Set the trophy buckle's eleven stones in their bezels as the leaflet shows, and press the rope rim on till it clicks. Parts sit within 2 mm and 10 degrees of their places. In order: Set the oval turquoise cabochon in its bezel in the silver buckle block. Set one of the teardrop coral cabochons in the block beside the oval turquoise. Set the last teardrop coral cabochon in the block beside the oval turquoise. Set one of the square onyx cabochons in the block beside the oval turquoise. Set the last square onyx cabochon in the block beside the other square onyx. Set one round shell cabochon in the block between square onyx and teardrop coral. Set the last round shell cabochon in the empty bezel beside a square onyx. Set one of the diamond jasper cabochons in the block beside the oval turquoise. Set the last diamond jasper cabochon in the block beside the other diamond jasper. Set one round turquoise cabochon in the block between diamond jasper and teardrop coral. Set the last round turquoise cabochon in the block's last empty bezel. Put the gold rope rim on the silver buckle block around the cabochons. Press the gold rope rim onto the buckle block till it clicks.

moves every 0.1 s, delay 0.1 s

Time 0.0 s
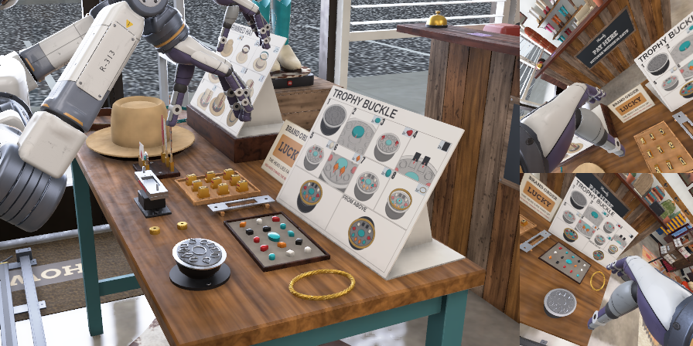C521 R478571500500600500592500540096t515488623i521606624m504606625r487607622l472604602e418582448 L489560624500600500408500460096t515512623i521394624m504394625r487393622l472396602e407549658

hold
Rm500498500
Ri498500500m500481499r500489501l500498501
Ri496500500m500456485r500458494l502476507
Ri495500500m502444462r502436467l506446496
Rm502458456r503449447l507439468
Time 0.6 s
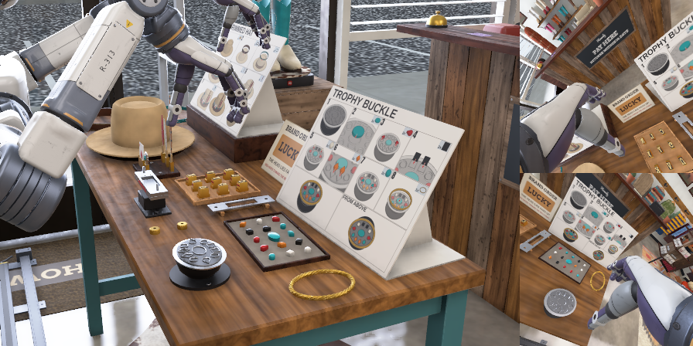C521 R478571500500600500592500540086t515488623i518605624m504573618r487578620l473590608e418582448 L489560624500600500408500460096t515512623i521394624m504394625r487393622l472396602e407549658

Ri498500500m502482468r502476456l504462454
Rl502488463
Rm500499494l500500483
Rm500500496r500501495l501500494
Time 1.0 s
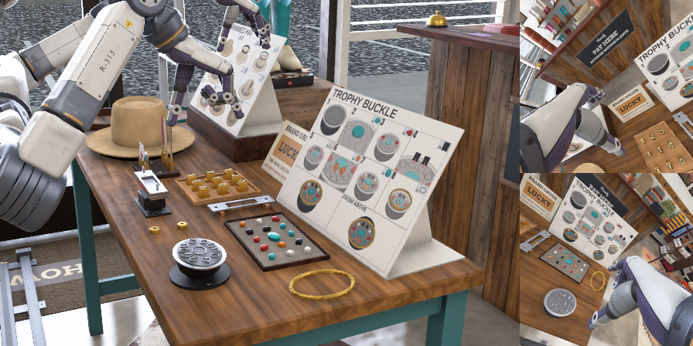C521 R478571500500600500592500540072t515488623i516605624m506544578r490539570l479539562e418582448 L489560624500600500408500460096t515512623i521394624m504394625r487393622l472396602e407549658

Rr500500498
R501502501r500500498
R503504502500498500500r500500499
R505507504500497500500
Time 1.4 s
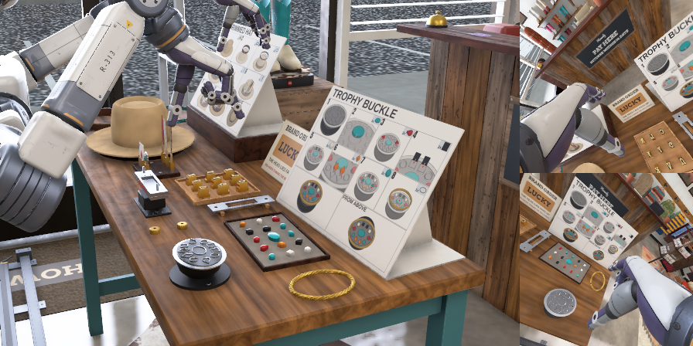C521 R478571500500600500591500541072t515488623i516605624m506544575r490540567l479539559e418582448 L489560624500600500408500460096t515512623i521394624m504394625r487393622l472396602e407549658

R507509505500496500500
R509512507501496501500
R511514508501495501500r500500499
R512517510501494500500
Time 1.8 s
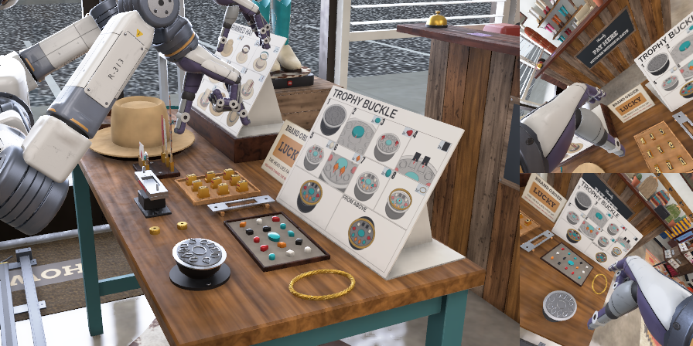C521 R481576503499600501589501546072t515488623i516605624m506544575r490540567l479539559e419583448 L489560624500600500408500460096t515512623i521394624m504394625r487393622l472396602e407549658

R513518512501493500500e505507502 Le500501500
R514520514501492500500e505507503
R515522516501490500500e506506502
R515525518501490500500e507507504 Le500499500
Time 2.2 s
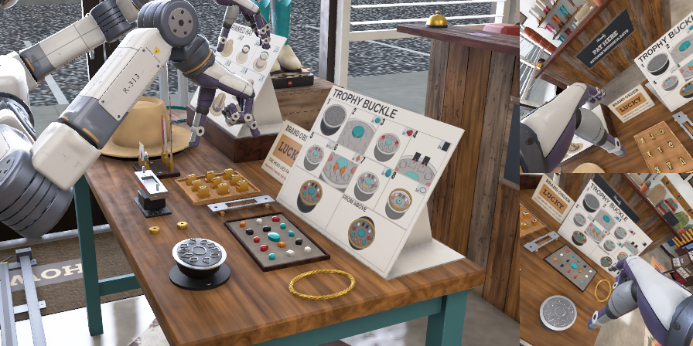C521 R487583508499600502583500556072t515488623i516605624m506544575r490540566l479539559e420585449 L489560624500600500408500460096t515512623i521394624m504394625r487393622l472396602e407549658

R514525518501491499500e507508503
R514523519501491499500e507506504 Le500500499
R512523519500491499500e508503503
R511522518501492499500e507502502
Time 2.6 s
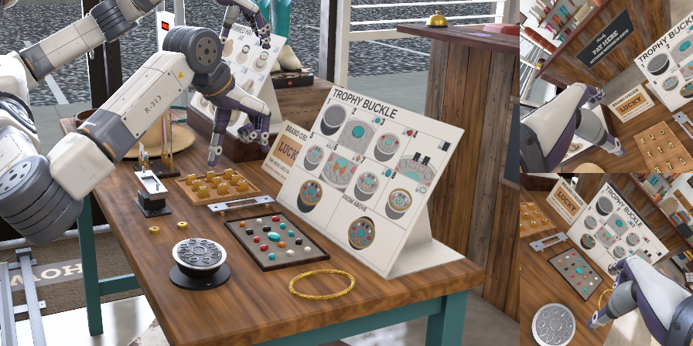C521 R492593515499600502575499566072t515488623i516605624m506544575r490540566l479539559e424588450 L489560624500600500408500460096t515512623i521394624m504394625r487393622l472396602e407549658

R510523518500492499500e506501502
R509521516500493499500e505501502
R508519515500493498500e505500502
R506518514501494499500e504500501
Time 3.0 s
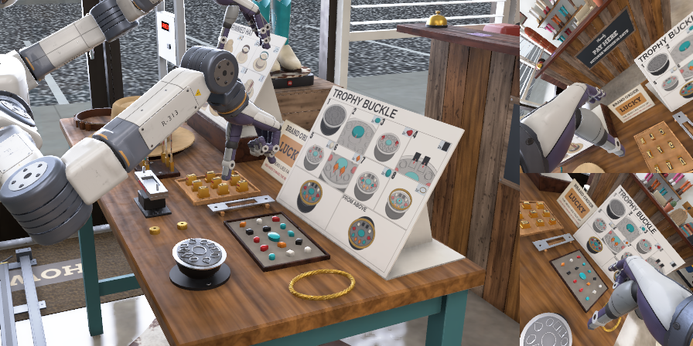C521 R496602522500600502568498573072t515488623i516605624m506544575r490540566l479539559e426588452 L489560624500600500408500460096t515512623i521394624m504394625r487393622l472396602e407548659

R505515512500495499500e504499501
R504512509500496499500e504499501
R503509507500497499500e502500500
R502506505500498499500e502500501
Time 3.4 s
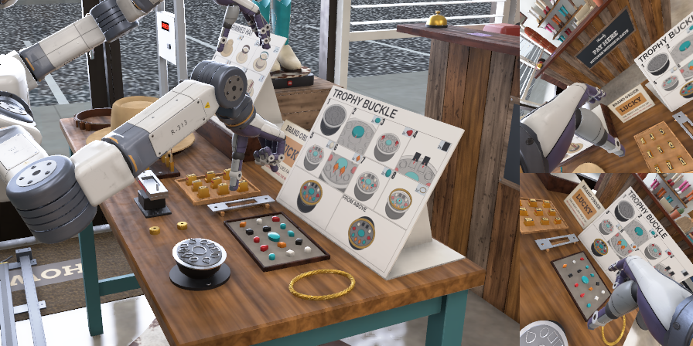C521 R497606526501600502564498577072t515488623i516605624m506544575r490540566l479539559e427588452 L489560624500600500408500460096t515512623i521394624m504394625r487393622l472396602e407549659

R501504503500498499500
hold
hold
hold
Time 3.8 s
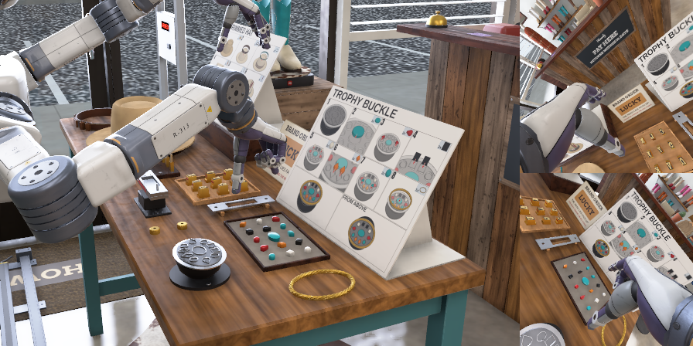C521 R498608527502600502562497578072t515488623i516605624m506544575r490540566l479539559e428588453 L489560624500600500408500460096t515512623i521394624m504394625r487393622l472396602e407549658

R500501500t500505501i500495501
R500502500t500512501i500489501
R501504501t500513501i500487501
R501506502t500512498i499487494
R502508503t500510493i500487487
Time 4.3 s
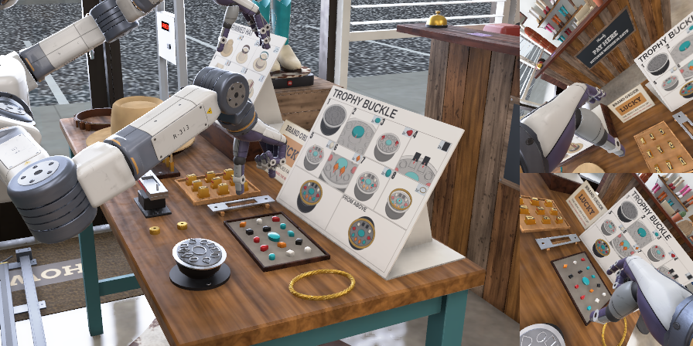C521 R498609527502600502562497578053t515500624i516593625m506544575r490540566l479539559e427588453 L489560624500600500408500460096t515512623i521394624m504394625r487393622l472396602e407549658

R502509504t500513485i500487483
R503511505t500510485i501490488
R504512506t501511489i501490495
R505514507t501511495i501490499
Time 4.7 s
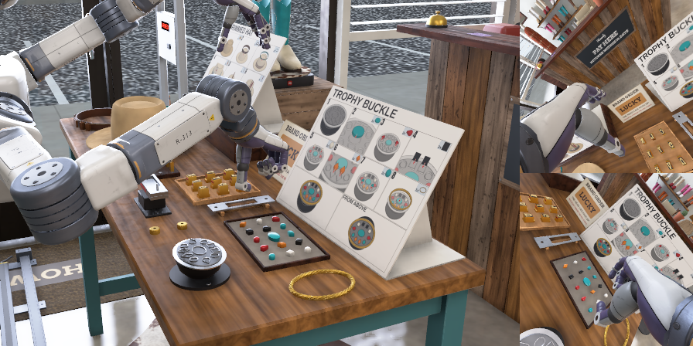C521 R499613529502600502562497578028t516516608i516575608m506544575r490540566l479539559e428589453 L489560624500600500408500460096t515512623i521394624m504394625r487393622l472396602e407549658

R506514508t501510498i500495500
R506516509t500503499i500496500
R507517510
R507518511t500499500
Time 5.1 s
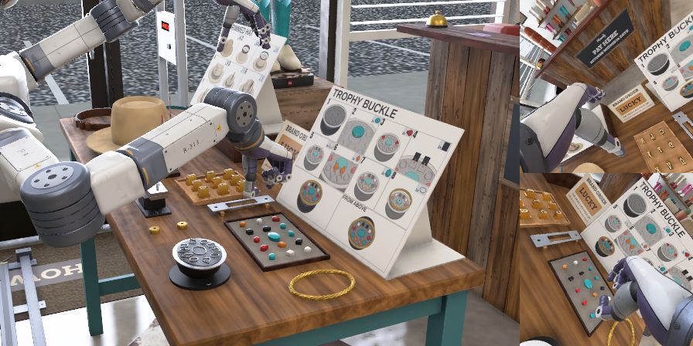C521 R502620532502600502562497578017t516524606i517568608m506544575r490540566l479539559e431592455 L489560624500600500408500460096t515512623i521394624m504394625r487393622l472396602e407549658

R508518511t501502500i500499500
R508519511500500501500t501500500i500498499
R507518511t501504499i501495498m500500498r500501498l500501499
R506517510t500501499i500499499m500500499r500501500l500501500
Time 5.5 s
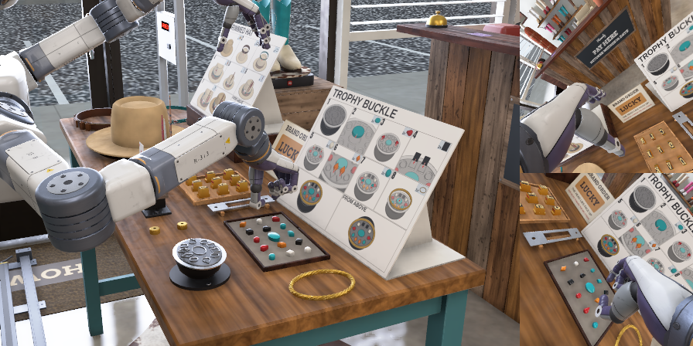C521 R504626536501600502562498578016t517524606i517567608m506544575r490540566l479539559e434594457 L489560624500600500408500460096t515512623i521394624m504394625r487393622l472396602e407549658

R506515508t500502500i500501500l500500501
R505514507m500500501r500500501
R503514506t500500501
R502512504
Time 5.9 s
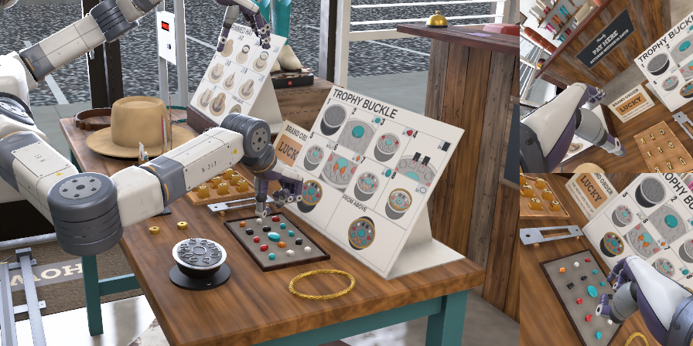C521 R506632540501600502562498578013t517527606i517567607m506544574r490541566l479539560e436597460 L489560624500600500408500460096t515512623i521394624m504394625r487393622l472396602e407549658

R502510502
R501509501
R500508501
R500506500
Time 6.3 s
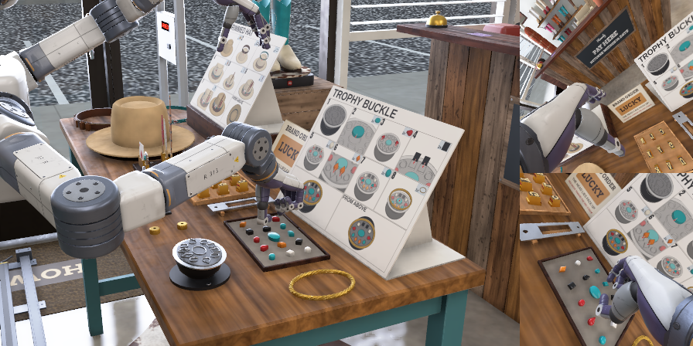C521 R507637540501600502562498578014t517526607i517567607m506544574r490541566l479539560e437599461 L489560624500600500408500460096t515512623i521394624m504394625r487393622l472396602e407549658

R500504500
hold
hold
R500500500
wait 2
R500501500
R500504500500501499500
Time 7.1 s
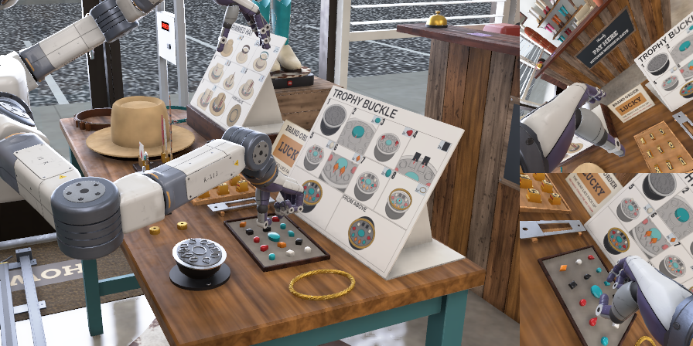C521 R507638540501600502562498578014t517526607i517567607m506544574r490541566l479539560e437599461 L489560624500600500408500460096t515512623i521394624m504394625r487393622l472396602e407549658

R500506500
R500507500
R500506500e499499499
R500506500e500496499
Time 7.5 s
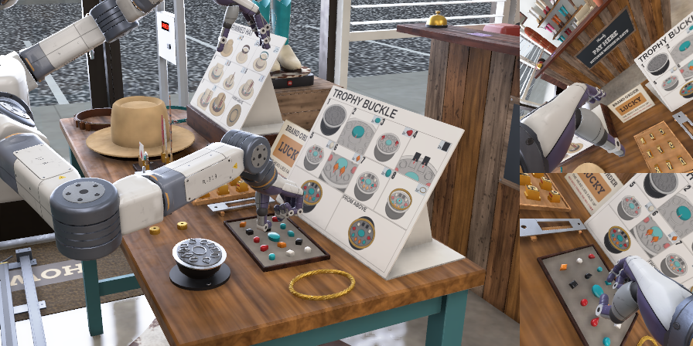C521 R507640540502600502563497578014t517526607i517567607m506544574r490541566l479539560e436599460 L489560624500600500408500460096t515512623i521394624m504394625r487393622l472396602e407549658

R501506500e500499500
R501506500
R500507500
R500506500
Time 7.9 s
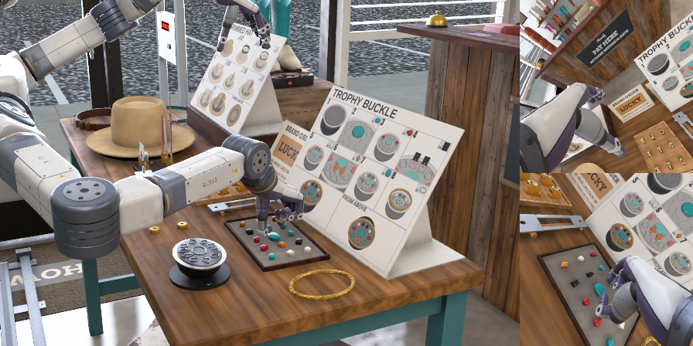C521 R507642541502600502563497578014t517526607i517567607m506544574r490541566l479539560e436599460 L489560624500600500408500460096t515512623i521394624m504394625r487393622l472396602e407549658

R500506500
R500506500
R500506500
R500506500
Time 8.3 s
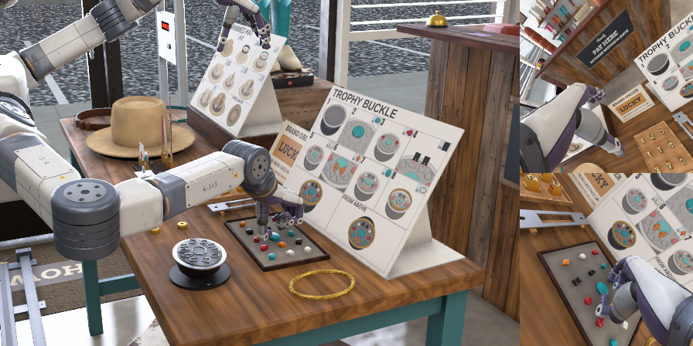C521 R507645540502600502563497578014t517526607i517567607m506544574r490541566l479539560e436599460 L489560624500600500408500460096t515512623i521394624m504394625r487393622l472396602e407549658

R500505500
R500506500
R500506500
R500506500
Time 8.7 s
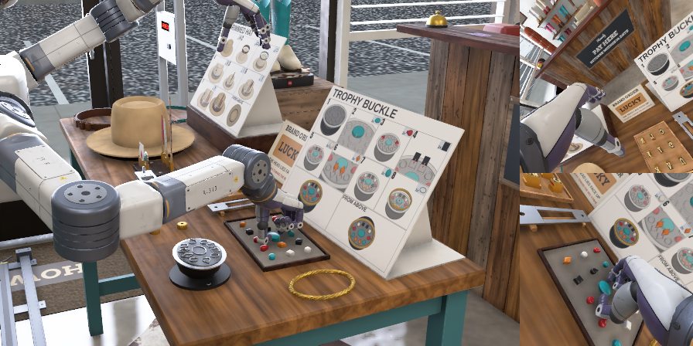C521 R507647540502600502563497578014t517526607i517567607m506544574r490541566l479539560e436600460 L489560624500600500408500460096t515512623i521394624m504394625r487393622l472396602e407549658

R500505500
R500500500
hold
hold
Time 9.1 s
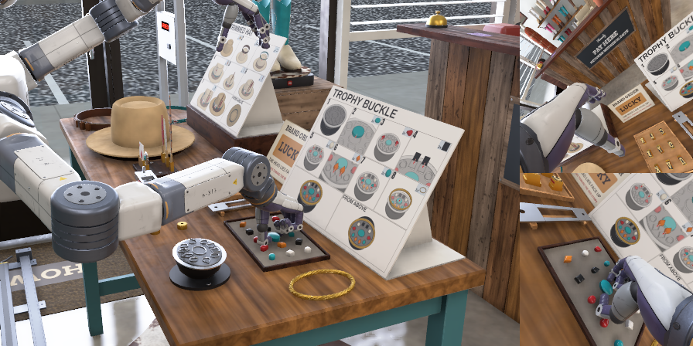C521 R507648540502600502563497578013t517527606i517567607m506544574r490541566l479539560e436600460 L489560624500600500408500460096t515512623i521394624m504394625r487393622l472396602e407549658

hold
hold
hold
R500498501
R500496500
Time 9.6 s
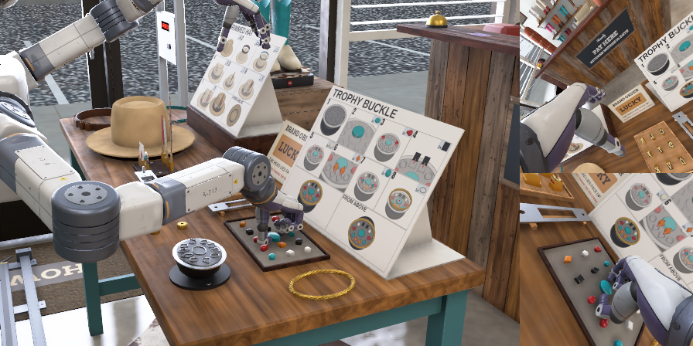C521 R507647540502600502563497578014t517526606i517567607m506544574r490541566l479539560e436600460 L489560624500600500408500460096t515512623i521394624m504394625r487393622l472396602e407549658

hold
hold
hold
Rt500505500i500496501
hold
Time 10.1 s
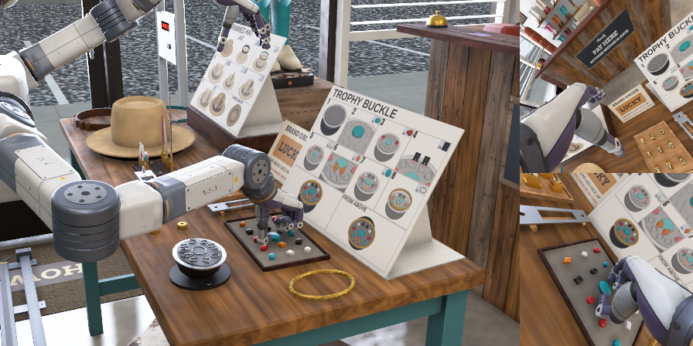C521 R507647540502600502563497578014t517526607i517567607m506544574r490541566l479539560e436600460 L489560624500600500408500460096t515512623i521394624m504394625r487393622l472396602e407549658

Ri500495500
Rt500502500i501494500
Rt500499499i500498499r500500499l500500499
Rt501501498i501496498m500500497r500500497l500500497
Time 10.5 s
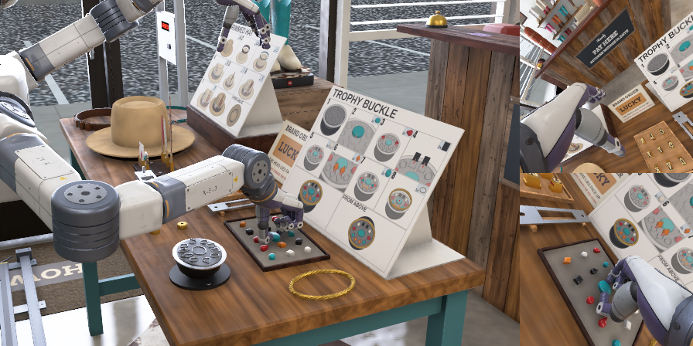C521 R507646540502600502563497578008t517530607i518563609m506544574r490541566l479539560e436600460 L489560624500600500408500460096t515512623i521394624m504394625r487393622l472396602e407549658

Rt501502498l501500497
Rt501504499i501496499m500500497r500500497
R499500500t500504499m500500497r500500497l501501497
R499495500m500500497
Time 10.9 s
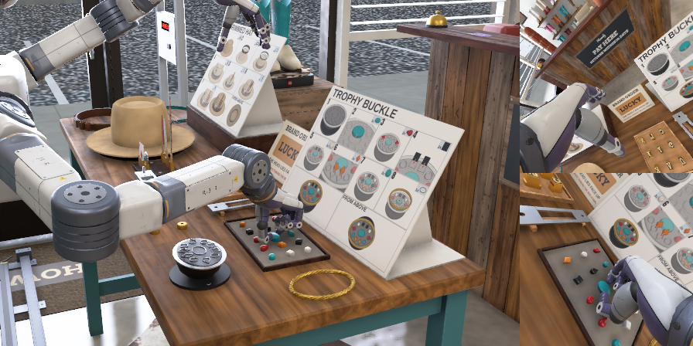C521 R507646540502600502563497578008t518530607i518562608m506544570r490540563l479539556e436600460 L489560624500600500408500460096t515512623i521394624m504394625r487393622l472396602e407549658

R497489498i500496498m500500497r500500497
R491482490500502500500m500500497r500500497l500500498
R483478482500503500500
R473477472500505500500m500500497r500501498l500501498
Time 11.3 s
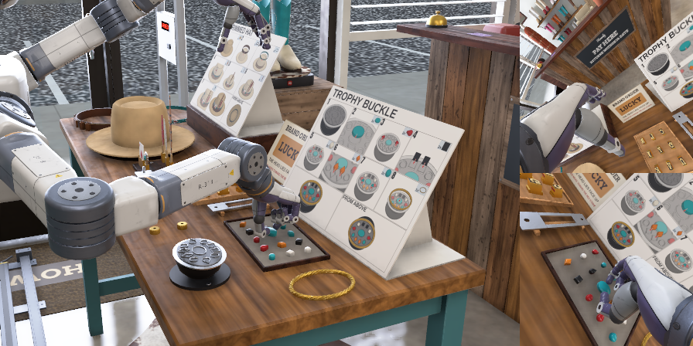C521 R505642538502600502564497577008t517530607i518562608m506544567r490540560l479540554e434598459 L490560624500600500408500460096t515512623i521394624m504394625r487393622l472396602e407549658

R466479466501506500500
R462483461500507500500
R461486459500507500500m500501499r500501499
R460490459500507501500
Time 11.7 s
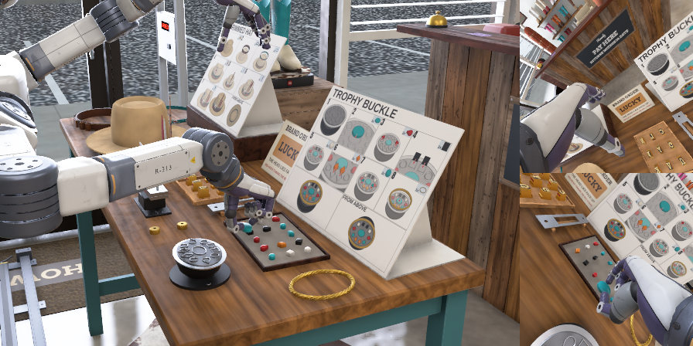C521 R489633522503600502571496570008t517530607i518562608m506544564r490541558l479541552e413580446 L489560624500600500408500460096t515512623i521394624m504394625r487393622l472396602e407549658

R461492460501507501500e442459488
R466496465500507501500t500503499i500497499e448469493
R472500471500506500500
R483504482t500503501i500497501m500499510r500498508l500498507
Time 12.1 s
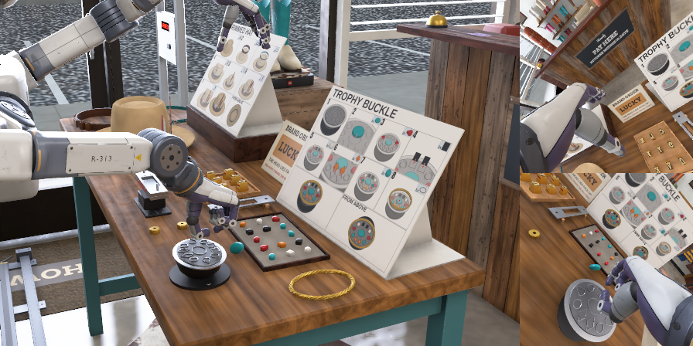C521 R475631508503600502577496563001t518535605i519557606m506545564r490542558l479541552e392566442 L489560624500600500408500460096t515512623i521394624m504394625r487393622l472396602e407549659

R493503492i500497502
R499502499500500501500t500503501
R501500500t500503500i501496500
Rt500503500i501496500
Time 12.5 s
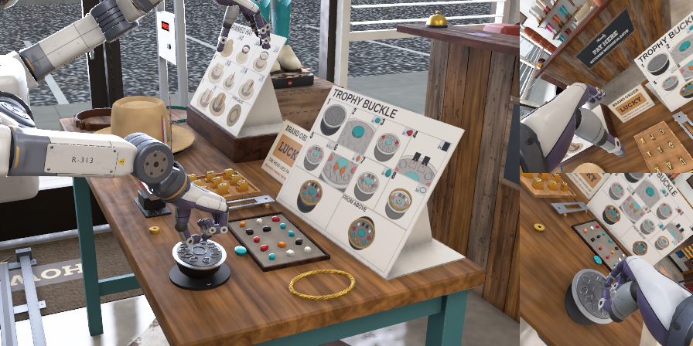C521 R474632506503600502578497562000t518538606i519555608m506543573r490540565l478539559e390565442 L490560624500600500408500460096t515512623i521394624m504394625r487393622l472396602e407549658

Rt500503500m500500501
Rt499498500i499503500
R501497501500499500500t499486500i498517500
R501492502500497500500t499484501i498520500
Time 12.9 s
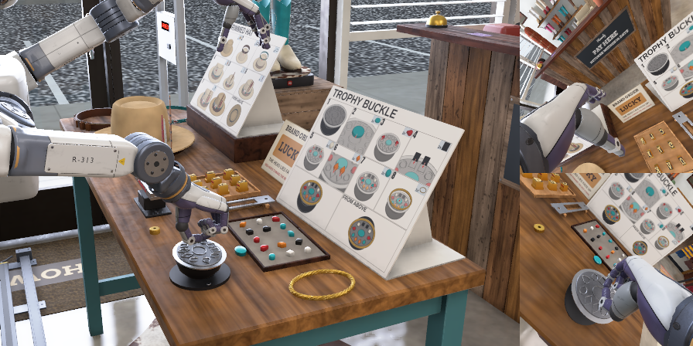C521 R474631506503600502578497563000t517536606i519557608m506543574r490540566l478539559e390565442 L489560624500600500408500460096t515512623i521394624m504394625r487393622l472396602e407549658

R504491505500491500500t499486500i498515499
R507493510500484500500
R512499516499474501500i499502500
R516503521499466501500t500499500
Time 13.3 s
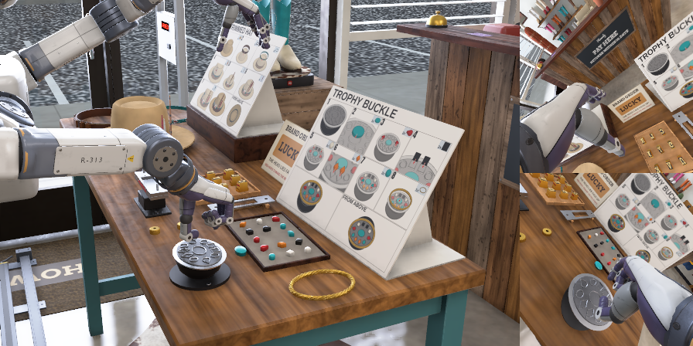C521 R475629509502600502567497574020t516522606i517572607m506543574r490540566l478539559e392568442 L489560624500600500408500460096t515512623i521394624m504394625r487393622l472396602e407549658

R519507524499461501500
R520509526499458500500
R520512526499457500500
R519514526499458500500
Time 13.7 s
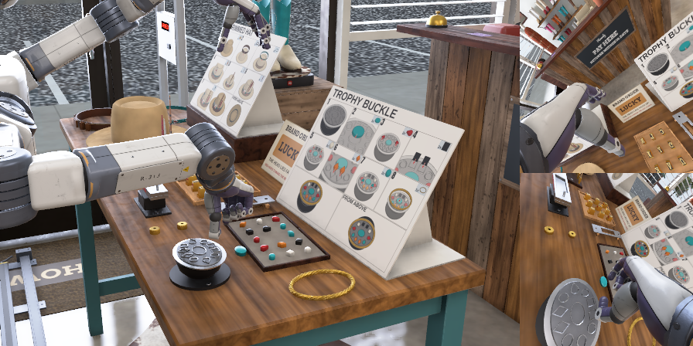C521 R483631518500600502519498598021t516522606i516573608m506543574r490540566l478539559e412581445 L489560624500600500408500460096t515512623i521394624m504394625r487393622l472396602e407549658

R517516523499463500500
R514517519499469500500
R510516513499478500500
R506514508499487499500
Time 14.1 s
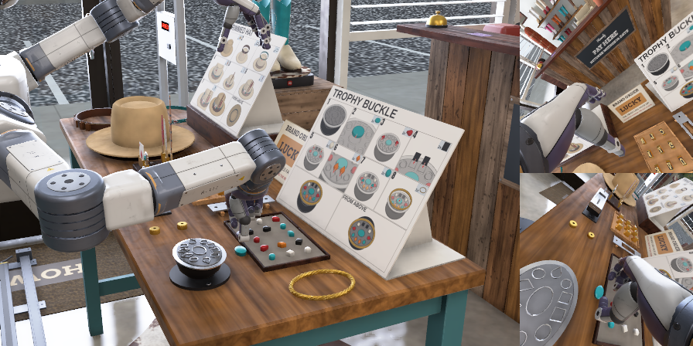C521 R489638527499600501471499596021t516522607i516573608m506543574r490540566l478539559e432594457 L490560624500600500408500460096t515512623i521394624m504394625r487393622l472396602e407549658

R502509503499494499500
R500505501
R500501500500500500500
hold
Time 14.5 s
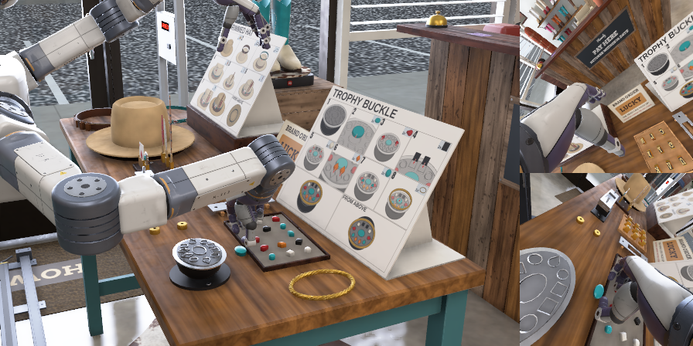C521 R490641528500600500463500593021t516522607i516573608m506543574r490540566l478539559e437597461 L489560624500600500408500460096t515512623i521394624m504394625r487393622l472396602e407549658

R500500500
R500501500500499500500
R500506500500497500500
R500510500500495500500
R500514500500495500500
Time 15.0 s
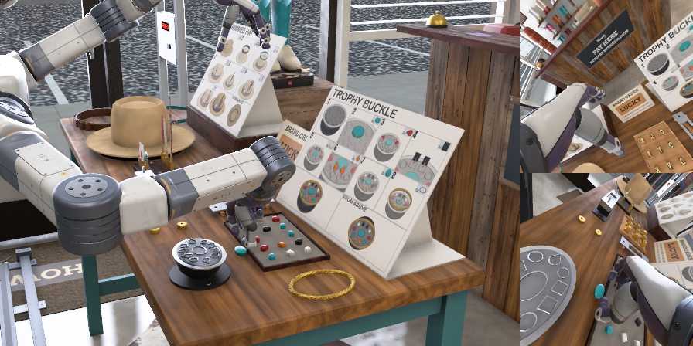C521 R490643528500600500460500592021t516522607i516573608m506543574r490540566l478539559e437598461 L489560624500600500408500460096t515512623i521394624m504394625r487393622l472396602e407549658

R500515500
R500512500500499500500
R499507500
hold
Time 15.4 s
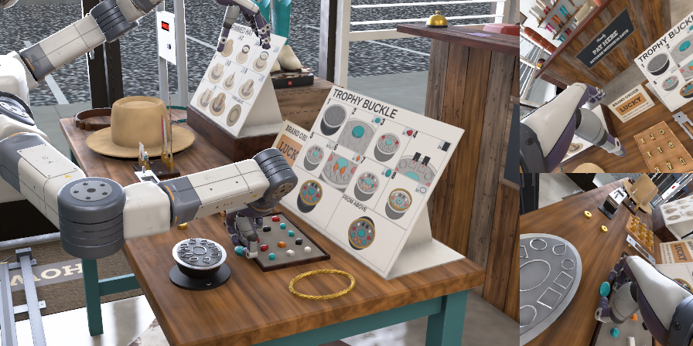C521 R490648528500600500457500590021t516522607i516573608m506543574r490540566l478539559e438599462 L489560624500600500408500460096t515512623i521394624m504394625r487393622l472396602e407549658

R500501500
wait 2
Rt500502500i500497500
Rt501505500i501495500
Ri501495500
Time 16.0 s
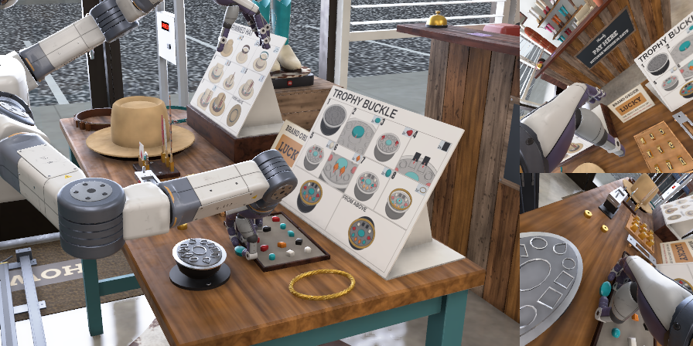C521 R490648528500600500457500590018t517523607i517570608m506543574r490540566l478539559e438599462 L489560624500600500408500460096t515512623i521394624m504394625r487393622l472396602e407549658

Ri501495500
Rt499498500i500499500
Rt499500499i500497498m500500499r500500499l500500499
Rt500502499m500500497r500500497l501500497
Rt500504499i500496499
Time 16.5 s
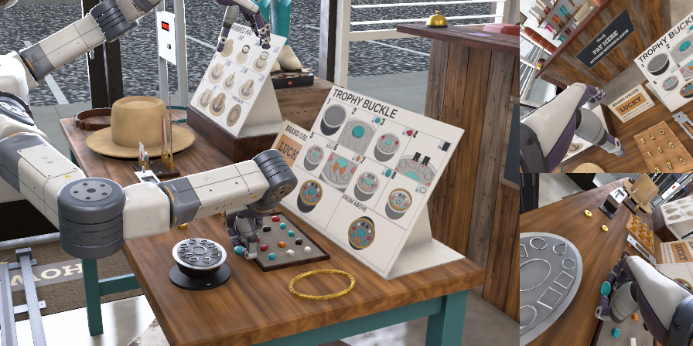C521 R490648528500600500457500590016t517524606i517567607m506543574r490540565l478539559e438599462 L489560624500600500408500460096t515512623i521394624m504394625r487393622l472396602e407549658

Rm500500497r500500497
R500497500m500500497r500500497l500500498
R499492499m500500497l500500498
R497483496t500502499i500497499m500500497r500501498l500501498
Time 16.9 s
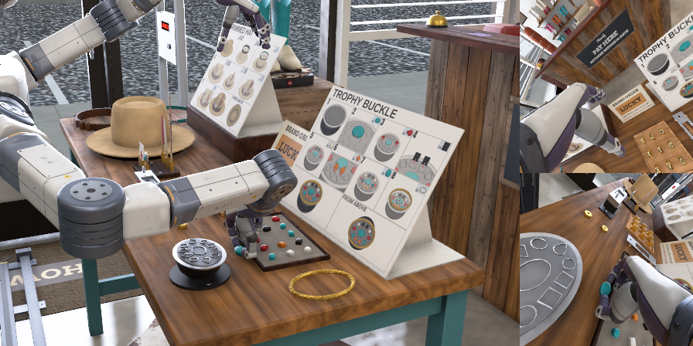C521 R490647528500600500457500590015t517525607i517567608m506543570r490540561l479539555e438599462 L489560624500600500408500460096t515512623i521394624m504394625r487393622l472396602e407549658

R493474492e495487493
R487469484r499502499
R480468475500501500500r499501500
R474472467l500500501
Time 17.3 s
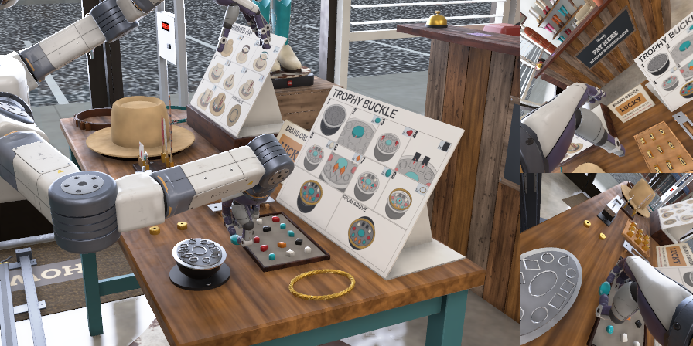C521 R487639525500600500457500590014t517526607i517567608m506543567r490541560l479540554e435595459 L490560624500600500408500460096t515512623i521394624m504394625r487393622l472396602e407549658

R470479464500502501500
R471490465
R476500470
R484507480
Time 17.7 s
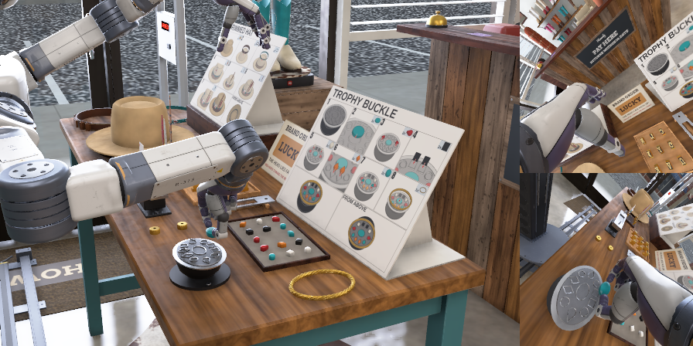C521 R475630510500600500459500591014t517526607i517567608m506543567r490541560l478540555e418585447 L489560624500600500408500460096t515512623i521394624m504394625r487393622l472396602e407549658

R492511490
R497510496
R500505499
hold
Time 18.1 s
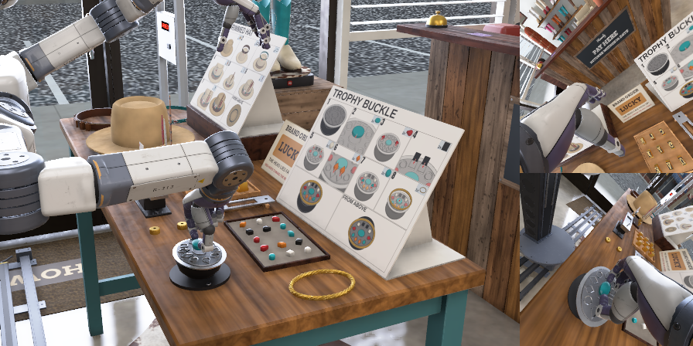C521 R472634506500600500459500591014t517526607i517567608m506543567r490541560l478540555e415583446 L489560624500600500408500460096t515512623i521394624m504394625r487393622l472396602e407549658

hold
R500501500499498499500
R501503500499496499500
R501504500500496500500
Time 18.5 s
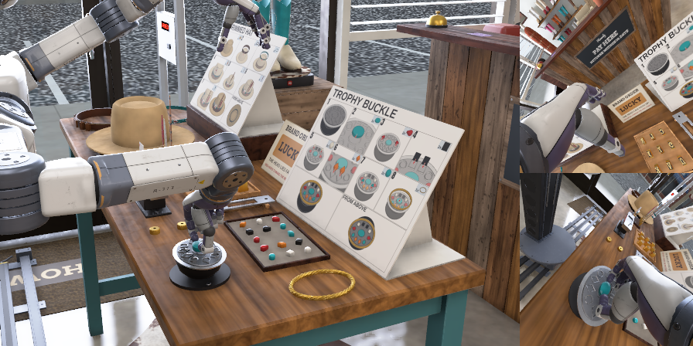C521 R472634506500600499458501591014t517526607i517567608m506543567r490541560l478540555e415583446 L489560624500600500408500460096t515512623i521394624m504394625r487393622l472396602e407549658

R500504500
R500503500
hold
hold
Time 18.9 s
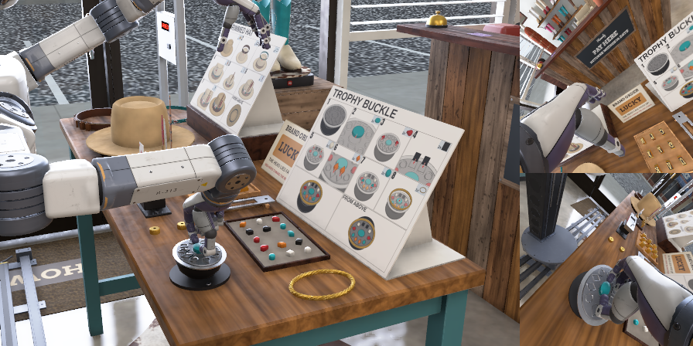C521 R472635506500600500455500589014t517526606i517567608m506543567r490541560l478540555e416584447 L489560624500600500408500460096t515512623i521394624m504394625r487393622l472396602e407549658

hold
R500499500i501496498
R500497500t501502499i501495498m500501499r500500499l500500499
R500497501500497500500i501496498
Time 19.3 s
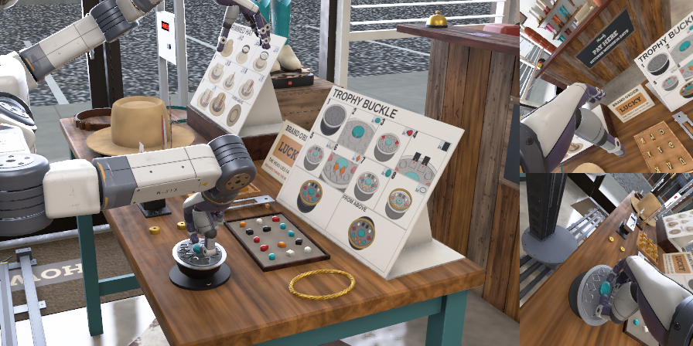C521 R472635506500600500455500589014t517526606i517567608m506543567r490541560l478540555e417584447 L489560624500600500408500460096t515512623i521394624m504394625r487393622l472396602e407549658

R500498501500495500500t500501499
R501500501500496500500i500497499m500500501l501500500
R501501500r500500501
R500503500l501500501
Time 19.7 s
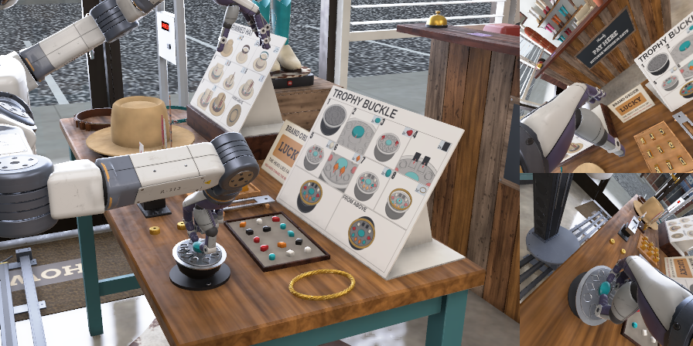C521 R473634506500600500451500587015t518526606i517567608m506544567r490541559l478540554e418585447 L489560624500600500408500460096t515512623i521394624m504394625r487393622l472396602e407549658

R499503500
hold
R500502500
hold
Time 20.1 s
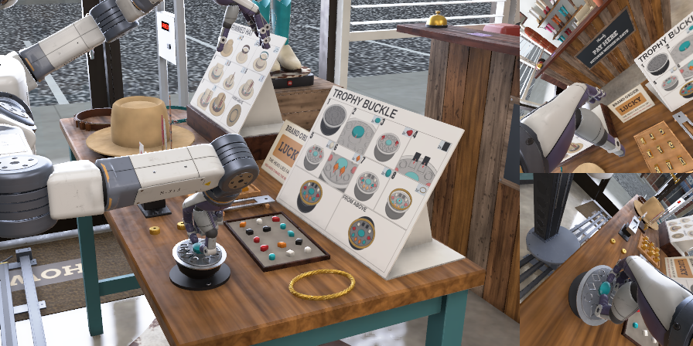C521 R472635506500600500451500587015t518526606i517567608m506544568r490541560l479540555e418584447 L489560624500600500408500460096t515512623i521394624m504394625r487393622l472396602e407549658

hold
R500499500t499502499i501496499
R500497500500499500500m500500499r500501499l500500499
R501497500r500501498
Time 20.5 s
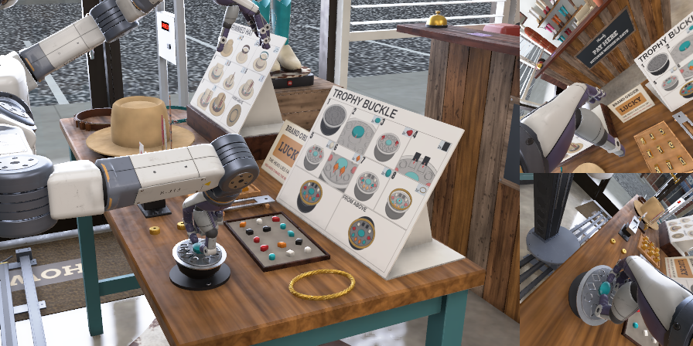C521 R472635506500600500451500587015t518526607i517567608m506544568r490541560l479540555e418585447 L489560624500600500408500460096t515512623i521394624m504394625r487393622l472396602e407549658

R501498500500498499500t499501499i500497499r500500499
R501500500
R501502500500499500500m500500501r500500501l501500501
R501503500r500500501
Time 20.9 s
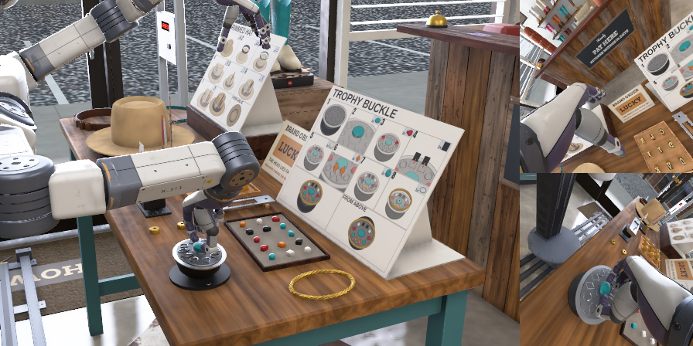C521 R473634506501600500449500586015t517526606i517567608m506544567r490541559l478540554e418585448 L489560624500600500408500460096t515512623i521394624m504394625r487393622l472396602e407549658

R500503500
R500503500
R500502500
hold
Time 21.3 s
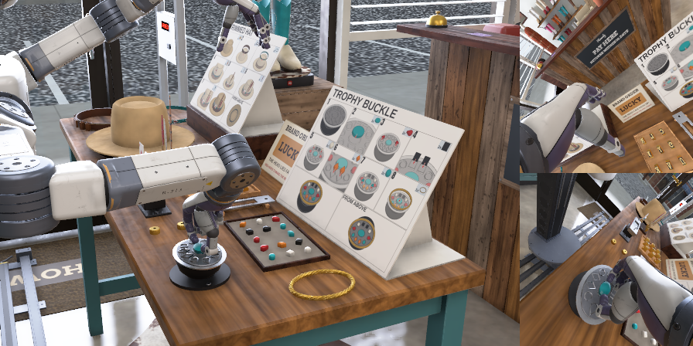C521 R473635506500600500449500586015t517526606i517567608m506544568r490541560l479540555e418585448 L489560624500600500408500460096t515512623i521394624m504394625r487393622l472396602e407549658

Rt500502499i501496499l500500499
Rm500500499r500500499
R500501500t500503499m500500498r500501498l500501498
R500499500500501500500
Ri500495498m500500498r500501498
R499499500501501500500
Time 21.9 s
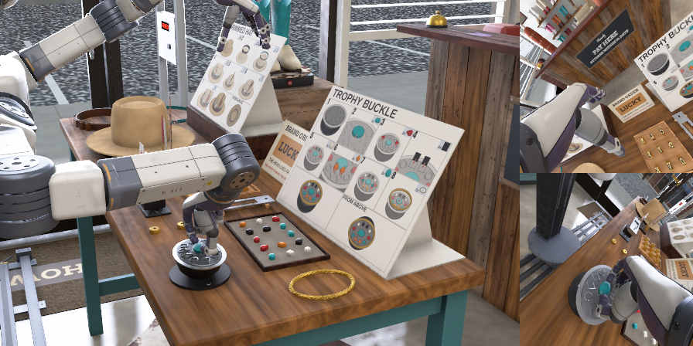C521 R473635506500600500450500586015t518526607i517567608m506544566r490542558l478541553e418585447 L489560624500600500408500460096t515512623i521394624m504394625r487393622l472396602e407549658

Rt499501499i500497498
R499501500m500500501r500499501l500500501
R500502500m500500502r500499502l500499501
R500502500i501497499l500499502
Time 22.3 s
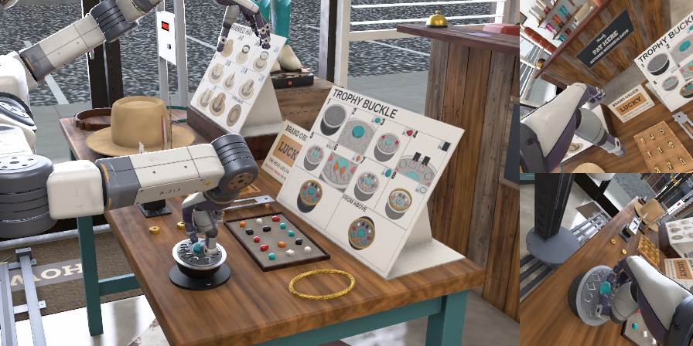C521 R472635506500600501450500587015t517526607i517567607m506544566r490542559l478541553e418584447 L489560624500600500408500460096t515512623i521394624m504394625r487393622l472396602e407549658

R500502500m500500502
hold
hold
R500502500499500501500t500502499l501500500
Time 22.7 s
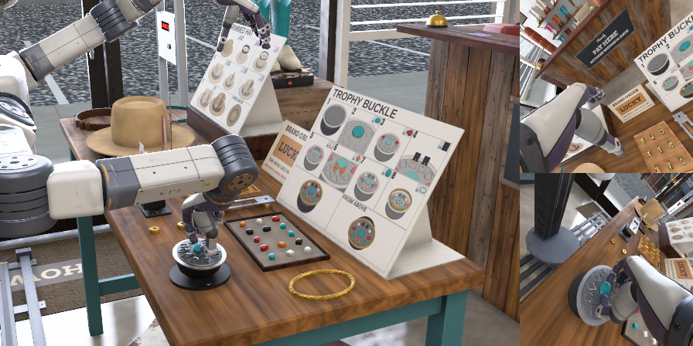C521 R472635506500600501450500587015t517526606i518567607m506544568r490542560l478540555e418584447 L489560624500600500408500460096t515512623i521394624m504394625r487393622l472396602e407549658

R500503500499499501500i500496499
Rt500503499m500500499r500500499l501500499
Rm500500498l500501499
Rr500501498l500501498
Rm500500498
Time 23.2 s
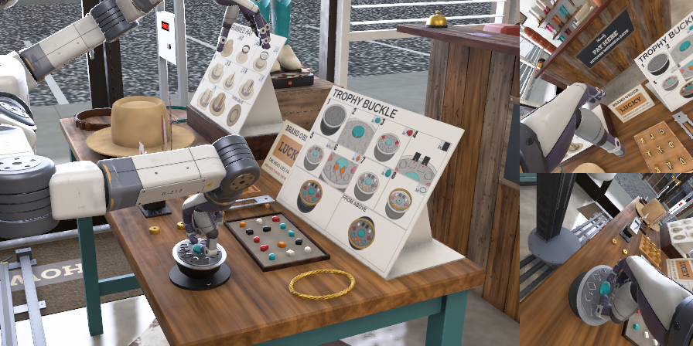C521 R472635506500600500449500586015t517526606i517567608m506544566r490542559l479541553e418585448 L489560624500600500408500460096t515512623i521394624m504394625r487393622l472396602e407549658

hold
R500501500t500501499i500498499
R500500500t500501500i500499500m500500501r500499501l500500501
Rt500498500i500502500
Rt500497500i500503500
R501497501
R502492503500501500500m500499503r500500502l500500502
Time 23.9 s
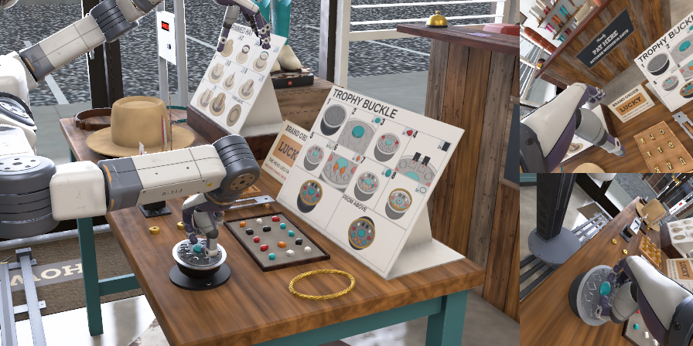C521 R472635506499600500449500586019t517523606i517570607m506544566r490541559l478541553e418585448 L489560624500600500408500460096t515512623i521394624m504394625r487393622l472396602e407549658

R507489511500505500500m500499505r500500503l500500503
R513490522500510500500m500500506r500500504l501498505
R521494534500515500500m500500505l501498503
R528498543500518500500l501499503
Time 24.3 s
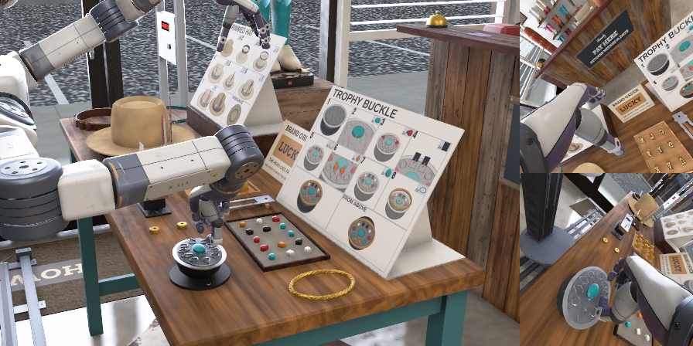C521 R477631514499600500460500592019t517523606i517570607m506544572r490541563l479539558e423588450 L489560624500600500408500460096t515512623i521394624m504394625r487393622l472396602e407549658

R532502549501521500500m500500502r499500502
R533503551501522499500l500500501e528514520
R532505552501523499500e528511522
R532506551501522499500r500499501
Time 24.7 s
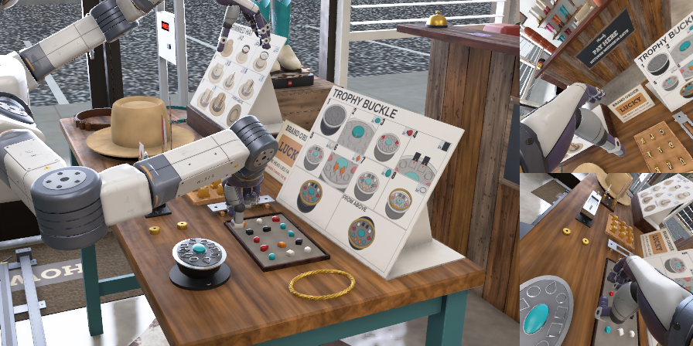C521 R488632531499600500484499599019t517523606i517570607m506543574r490541565l479539559e432593456 L489560624500600500408500460096t515512623i521394624m504394625r487393622l472396602e407549658

R532508551501522499500
R532509550501522499500
R529510546501520499500r500500501
R525510540501518499500
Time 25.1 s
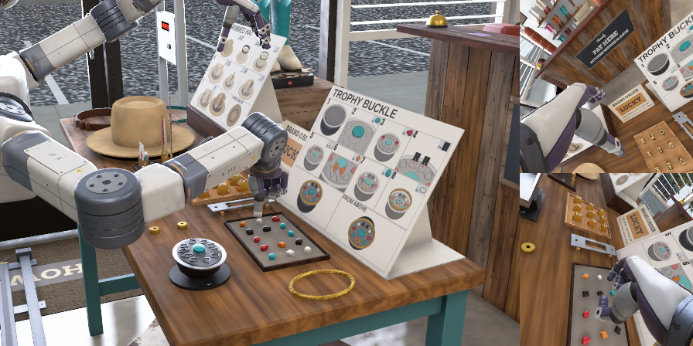C521 R502636553499600502517499598019t517523606i517570607m506544574r490540565l479539559e446599470 L489560624500600500408500460096t515512623i521394624m504394625r487393622l472396602e407549658

R519510531501514499500
R513510520501509499500
R507508510500505499500
R503505503500502499500
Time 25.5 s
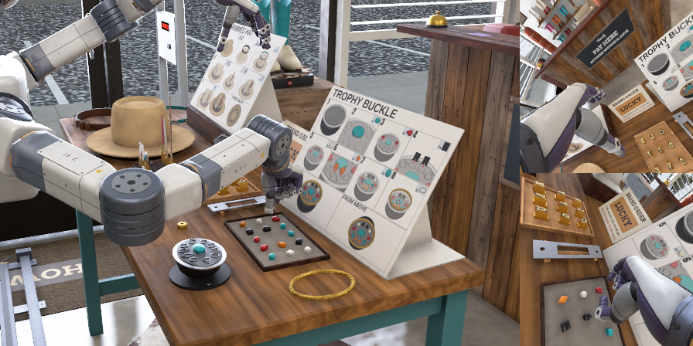C521 R508639563500600502531498595019t517523606i517570607m506544574r490540566l479539559e450601476 L489560624500600500408500460096t515512623i521394624m504394625r487393622l472396602e407549658

hold
hold
hold
R500501500500502500500t500505500i500495500
R500503500500503500500
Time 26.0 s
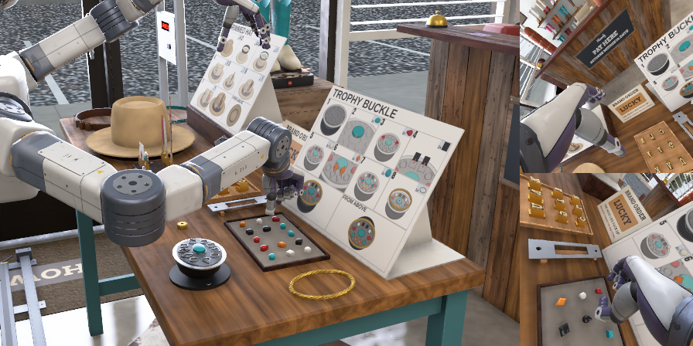C521 R508640563501600502532497595019t517523606i517570607m506544574r490540566l479539559e450602476 L489560624500600500408500460096t515512623i521394624m504394625r487393622l472396602e407549658

R500506500500504500500i500495500
R500509500500504500500t501502500i501496500
R500512500500503500500t500502500i500497500
R500513500t500502500
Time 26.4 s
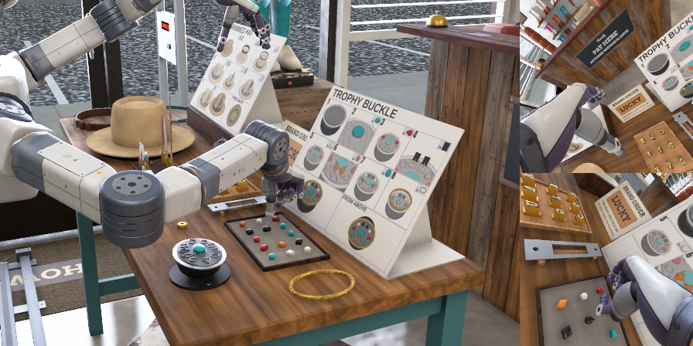C521 R508642563501600502537497593011t517528607i518564608m506544574r490540566l479539559e450602476 L489560624500600500408500460096t515512623i521394624m504394625r487393622l472396602e407549658

R500511500500501500500t500502500
R500507500t500501499i500497499m500500499r500500499
R500504500t500502500i500499500m500500501r500499500
Rt500501499i500498499m500500499r500500499
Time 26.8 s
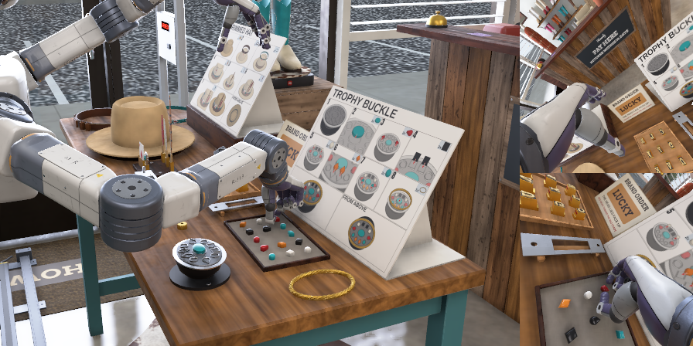C521 R508646563501600503538497592007t517530606i518562607m506543574r490540566l479539559e449603476 L489560624500600500408500460096t515512623i521394624m504394625r487393622l472396602e407549658

Rt500501500i500501500m500500501r500500501
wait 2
Rt500504501i500496501
hold
Rt500504500i500495500
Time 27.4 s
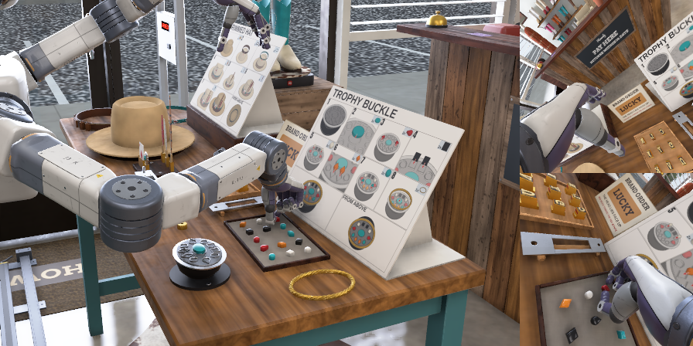C521 R508647563501600502538497592002t517534607i518560608m506543574r490540566l479539559e449604476 L489560624500600500408500460096t515512623i521394624m504394625r487393622l472396602e407549658

Ri501494500
Rt500499499i500499499
Ri501498498m500500499r500500499
Rt501502498i501497497m500500497r500500497l500500497
Rt501503498i501496498l501500497
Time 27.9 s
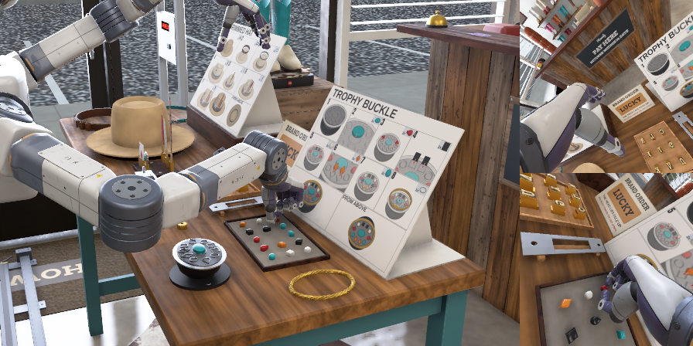C521 R508646563501600502538497592001t517534606i519557608m506543574r490540566l479539559e449604476 L489560624500600500408500460096t515512623i521394624m504394625r487393622l472396602e407549658

Rt500503499i500497499m500500497r500500497
Rm500500497r500500497l501501498
R499497499m500500497l500500498
R499492497500501500500t501503499m500500497r500500497l500500498
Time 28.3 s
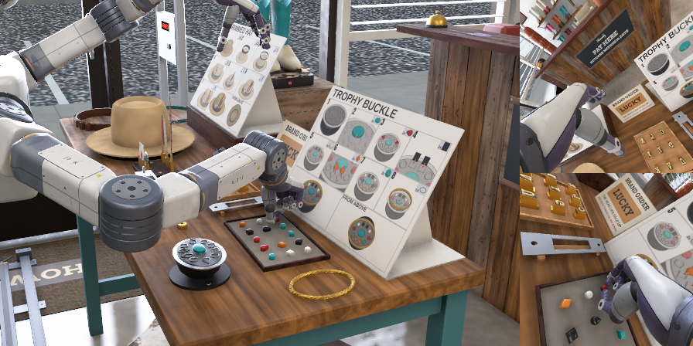C521 R508646563501600503538497592000t517534606i519556607m506543570r490540563l479539556e449604476 L489560624500600500408500460096t515512623i521394624m504394625r487393622l472396602e407549658

R496486491500503500500i501496499m500500497l500501498
R491482481500507500500m500500497r500501498
R485481470500511499500t501504498r500501498
R480482459501515500500m500501498l500501499
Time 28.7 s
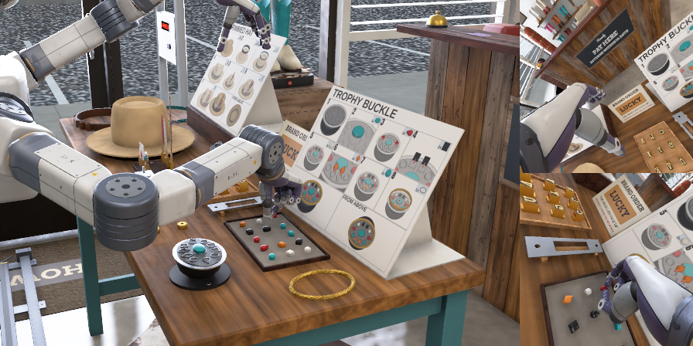C521 R506642559501600502542498591000t518534606i519556608m507544567r490540560l479540554e447601472 L490560624500600500408500460096t515512623i521394624m504394625r487393622l472396602e407549658

R477484452501517500500r500501498
R476487449500518500500
R475489448500519500500
R475491448500519501500
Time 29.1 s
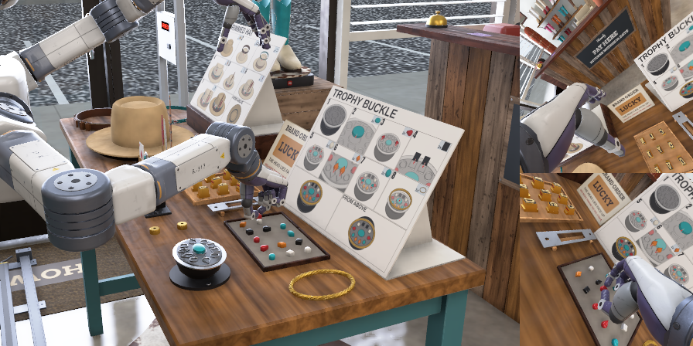C521 R498635541503600503561496579001t518534606i519556608m507544565r490542558l478541553e432593456 L489560624500600500408500460096t515512623i521394624m504394625r487393622l472396602e407549658

R475492447500519501500
R475493447500519500500
R475495447500519500500e443471482
R475496448500518500500
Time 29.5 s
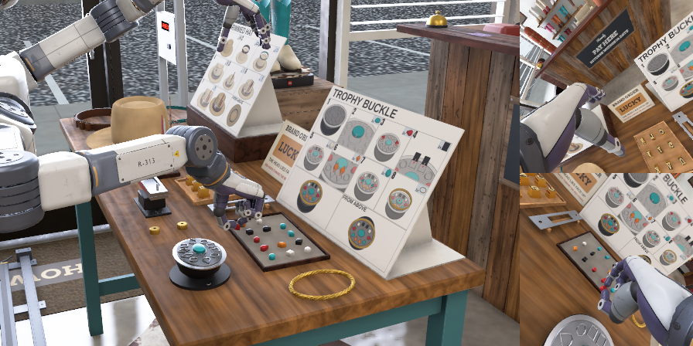C521 R487632517503600502582496557001t518534606i519556608m507545565r490542558l478541553e405577443 L489560624500600500408500460096t515512623i521394624m504394625r487393622l472396602e407549658

R477498453500517501500
R480501459499515501500
R485504469500511500500
R491508480500507500500
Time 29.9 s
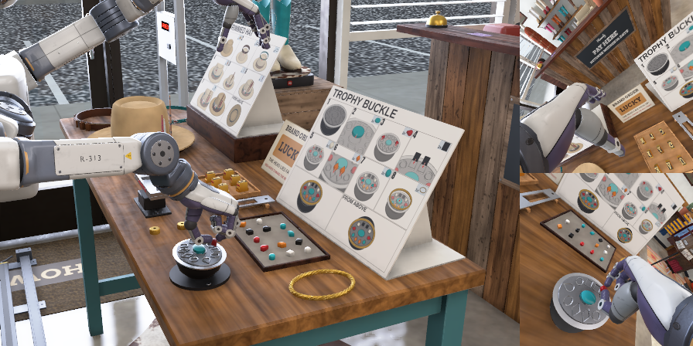C521 R478631499503600501593496537001t518534606i519556608m507545565r490542558l478541553e387569441 L489560624500600500408500460096t515512623i521394624m504394625r487393622l472396602e407549659

R496508490
hold
hold
hold
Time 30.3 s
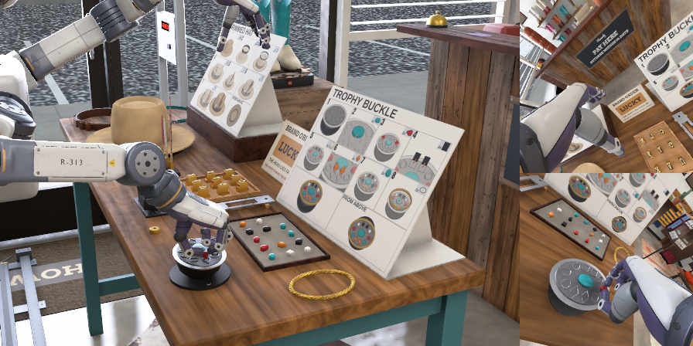C521 R476633496504600501594496533001t518534606i519556608m507545565r490542558l478541553e385568441 L489560624500600500408500460096t515512623i521394624m504394625r487393622l472396602e407549659

hold
R500502500500501501500
R501503500
R501504500
R501504500
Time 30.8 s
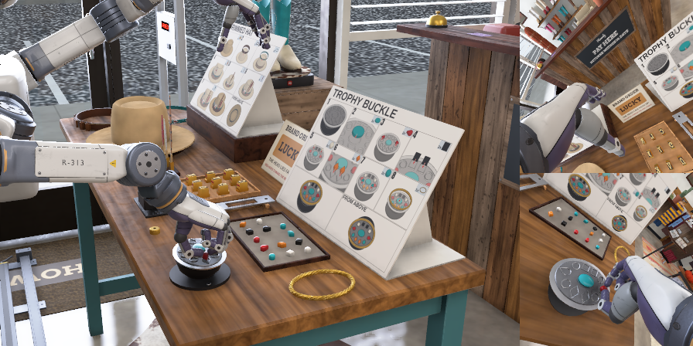C521 R477634496503600501594497533001t518534606i519556608m507545565r490542558l478541553e386569441 L489560624500600500408500460096t515512623i521394624m504394625r487393622l472396602e407549659

Rt499504498i500495497r500501500
hold
hold
R500500500t501503499i501497498
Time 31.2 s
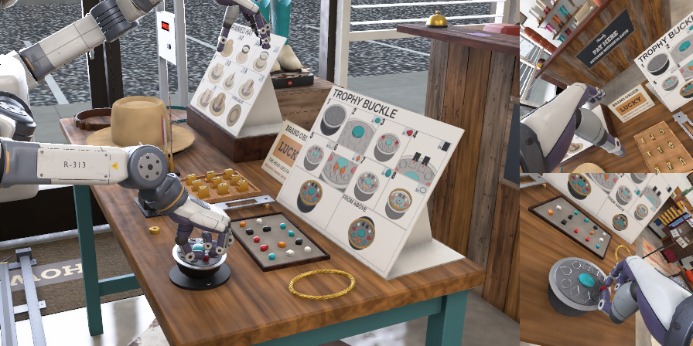C521 R477635496503600501594497533001t517534606i519556608m507544565r490542558l478541553e386569441 L489560624500600500408500460096t515512623i521394624m504394625r487393622l472396602e407549659

Rt500501500i500499500
Rt501499500i500501500
Rt500496501i499504500
Rt500495501i499505500
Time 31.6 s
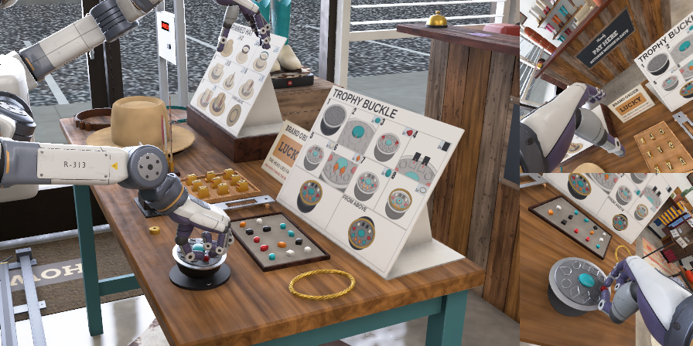C521 R477635496503600501594497533001t517534606i519556608m507544565r490542558l478541553e386569441 L489560624500600500408500460096t515512623i521394624m504394625r487393622l472396602e407549659

Rt500498500i499506500m500499503r500500502l500500502
Rm500500506r500500504l500500503
Rm500500506r500498506l500498505
Rm500500506l500499503
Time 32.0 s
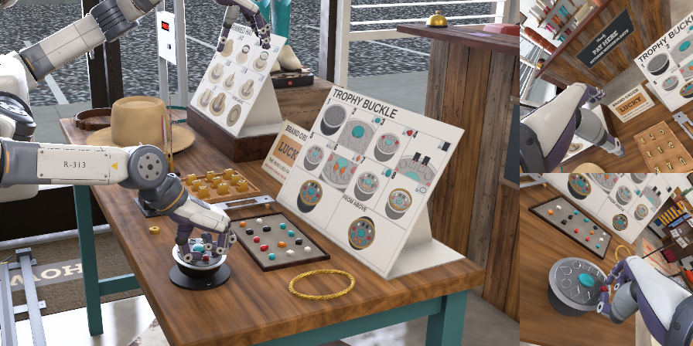C521 R477635496503600501594497533007t517531607i518562608m507544569r490542560l478541555e386569441 L489560624500600500408500460096t515512623i521394624m504394625r487393622l472396602e407549659

R500495501500501500500r500500502
R501491502500502500500r500500502l500500501
R506489508500507500500m500500501
R511491515500513500500
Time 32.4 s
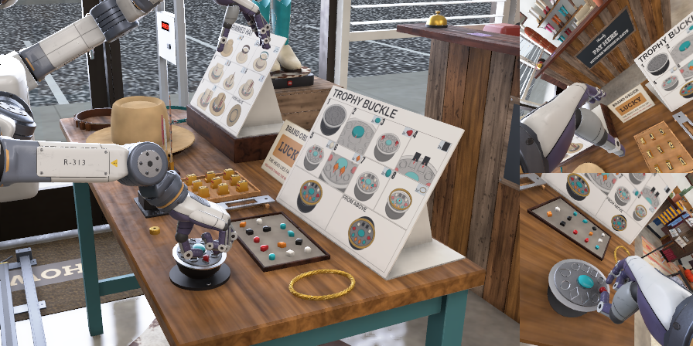C521 R477633496503600501595497530007t517531607i518563608m507544573r490541564l478540558e387569441 L489560624500600500408500460096t515512623i521394624m504394625r487393622l472396602e407549659

R517496523500521500500r500499501l501500501
R523501529499528500500l501499502
R528505536499534500500l501500501
R531507540500537500500l500499501
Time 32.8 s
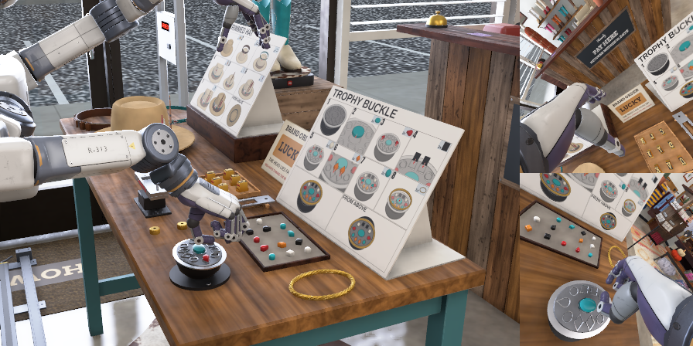C521 R484632506502600500600498500007t517531607i518563608m507544574r490540566l479539559e408579444 L489560624500600500408500460096t515512623i521394624m504394625r487393622l472396602e407549658

R531509540500538500500
R529511538500536500500
R523512533499531500500e561534549
R518512527499524500500e545524544
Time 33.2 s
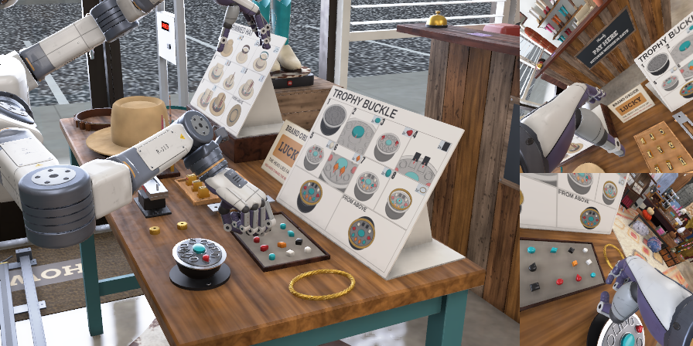C521 R495635519502600500590498457007t517531607i518563608m507544574r490540566l478539560e432593456 L490560624500600500408500460096t515512623i521394624m504394625r487393622l472396602e407549658

R512511517499516500500
R506510509499509500500
R502507503
hold
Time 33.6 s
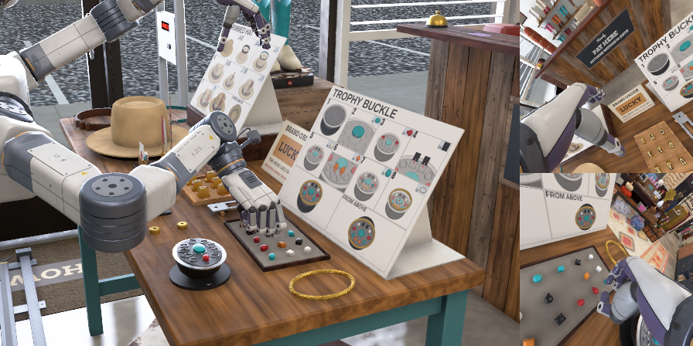C521 R500639527502600498576497435007t517531607i518563608m507544574r490540566l478539560e445601469 L489560624500600500408500460096t515512623i521394624m504394625r487393622l472396602e407549658

R500501500500500500500
hold
hold
R500504500
R500509500
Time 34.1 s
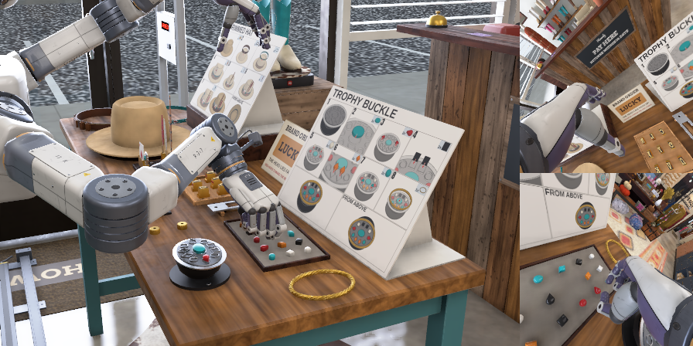C521 R500640527502600498576497435007t517531607i518563608m507544574r490540566l478539560e445601469 L489560624500600500408500460096t515512623i521394624m504394625r487393622l472396602e407549658

R500514500
R500515500
R500512500
R500508500
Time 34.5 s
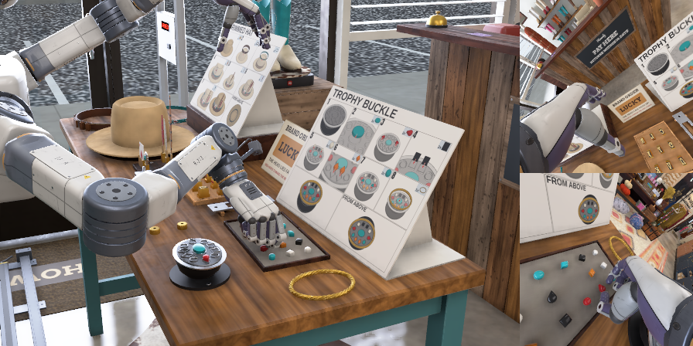C521 R500646527502600498576497435007t517531607i518563608m507544574r490540566l478539560e444603469 L489560624500600500408500460096t515512623i521394624m504394625r487393622l472396602e407549658

R500504500
hold
hold
Rt500505500i500495500
hold
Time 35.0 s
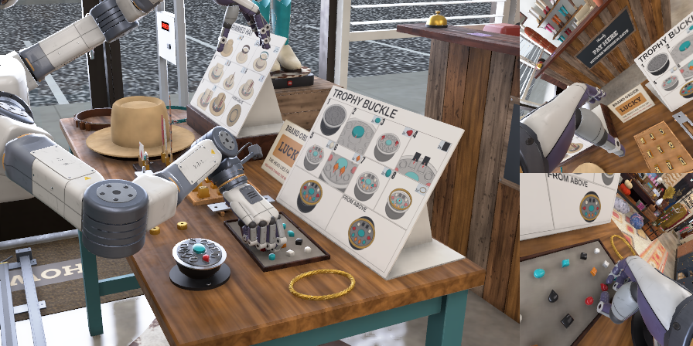C521 R500647527502600498576497435007t517531607i518563608m507544574r490540566l478539560e444603469 L489560624500600500408500460096t515512623i521394624m504394625r487393622l472396602e407549658

Ri500495500
Ri501495500
Rt500497499i500499499
Rt501500498i501497498m500500499r500501498l501501498
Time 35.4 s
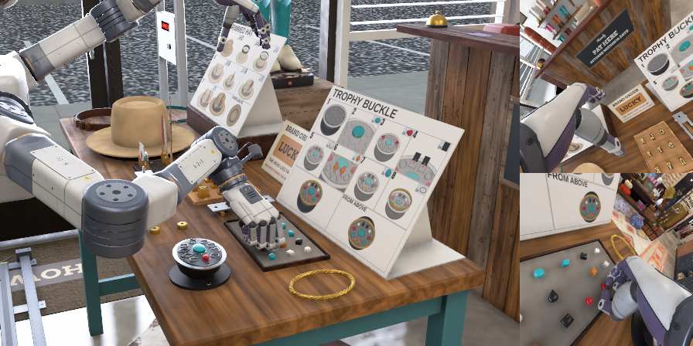C521 R500646527502600498576497435001t517535607i518558609m507544574r490540566l478539560e444603469 L489560624500600500408500460096t515512623i521394624m504394625r487393622l472396602e407549658

Rt501502498m500500497r500500497
Ri501496499l501500497
R500499500t500503499m500500497r500500497l500500497
R499495500500499500500i500496499m500500497r500500497
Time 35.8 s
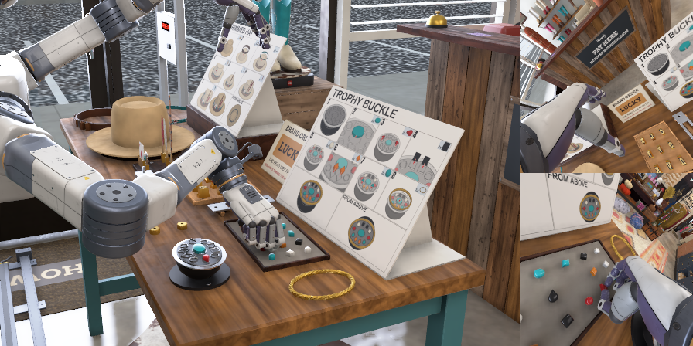C521 R500646527502600498576497435001t518534606i519556608m507544571r491540563l479539557e444603469 L489560624500600500408500460096t515512623i521394624m504394625r487393622l472396602e407549658

R497489499500496500500t500504498m500500497r500500497l500500498
R493483497500490500500i500496498m500500497r500500497l500501498
R487480494500482500500i501496498m500500497l500501498
R480480491500473500500
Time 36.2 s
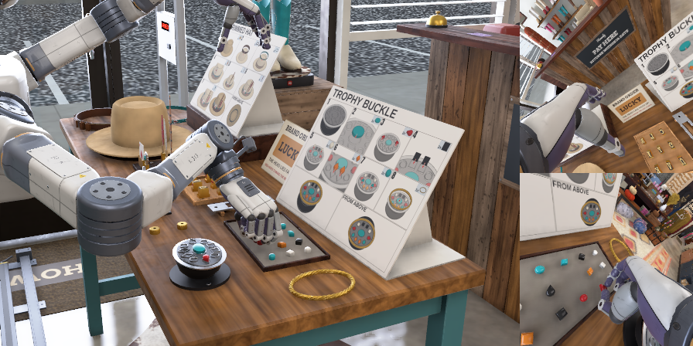C521 R498641526502600498584497446000t518535606i519556608m507544567r491540559l479540554e441599465 L490560624500600500408500460096t515512623i521394624m504394625r487393622l472396602e407549658

R475481489501466500500t500504499m500501498r499501499l500501498
R471484487501461500500
R469487487500458500500
R469489487500456500500r500502499
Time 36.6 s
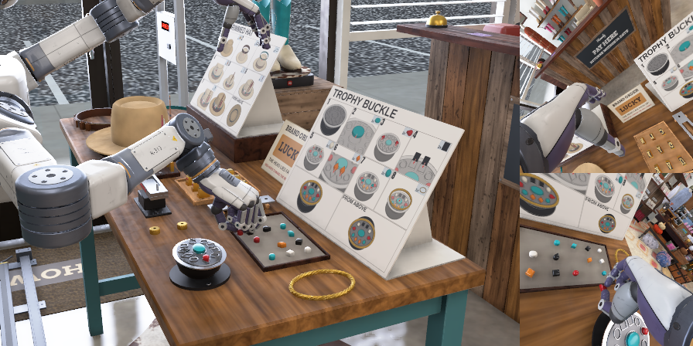C521 R487634521503600499600497493001t517535607i519556608m507545565r490541558l478541552e421587449 L489560624500600500408500460096t515512623i521394624m504394625r487393622l472396602e407549658

R469491487501457501500e435462475
R470493487501459501500e441469483
R472495487501460500500e450476490
R477498489501466500500
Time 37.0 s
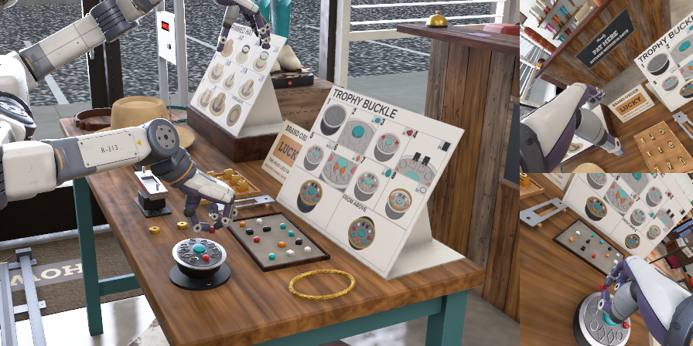C521 R476631517502600500590498543001t517535607i519556608m507545565r490542557l478541552e403576443 L489560624500600500408500460096t515512623i521394624m504394625r487393622l472396602e407549658

R482501491502473500500
R488505494502482500500
R493508497501489500500
hold
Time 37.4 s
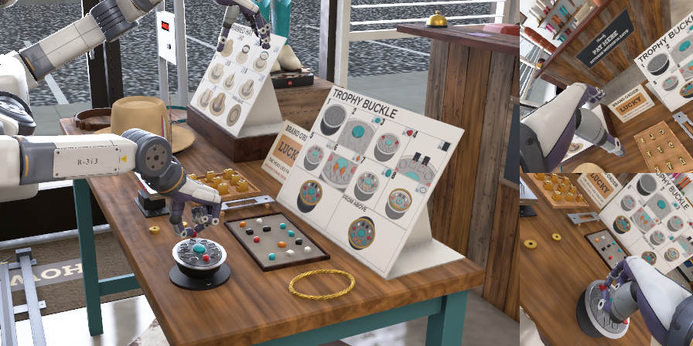C521 R469633514502600503570496571001t517535607i519556608m507545565r490542557l478541552e392571441 L489560624500600500408500460096t515512623i521394624m504394625r487393622l472396602e407549659

R499503499
hold
hold
hold
R501500500500502500500
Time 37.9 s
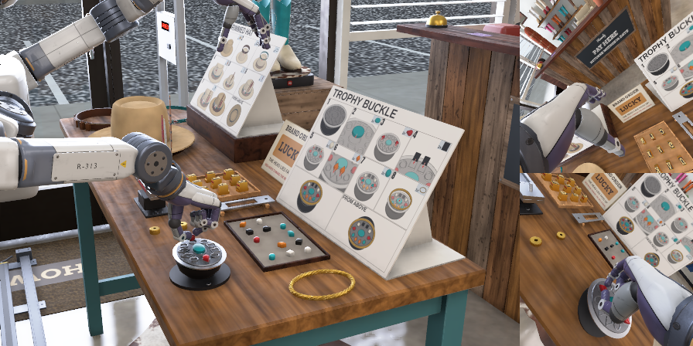C521 R469633514502600503569497572001t517535607i519556608m507545565r490542557l478541552e392571441 L489560624500600500408500460096t515512623i521394624m504394625r487393622l472396602e407549659

R501501501500504500500
R501502501
R500504501499502500500
R500504500
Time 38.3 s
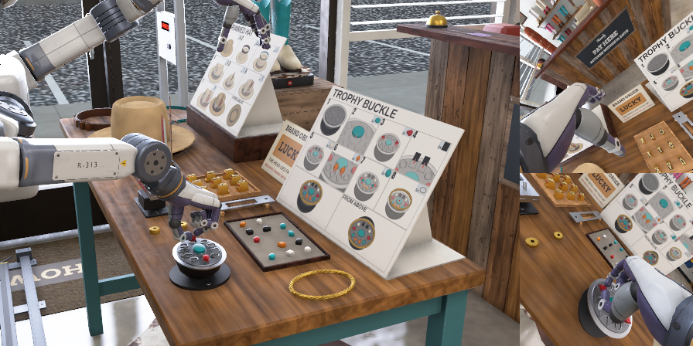C521 R469634514502600502572497569001t517535607i519556608m507545565r490542557l478541552e392571441 L489560624500600500408500460096t515512623i521394624m504394625r487393622l472396602e407549659

R500504500
hold
hold
hold
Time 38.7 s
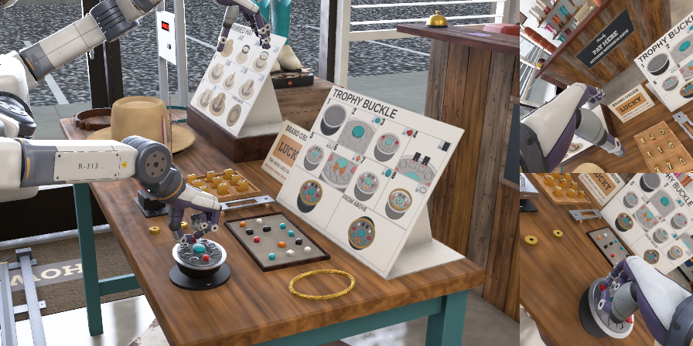C521 R469635514502600502572497569001t517535607i519556608m507545565r490542557l478541552e392571441 L489560624500600500408500460096t515512623i521394624m504394625r487393622l472396602e407549659

Rt500502499i500498499
Rt500501500i500499500
Rt500498500i500502500
Rt500495501i500505500
Rt500495500
Rt500498500i499505500m500499504r500498502l500499502
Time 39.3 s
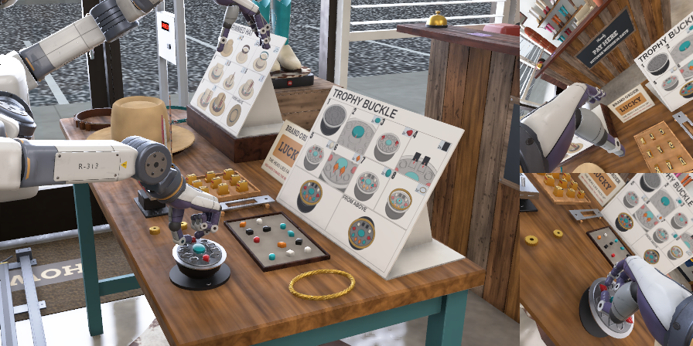C521 R469635514502600502572497569006t517531607i519560608m507545565r490542557l478541552e392571441 L489560624500600500408500460096t515512623i521394624m504394625r487393622l472396602e407549659

Rm500499506r500498504l500500503
Rm500500506r500497504l500499504
R501497501m500500505r500500506
R502491502r500500504
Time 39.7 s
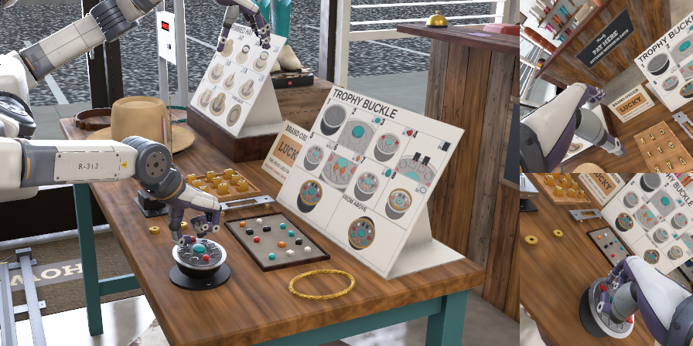C521 R469635514502600502572497569007t517531607i518563608m507544571r490540561l478540555e392571441 L489560624500600500408500460096t515512623i521394624m504394625r487393622l472396602e407549659

R507488508r500501503l500500502
R515490519500501500500m499500502r500500502
R524496530500502500500
R531502539500503500500l501500501
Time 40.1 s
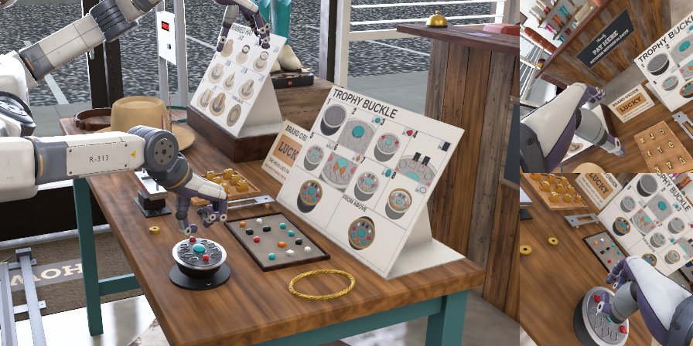C521 R474631520502600502573498568007t517531607i518563608m506543574r490540566l478540558e401575442 L489560624500600500408500460096t515512623i521394624m504394625r487393622l472396602e407549659

R535507544501503500500
R536510546501503499500l501499502
R533512542500503499500l500499501
R528512536
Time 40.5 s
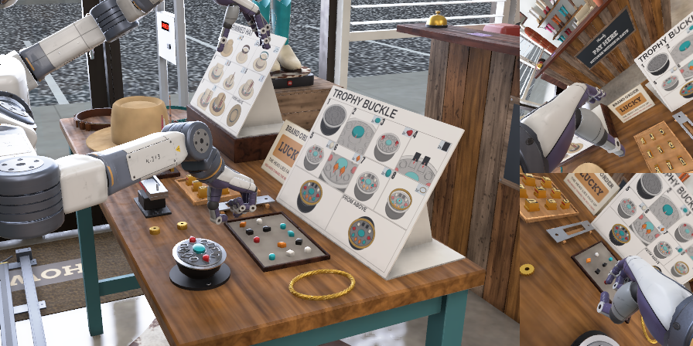C521 R487634536502600502575497566007t517531607i518563608m506543574r490540566l479540559e419585448 L489560624500600500408500460096t515512623i521394624m504394625r487393622l472396602e407549659

R521512526500502499500
R513512517
R506510508
hold
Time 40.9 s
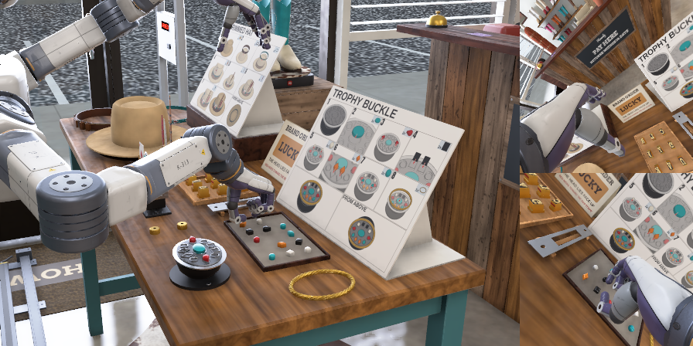C521 R494639546502600502577497564007t517531607i518563608m506543574r490540566l478539559e433595457 L489560624500600500408500460096t515512623i521394624m504394625r487393622l472396602e407549659

hold
hold
R500505500
R500510500
R500514500
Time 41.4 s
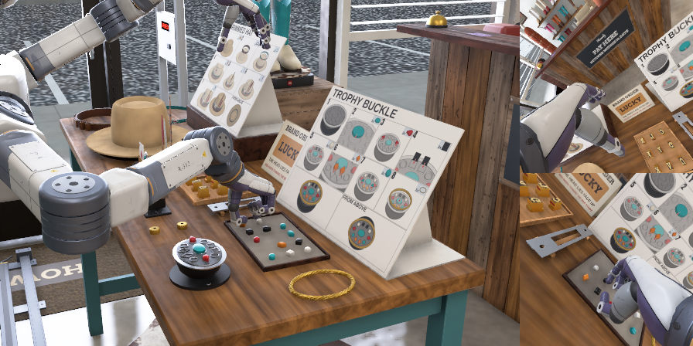C521 R495641546503600502577497564007t517531607i518563608m506543574r490540566l478539559e433596457 L489560624500600500408500460096t515512623i521394624m504394625r487393622l472396602e407549659

R500514500500500501500
R500512500
R500508500
hold
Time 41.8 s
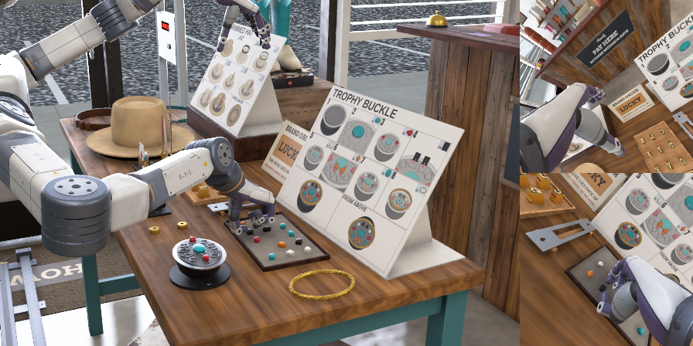C521 R495646546502600502577497564007t517531607i518563608m506543574r490540566l478539559e433597458 L489560624500600500408500460096t515512623i521394624m504394625r487393622l472396602e407549659

R500501500
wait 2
Rt500505500i500495500
hold
Ri500495500
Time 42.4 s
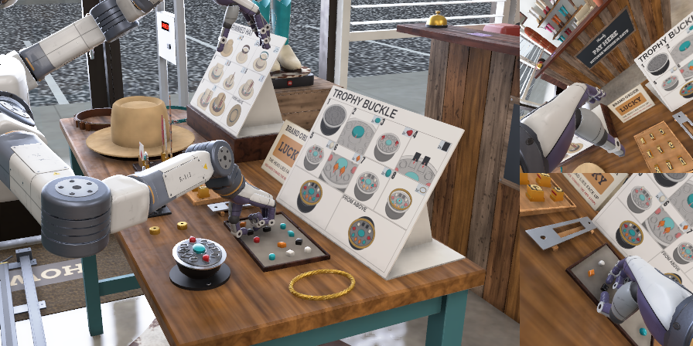C521 R495647546502600502577497564006t517532607i518562608m506543574r490540566l478539559e433597458 L489560624500600500408500460096t515512623i521394624m504394625r487393622l472396602e407549659

Ri501494500
Rt500498499i500498499
Rt501500498i501497498m500500498r500500498l501500499
Rt501502497i501497497m500500497r500500497l501500497
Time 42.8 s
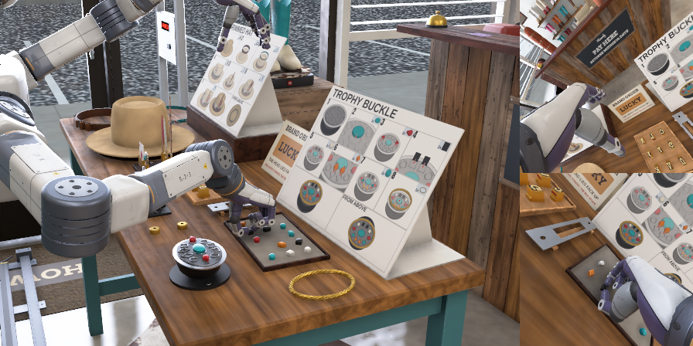C521 R495646546502600502577497564001t517534607i518557608m506543574r490540566l478539559e433597458 L489560624500600500408500460096t515512623i521394624m504394625r487393622l472396602e407549659

Rt501504498i501497498
R500497500m500500497r500500497
R499491498500498500500m500500497r500500497l500500498
R497484493500493499500m500500497l500500498
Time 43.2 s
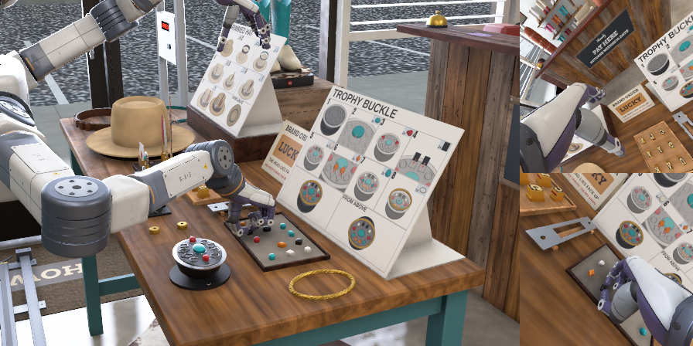C521 R494646546502600502577497564001t518534606i519557607m506544571r490540563l479539556e433596457 L489560624500600500408500460096t515512623i521394624m504394625r487393622l472396602e407549659

R493480486500486500500m500500497r500500497l500501498
R489479478500477500500
R486480470500468500500i500496499m500500497r500501498l500501498
R484482464500463500500
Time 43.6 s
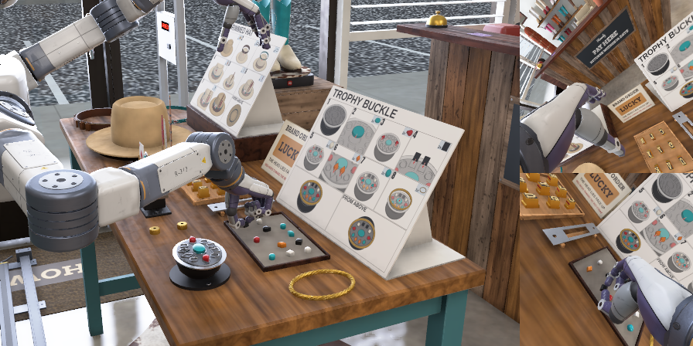C521 R491638539502600502560497580001t518534606i519557608m506544567r490540560l479540554e426590452 L489560624500600500408500460096t515512623i521394624m504394625r487393622l472396602e407549659

R482484462500459501500
R481487461500457501500m500501499r500501499l500501499
R481490460501456501500
R482494462501459501500
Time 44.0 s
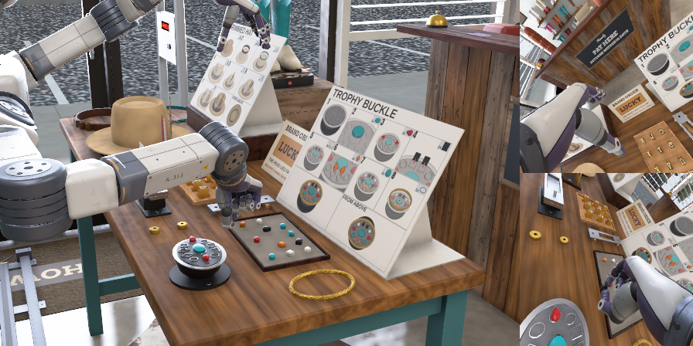C521 R484632524501600503508497600001t518534606i518557608m506544565r490541558l478541552e421586449 L489560624500600500408500460096t515512623i521394624m504394625r487393622l472396602e407549659

R485498467500465501500r499501499
R488503476499473501500
R492508485499482501500
R496509492499491501500
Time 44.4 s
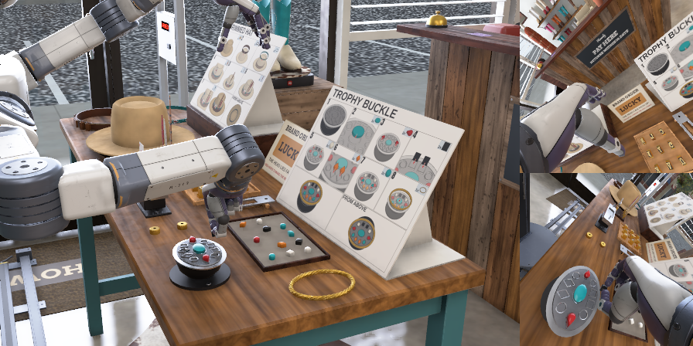C521 R478631513500600504465497593001t518534606i518557608m506545565r490542557l478542552e421587449 L489560624500600500408500460096t515512623i521394624m504394625r487393622l472396602e407549659

hold
R500502499
hold
hold
R499502500500499500500
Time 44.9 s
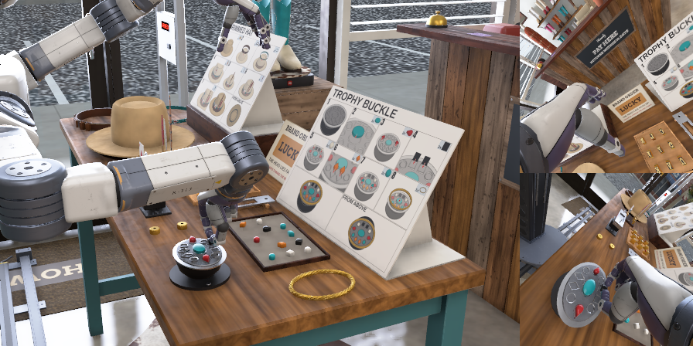C521 R478633511499600503460497592001t518534606i518557608m506545565r490542557l478542552e422587449 L489560624500600500408500460096t515512623i521394624m504394625r487393622l472396602e407549659

R499503500
R500504500
R500504500
R500503500
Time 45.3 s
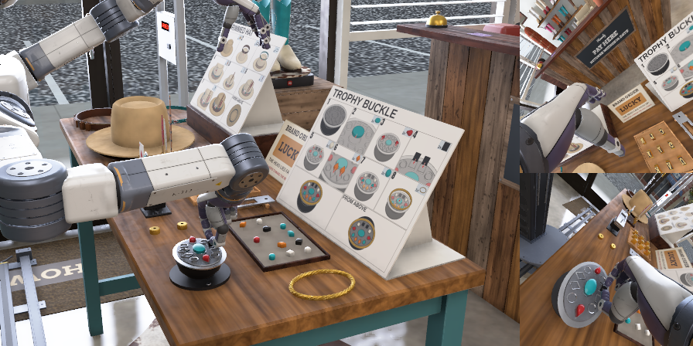C521 R478635511499600503460497591001t518534606i518557608m506545565r490542557l478542552e422587449 L489560624500600500408500460096t515512623i521394624m504394625r487393622l472396602e407549659

hold
hold
Rt500502499i501497498
Rt500501500i500499500
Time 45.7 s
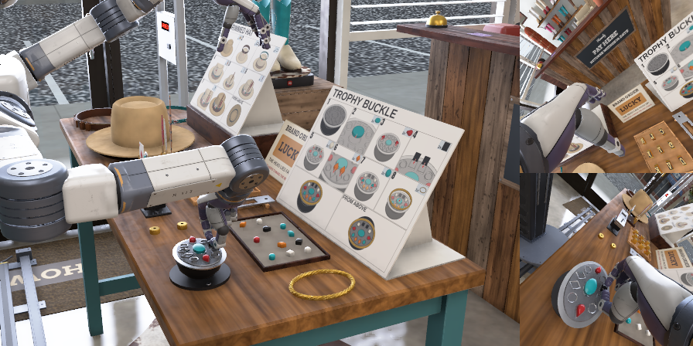C521 R478635511499600503460497591001t518534606i518557608m506545565r490542557l478542552e422587449 L489560624500600500408500460096t515512623i521394624m504394625r487393622l472396602e407549659

Rt500499500i500501500
Rt500497500i499504500
Rt500495501i499505500
Rt500498500i499505500m500500502r500500502l500499502
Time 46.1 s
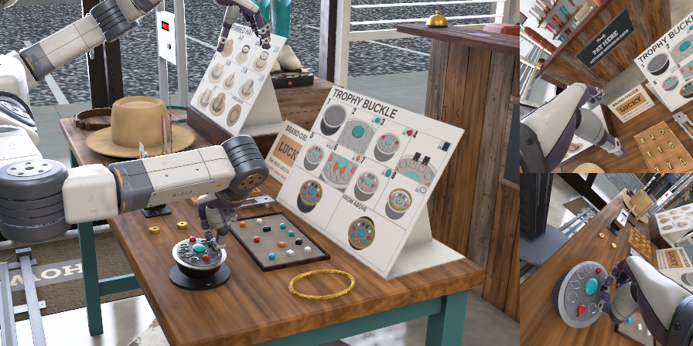C521 R478635511499600503460497591004t517532606i518559608m506545565r490542557l478542552e422587449 L489560624500600500408500460096t515512623i521394624m504394625r487393622l472396602e407549659

Rm500499506l500498504
Rm500499507r500498506l500500503
R500499500m500500506r500499505l501499504
R501495501m500499503r500500503l501499504
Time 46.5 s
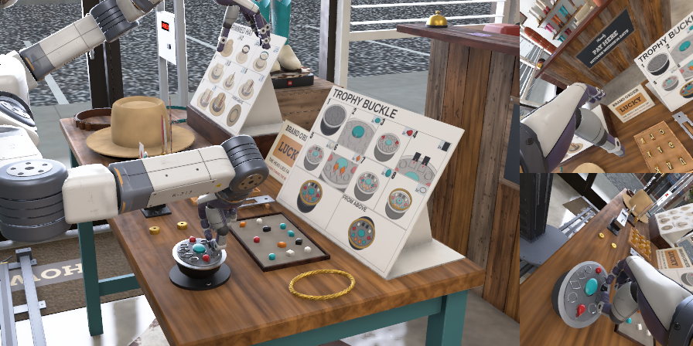C521 R478635511499600503460497591007t517531606i518563608m506543571r490541561l478540555e422587449 L489560624500600500408500460096t515512623i521394624m504394625r487393622l472396602e407549659

R504490503500501500500m500500502r500500502
R514489508499505499500m500500502r500500502
R524491514497510499500
R535496520496515499500e526512516
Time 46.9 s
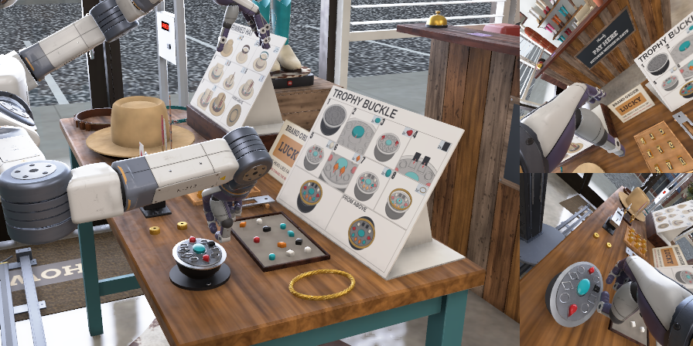C521 R483631514500600501466499594007t517531606i518563608m506543574r490541565l479539559e426589452 L489560624500600500408500460096t515512623i521394624m504394625r487393622l472396602e407549659

R543501525496517499500e530512521
R547505527495519498500r500499501e532513525
R549507528495520499500e533513529
R548509528495520499500i500499499
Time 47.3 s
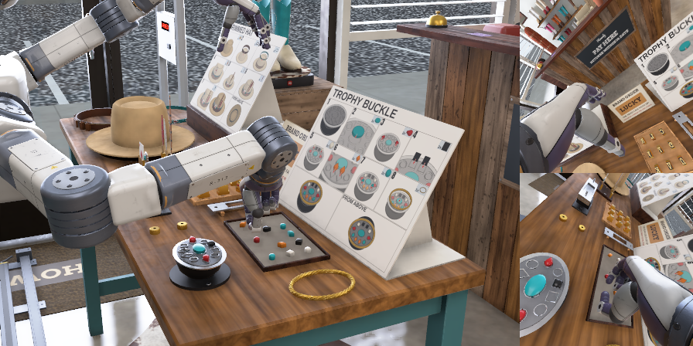C521 R500633524500600495490505599007t517531606i518563608m506543574r490540566l479539559e438595461 L489560624500600500408500460096t515512623i521394624m504394625r487393622l472396602e407549658

R546510527495519499500
R539512523495516499500
R532512518496513499500
R521511512497509499500
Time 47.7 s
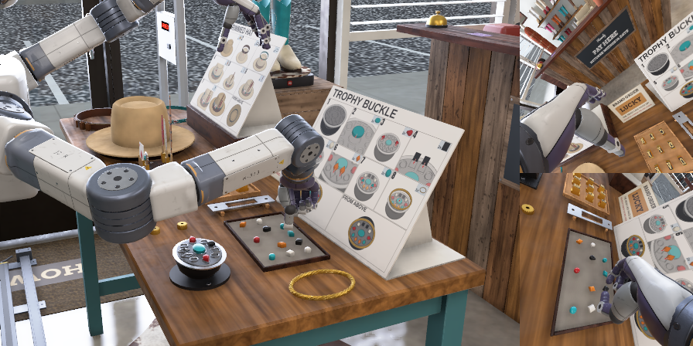C521 R516637533498599489513511599007t517531606i518563608m506543574r490540566l479539559e449598474 L490560624500600500408500460096t515512623i521394624m504394625r487393622l472396602e407549659

R513510507499505499500
R506507503
R502504500500501500500
hold
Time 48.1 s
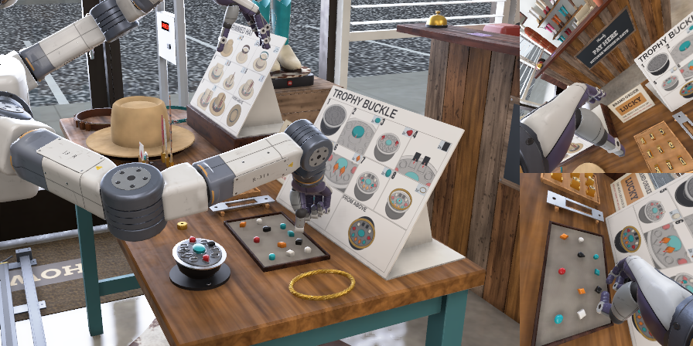C521 R520640535498599488518512598007t517531606i518563608m506543574r490540566l479539559e451599476 L489560624500600500408500460096t515512623i521394624m504394625r487393622l472396602e407549659

hold
hold
R500504500
R500509500
R500514500
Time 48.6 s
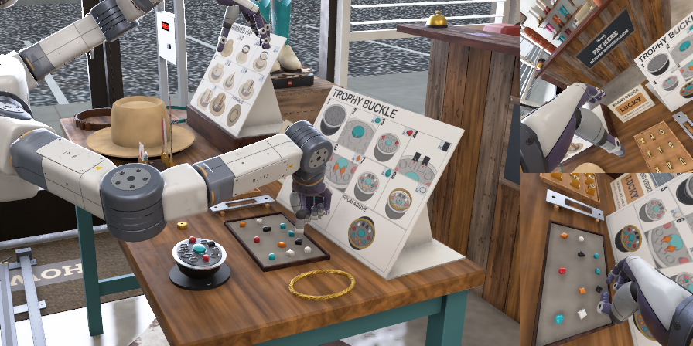C521 R520641535498599488518513598007t517531606i518563608m506543574r490540566l479539559e450600476 L489560624500600500408500460096t515512623i521394624m504394625r487393622l472396602e407549659

R500514500
R500512500
R500508500
hold
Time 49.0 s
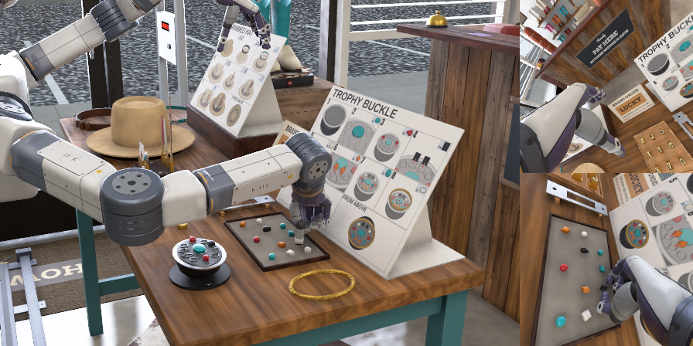C521 R520646535498599488518513598007t517531606i518563608m506543574r490540566l479539559e450601476 L489560624500600500408500460096t515512623i521394624m504394625r487393622l472396602e407549659

hold
hold
Rt500505500i500495500
hold
Ri501495500
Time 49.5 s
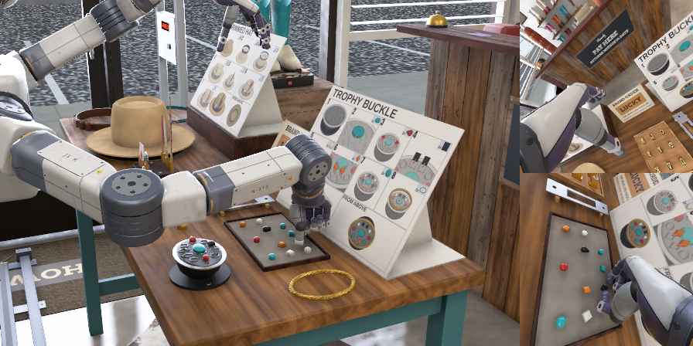C521 R520646535498599488518512598002t517535606i518560608m506543574r490540566l479539559e450601476 L489560624500600500408500460096t515512623i521394624m504394625r487393622l472396602e407549659

Ri501495500
Rt500497500i500499500
Rt500500498i500497498m500500499r500501498l500500499
Rt501502498m500500497r500500497l501500497
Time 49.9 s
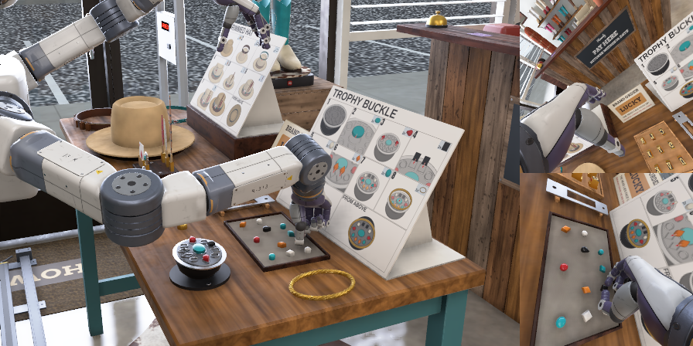C521 R520646535498599488518512598001t517534606i518557608m506543574r490540566l478539559e450601476 L489560624500600500408500460096t515512623i521394624m504394625r487393622l472396602e407549659

Rt501504498i501496498r500500497
Rm500500497r500500497
Rm500500497r500500497l501500498
Rm500500497l500500498
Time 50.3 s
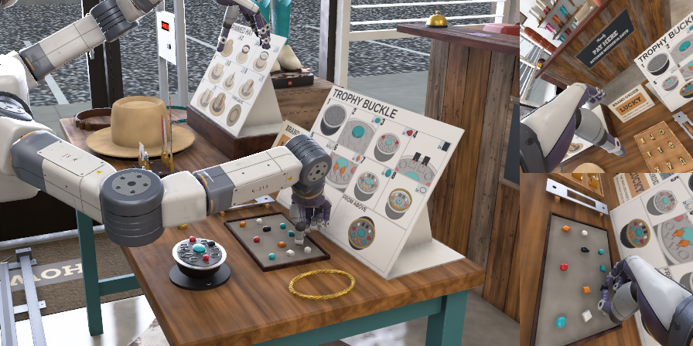C521 R520646535498599488518512598001t518534606i519557608m506543570r490540562l479539556e450601476 L489560624500600500408500460096t515512623i521394624m504394625r487393622l472396602e407549659

Rm500500497r500500497l500500498
R499497499
R498492498500501500500m500500497r500501498l500501498
R493485495500505500500
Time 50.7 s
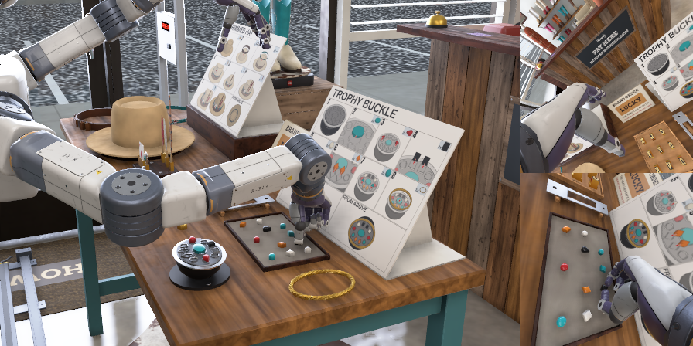C521 R520646535498599488518513598001t518534606i519557608m506543567r490540559l479539554e450601476 L489560624500600500408500460096t515512623i521394624m504394625r487393622l472396602e407549659

R485480489500511500500
R474477480500518499500t500503499m500501499r500501499l500501499
R465478473500524500500
R458481468500529500500
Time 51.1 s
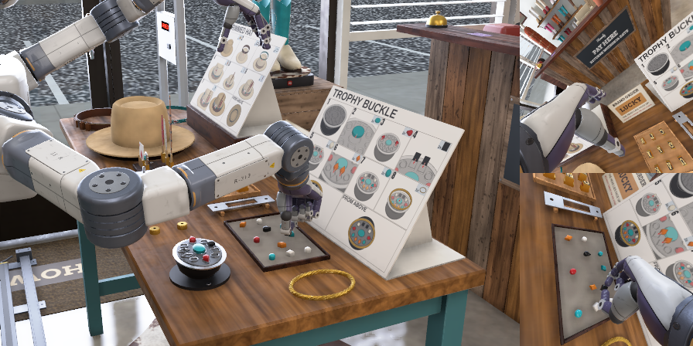C521 R512638529496599488535513593001t518534606i519557608m506544565r490541558l478541552e444598468 L490560624500600500408500460096t515512623i521394624m504394625r487393622l472396602e407549659

R455484466500532500500
R454488465501532500500
R454491466501532501500t500504498i500496498r500501499
R457495468501530501500e446472476
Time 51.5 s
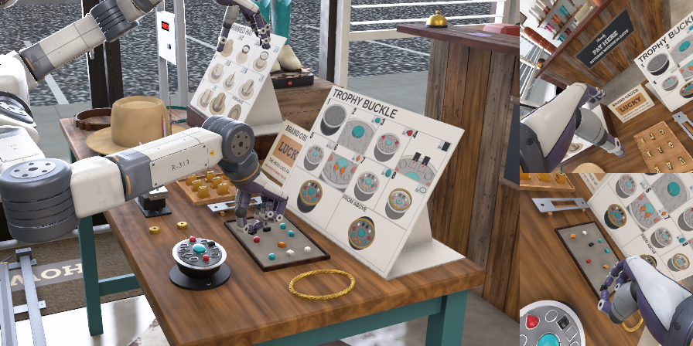C521 R492631514491599491575512565001t518534606i519557608m506544565r490542558l478541552e417584447 L489560624500600500408500460096t515512623i521394624m504394625r487393622l472396602e407549659

R463499473500526501500e451479482
R473503480500519500500
R483507487500512501500
R492507494
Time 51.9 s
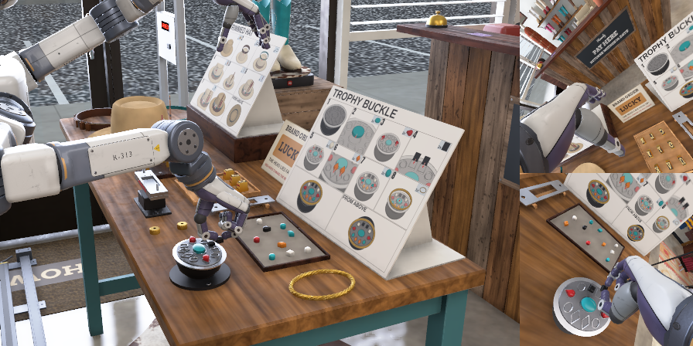C521 R480632505489599494590512542001t518534606i518557608m506544565r490542557l478541552e402577442 L489560624500600500408500460096t515512623i521394624m504394625r487393622l472396602e407549658

R498505498500502501500
hold
hold
hold
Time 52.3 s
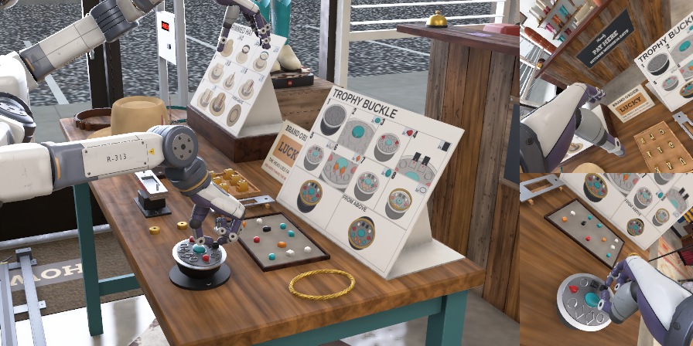C521 R480633505488599495591513540001t518534606i518557608m506544565r490542557l478541552e402576442 L489560624500600500408500460096t515512623i521394624m504394625r487393622l472396602e407549658

R500501500
R500503500
R500505500
R500504500
R500503500
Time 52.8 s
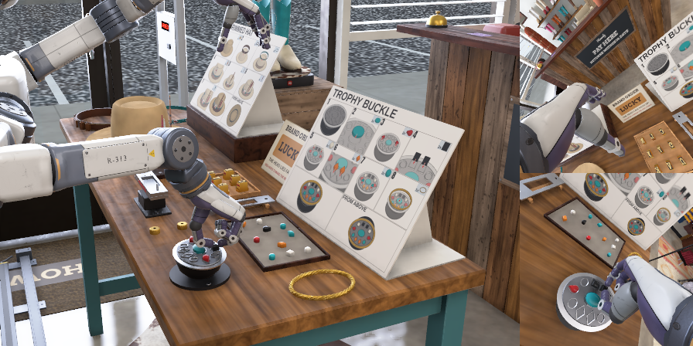C521 R480635505488599495591513540001t518534606i518557608m506544565r490542557l478541552e402576442 L489560624500600500408500460096t515512623i521394624m504394625r487393622l472396602e407549658

hold
hold
hold
Rt500502499i500498499
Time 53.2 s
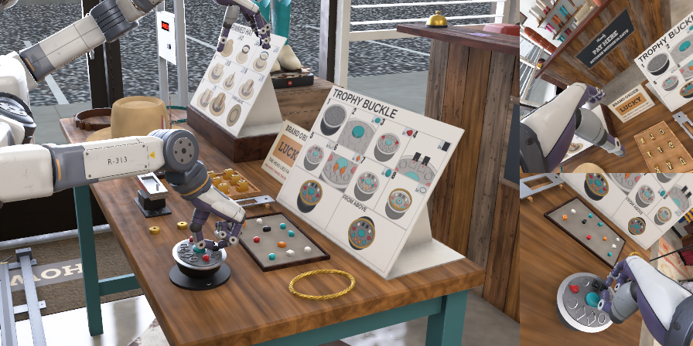C521 R480635505488599495591513540001t518534606i518557608m506544565r490542557l478541552e402576442 L489560624500600500408500460096t515512623i521394624m504394625r487393622l472396602e407549658

Rt500499500i500499500
Rt500498500i500502500
Rt500497500i500503500
Rt500499500i499504500m500500501r500500501l500500501
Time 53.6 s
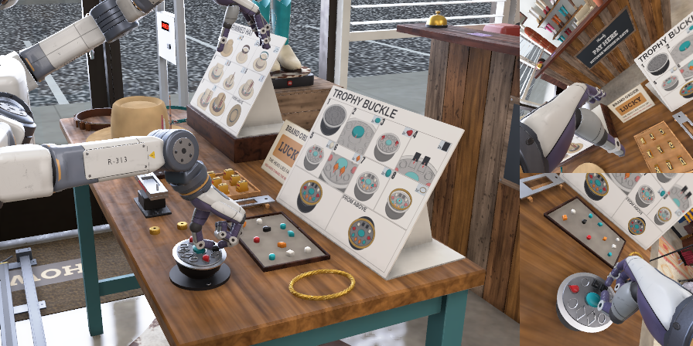C521 R480635505488599495591513540003t518533606i518557608m506544565r490542557l478541552e402576442 L489560624500600500408500460096t515512623i521394624m504394625r487393622l472396602e407549658

Rt500501500m500499505r500499504l500499504
R501497500i500501500m500499507l500499503
R502492501500501499500m500500506
R508489504501503499500m500500505r500500502l501499503
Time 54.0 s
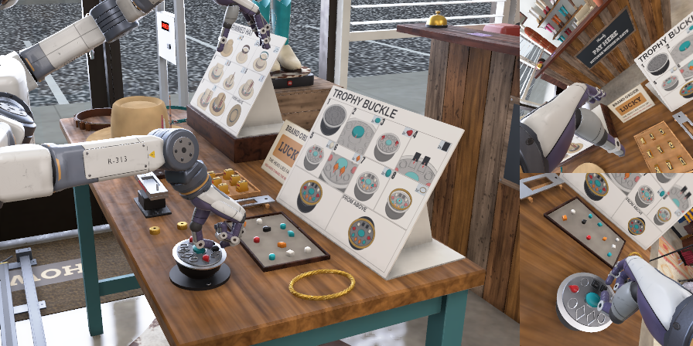C521 R480634505489599495591512540004t518533606i518561608m506543571r490541561l478540555e402576442 L489560624500600500408500460096t515512623i521394624m504394625r487393622l472396602e407549658

R518490509501506498500m500500502r500500502
R530494514501510497500m500500502l501499503
R540500519501513496500r500500502
R547504522501515495500r500500502l500500502
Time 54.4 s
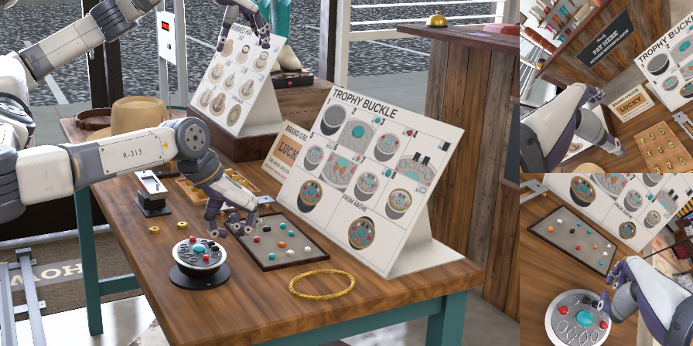C521 R491631510492600498596508528004t518533606i518561608m506543574r490541563l479539558e413582445 L489560624500600500408500460096t515512623i521394624m504394625r487393622l472396602e407549658

R549506523501516495500
R549507523501517494500r500500502
R547509522501516494500r500499501
R542511520500515494500e537519529
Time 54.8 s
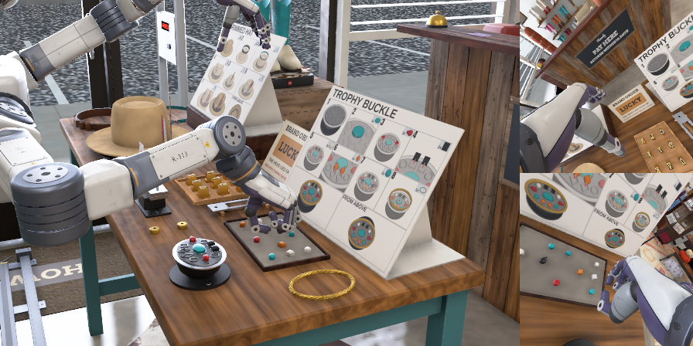C521 R508634518497600500600503509004t518533606i518561608m506543574r490541565l479539560e427590452 L489560624500600500408500460096t515512623i521394624m504394625r487393622l472396602e407549658

R537512518500512495500e531515527
R527511513499509496500e522511521
R516511508500506498500
R508508503
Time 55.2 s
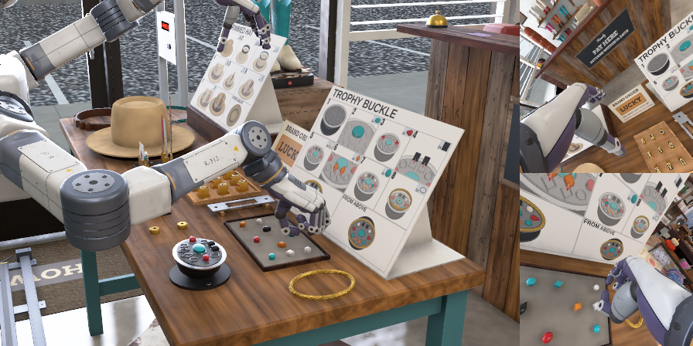C521 R521638525503600500600497494004t518533606i518561608m506543574r490540566l479539560e439596463 L490560624500600500408500460096t515512623i521394624m504394625r487393622l472396602e407549659

R503504501500501499500
hold
hold
hold
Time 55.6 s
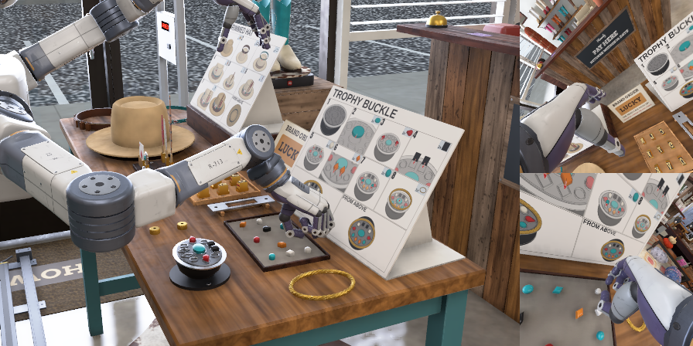C521 R523640525504600500600496492004t518533606i518561608m506543574r490540566l479539560e441598464 L489560624500600500408500460096t515512623i521394624m504394625r487393622l472396602e407549659

R500505500t500498500i500502500
R501509500
R501513500499500501500
R501514500
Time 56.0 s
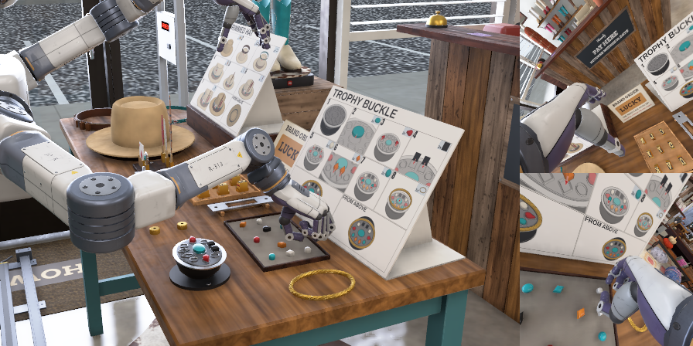C521 R523643525503600500600497492006t518531606i518563608m506544574r490540566l479539560e441599465 L489560624500600500408500460096t515512623i521394624m504394625r487393622l472396602e407549659

R500512500
R500508500
R500504500
hold
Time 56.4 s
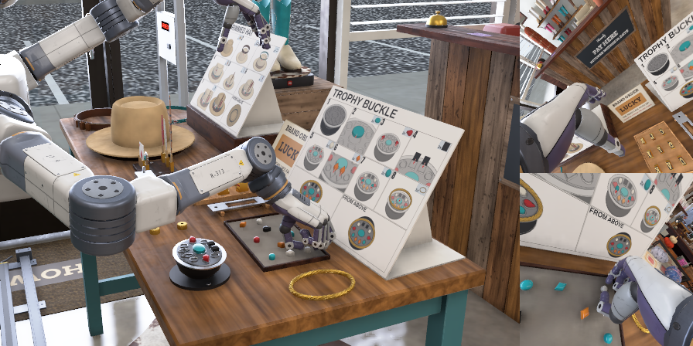C521 R523646525503600499600497492007t518531606i518563608m506544574r490540566l479539560e441600465 L489560624500600500408500460096t515512623i521394624m504394625r487393622l472396602e407549659

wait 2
Rt500505500i500495500
hold
Ri500495500
Ri501495500
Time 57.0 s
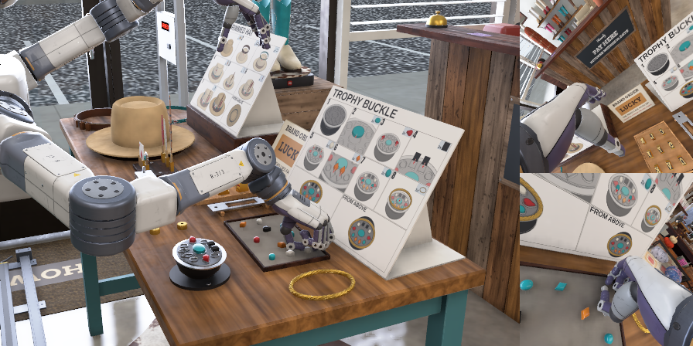C521 R523646525503600499600497492002t518535606i518559608m506543574r490540566l479539560e441600465 L489560624500600500408500460096t515512623i521394624m504394625r487393622l472396602e407549659

Rt500498499i500498499
Rt501500498i501497497m500500498r500500498l500500498
Rt500502498m500500497r500500497l501500497
Rt500503499i500497499m500500497
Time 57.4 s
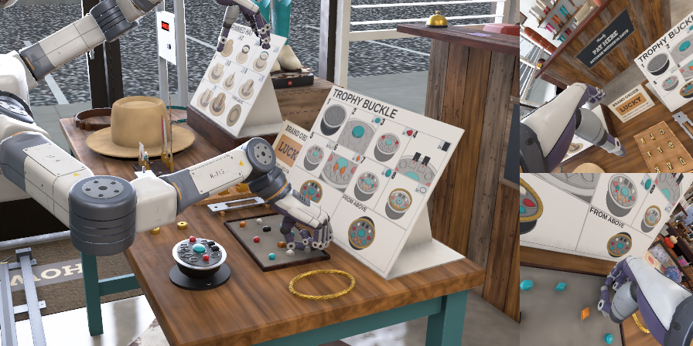C521 R523646525503600499600497492001t518534606i519557607m506544573r490540565l479539559e441600465 L489560624500600500408500460096t515512623i521394624m504394625r487393622l472396602e407549659

R499497499m500500497r500500497l501501497
R498492499500499500500m500500497r500500497
R493485495t500504498i501496498m500500497l500500498
R484479490500498500500m500500497r500500497l500500498
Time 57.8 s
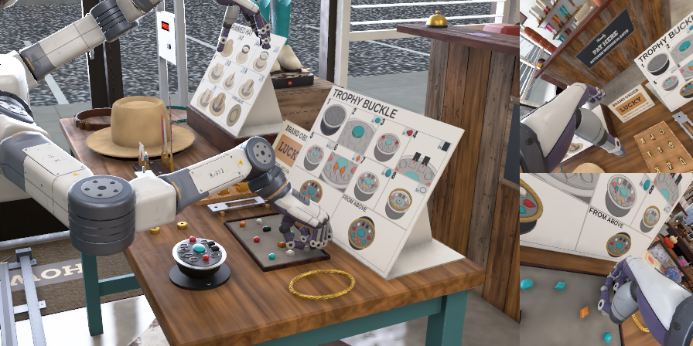C521 R522644525503600499600497493001t518534606i518557608m506544569r491540561l479540555e440599464 L489560624500600500408500460096t515512623i521394624m504394625r487393622l472396602e407549659

R472477483500497500500
R461478477501496500500m500500497r499501498l500501498
R454481473501496500500
R451485471500496500500
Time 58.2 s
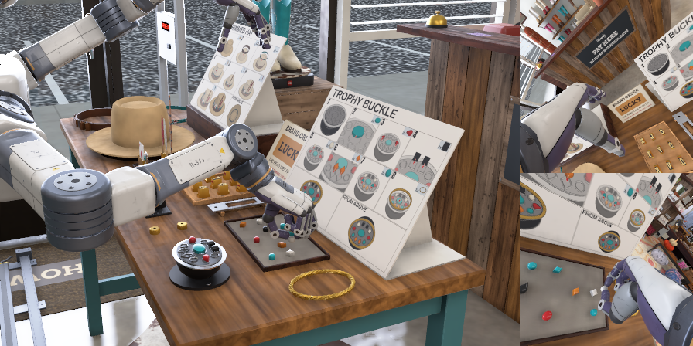C521 R513637519503600500600497496001t517534606i519557608m506544566r490540559l479540553e432593456 L489560624500600500408500460096t515512623i521394624m504394625r487393622l472396602e407549659

R450488471500495501500m500501499r500502499l500501499
R450491471500495501500e442469476
R454495473501496501500e442471482
R459499476501496501500e448475489
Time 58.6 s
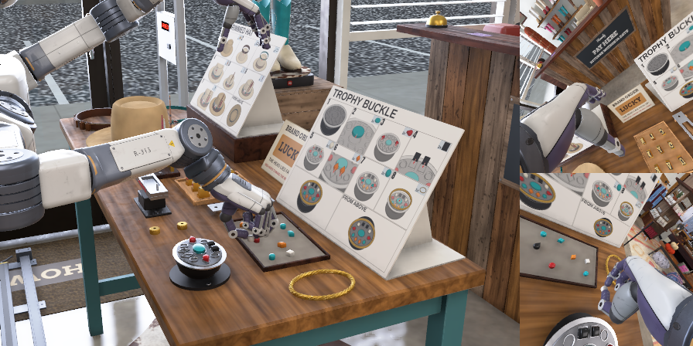C521 R493631507504600499600496502001t517534606i519557608m506544564r490542557l478541552e411580445 L489560624500600500408500460096t515512623i521394624m504394625r487393622l472396602e407549659

R470503483
R482507490500498500500
R492508495
hold
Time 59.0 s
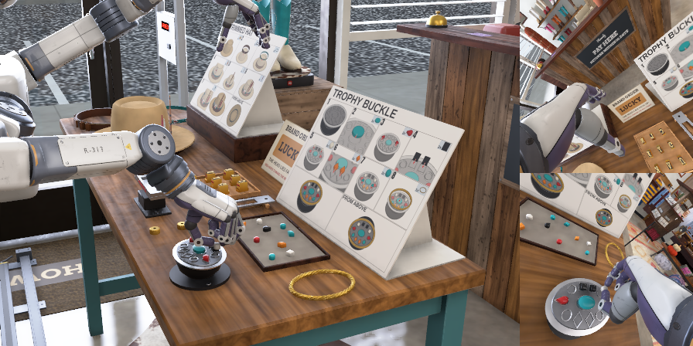C521 R480633500504600500600496507001t517534606i519557608m506545564r490543557l478541552e394572441 L489560624500600500408500460096t515512623i521394624m504394625r487393622l472396602e407549659

R499501499500500501500
R500500500
hold
hold
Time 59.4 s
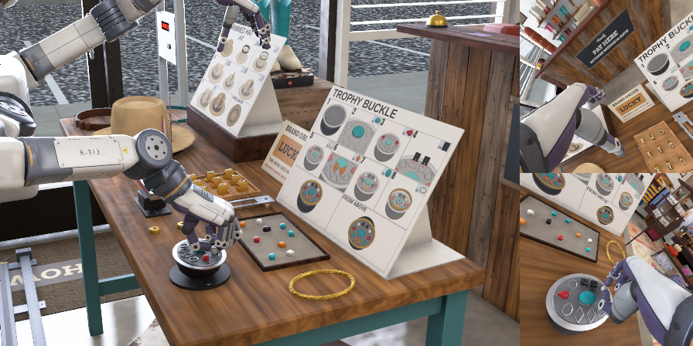C521 R479633499503600500600497507001t517534606i519557608m506545564r490543557l478541552e393572441 L489560624500600500408500460096t515512623i521394624m504394625r487393622l472396602e407549658

R500502500
R500504500
R500505500
R500504500
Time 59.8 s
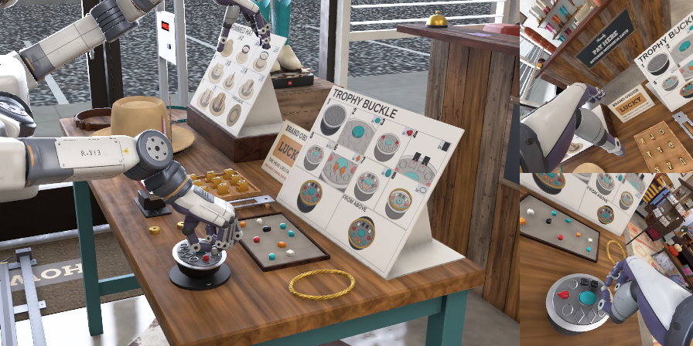C521 R480634499503600500600497507001t517534606i519557608m506545564r490543557l478541552e394572441 L489560624500600500408500460096t515512623i521394624m504394625r487393622l472396602e407549658

hold
hold
hold
R500502499500501500500
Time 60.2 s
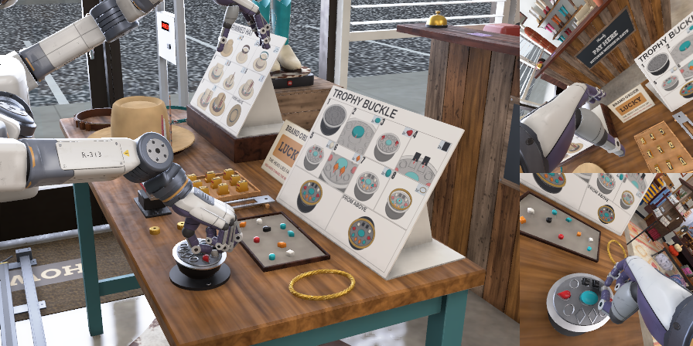C521 R480635500503600500600497507001t517534606i519557608m506545564r490543557l478541552e394572441 L489560624500600500408500460096t515512623i521394624m504394625r487393622l472396602e407549658

hold
R500502500
hold
hold
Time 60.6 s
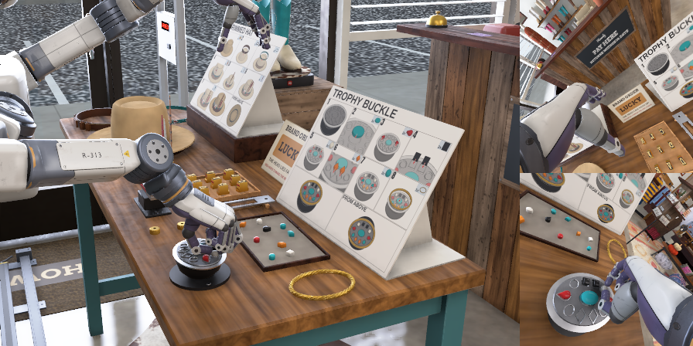C521 R480635500503600500600497506001t517534606i519557608m506545564r490543557l478541552e394572441 L489560624500600500408500460096t515512623i521394624m504394625r487393622l472396602e407549658

Rt500502499i500498499
Rt501500500i500499500
Rt500498500i500502500
Rt500497500
Rt500498500i500502500
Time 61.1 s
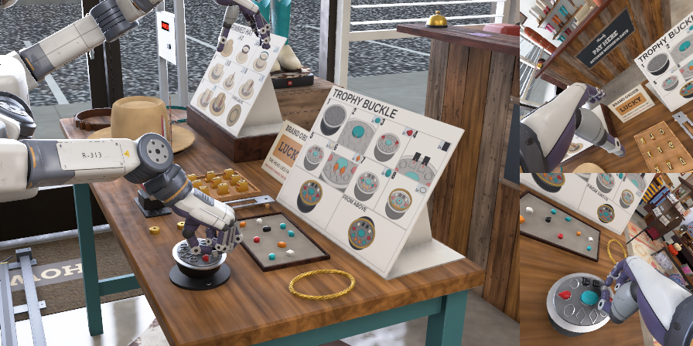C521 R480635500503600500600497506001t518534606i519557608m506545564r490543557l478541552e394572441 L489560624500600500408500460096t515512623i521394624m504394625r487393622l472396602e407549658

Rt500500501i500503500m500499502r500500502l500500502
R501497501t500501500i499502500m500499505r500498504l501498503
R501491502500499500500t500501500m500499507r500499504l501498503
R504489510500497500500m500500506r500501504l500499502
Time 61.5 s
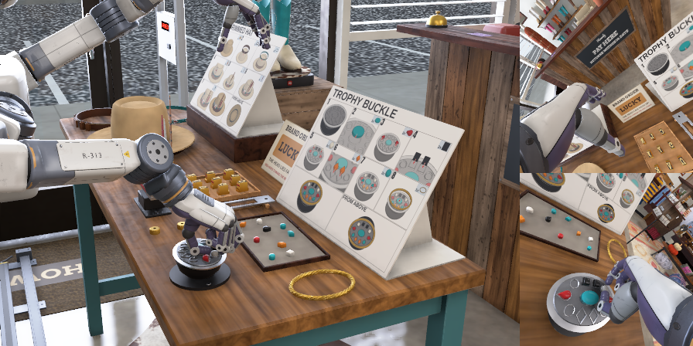C521 R480635500503600500600497506004t518533606i519560608m506544566r490542559l478541554e394572441 L489560624500600500408500460096t515512623i521394624m504394625r487393622l472396602e407549658

R507490521500493500500m500500502r500501503l500500502
R512494535500488500500m500500502r500500502l500500502
R516498545500485500500m500500502r500500502
R518502552500483500500r500499501l500500502
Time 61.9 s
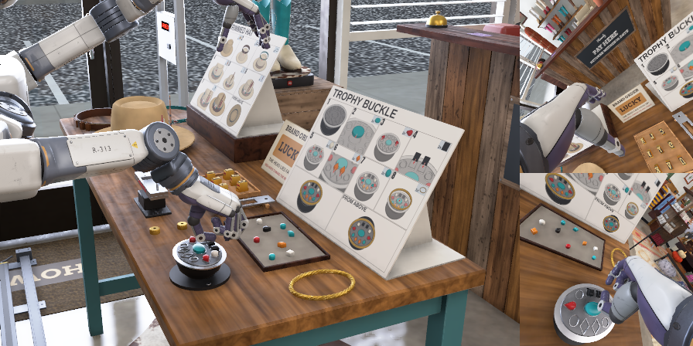C521 R483631510503600500598497518004t518533606i518561608m507543572r490542563l478540557e405577443 L489560624500600500408500460096t515512623i521394624m504394625r487393622l472396602e407549658

R518504554500482500500m500500502r500499501
R519505555500481499500r500499501l500500502
R518506555500481499500r500499501
R518507554500481500500r500499501
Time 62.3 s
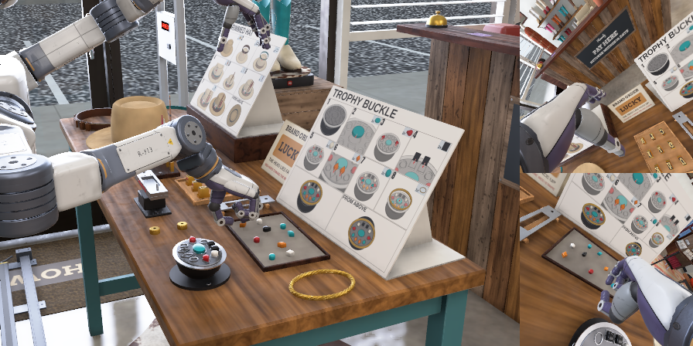C521 R490633531503600501591497542004t518533606i518561608m507543574r490541565l478539559e425589451 L489560624500600500408500460096t515512623i521394624m504394625r487393622l472396602e407549658

R518508553501482500500
R517509548501484500500
R514510541500486499500e529516528
R510510530500490499500e520510521
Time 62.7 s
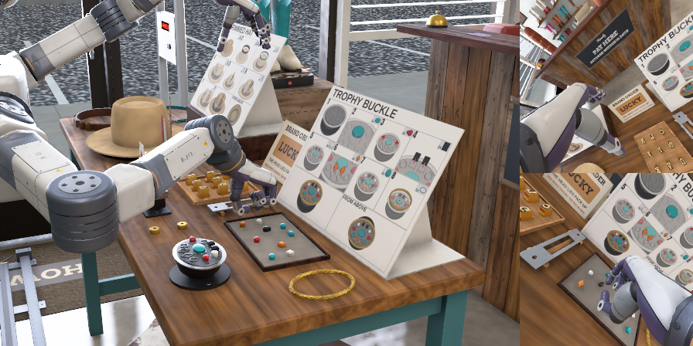C521 R497636550502600502580497560004t518533606i518561608m507543574r490540566l478539559e437597461 L489560624500600500408500460096t515512623i521394624m504394625r487393622l472396602e407549658

R506509520500494499500e512506513
R503508510501497500500
R501504504
hold
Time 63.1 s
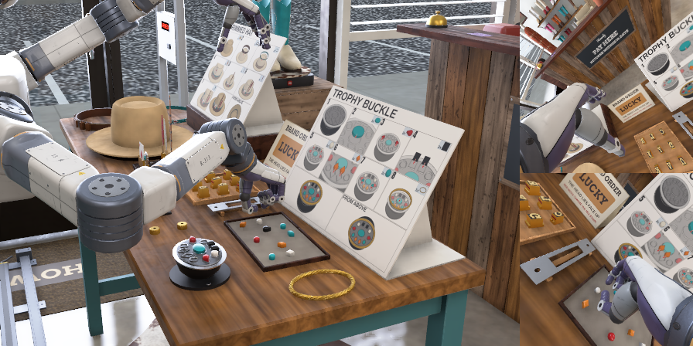C521 R500640559502600502573497568004t518533606i518561608m507543574r490540566l478539559e443600467 L489560624500600500408500460096t515512623i521394624m504394625r487393622l472396602e407549658

hold
R500504500500499500500t500498500i500502500
R500509500
R500514500
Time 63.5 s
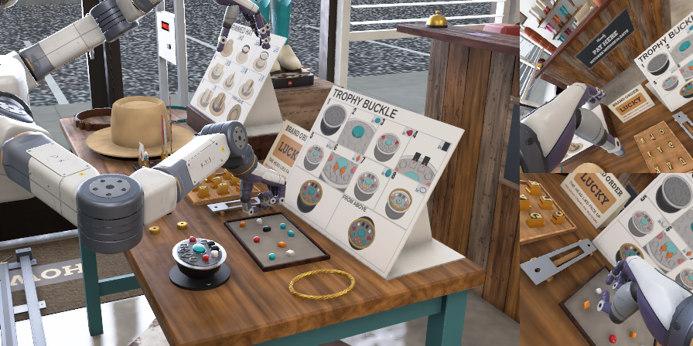C521 R500641559502600503572497569006t518532606i518562608m507543574r490540566l478539559e443600467 L489560624500600500408500460096t515512623i521394624m504394625r487393622l472396602e407549658

R500515500
R500512500
R500508500
R500504500
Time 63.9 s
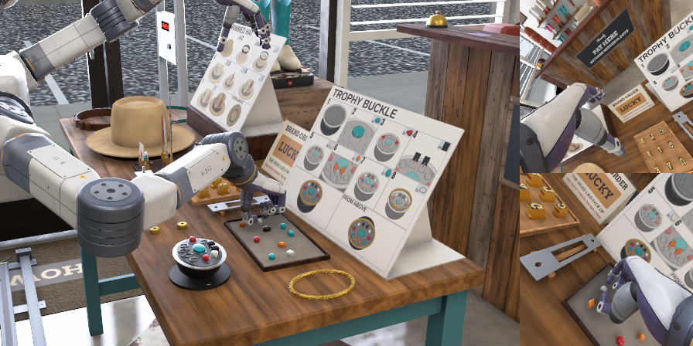C521 R500646559502600503572497569006t518531606i518563608m507543574r490540566l478539559e443602467 L489560624500600500408500460096t515512623i521394624m504394625r487393622l472396602e407549658

hold
hold
Rt500505500i500495500
hold
Ri501495500
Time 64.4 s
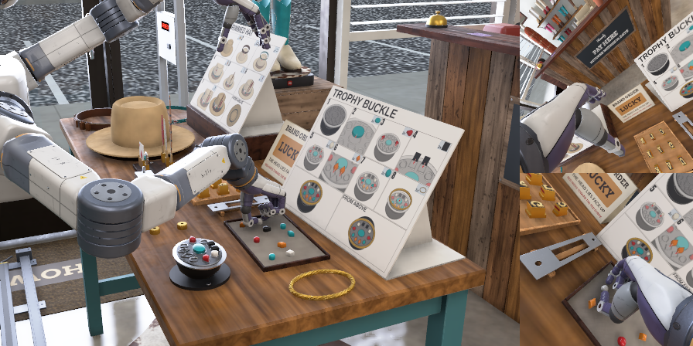C521 R500647559502600503572497569003t518533606i518560608m507543574r490540566l478539559e443602467 L489560624500600500408500460096t515512623i521394624m504394625r487393622l472396602e407549658

Ri501495500
Rt500498499i500498499
R500501500499500500500t500501498i500497497m500500497r500500498l501500498
R500501500r500500497
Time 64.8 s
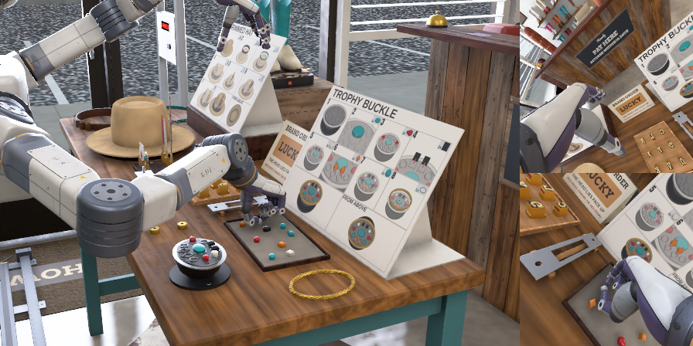C521 R500646559502600502572497569001t517534606i518557608m507543574r490540566l478539559e443602467 L489560624500600500408500460096t515512623i521394624m504394625r487393622l472396602e407549658

Rt501504499i501497499m500500497l501500497
R500499500m500500497r500500497
R499494499m500500497r500500497l500500498
R497488495m500500497l500500498
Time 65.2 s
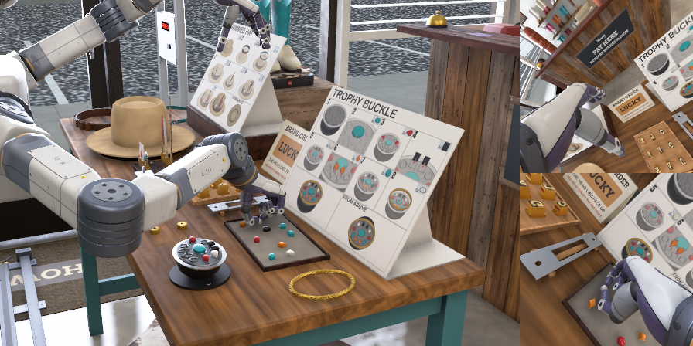C521 R500646559502600502572497569001t518535606i519557608m507543569r490540562l479540556e443602468 L489560624500600500408500460096t515512623i521394624m504394625r487393622l472396602e407549658

R493482486500501500500t500504498m500500497r500500497l500500498
R487478476500502500500
R480477465500503500500i500496498m500500497r500501498l500501498
R475479456500504500500
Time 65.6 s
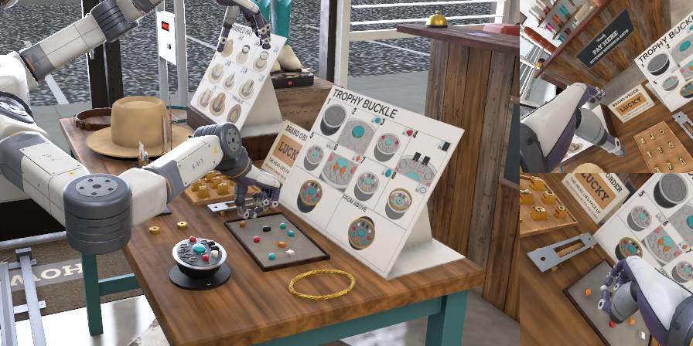C521 R495638550503600502574497567000t517535606i519557608m507543566r491540559l479540554e436596460 L489560624500600500408500460096t515512623i521394624m504394625r487393622l472396602e407549658

R472484451500505500500
R472487449500505500500m500501499r499501499l500501499
R471490448500505501500
R472492450500504501500
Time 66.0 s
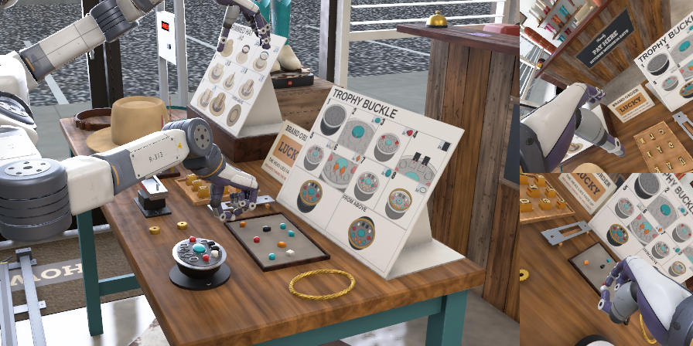C521 R485632533503600502578497563001t517535606i518557608m507544564r490541558l478541552e422587449 L489560624500600500408500460096t515512623i521394624m504394625r487393622l472396602e407549658

R474497455500504501500e445471484
R479500462500503500500
R486505475500502500500
R492508485
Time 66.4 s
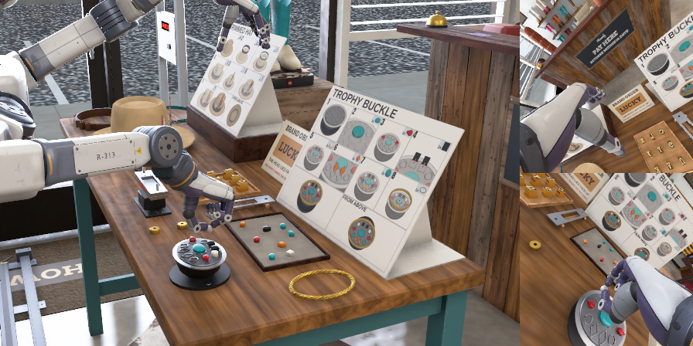C521 R476631516503600502581496559001t517535606i518557608m507544564r490541558l478541552e400575442 L489560624500600500408500460096t515512623i521394624m504394625r487393622l472396602e407549658

R497507494
hold
R500501500
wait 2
R501502500
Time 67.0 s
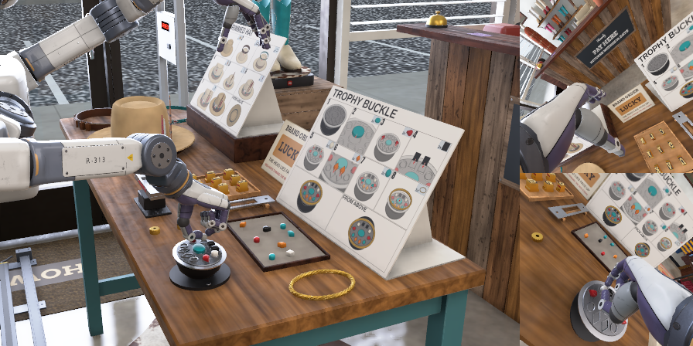C521 R474633513503600501581497558001t517535606i518557608m507544564r490541558l478541552e395572441 L489560624500600500408500460096t515512623i521394624m504394625r487393622l472396602e407549658

R501503500500501501500
R500504500
R500504501
hold
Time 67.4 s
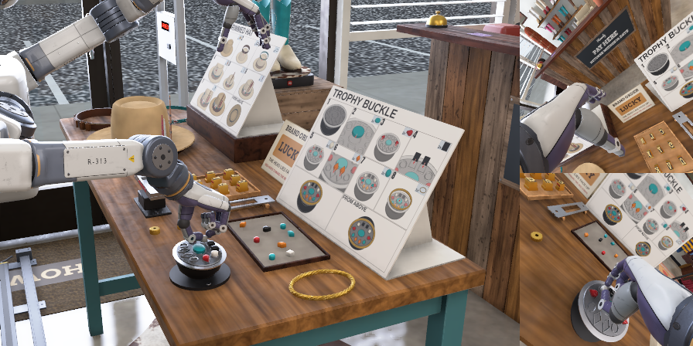C521 R474635513502600501582498558001t517535606i518557608m507544564r490541558l478541552e396572441 L489560624500600500408500460096t515512623i521394624m504394625r487393622l472396602e407549658

R500501500
hold
hold
R500500500t500502499i500498499
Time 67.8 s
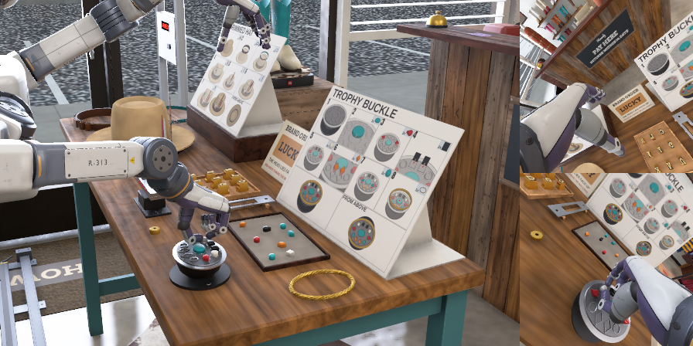C521 R474635513502600501582498558001t517535606i518557608m507544564r490541558l478541552e396572442 L489560624500600500408500460096t515512623i521394624m504394625r487393622l472396602e407549658

Rt500499500i500499500
Rt500498500i500502500
Rt500497500i500503500
Rt500499500i499504500
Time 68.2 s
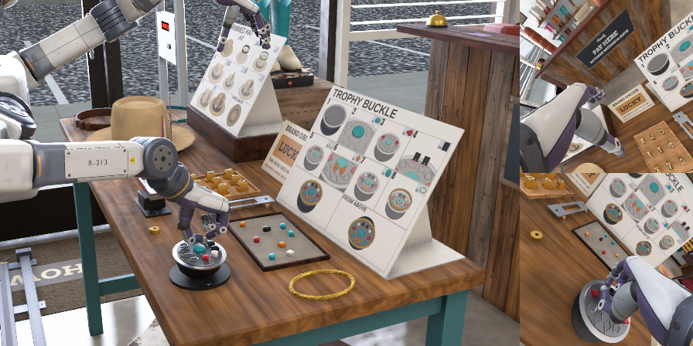C521 R474635513502600501582498558002t517533606i518557608m507544564r490541558l478541552e396572442 L489560624500600500408500460096t515512623i521394624m504394625r487393622l472396602e407549658

Rm500499505r500498503l500499503
R501497500i500501500m500499507
R502491501m500499507r500499506l500499504
R510489505500499499500m500500505l500500503
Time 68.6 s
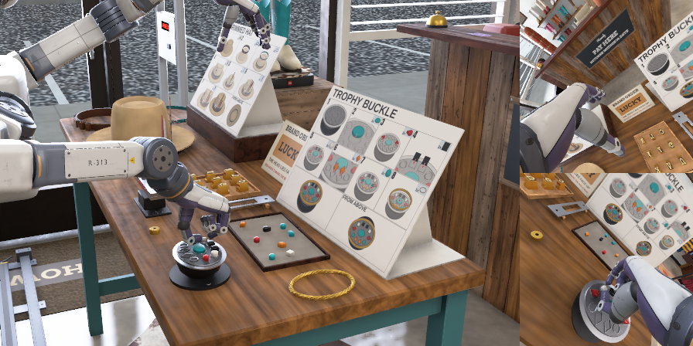C521 R474634513502600501582498558004t517533606i518561608m507543570r490540560l478540555e396572442 L489560624500600500408500460096t515512623i521394624m504394625r487393622l472396602e407549658

R521491511501497499500
R534496517501496499500m499501502r500500502l501500502
R545502521501495499500r500500502
R550506524501494498500
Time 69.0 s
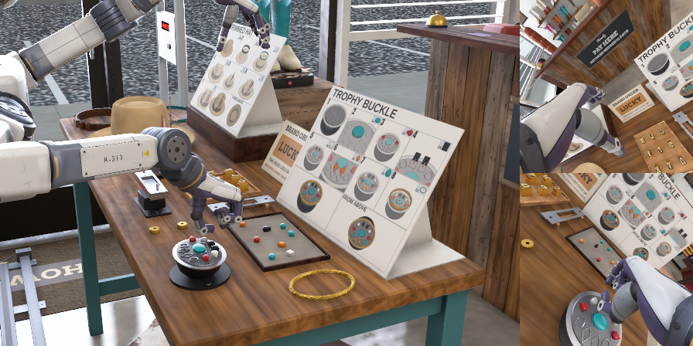C521 R484631518503600503579496561004t517533606i518561608m506543573r490540564l478540558e409579444 L489560624500600500408500460096t515512623i521394624m504394625r487393622l472396602e407549658

R551509525502494498500l500499501
R547512523501495498500
R540513520501496498500
R529514515501497498500l501500501
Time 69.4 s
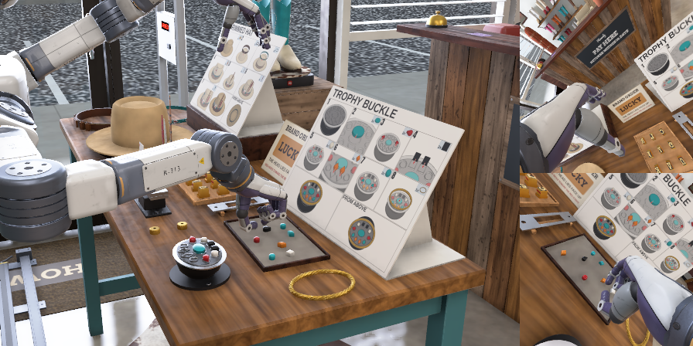C521 R504635528505600505574493567004t517533606i518561608m506544574r490540566l478539559e427591452 L489560624500600500408500460096t515512623i521394624m504394625r487393622l472396602e407549658

R518513509501498498500
R509509504
R503504501
hold
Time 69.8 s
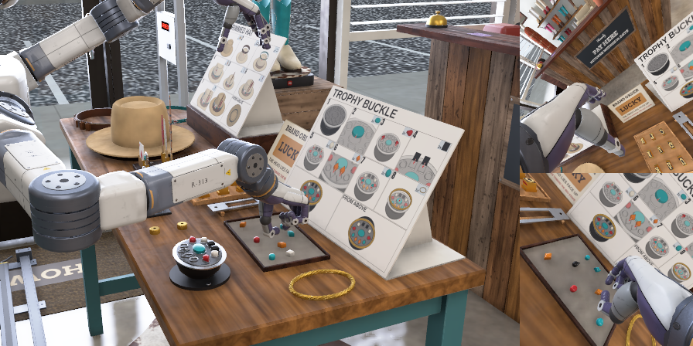C521 R510640531506600506572492569004t517533606i518561608m506544574r490540566l479539560e431594455 L489560624500600500408500460096t515512623i521394624m504394625r487393622l472396602e407549658

hold
R500500500
R500501500t500498501i499502500
R500505500
R500509500499500501500
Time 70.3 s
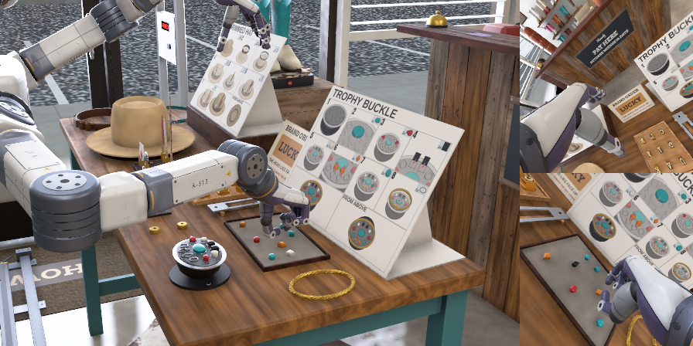C521 R511640532506600506572491569005t517532606i518562608m506544574r490540566l479539560e431594455 L489560624500600500408500460096t515512623i521394624m504394625r487393622l472396602e407549658

R500513500
R501514500
R500512500
R500508500
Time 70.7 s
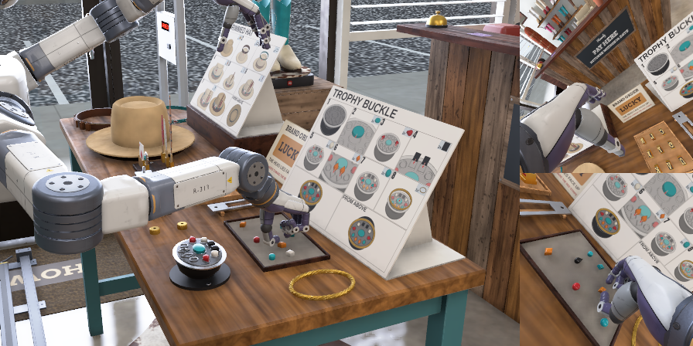C521 R511645531505600505572493569007t517531607i518563608m506544574r490540566l479539560e431595456 L489560624500600500408500460096t515512623i521394624m504394625r487393622l472396602e407549658

hold
hold
hold
Rt500505500i500495500
hold
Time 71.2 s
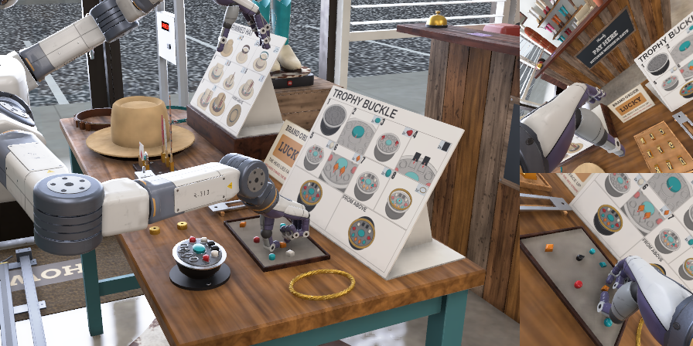C521 R511646531505600505572493569007t517531607i518563608m506544574r490540566l479539560e431595456 L489560624500600500408500460096t515512623i521394624m504394625r487393622l472396602e407549658

Ri501495500
Ri501494500
hold
Rt500497499i500499499
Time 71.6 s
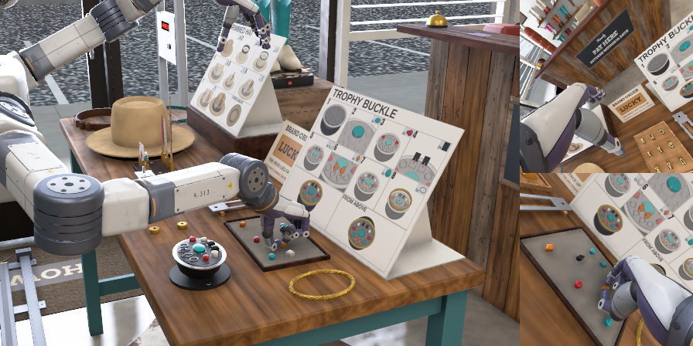C521 R511646531506600505572492569000t517535607i519557609m506544574r490540566l479539560e431595456 L489560624500600500408500460096t515512623i521394624m504394625r487393622l472396602e407549658

R500501500t500501497i500498497m500500499r500501499l500500499
Rt501502497m500500497r500500497l500500497
Rt501504498i501496498
Rm500500497r500500497
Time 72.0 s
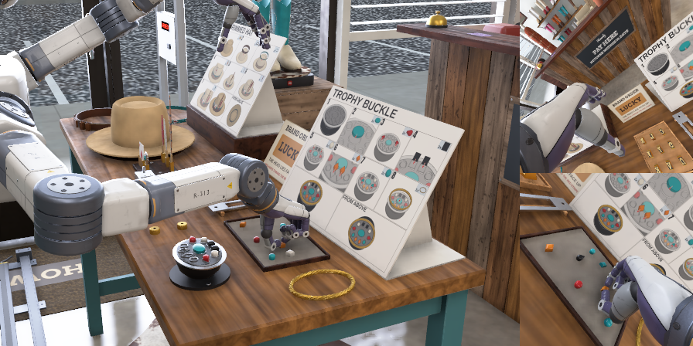C521 R511646531505600505572493569000t518535606i519556607m506544572r490540564l479539558e431595456 L489560624500600500408500460096t515512623i521394624m504394625r487393622l472396602e407549658

R500499500t500503499m500500497r500500497l501501498
R499495499500499500500m500500497l501501498
R497490498m500500497r500500497l500501498
R491483495500497500500
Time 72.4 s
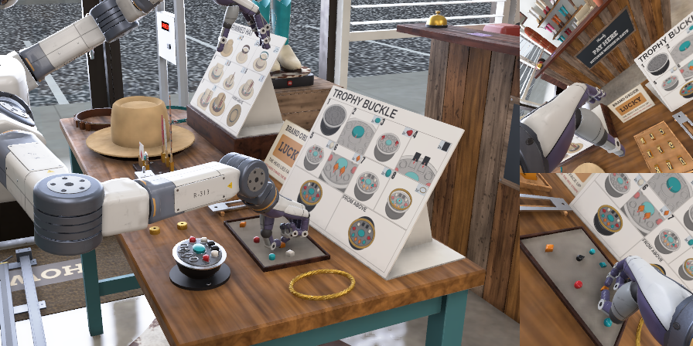C521 R510645531505600505572493569000t518534606i519556608m506544568r490540561l479540555e431595455 L489560624500600500408500460096t515512623i521394624m504394625r487393622l472396602e407549658

R484478490500494500500m500500497r500501498l500500498
R474475484500490500500
R465476480500486500500
R459478476500484500500m500501499r500501499l500501499
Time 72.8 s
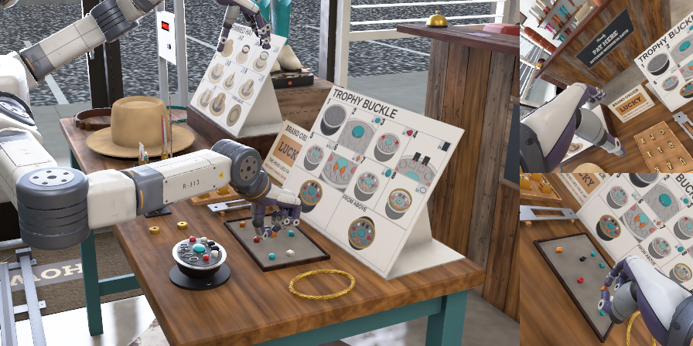C521 R503637527505600505565492576000t518534606i519556608m506544565r490541559l478540553e423588450 L489560624500600500408500460096t515512623i521394624m504394625r487393622l472396602e407549658

R456481475500483500500
R454485474501483501500e458475484
R454489473501482501500e458480487
R454493473501482501500e459483490
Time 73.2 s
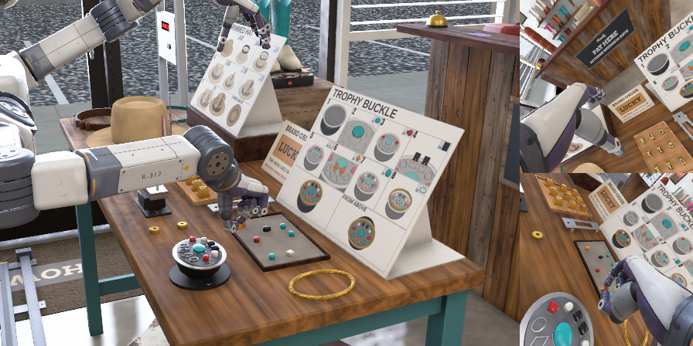C521 R485630517504600507546492589001t518534606i519556608m506545564r490541558l478541552e406578443 L489560624500600500408500460096t515512623i521394624m504394625r487393622l472396602e407549658

R456498475500483501500e463486493
R462505478500485501500
R471510483500488501500
R483513489500493501500
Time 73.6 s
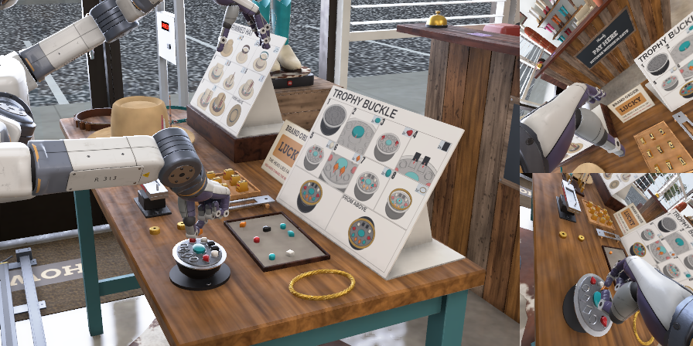C521 R470629508503600508527492596001t518534606i519556608m506545564r490541558l478541552e395574441 L489560624500600500408500460096t515512623i521394624m504394625r487393622l472396602e407549658

R492513495
R498509499500499500500
hold
R500500500
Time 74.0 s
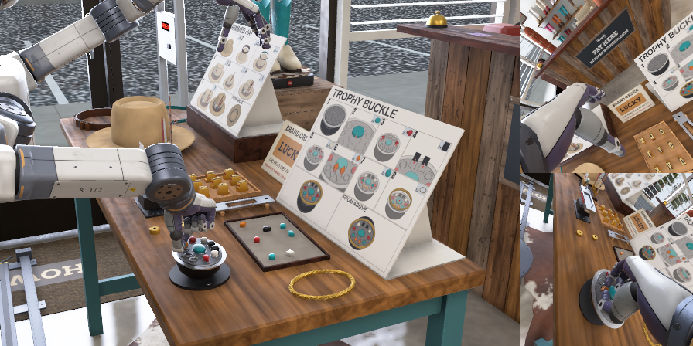C521 R466633505502600508521492597001t518534606i519556608m506545564r490541558l478541552e392573441 L489560624500600500408500460096t515512623i521394624m504394625r487393622l472396602e407549658

hold
hold
R500502500500499501500
R500503501500498501500
R500504501
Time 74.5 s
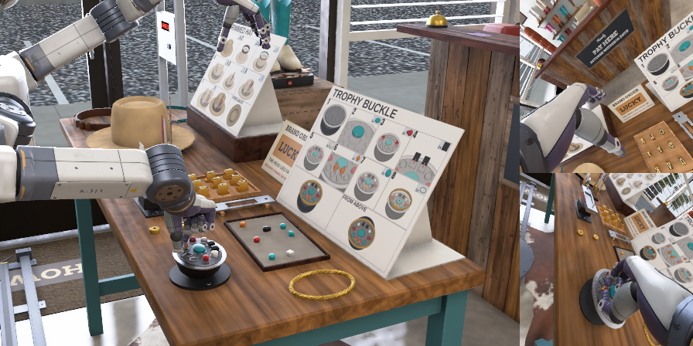C521 R465634506501600508520492598001t518534606i519556608m506545564r490541558l478541552e393573441 L489560624500600500408500460096t515512623i521394624m504394625r487393622l472396602e407549658

R500504500
hold
R500501500
hold
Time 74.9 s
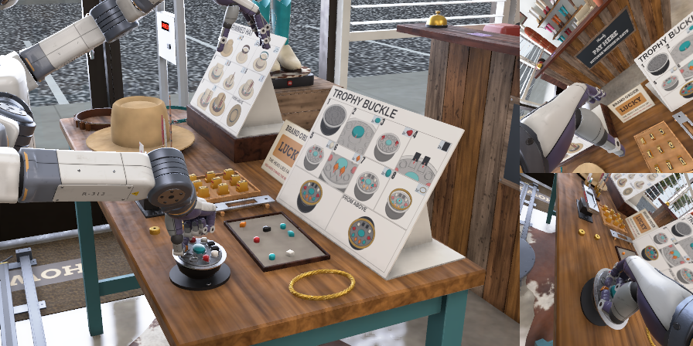C521 R466635506501600508519492598001t518534606i519556608m506545564r490541558l478541552e393573441 L489560624500600500408500460096t515512623i521394624m504394625r487393622l472396602e407549658

hold
Rt500502499i500498499
Rt499500500i500499500
Rt500498500i500502500
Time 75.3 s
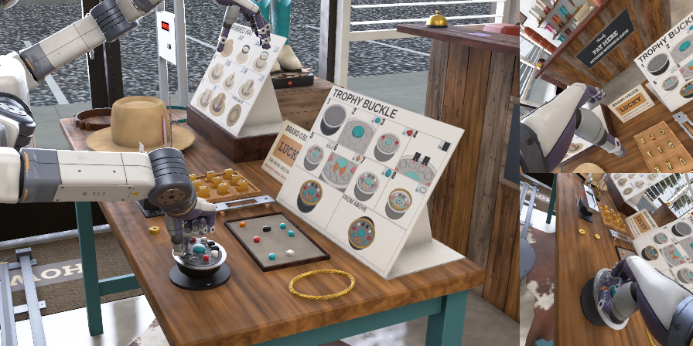C521 R466635506501600508519492598001t517534606i519556608m506545564r490541558l478541552e393573441 L489560624500600500408500460096t515512623i521394624m504394625r487393622l472396602e407549658

Rt500497500i500503500
Ri500505500m500500501r500500501l500500501
Rt501500500i499503500m500499505r500498503l500500502
R500497501t500501500i499502500m500500506l501498505
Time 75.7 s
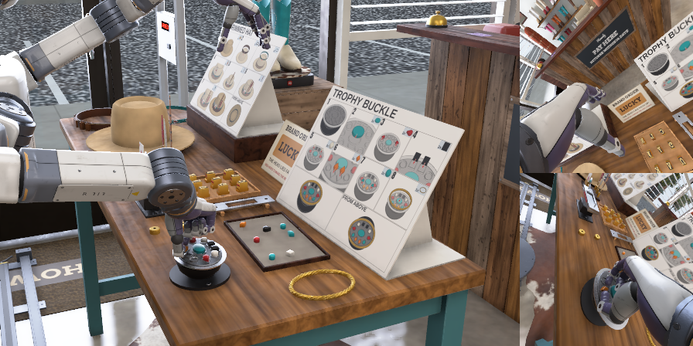C521 R466635506501600508519492598005t517532606i519560608m506544566r490541559l478541553e393573441 L489560624500600500408500460096t515512623i521394624m504394625r487393622l472396602e407549658

R501493502m500500506r500498503
R504490508500499500500m500500505r500500502l500499502
R509490517500498500500r500500502l500500502
R515493528500496500500r500500502
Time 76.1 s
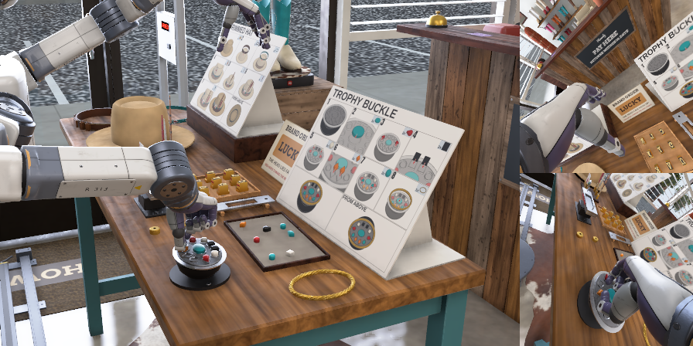C521 R467632509501600508518492598004t517533606i518561608m506544573r490539562l478540557e396574441 L489560624500600500408500460096t515512623i521394624m504394625r487393622l472396602e407549658

R520498538501495500500m500500501r500500502
R523502545501494500500m500500501r500500502l500500501
R524504547501494500500
R524505548501494499500r500501501
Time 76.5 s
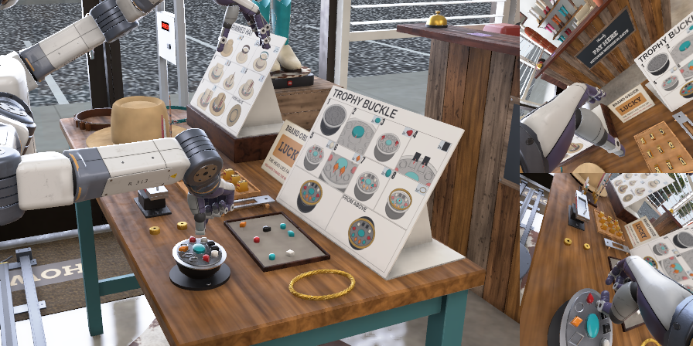C521 R476632525500600509510491599004t517533606i518561608m506544574r490539565l478540559e413582445 L489560624500600500408500460096t515512623i521394624m504394625r487393622l472396602e407549658

R524506548502495499500r500501501l501499501
R524507547502495499500
R524509546501494499500
R521510542501495499500e538517530
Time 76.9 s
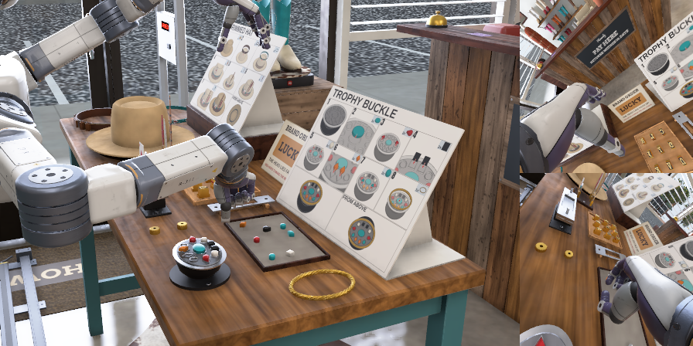C521 R484634542500599511503489599004t517533606i518561608m506544574r490540566l479539560e428590453 L489560624500600500408500460096t515512623i521394624m504394625r487393622l472396602e407549658

R517510535501496500500
R512509525501497500500
R507510516
R504508508
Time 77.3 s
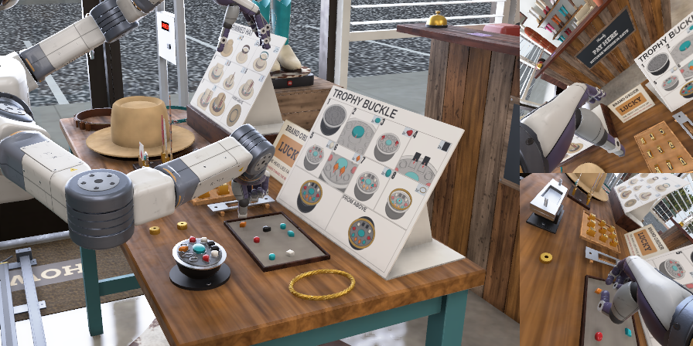C521 R491639556499599512498488599004t517533606i518561608m506544574r490540566l479539560e441597465 L489560624500600500408500460096t515512623i521394624m504394625r487393622l472396602e407549658

hold
hold
hold
R500504500500499499500t500499500i500502500
R500510500
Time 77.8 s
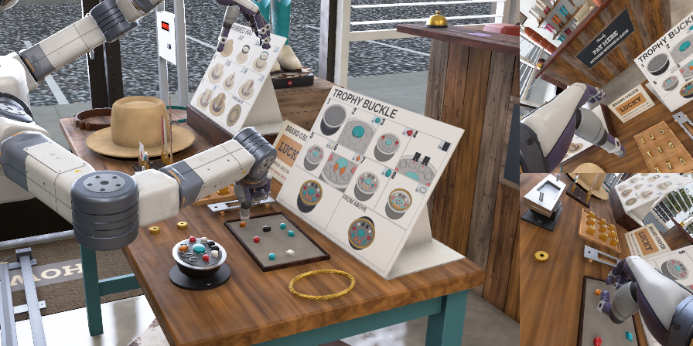C521 R491640556499599512498488599004t517533606i518561608m506544574r490540566l479539560e442598465 L489560624500600500408500460096t515512623i521394624m504394625r487393622l472396602e407549658

R500514500t500499500
R500514500501500500500
R500512500
R499508500
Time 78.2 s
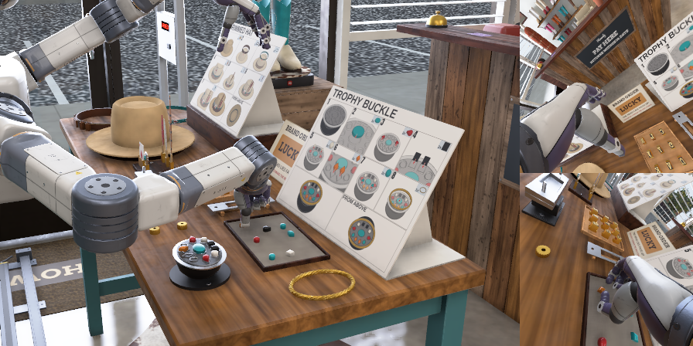C521 R491645556500599512497488599006t517532606i518563608m506544574r490540566l479539560e442600465 L489560624500600500408500460096t515512623i521394624m504394625r487393622l472396602e407549658

R500504500
hold
hold
hold
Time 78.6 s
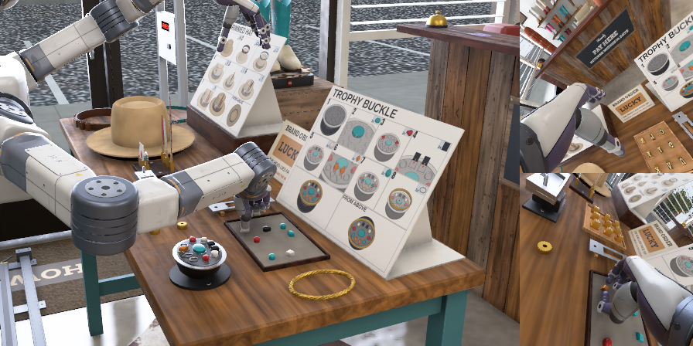C521 R491647556500599513497487599006t517532606i518563608m506544574r490540566l479539560e441600465 L489560624500600500408500460096t515512623i521394624m504394625r487393622l472396602e407549658

Rt500505500i500495500
hold
Ri500495500
Ri501495500
Rt500499500i500497500
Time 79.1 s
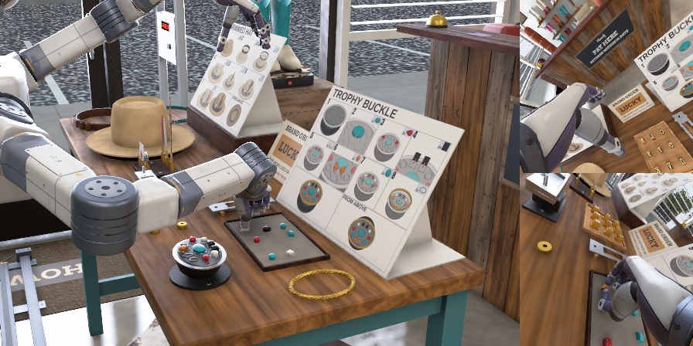C521 R491647556500599513497487599000t517536606i518558608m506544574r490540566l479539560e441600465 L489560624500600500408500460096t515512623i521394624m504394625r487393622l472396602e407549658

Rt500498499i500498498l500500499
Rt501501498i501497497m500500497r500500497l500500497
hold
Rt500504499m500500497r500500497l501500497
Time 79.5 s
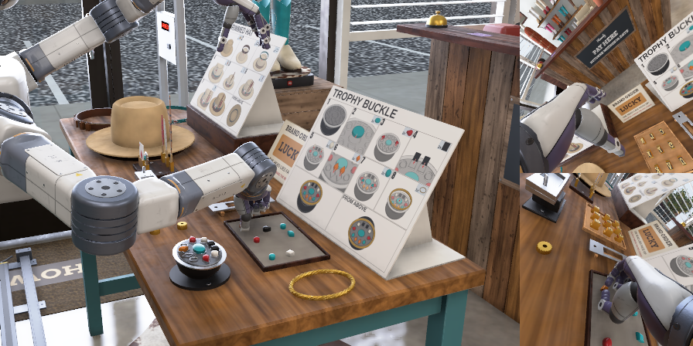C521 R491647556500599513497487599001t518534606i519556607m506544572r490540564l479539558e441600465 L489560624500600500408500460096t515512623i521394624m504394625r487393622l472396602e407549658

Ri500497500m500500497r500500497l501501497
R499497499m500500497
R499491498m500500497r500500497l500500498
R497484492500501500500t501504498i501496498m500500497l500500498
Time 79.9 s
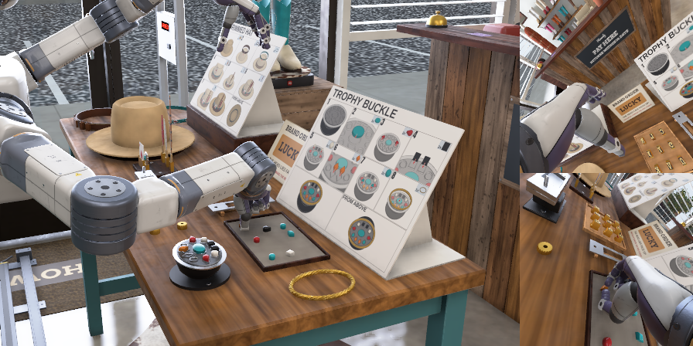C521 R491645556500599513497487599000t517535606i519556608m506544568r491540560l479540555e441599465 L489560624500600500408500460096t515512623i521394624m504394625r487393622l472396602e407549658

R493477483500502500500
R488473471500504500500m500500497r499501498l500501499
R483471459500505500500
R480474452500506500500
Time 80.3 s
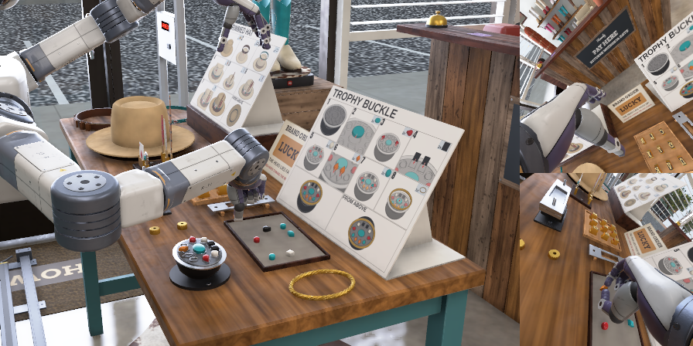C521 R487635546501599513502487599000t518535606i519556608m506544565r490541558l479540553e433593457 L489560624500600500408500460096t515512623i521394624m504394625r487393622l472396602e407549658

R479477448500506501500i500496498m500501499r500502499l500501499
R478481447500506501500
R478485447500506501500
R477491446500507501500
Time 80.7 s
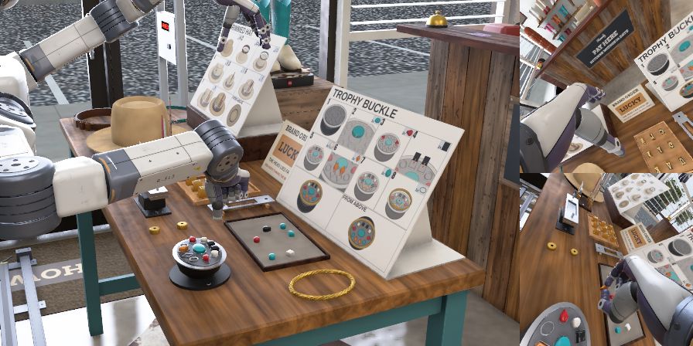C521 R478627524502599513510487599000t518535606i519556608m506545564r490542557l478541552e413582445 L489560624500600500408500460096t515512623i521394624m504394625r487393622l472396602e407549658

R477496445500507501500
R479504450500506500500
R483512459499505500500
R489518472499503501500
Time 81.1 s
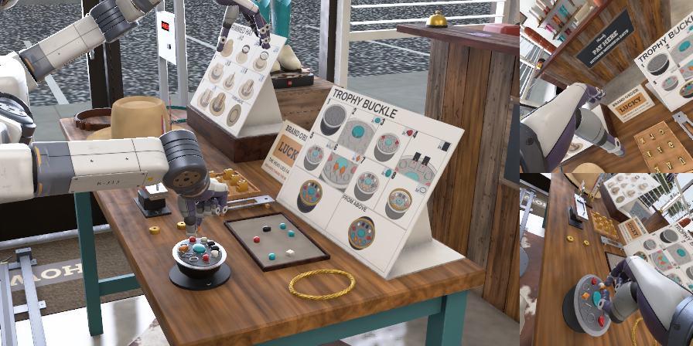C521 R470628504503599512519487597000t518535606i519556608m506545564r490542557l478541552e394573441 L489560624500600500408500460096t515512623i521394624m504394625r487393622l472396602e407549658

R495518485500502501500
R498514494
hold
hold
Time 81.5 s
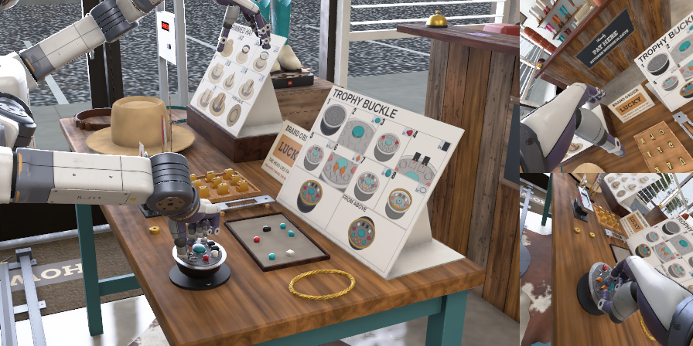C521 R468633500502599513521487597000t518535606i519556608m506545564r490542557l478541552e391572441 L489560624500600500408500460096t515512623i521394624m504394625r487393622l472396602e407549658

R500500500
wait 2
R500500500499498500500
R500500501499497500500
R500502501500497500500
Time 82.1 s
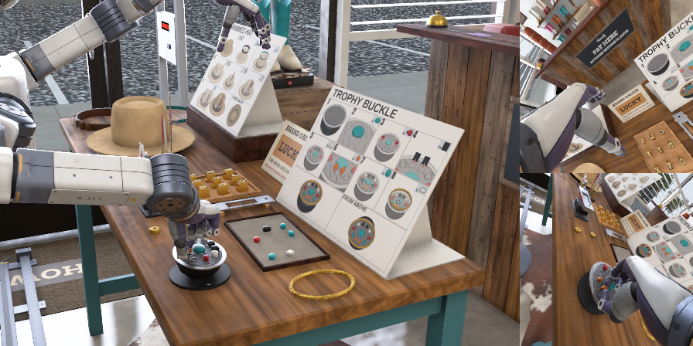C521 R468633500502599512519488597000t518535606i519556608m506545564r490542557l478541552e392573441 L489560624500600500408500460096t515512623i521394624m504394625r487393622l472396602e407549658

R500504500
R500504500
R500503500
R500502500
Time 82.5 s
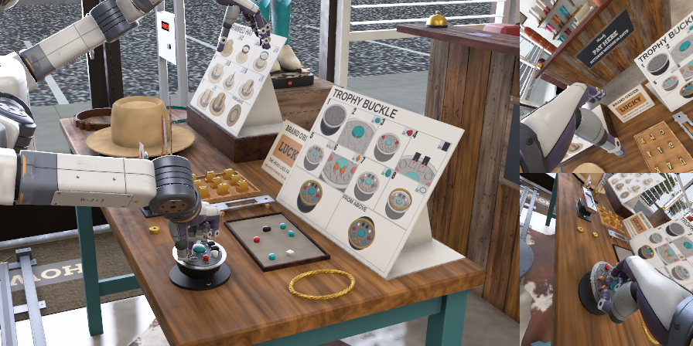C521 R468635501502599512518488598000t518535606i519556608m506545564r490542557l478541552e393573441 L489560624500600500408500460096t515512623i521394624m504394625r487393622l472396602e407549658

hold
R500501500
hold
hold
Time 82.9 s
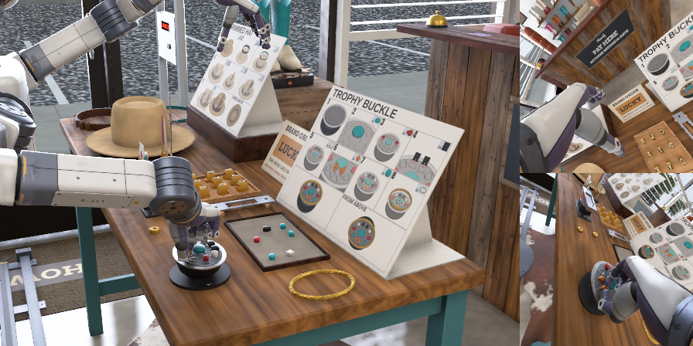C521 R468635501502599512518488598000t518535606i518556608m506545564r490542557l478541552e393573441 L489560624500600500408500460096t515512623i521394624m504394625r487393622l472396602e407549658

R500501500
hold
hold
hold
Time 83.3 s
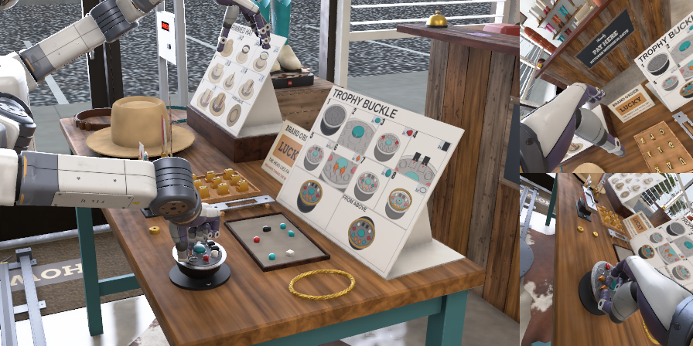C521 R468635501502599512518488598000t518535606i518556608m506545564r490542557l478541552e393573441 L489560624500600500408500460096t515512623i521394624m504394625r487393622l472396602e407549658

Rt500503499
Rt500501500i500499500
Rt500499500i500501500
Rt500496501i499503500
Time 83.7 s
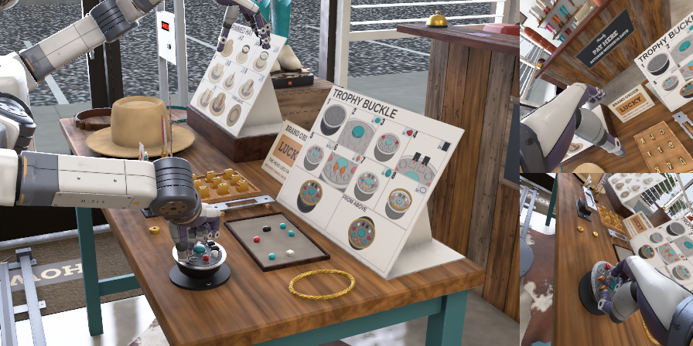C521 R468635501502599512518488598001t518535606i518556608m506545564r490542557l478541552e393573441 L489560624500600500408500460096t515512623i521394624m504394625r487393622l472396602e407549658

hold
Rt500499500i500504500m500499503r500500502l500499502
Rm500499506r500498503l500500503
R501495501500499499500m500499507r500497504l500499503
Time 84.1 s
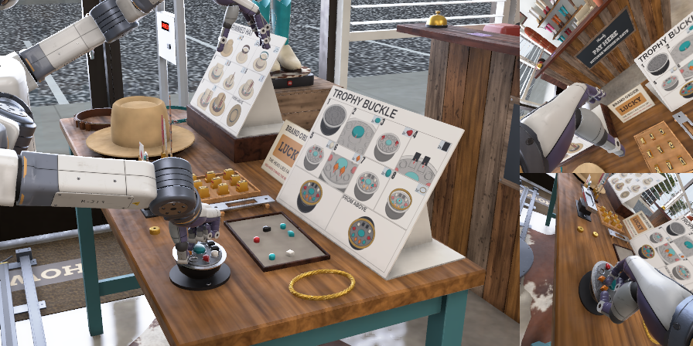C521 R468635501502599512518488598005t518532607i518560608m506544565r490542558l478541553e393573441 L489560624500600500408500460096t515512623i521394624m504394625r487393622l472396602e407549658

R503491504499498499500m500500506r500498504l500500503
R510489512498494500500m500500504r500499503
R518491521497490501500l500500502
R526495531496486501500m500500502r500500502l500500502
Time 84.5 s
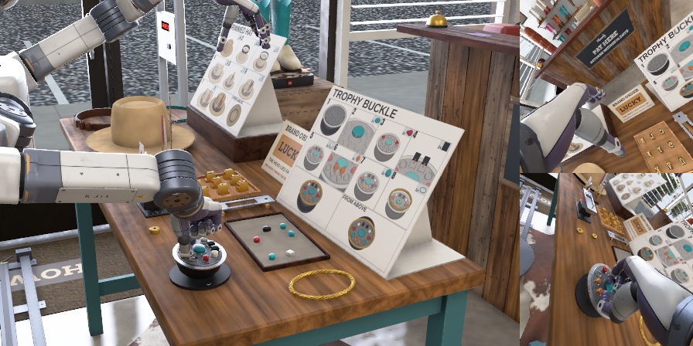C521 R469632502502599511514489598004t518533606i518561608m506544572r490540563l478541556e395574441 L489560624500600500408500460096t515512623i521394624m504394625r487393622l472396602e407549658

R531499537495483500500r500500502
R534502542495480500500
R535503543495480499500r500501502l501499502e568533533
R535504544495480499500e565528541
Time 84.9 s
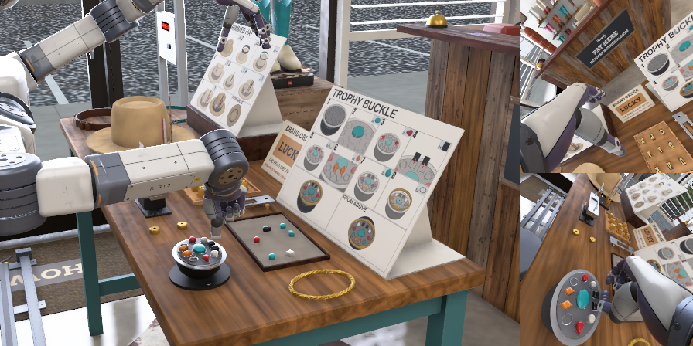C521 R483632518499600504488496599004t518533606i518561608m506543574r490540565l478540558e425588451 L489560624500600500408500460096t515512623i521394624m504394625r487393622l472396602e407549658

R535504544494479498500l501499501
R534506544494479498500
R534507544494480497500
R533508542495480497500
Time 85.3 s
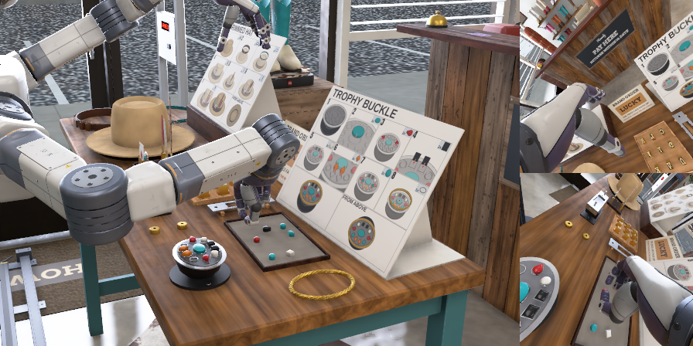C521 R497634535501600497460503592004t518533606i518561608m506543574r490540566l479539560e447596471 L489560624500600500408500460096t515512623i521394624m504394625r487393622l472396602e407549658

R531508540495481497500
R527509535496483497500e528499552
R522509529497487497500e520497543
R515509519498491497500e513498530
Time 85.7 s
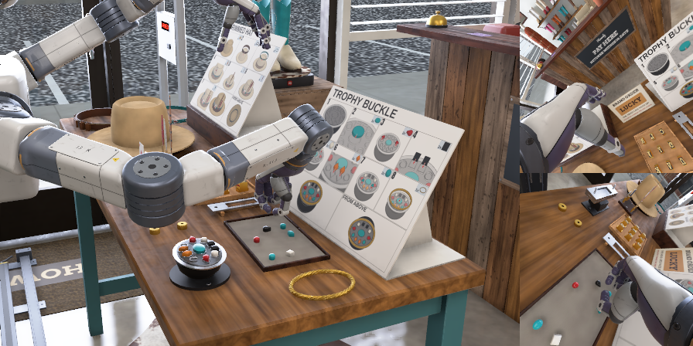C521 R507637549505600492441509580004t518533606i518561608m506543574r490540566l479539560e458598489 L489560624500600500408500460096t515512623i521394624m504394625r487393622l472396602e407549658

R509508511499495498500
hold
R501502501500499500500
hold
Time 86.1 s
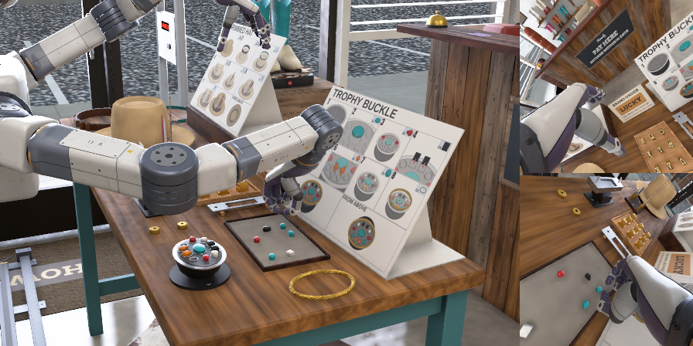C521 R512640554508599491434512574004t518533606i518561608m506543574r490540566l479539560e462597498 L489560624500600500408500460096t515512623i521394624m504394625r487393622l472396602e407549658

hold
hold
R500504500t500498500i500501499
R501509500
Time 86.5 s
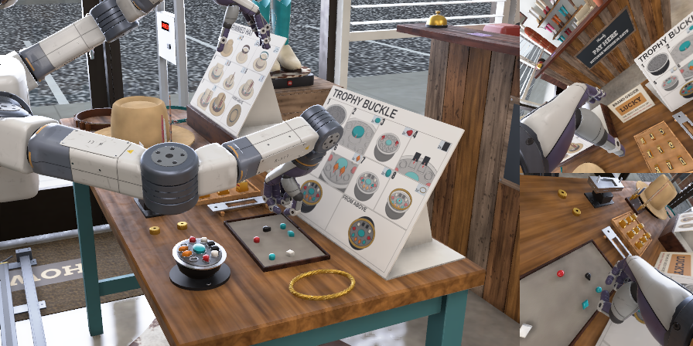C521 R512640554508599491434512574004t518533606i518561608m506543574r490540566l479539560e462597498 L489560624500600500408500460096t515512623i521394624m504394625r487393622l472396602e407549658

R501514500
R501515500
R500512500
R500507500
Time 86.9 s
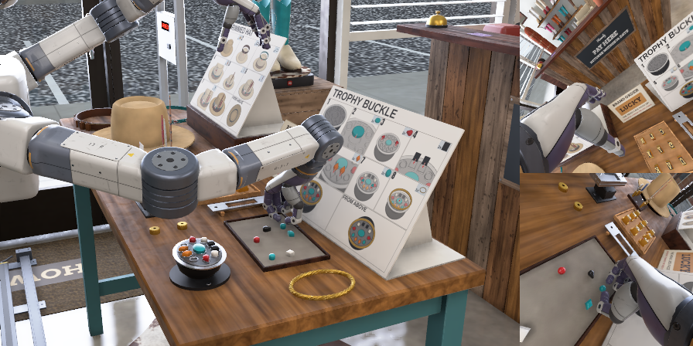C521 R512646554508599491434512574006t518531606i518562607m506543574r490540566l479539560e461600498 L489560624500600500408500460096t515512623i521394624m504394625r487393622l472396602e407549658

R500503500
R500501500
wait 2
R500500500t500505500i500496500
hold
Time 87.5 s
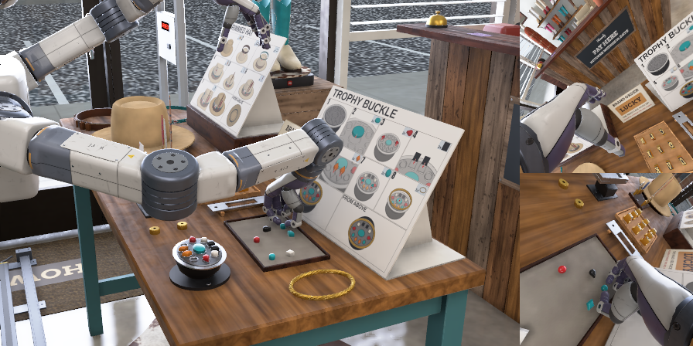C521 R512646555508599491434512574006t518531606i518562607m506543574r490540566l479539560e461600498 L489560624500600500408500460096t515512623i521394624m504394625r487393622l472396602e407549658

Ri500496501
Ri500496501
Rt500497500i499500500
Rt500499499i500498499m500500499r500500499l500500499
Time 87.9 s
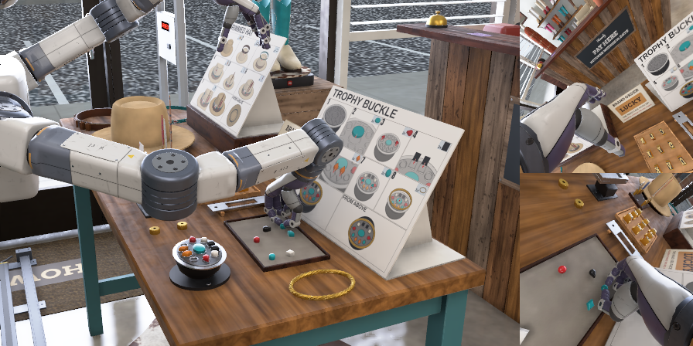C521 R512646555508599491434512574000t518535607i518558608m506543574r490540566l479539560e461600498 L489560624500600500408500460096t515512623i521394624m504394625r487393622l472396602e407549658

Rt500502498i501498498m500500497r500500497l500500497
Rt500504498i501496498
Rm500500497r500500497
Rm500500497r500500497l501501498
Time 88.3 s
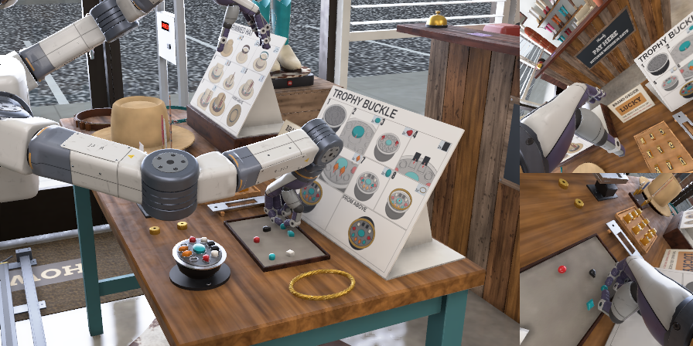C521 R512646555508599491434512574001t518535606i519557607m506544571r490540563l479539557e461600498 L489560624500600500408500460096t515512623i521394624m504394625r487393622l472396602e407549658

Rm500500497l501501498
Rm500500497r500500497l500501498
R500497500m500500497r500500497l500500498
R499492499
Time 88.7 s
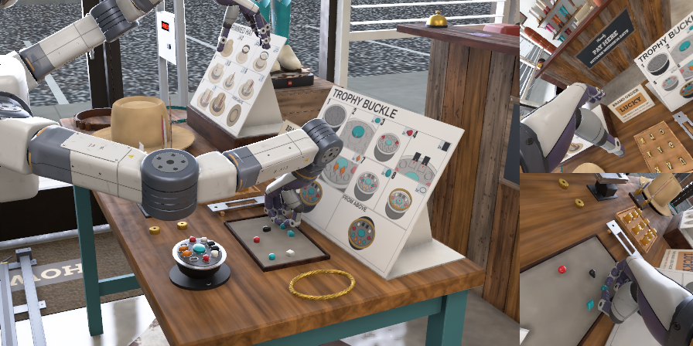C521 R512646555508599491434512574001t518535606i519557607m506544567r490540560l479540554e461600498 L489560624500600500408500460096t515512623i521394624m504394625r487393622l472396602e407549658

R496485496i500496499m500501497r500501498l500501498
R490480490
R482478483
R473478475499501500500i501496498r499501499
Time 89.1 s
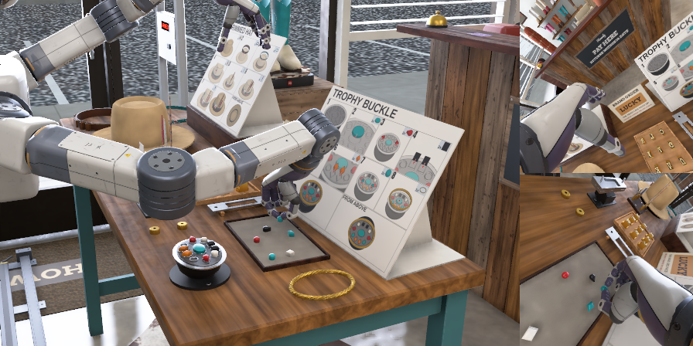C521 R510640552509599491434512574001t518534606i518557608m506545564r490541558l478541553e461599495 L489560624500600500408500460096t515512623i521394624m504394625r487393622l472396602e407549658

R466481469e478493455
R462484465e474492453
R461487464e471491454
R460489463
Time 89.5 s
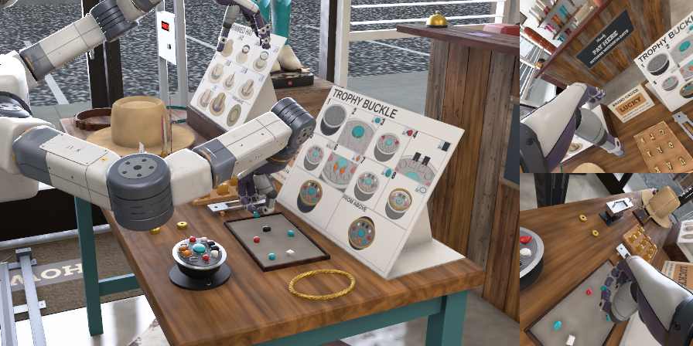C521 R494632538509599490435513575001t518534606i519557608m506545564r490542557l478542552e450595474 L489560624500600500408500460096t515512623i521394624m504394625r487393622l472396602e407549659

R460492463
R460493463
R460495464
R461498464
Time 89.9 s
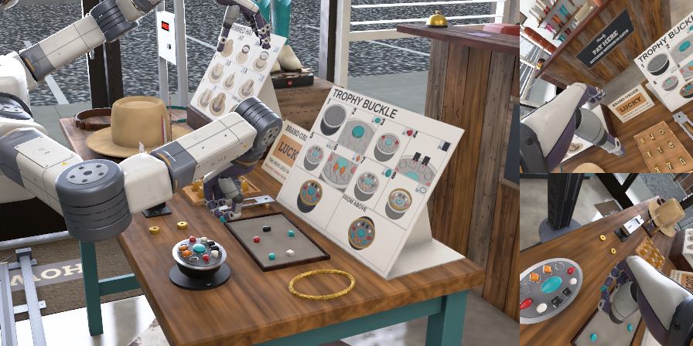C521 R478629523509599490435513575001t518534606i519557608m506545564r490542557l478542552e435591458 L489560624500600500408500460096t515512623i521394624m504394625r487393622l472396602e407549658

R464502467
R471505472
R480509481
R489512490
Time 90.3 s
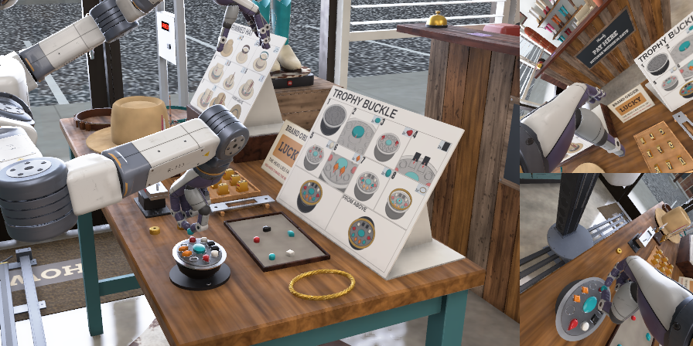C521 R466631512509599490435513575001t518534606i519557608m506545564r490542557l478542552e421586449 L489560624500600500408500460096t515512623i521394624m504394625r487393622l472396602e407549658

R496510496
hold
R500502500
hold
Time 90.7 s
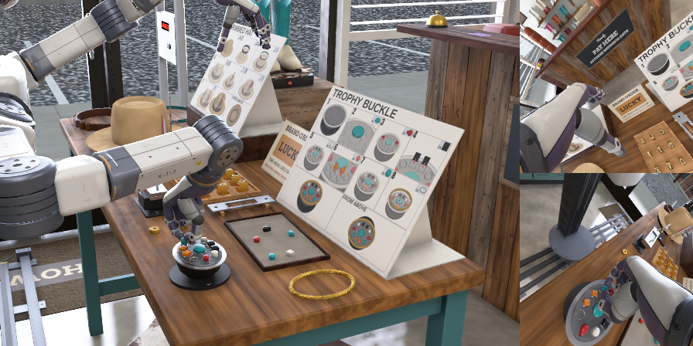C521 R465633511508599490435513575001t517534606i519557608m506545564r490542557l478542552e419585448 L489560624500600500408500460096t515512623i521394624m504394625r487393622l472396602e407549658

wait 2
R500501501
R499502501
R499503500
R500504500
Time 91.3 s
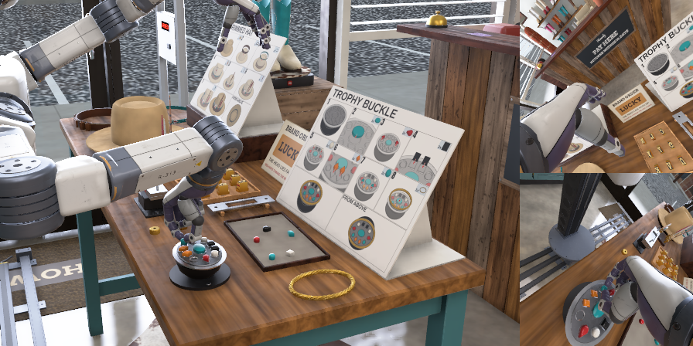C521 R465634511508599490435513574001t517534606i519557608m506545564r490542557l478542552e419585448 L489560624500600500408500460096t515512623i521394624m504394625r487393622l472396602e407549658

R500504500
hold
hold
R500500500
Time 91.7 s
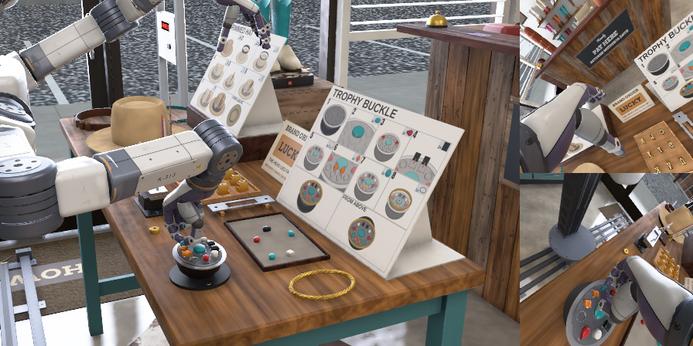C521 R465635511508599490435513575001t517534606i519556608m506545564r490542557l478542552e419585448 L489560624500600500408500460096t515512623i521394624m504394625r487393622l472396602e407549658

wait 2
Rt501502499i500498499
Rt499500500i500499500
Rt500498500i500502500
Rt500497500i500503500
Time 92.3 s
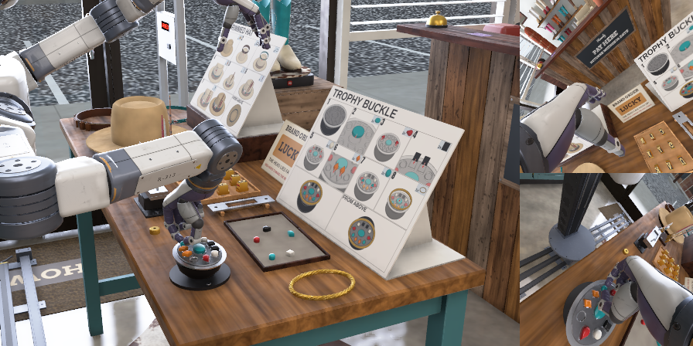C521 R465635511508599490435513575001t518534606i519556608m506545564r490542557l478542552e419585448 L489560624500600500408500460096t515512623i521394624m504394625r487393622l472396602e407549658

hold
Rt500501500i499503500m500499504r500499503l500498502
R501497500t500501500m500499507r501497503l500498503
R502493500m500499507r500499506l500499502
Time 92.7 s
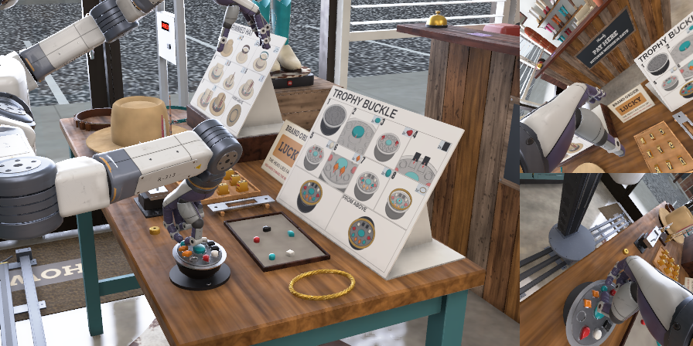C521 R465635511508599490435513575005t517532606i518560608m506544566r490541559l478540553e419585448 L489560624500600500408500460096t515512623i521394624m504394625r487393622l472396602e407549658

R506490501501504500500m500500505l501498503
R514490502502510501500l501499503
R525493504503518502500m500500502r500500502
R535498506503525502500m500500502r500500502l500500502
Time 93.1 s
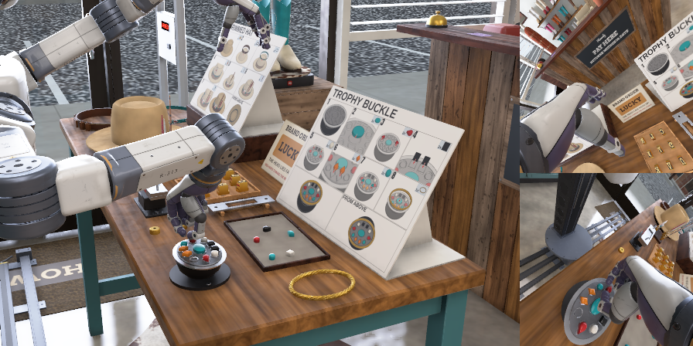C521 R467632512507599491439512578004t517533606i518561608m507543572r490540564l479538557e420586448 L489560624500600500408500460096t515512623i521394624m504394625r487393622l472396602e407549658

R544503508504531502500r500500502
R550506509505536501500
R551508508506537500500l500501501
R550510508506537499500
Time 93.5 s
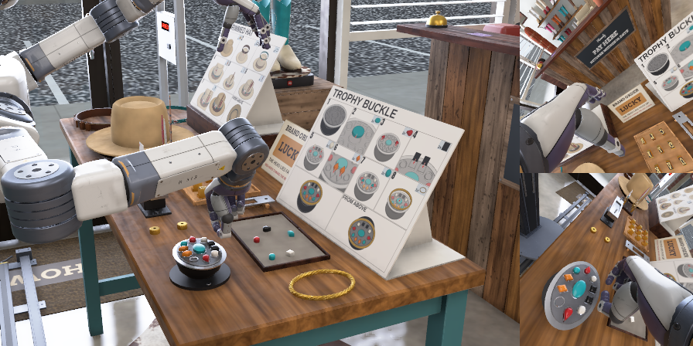C521 R484632515501600495475505597004t517533606i518561608m507543574r490540566l478538559e425588451 L489560624500600500408500460096t515512623i521394624m504394625r487393622l472396602e407549658

R545511507505533499500
R537512507504527499500e507502504
R527512505503520499500
R517511503502512498500
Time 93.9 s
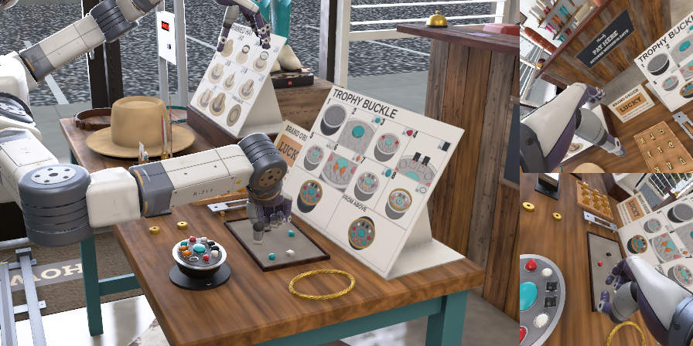C521 R503637518500600502523498597004t517532606i518561608m507543574r490540566l478539559e430590454 L489560624500600500408500460096t515512623i521394624m504394625r487393622l472396602e407549658

R508508501501506498500
R503504500500503499500
hold
hold
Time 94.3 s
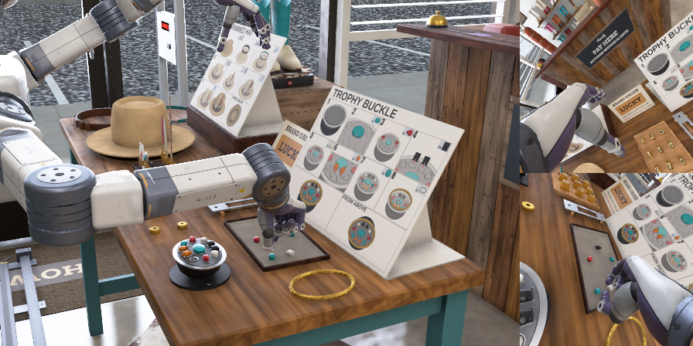C521 R506640519501600503531497595004t517532606i518561608m507543574r490540566l478539559e430591454 L489560624500600500408500460096t515512623i521394624m504394625r487393622l472396602e407549658

hold
R500501500500507500500t500499500i500502500
R500503500500514500500
R499506500500517500500i500501500
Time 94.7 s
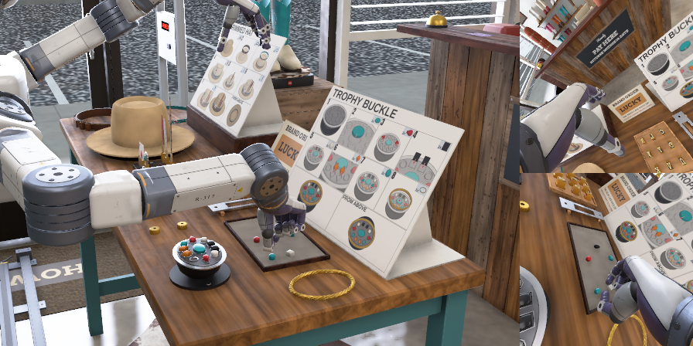C521 R506640519502600503537497593005t517532606i518562608m507543574r490540566l478539559e429591454 L489560624500600500408500460096t515512623i521394624m504394625r487393622l472396602e407549658

R499509500500515500500
R500512499500512500500
R500513500500508500500
R500511500500504500500
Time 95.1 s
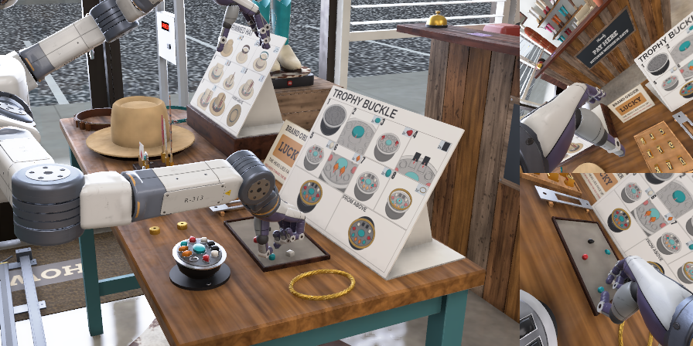C521 R506645519502600502555497583006t517532606i518563608m507543574r490540566l478539559e426590452 L489560624500600500408500460096t515512623i521394624m504394625r487393622l472396602e407549658

R500507500
R500504500
hold
hold
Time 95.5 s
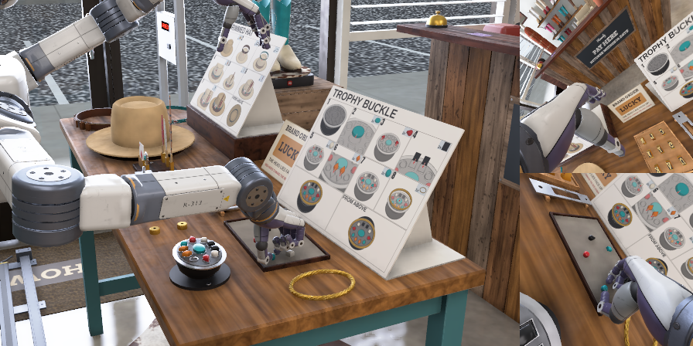C521 R506647519502600502556497583006t517532606i518563608m507543574r490540566l478539559e426590452 L489560624500600500408500460096t515512623i521394624m504394625r487393622l472396602e407549658

hold
Rt500505500i500495500
hold
Ri500495500
Ri501495500
Rt500499499i500498498m500500499
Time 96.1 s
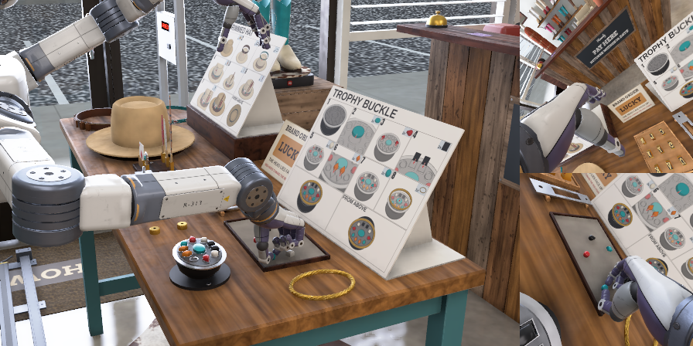C521 R506646519502600502556497583001t517535606i518559608m507543574r490540566l478539559e426590452 L489560624500600500408500460096t515512623i521394624m504394625r487393622l472396602e407549658

Rt501501498i501496497m500500497r500500497l501500498
hold
Rt501504498m500500497r500500497l501500497
R499498499m500500497r500500497
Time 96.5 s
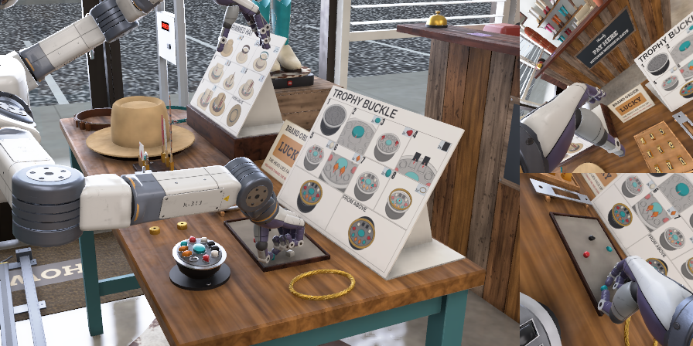C521 R506646519502600502556497583001t518534606i519557607m507543572r490540564l479539558e426590452 L489560624500600500408500460096t515512623i521394624m504394625r487393622l472396602e407549658

R499493499500501500500m500500497l500500498
R495486497m500500497r500500497l500500498
R489480493500502500500i500497499m500500497r500500497l500501498
R480476487500504500500
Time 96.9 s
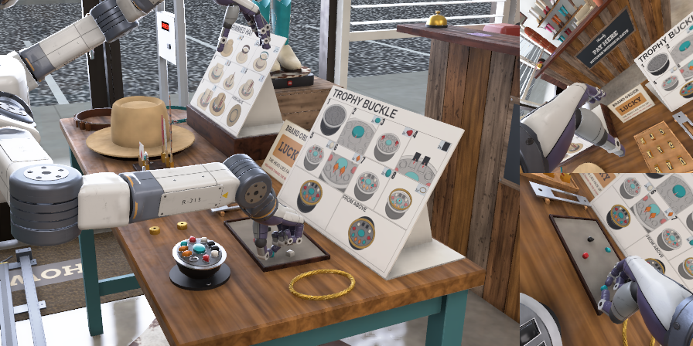C521 R505644518502600502557497582001t518535606i519557607m507543568r490540561l479539555e425589451 L490560624500600500408500460096t515512623i521394624m504394625r487393622l472396602e407549658

R471475481500505500500m500501497r500501498l500501498
R463477476500506500500
R459481473500507501500
R457485473501508501500i501496499r500501499l500501499e447479486
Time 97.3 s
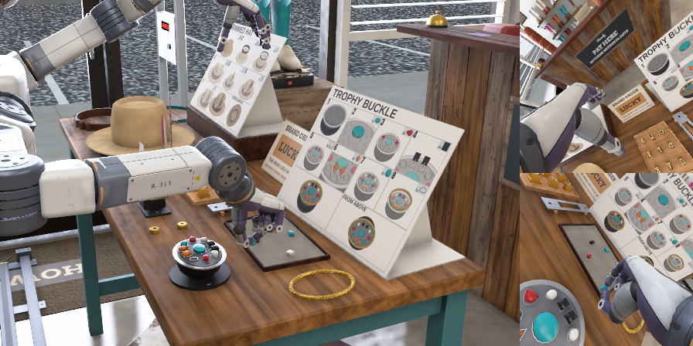C521 R493634510503600502563497578001t518535606i518557608m507544565r490541558l478541553e407579443 L489560624500600500408500460096t515512623i521394624m504394625r487393622l472396602e407549658

R457490473501508501500
R460495475501507501500
R467501479500506501500
R477507485
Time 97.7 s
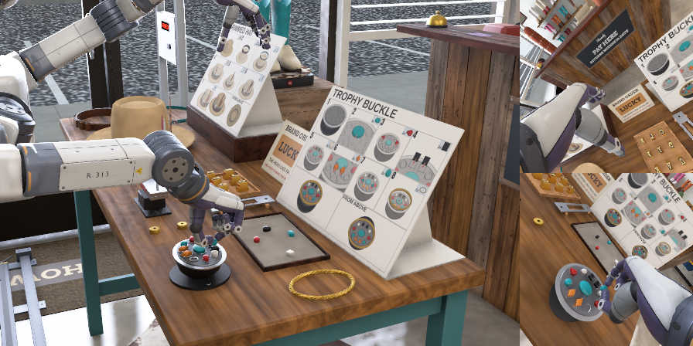C521 R476630499502600503571497571001t518535606i519557608m507544564r490542558l478542552e387572440 L489560624500600500408500460096t515512623i521394624m504394625r487393622l472396602e407549658

R488510491500502500500
R495509496
hold
R500502500
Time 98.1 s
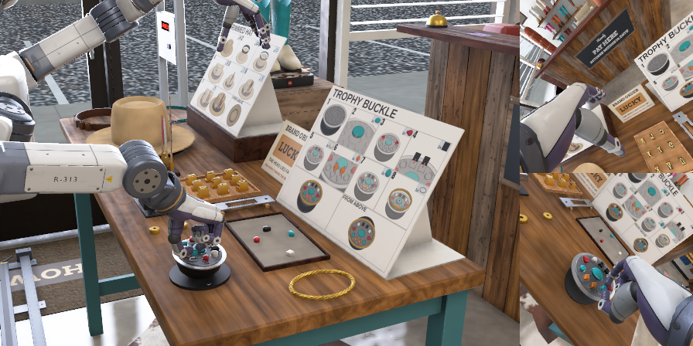C521 R471633496502600503573497569001t518535606i519557608m507544564r490542558l478542552e382571441 L489560624500600500408500460096t515512623i521394624m504394625r487393622l472396602e407549658

hold
hold
R500502500
R500503500499500500500
R500504500
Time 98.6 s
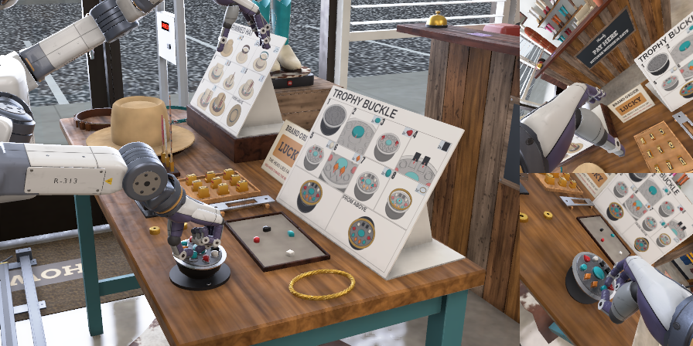C521 R471634496502600502573497569001t518535606i519557608m507544564r490542558l478542552e383571441 L489560624500600500408500460096t515512623i521394624m504394625r487393622l472396602e407549658

R500504500
R500503500
hold
hold
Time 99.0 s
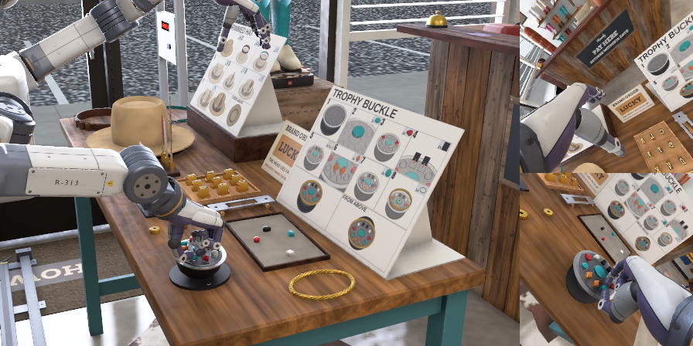C521 R471635496502600502573497569001t518535606i519557608m507544564r490542558l478542552e383571441 L489560624500600500408500460096t515512623i521394624m504394625r487393622l472396602e407549658

Rt500502500i500498499
Rt500500499i500500501
Rt500498500i500502500
Rt500497500i500503500
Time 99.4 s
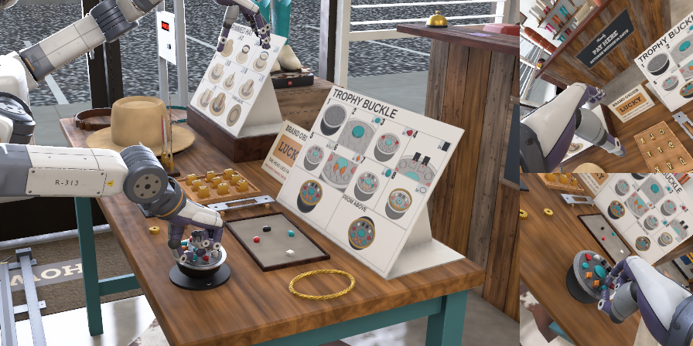C521 R471635496502600502573497569001t518535606i519557608m507544564r490542558l478542552e383571441 L489560624500600500408500460096t515512623i521394624m504394625r487393622l472396602e407549658

hold
Rt500500501i499503500m500499503r500500502l500499502
R501497500m500500506r500498503l500498504
R502492500500502500500t500501500m500499507r500499506l500500503
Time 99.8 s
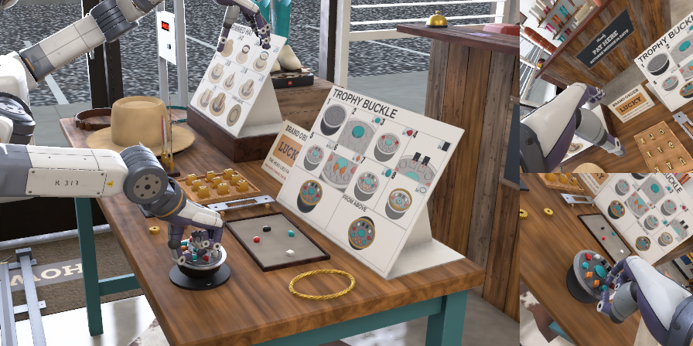C521 R471635496502600502573497569005t518532606i519560608m507544565r490542558l478541552e383571441 L489560624500600500408500460096t515512623i521394624m504394625r487393622l472396602e407549658

R507489501500506500500m500500506l501499504
R514490501500513500500m500500502r500500504l501499504
R524493500500522500500m499500502
R532496500500530501500i500499499r500500502e526500502
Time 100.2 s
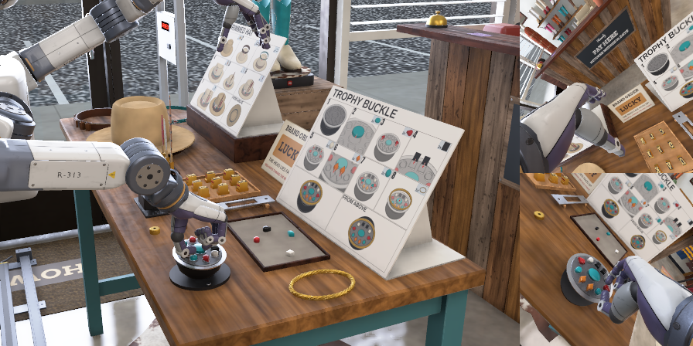C521 R475631496502600501581498559004t518533606i518561609m507544572r490540564l479539558e386569441 L489560624500600500408500460096t515512623i521394624m504394625r487393622l472396602e407549658

R539498501500537501500m500500502l500500501e536509502
R543499501500541500500e543518503
R545501501499543499500
R545502500499543499500
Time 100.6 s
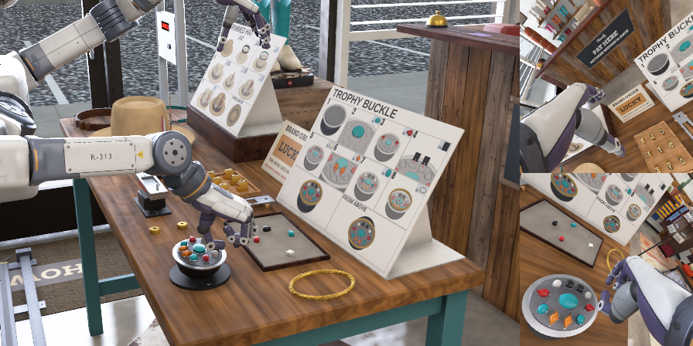C521 R488631496501600501598499520004t518533606i518561608m506543574r490540566l479539559e398572442 L489560624500600500408500460096t515512623i521394624m504394625r487393622l472396602e407549658

R545502500500543500500
R545503500500543500500
R545504501499542500500
R544505501499542500500
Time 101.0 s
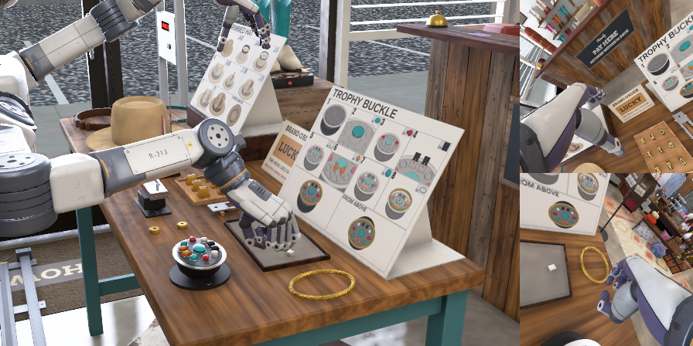C521 R508632496501600501590499456004t518533606i518561608m507543574r490540566l479539560e427590452 L489560624500600500408500460096t515512623i521394624m504394625r487393622l472396602e407549658

R541505501499539501500
R534506501499534501500e544520543
R526506501499526500500e532512535
R516506501499517500500e520507524
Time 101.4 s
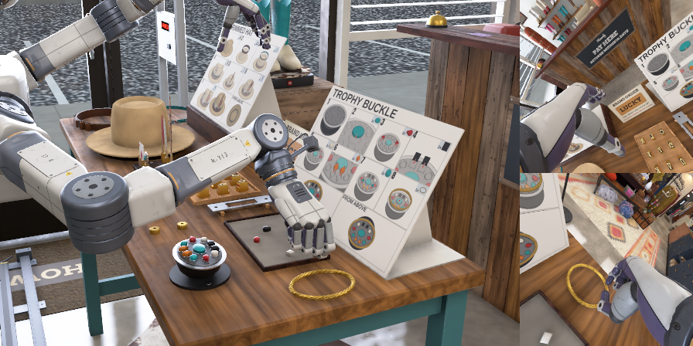C521 R524634496500600500557500418004t518533606i518561608m507543574r490540566l479539560e444599468 L490560624500600500408500460096t515512623i521394624m504394625r487393622l472396602e407549658

R508505500499509500500e511502513
R503502500e504501505
R501500500500501500500
hold
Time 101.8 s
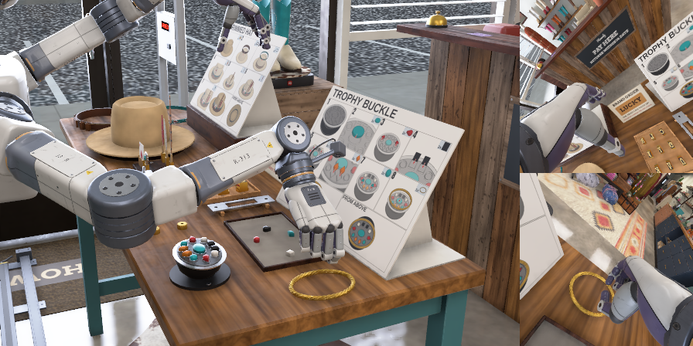C521 R527635497500600499547499412004t518533606i518561608m507543574r490540566l479539560e447600472 L489560624500600500408500460096t515512623i521394624m504394625r487393622l472396602e407549658

hold
hold
Rt500497505i499505506m499500504
Rt500485514i499518515m499504521
Rt501468518i502533517m498525543
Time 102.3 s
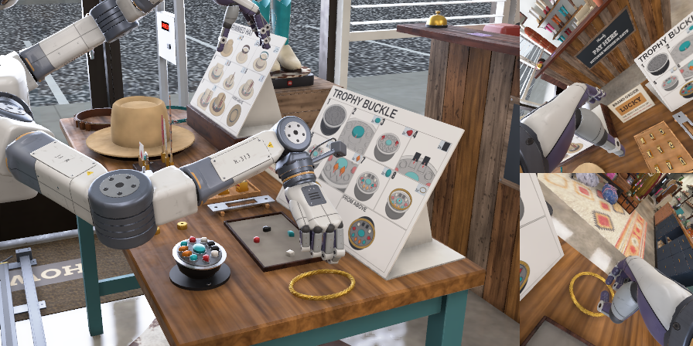C521 R527635497500600500547500412007t518531609i517564612m506543577r490540566l479539560e447600472 L489560624500600500408500460096t515512623i521394624m504394625r487393622l472396602e407549658

Rt499463512i506538509m499549545
Rt499471503i505523502m499557528
Rt497484498i504509499m502536508
Ri502504499m502519500
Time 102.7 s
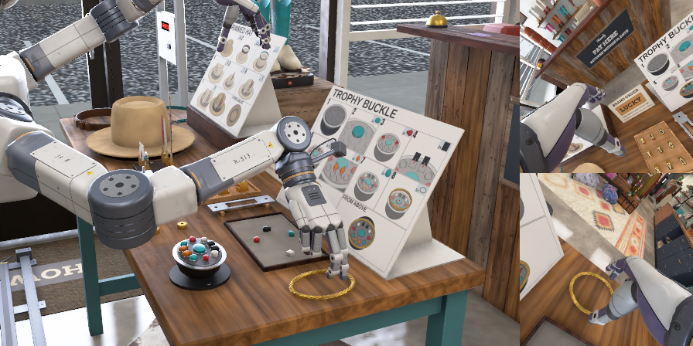C521 R527635497500600500547500412095t517491624i522603625m505599626r490540566l479539560e447600472 L489560624500600500408500460096t515512623i521394624m504394625r487393622l472396602e407549658

hold
hold
Rm500502500
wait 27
R500504500500502500500
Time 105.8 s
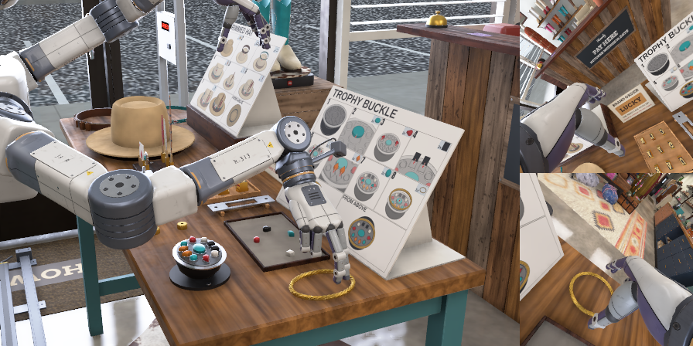C521 R527635497500600500547500412096t515488623i524606624m506606625r490540566l479539560e447600472 L489560624500600500408500460096t515512623i521394624m504394625r487393622l472396602e407549658

R500509500500503500500
R501515500500503500500
R501517500500503500500
R500517500
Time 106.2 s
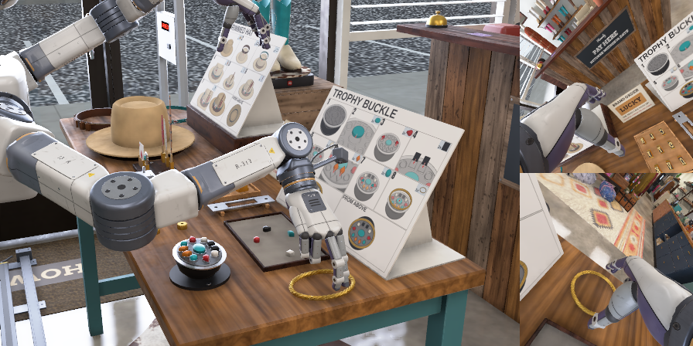C521 R527639497500600500543500410096t515488623i524606624m506606625r490540566l479539560e447601473 L489560624500600500408500460096t515512623i521394624m504394625r487393622l472396602e407549658

R500515500
R500511500
R500508500
hold
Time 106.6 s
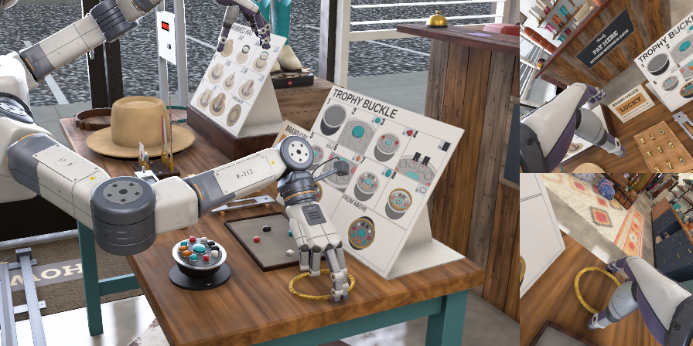C521 R527644497500600499542499409096t515488623i524606624m506607625r490540566l479539560e447604473 L489560624500600500408500460096t515512623i521394624m504394625r487393622l472396602e407549658

R500503499500500500500
hold
R500503499
Rm500499500
hold
Rm500499501
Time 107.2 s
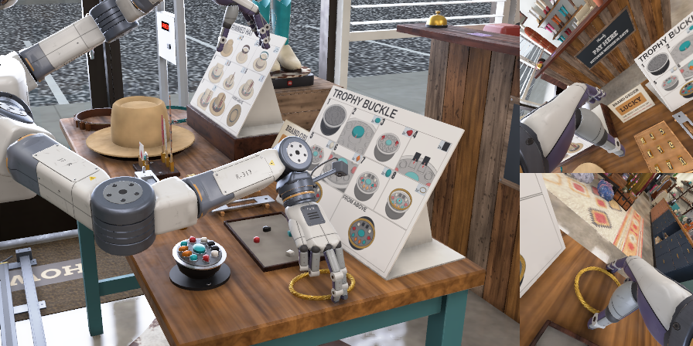C521 R527645497501600499542498409096t515488623i524606624m507607625r490540566l479539560e447604473 L489560624500600500408500460096t515512623i521394624m504394625r487393622l472396602e407549658

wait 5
Rt500511501i500492501m500494500
Rt500511502
Rt500510501i500493500
Rt500504501i500500501m500494500
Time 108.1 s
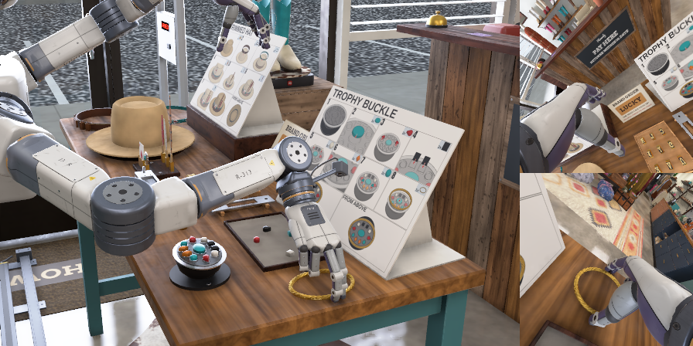C521 R527645497501600499542499409093t515494623i524600625m507605625r490540566l479539560e447604473 L489560624500600500408500460096t515512623i521394624m504394625r487393622l472396602e407549658

Rm500493501
Ri500500501
Rm500493501
Ri500501500
hold
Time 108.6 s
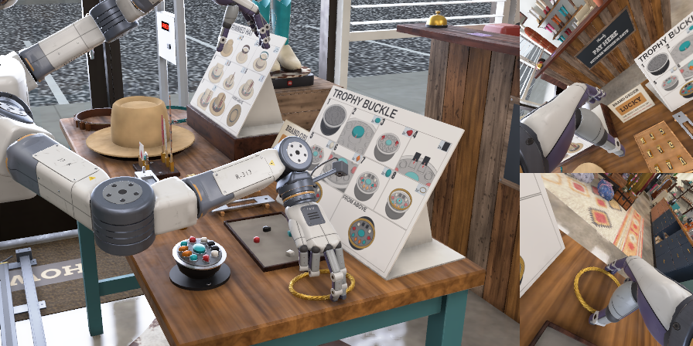C521 R527645496501600499542499409092t515494624i524602626m507601625r490540566l479539560e447604473 L489560624500600500408500460096t515512623i521394624m504394625r487393622l472396602e407549658

Rm499498501
Rt500508502i500497501m499496501
Rt500512502i500495501m499494501r500500497l500500497
Rt500513502i500494501m500492501l501500497
Rr500500497
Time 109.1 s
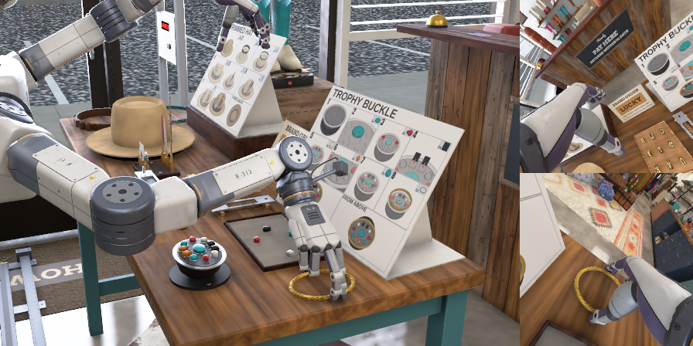C521 R527645497501600499542499409090t515496624i524601626m506602625r490540564l478539558e447604473 L489560624500600500408500460096t515512623i521394624m504394625r487393622l472396602e407549658

R500502500r500500497l501501498
R499495500l501500498
R497487501500497500500
R489478502500490500500r500500497l500500498
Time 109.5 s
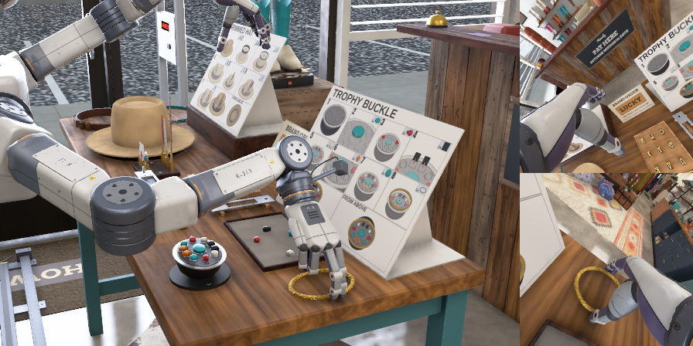C521 R527643497501600499543499410089t515496625i524601626m507601625r490540561l479539555e447603472 L490560624500600500408500460096t515512623i521394624m504394625r487393622l472396602e407549658

R479474503500483500500
R466474504501474500500
R457477506501466501500i499496501r500501498l500501498
R449480508500459501500
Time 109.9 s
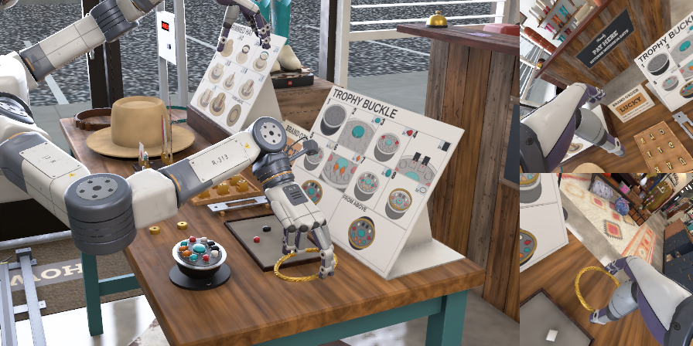C521 R515633498501600500570499429089t515496625i524601626m507601625r490540558l479540553e436596460 L490560624500600500408500460096t515512623i521394624m504394625r487393622l472396602e407549658

R446484509500457501500
R445487509500456501500r499501499l500501499
R445490509501456501500e434457471
R445493509501456501500e433459479
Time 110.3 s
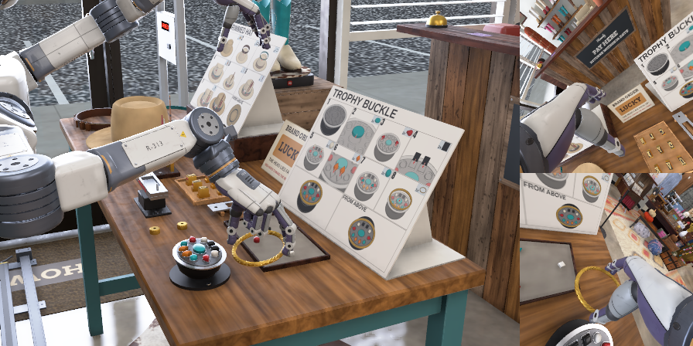C521 R496628501500600499596499474089t515496625i523601625m507601625r490541557l479541552e419585448 L489560624500600500408500460096t515512623i521394624m504394625r487393622l472396602e407549658

R448495509501458501500r500501499
R456498507501464500500
R466501506501471500500
R478505503501481500500
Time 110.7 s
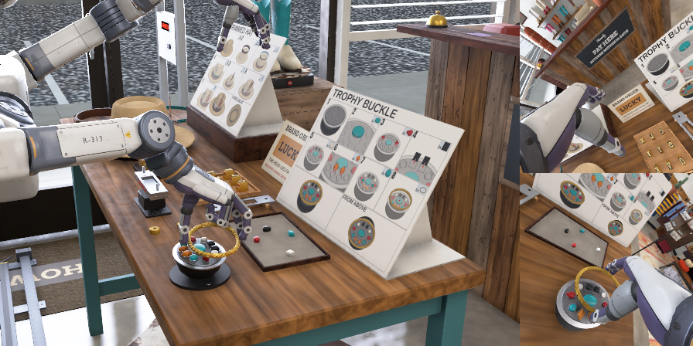C521 R475627505500600499595500531089t515496625i523601625m507601625r490542556l478542551e391569441 L489560624500600500408500460096t515512623i521394624m504394625r487393622l472396602e407549659

R488506502501489501500
R495505500
R499502500
hold
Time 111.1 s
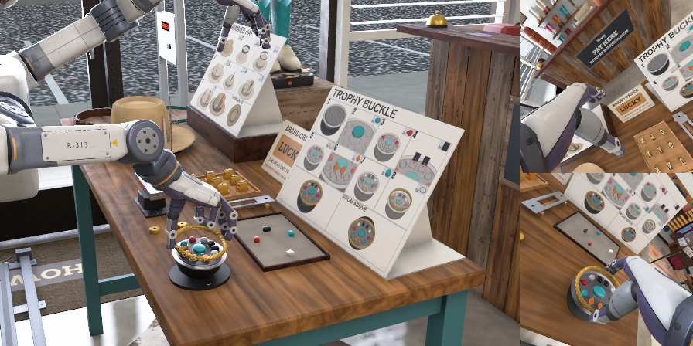C521 R472629505500600500592500540089t515496625i523601625m507601625r490542556l478542551e388568441 L489560624500600500408500460096t515512623i521394624m504394625r487393622l472396602e407549658

hold
R500502500500501499500
R499504500501502499500
R499507499500502499500
R499508500500502500500
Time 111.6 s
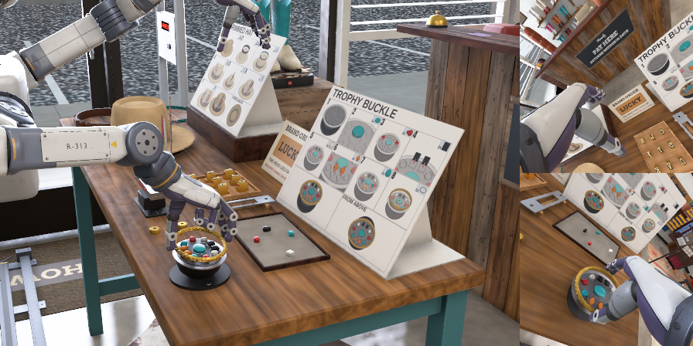C521 R472629505500600500592500539089t515496625i523601625m507601625r490542556l478542551e388568441 L489560624500600500408500460096t515512623i521394624m504394625r487393622l472396602e407549658

R499508500
R500506500
hold
hold
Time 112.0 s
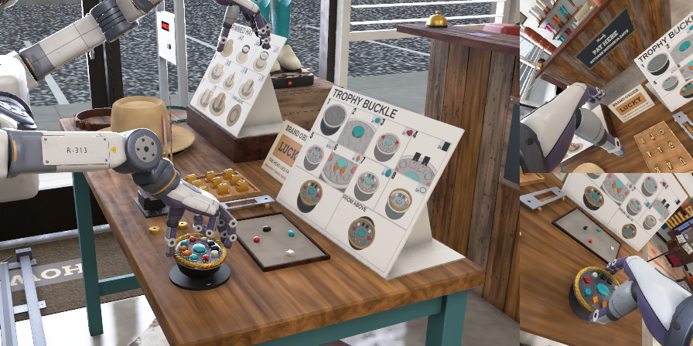C521 R471632505500600500593500537089t515496625i523601625m507601625r490542556l478542551e388567441 L489560624500600500408500460096t515512623i521394624m504394625r487393622l472396602e407549658

hold
Rt500506501i500497501m500497500
Rt500499500i500499500m500499500
Rt500498500i500502500m500502500
Rt500498500i500503499m500503500
hold
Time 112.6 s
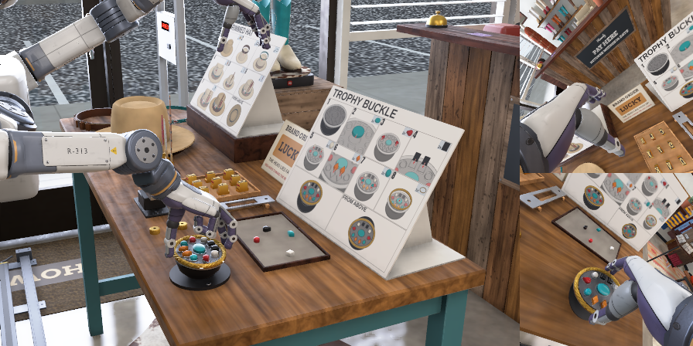C521 R471632505500600500593500537092t515494624i524601625m507601625r490542556l478542551e388567441 L489560624500600500408500460096t515512623i521394624m504394625r487393622l472396602e407549658

Ri500499500m500501500
R500498500t500498500i500499500m500499500r500498503l500499503
R500496501500499499500r500498506
R500494501500498499500r500500505l501498506
R500494501501497498500r500500503
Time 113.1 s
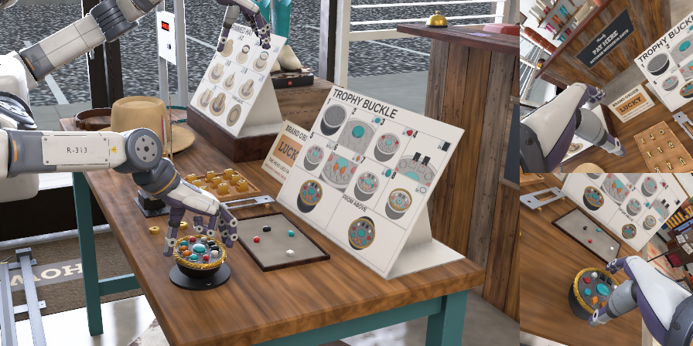C521 R472632505501600500593499538096t515491624i524602625m507603625r490541559l478541553e388567441 L489560624500600500408500460096t515512623i521394624m504394625r487393622l472396602e407549658

R500495501r500500502l500500503
Rr500500502l500500502
Rr500500502l500500502
Rr500500502
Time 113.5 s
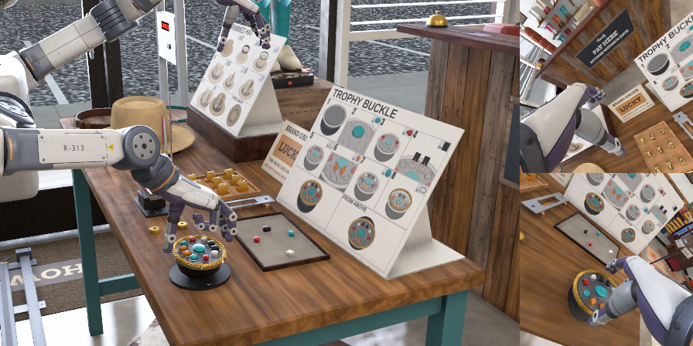C521 R472630506503600501592497540096t515491624i524602625m507603625r490541564l479539559e387567441 L489560624500600500408500460096t515512623i521394624m504394625r487393622l472396602e407549658

Rr500500502
Rt500506500i500493500m500495500r500499502
hold
Rt500505500i500494500m500495500
Rt500505500i500497500m500495500
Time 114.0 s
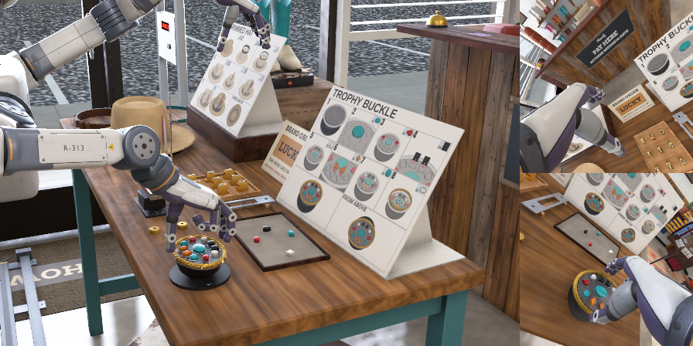C521 R472630506503600501592497540084t515497624i523595625m506598625r490540566l479539559e387567441 L489560624500600500408500460096t515512623i521394624m504394625r487393622l472396602e407549658

Rt500503500i500497500m500498500
Rt500512501i500493501m500494500r500501498l500500499
Rt500504500i500497500m500498500r500501500l500499500
Rt500499500i500501500
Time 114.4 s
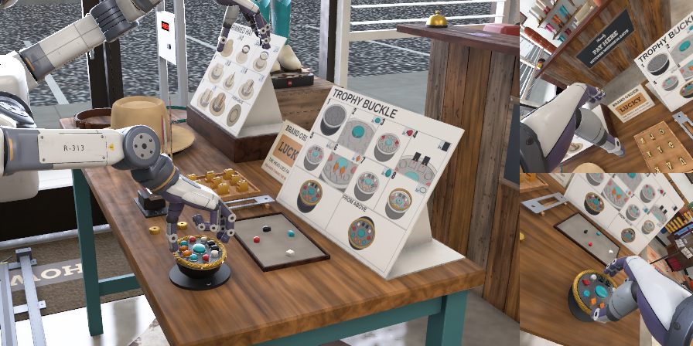C521 R472630506503600501592497540070t515506625i523589626m506592625r490540565l478539559e387567441 L489560624500600500408500460096t515512623i521394624m504394625r487393622l472396602e407549658

Rr500500501
hold
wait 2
R500502500500499500500
R500505500
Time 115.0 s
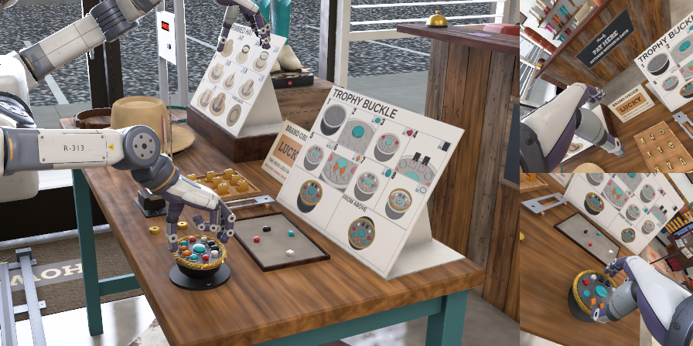C521 R472630506503600501592497540076t515501625i523592625m506593625r490541566l478539559e387567441 L489560624500600500408500460096t515512623i521394624m504394625r487393622l472396602e407549658

R500507500
R500508500
R500510500
R500512500
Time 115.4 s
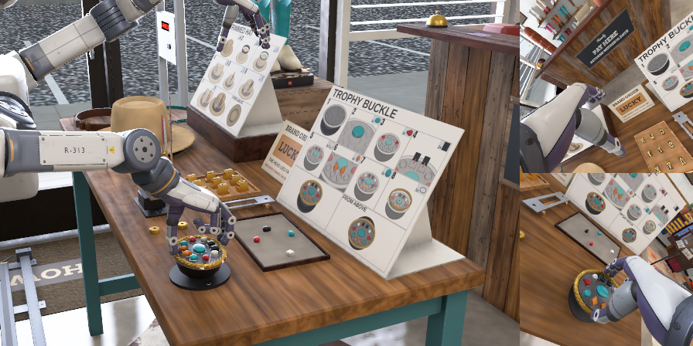C521 R472631506503600501591497541077t514500624i523592625m506593625r490541566l478539559e388567441 L489560624500600500408500460096t515512623i521394624m504394625r487393622l472396602e407549659

R500514499
R500514499
Rm500500501
Rt502502500m500501502
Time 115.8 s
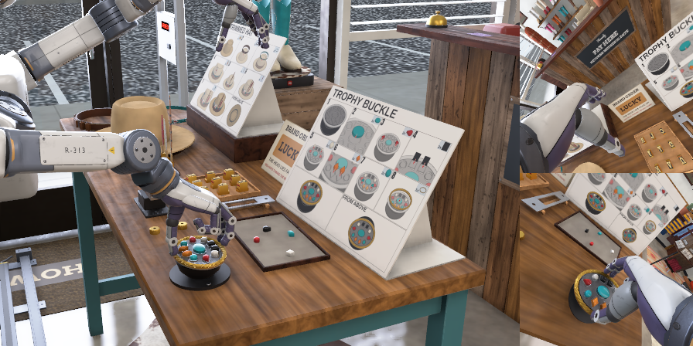C521 R472632506503600501591497541078t514500624i523592625m506592624r490541566l478539559e388567441 L489560624500600500408500460096t515512623i521394624m504394625r487393622l472396602e407549659

R499509498
R499505498
R500500499t502502501
R500496500e498504499
R500495500m500500501e498503499
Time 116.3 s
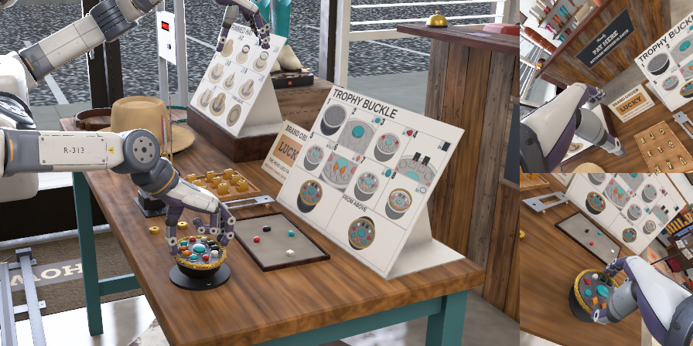C521 R471631506503600501591497541076t515501624i523592625m506593626r490541566l478539559e387567441 L489560624500600500408500460096t515512623i521394624m504394625r487393622l472396602e407549658

Rt501500500m500499500
Rt500499500m500499499
Rt499499500
hold
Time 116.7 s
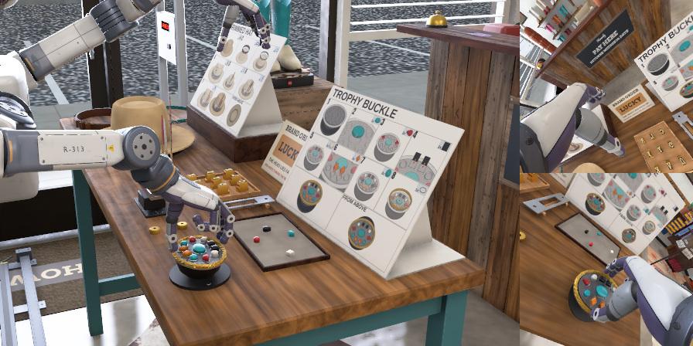C521 R471630506503600501591497541076t516502625i523592625m506593626r490541566l478539559e387568441 L489560624500600500408500460096t515512623i521394624m504394625r487393622l472396602e407549658

hold
R500494500t500494500i500506500m500506500
R500487500t500487498i500511500m500514500
R500477499
R501470497500502500500i500507499
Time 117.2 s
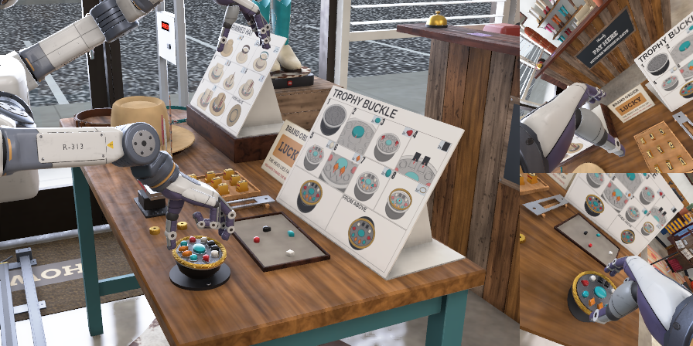C521 R471628506503600501591497541088t515495624i524599626m506599626r490541566l478539559e386568441 L489560624500600500408500460096t515512623i521394624m504394625r487393622l472396602e407549658

R504461491500504500500
R508455483500507501500
R512457473500511501500
R515463467500514501500
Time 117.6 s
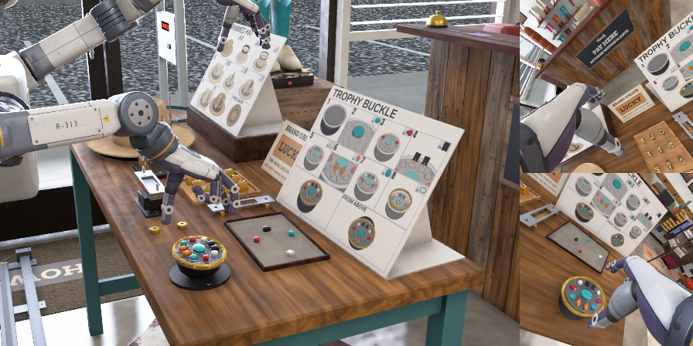C521 R473613503503600501593497536096t515488623i524605625m506606625r490541566l478539559e384567441 L489560624500600500408500460096t515512623i521394624m504394625r487393622l472396602e407549658

R515474466500514502500
R513482469500513502500e503500500
R510490477500510501500
R507495484499507500500
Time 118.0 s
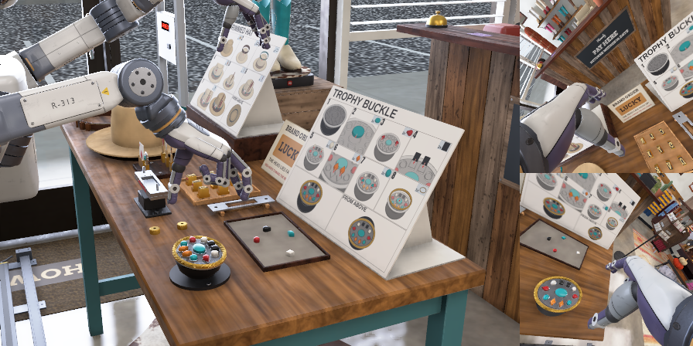C521 R479601488500600501599499516096t515488623i524605625m506606625r490541566l478539559e385566442 L489560624500600500408500460096t515512623i521394624m504394625r487393622l472396602e407549658

R504499492
hold
R500500500500500500500
R500500500
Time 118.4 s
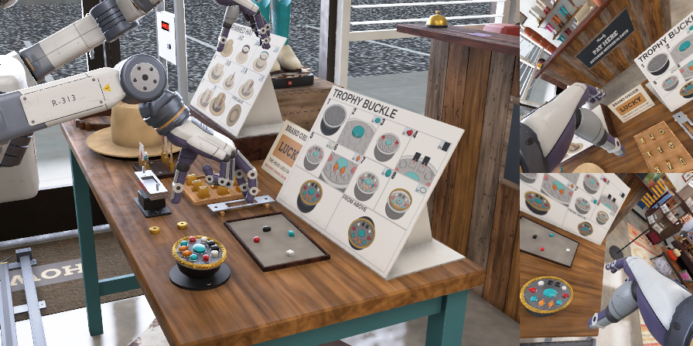C521 R480600485500600500599500512096t515488623i524605625m506606625r490541566l478539559e385566442 L489560624500600500408500460096t515512623i521394624m504394625r487393622l472396602e407549658

hold
hold
hold
hold
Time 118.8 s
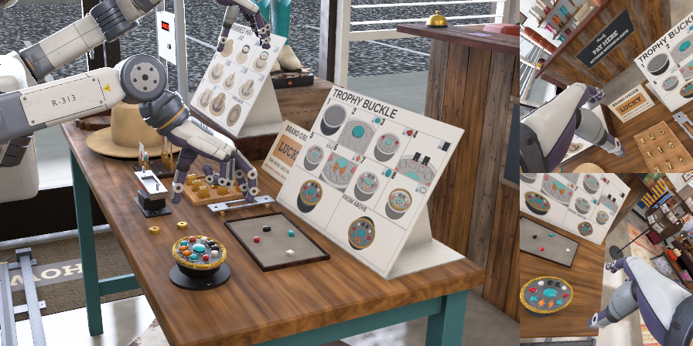C521 R480600485500600500599500512096t515488623i524605625m506606625r490541566l478539559e385566442 L489560624500600500408500460096t515512623i521394624m504394625r487393622l472396602e407549658

hold
hold
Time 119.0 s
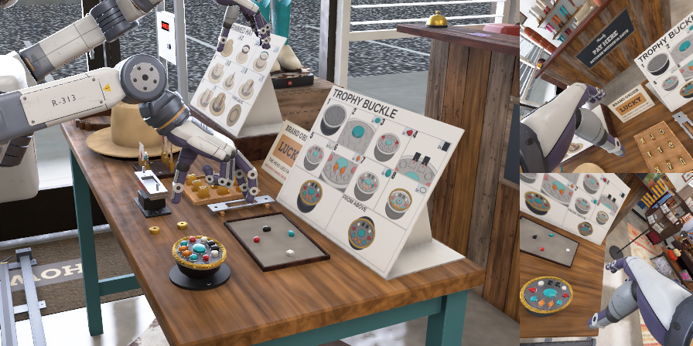C521 R480600485500600500599500512096t515488623i524605625m506606625r490541566l478539559e385566442 L489560624500600500408500460096t515512623i521394624m504394625r487393622l472396602e407549658

hold
hold
hold
hold
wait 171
done
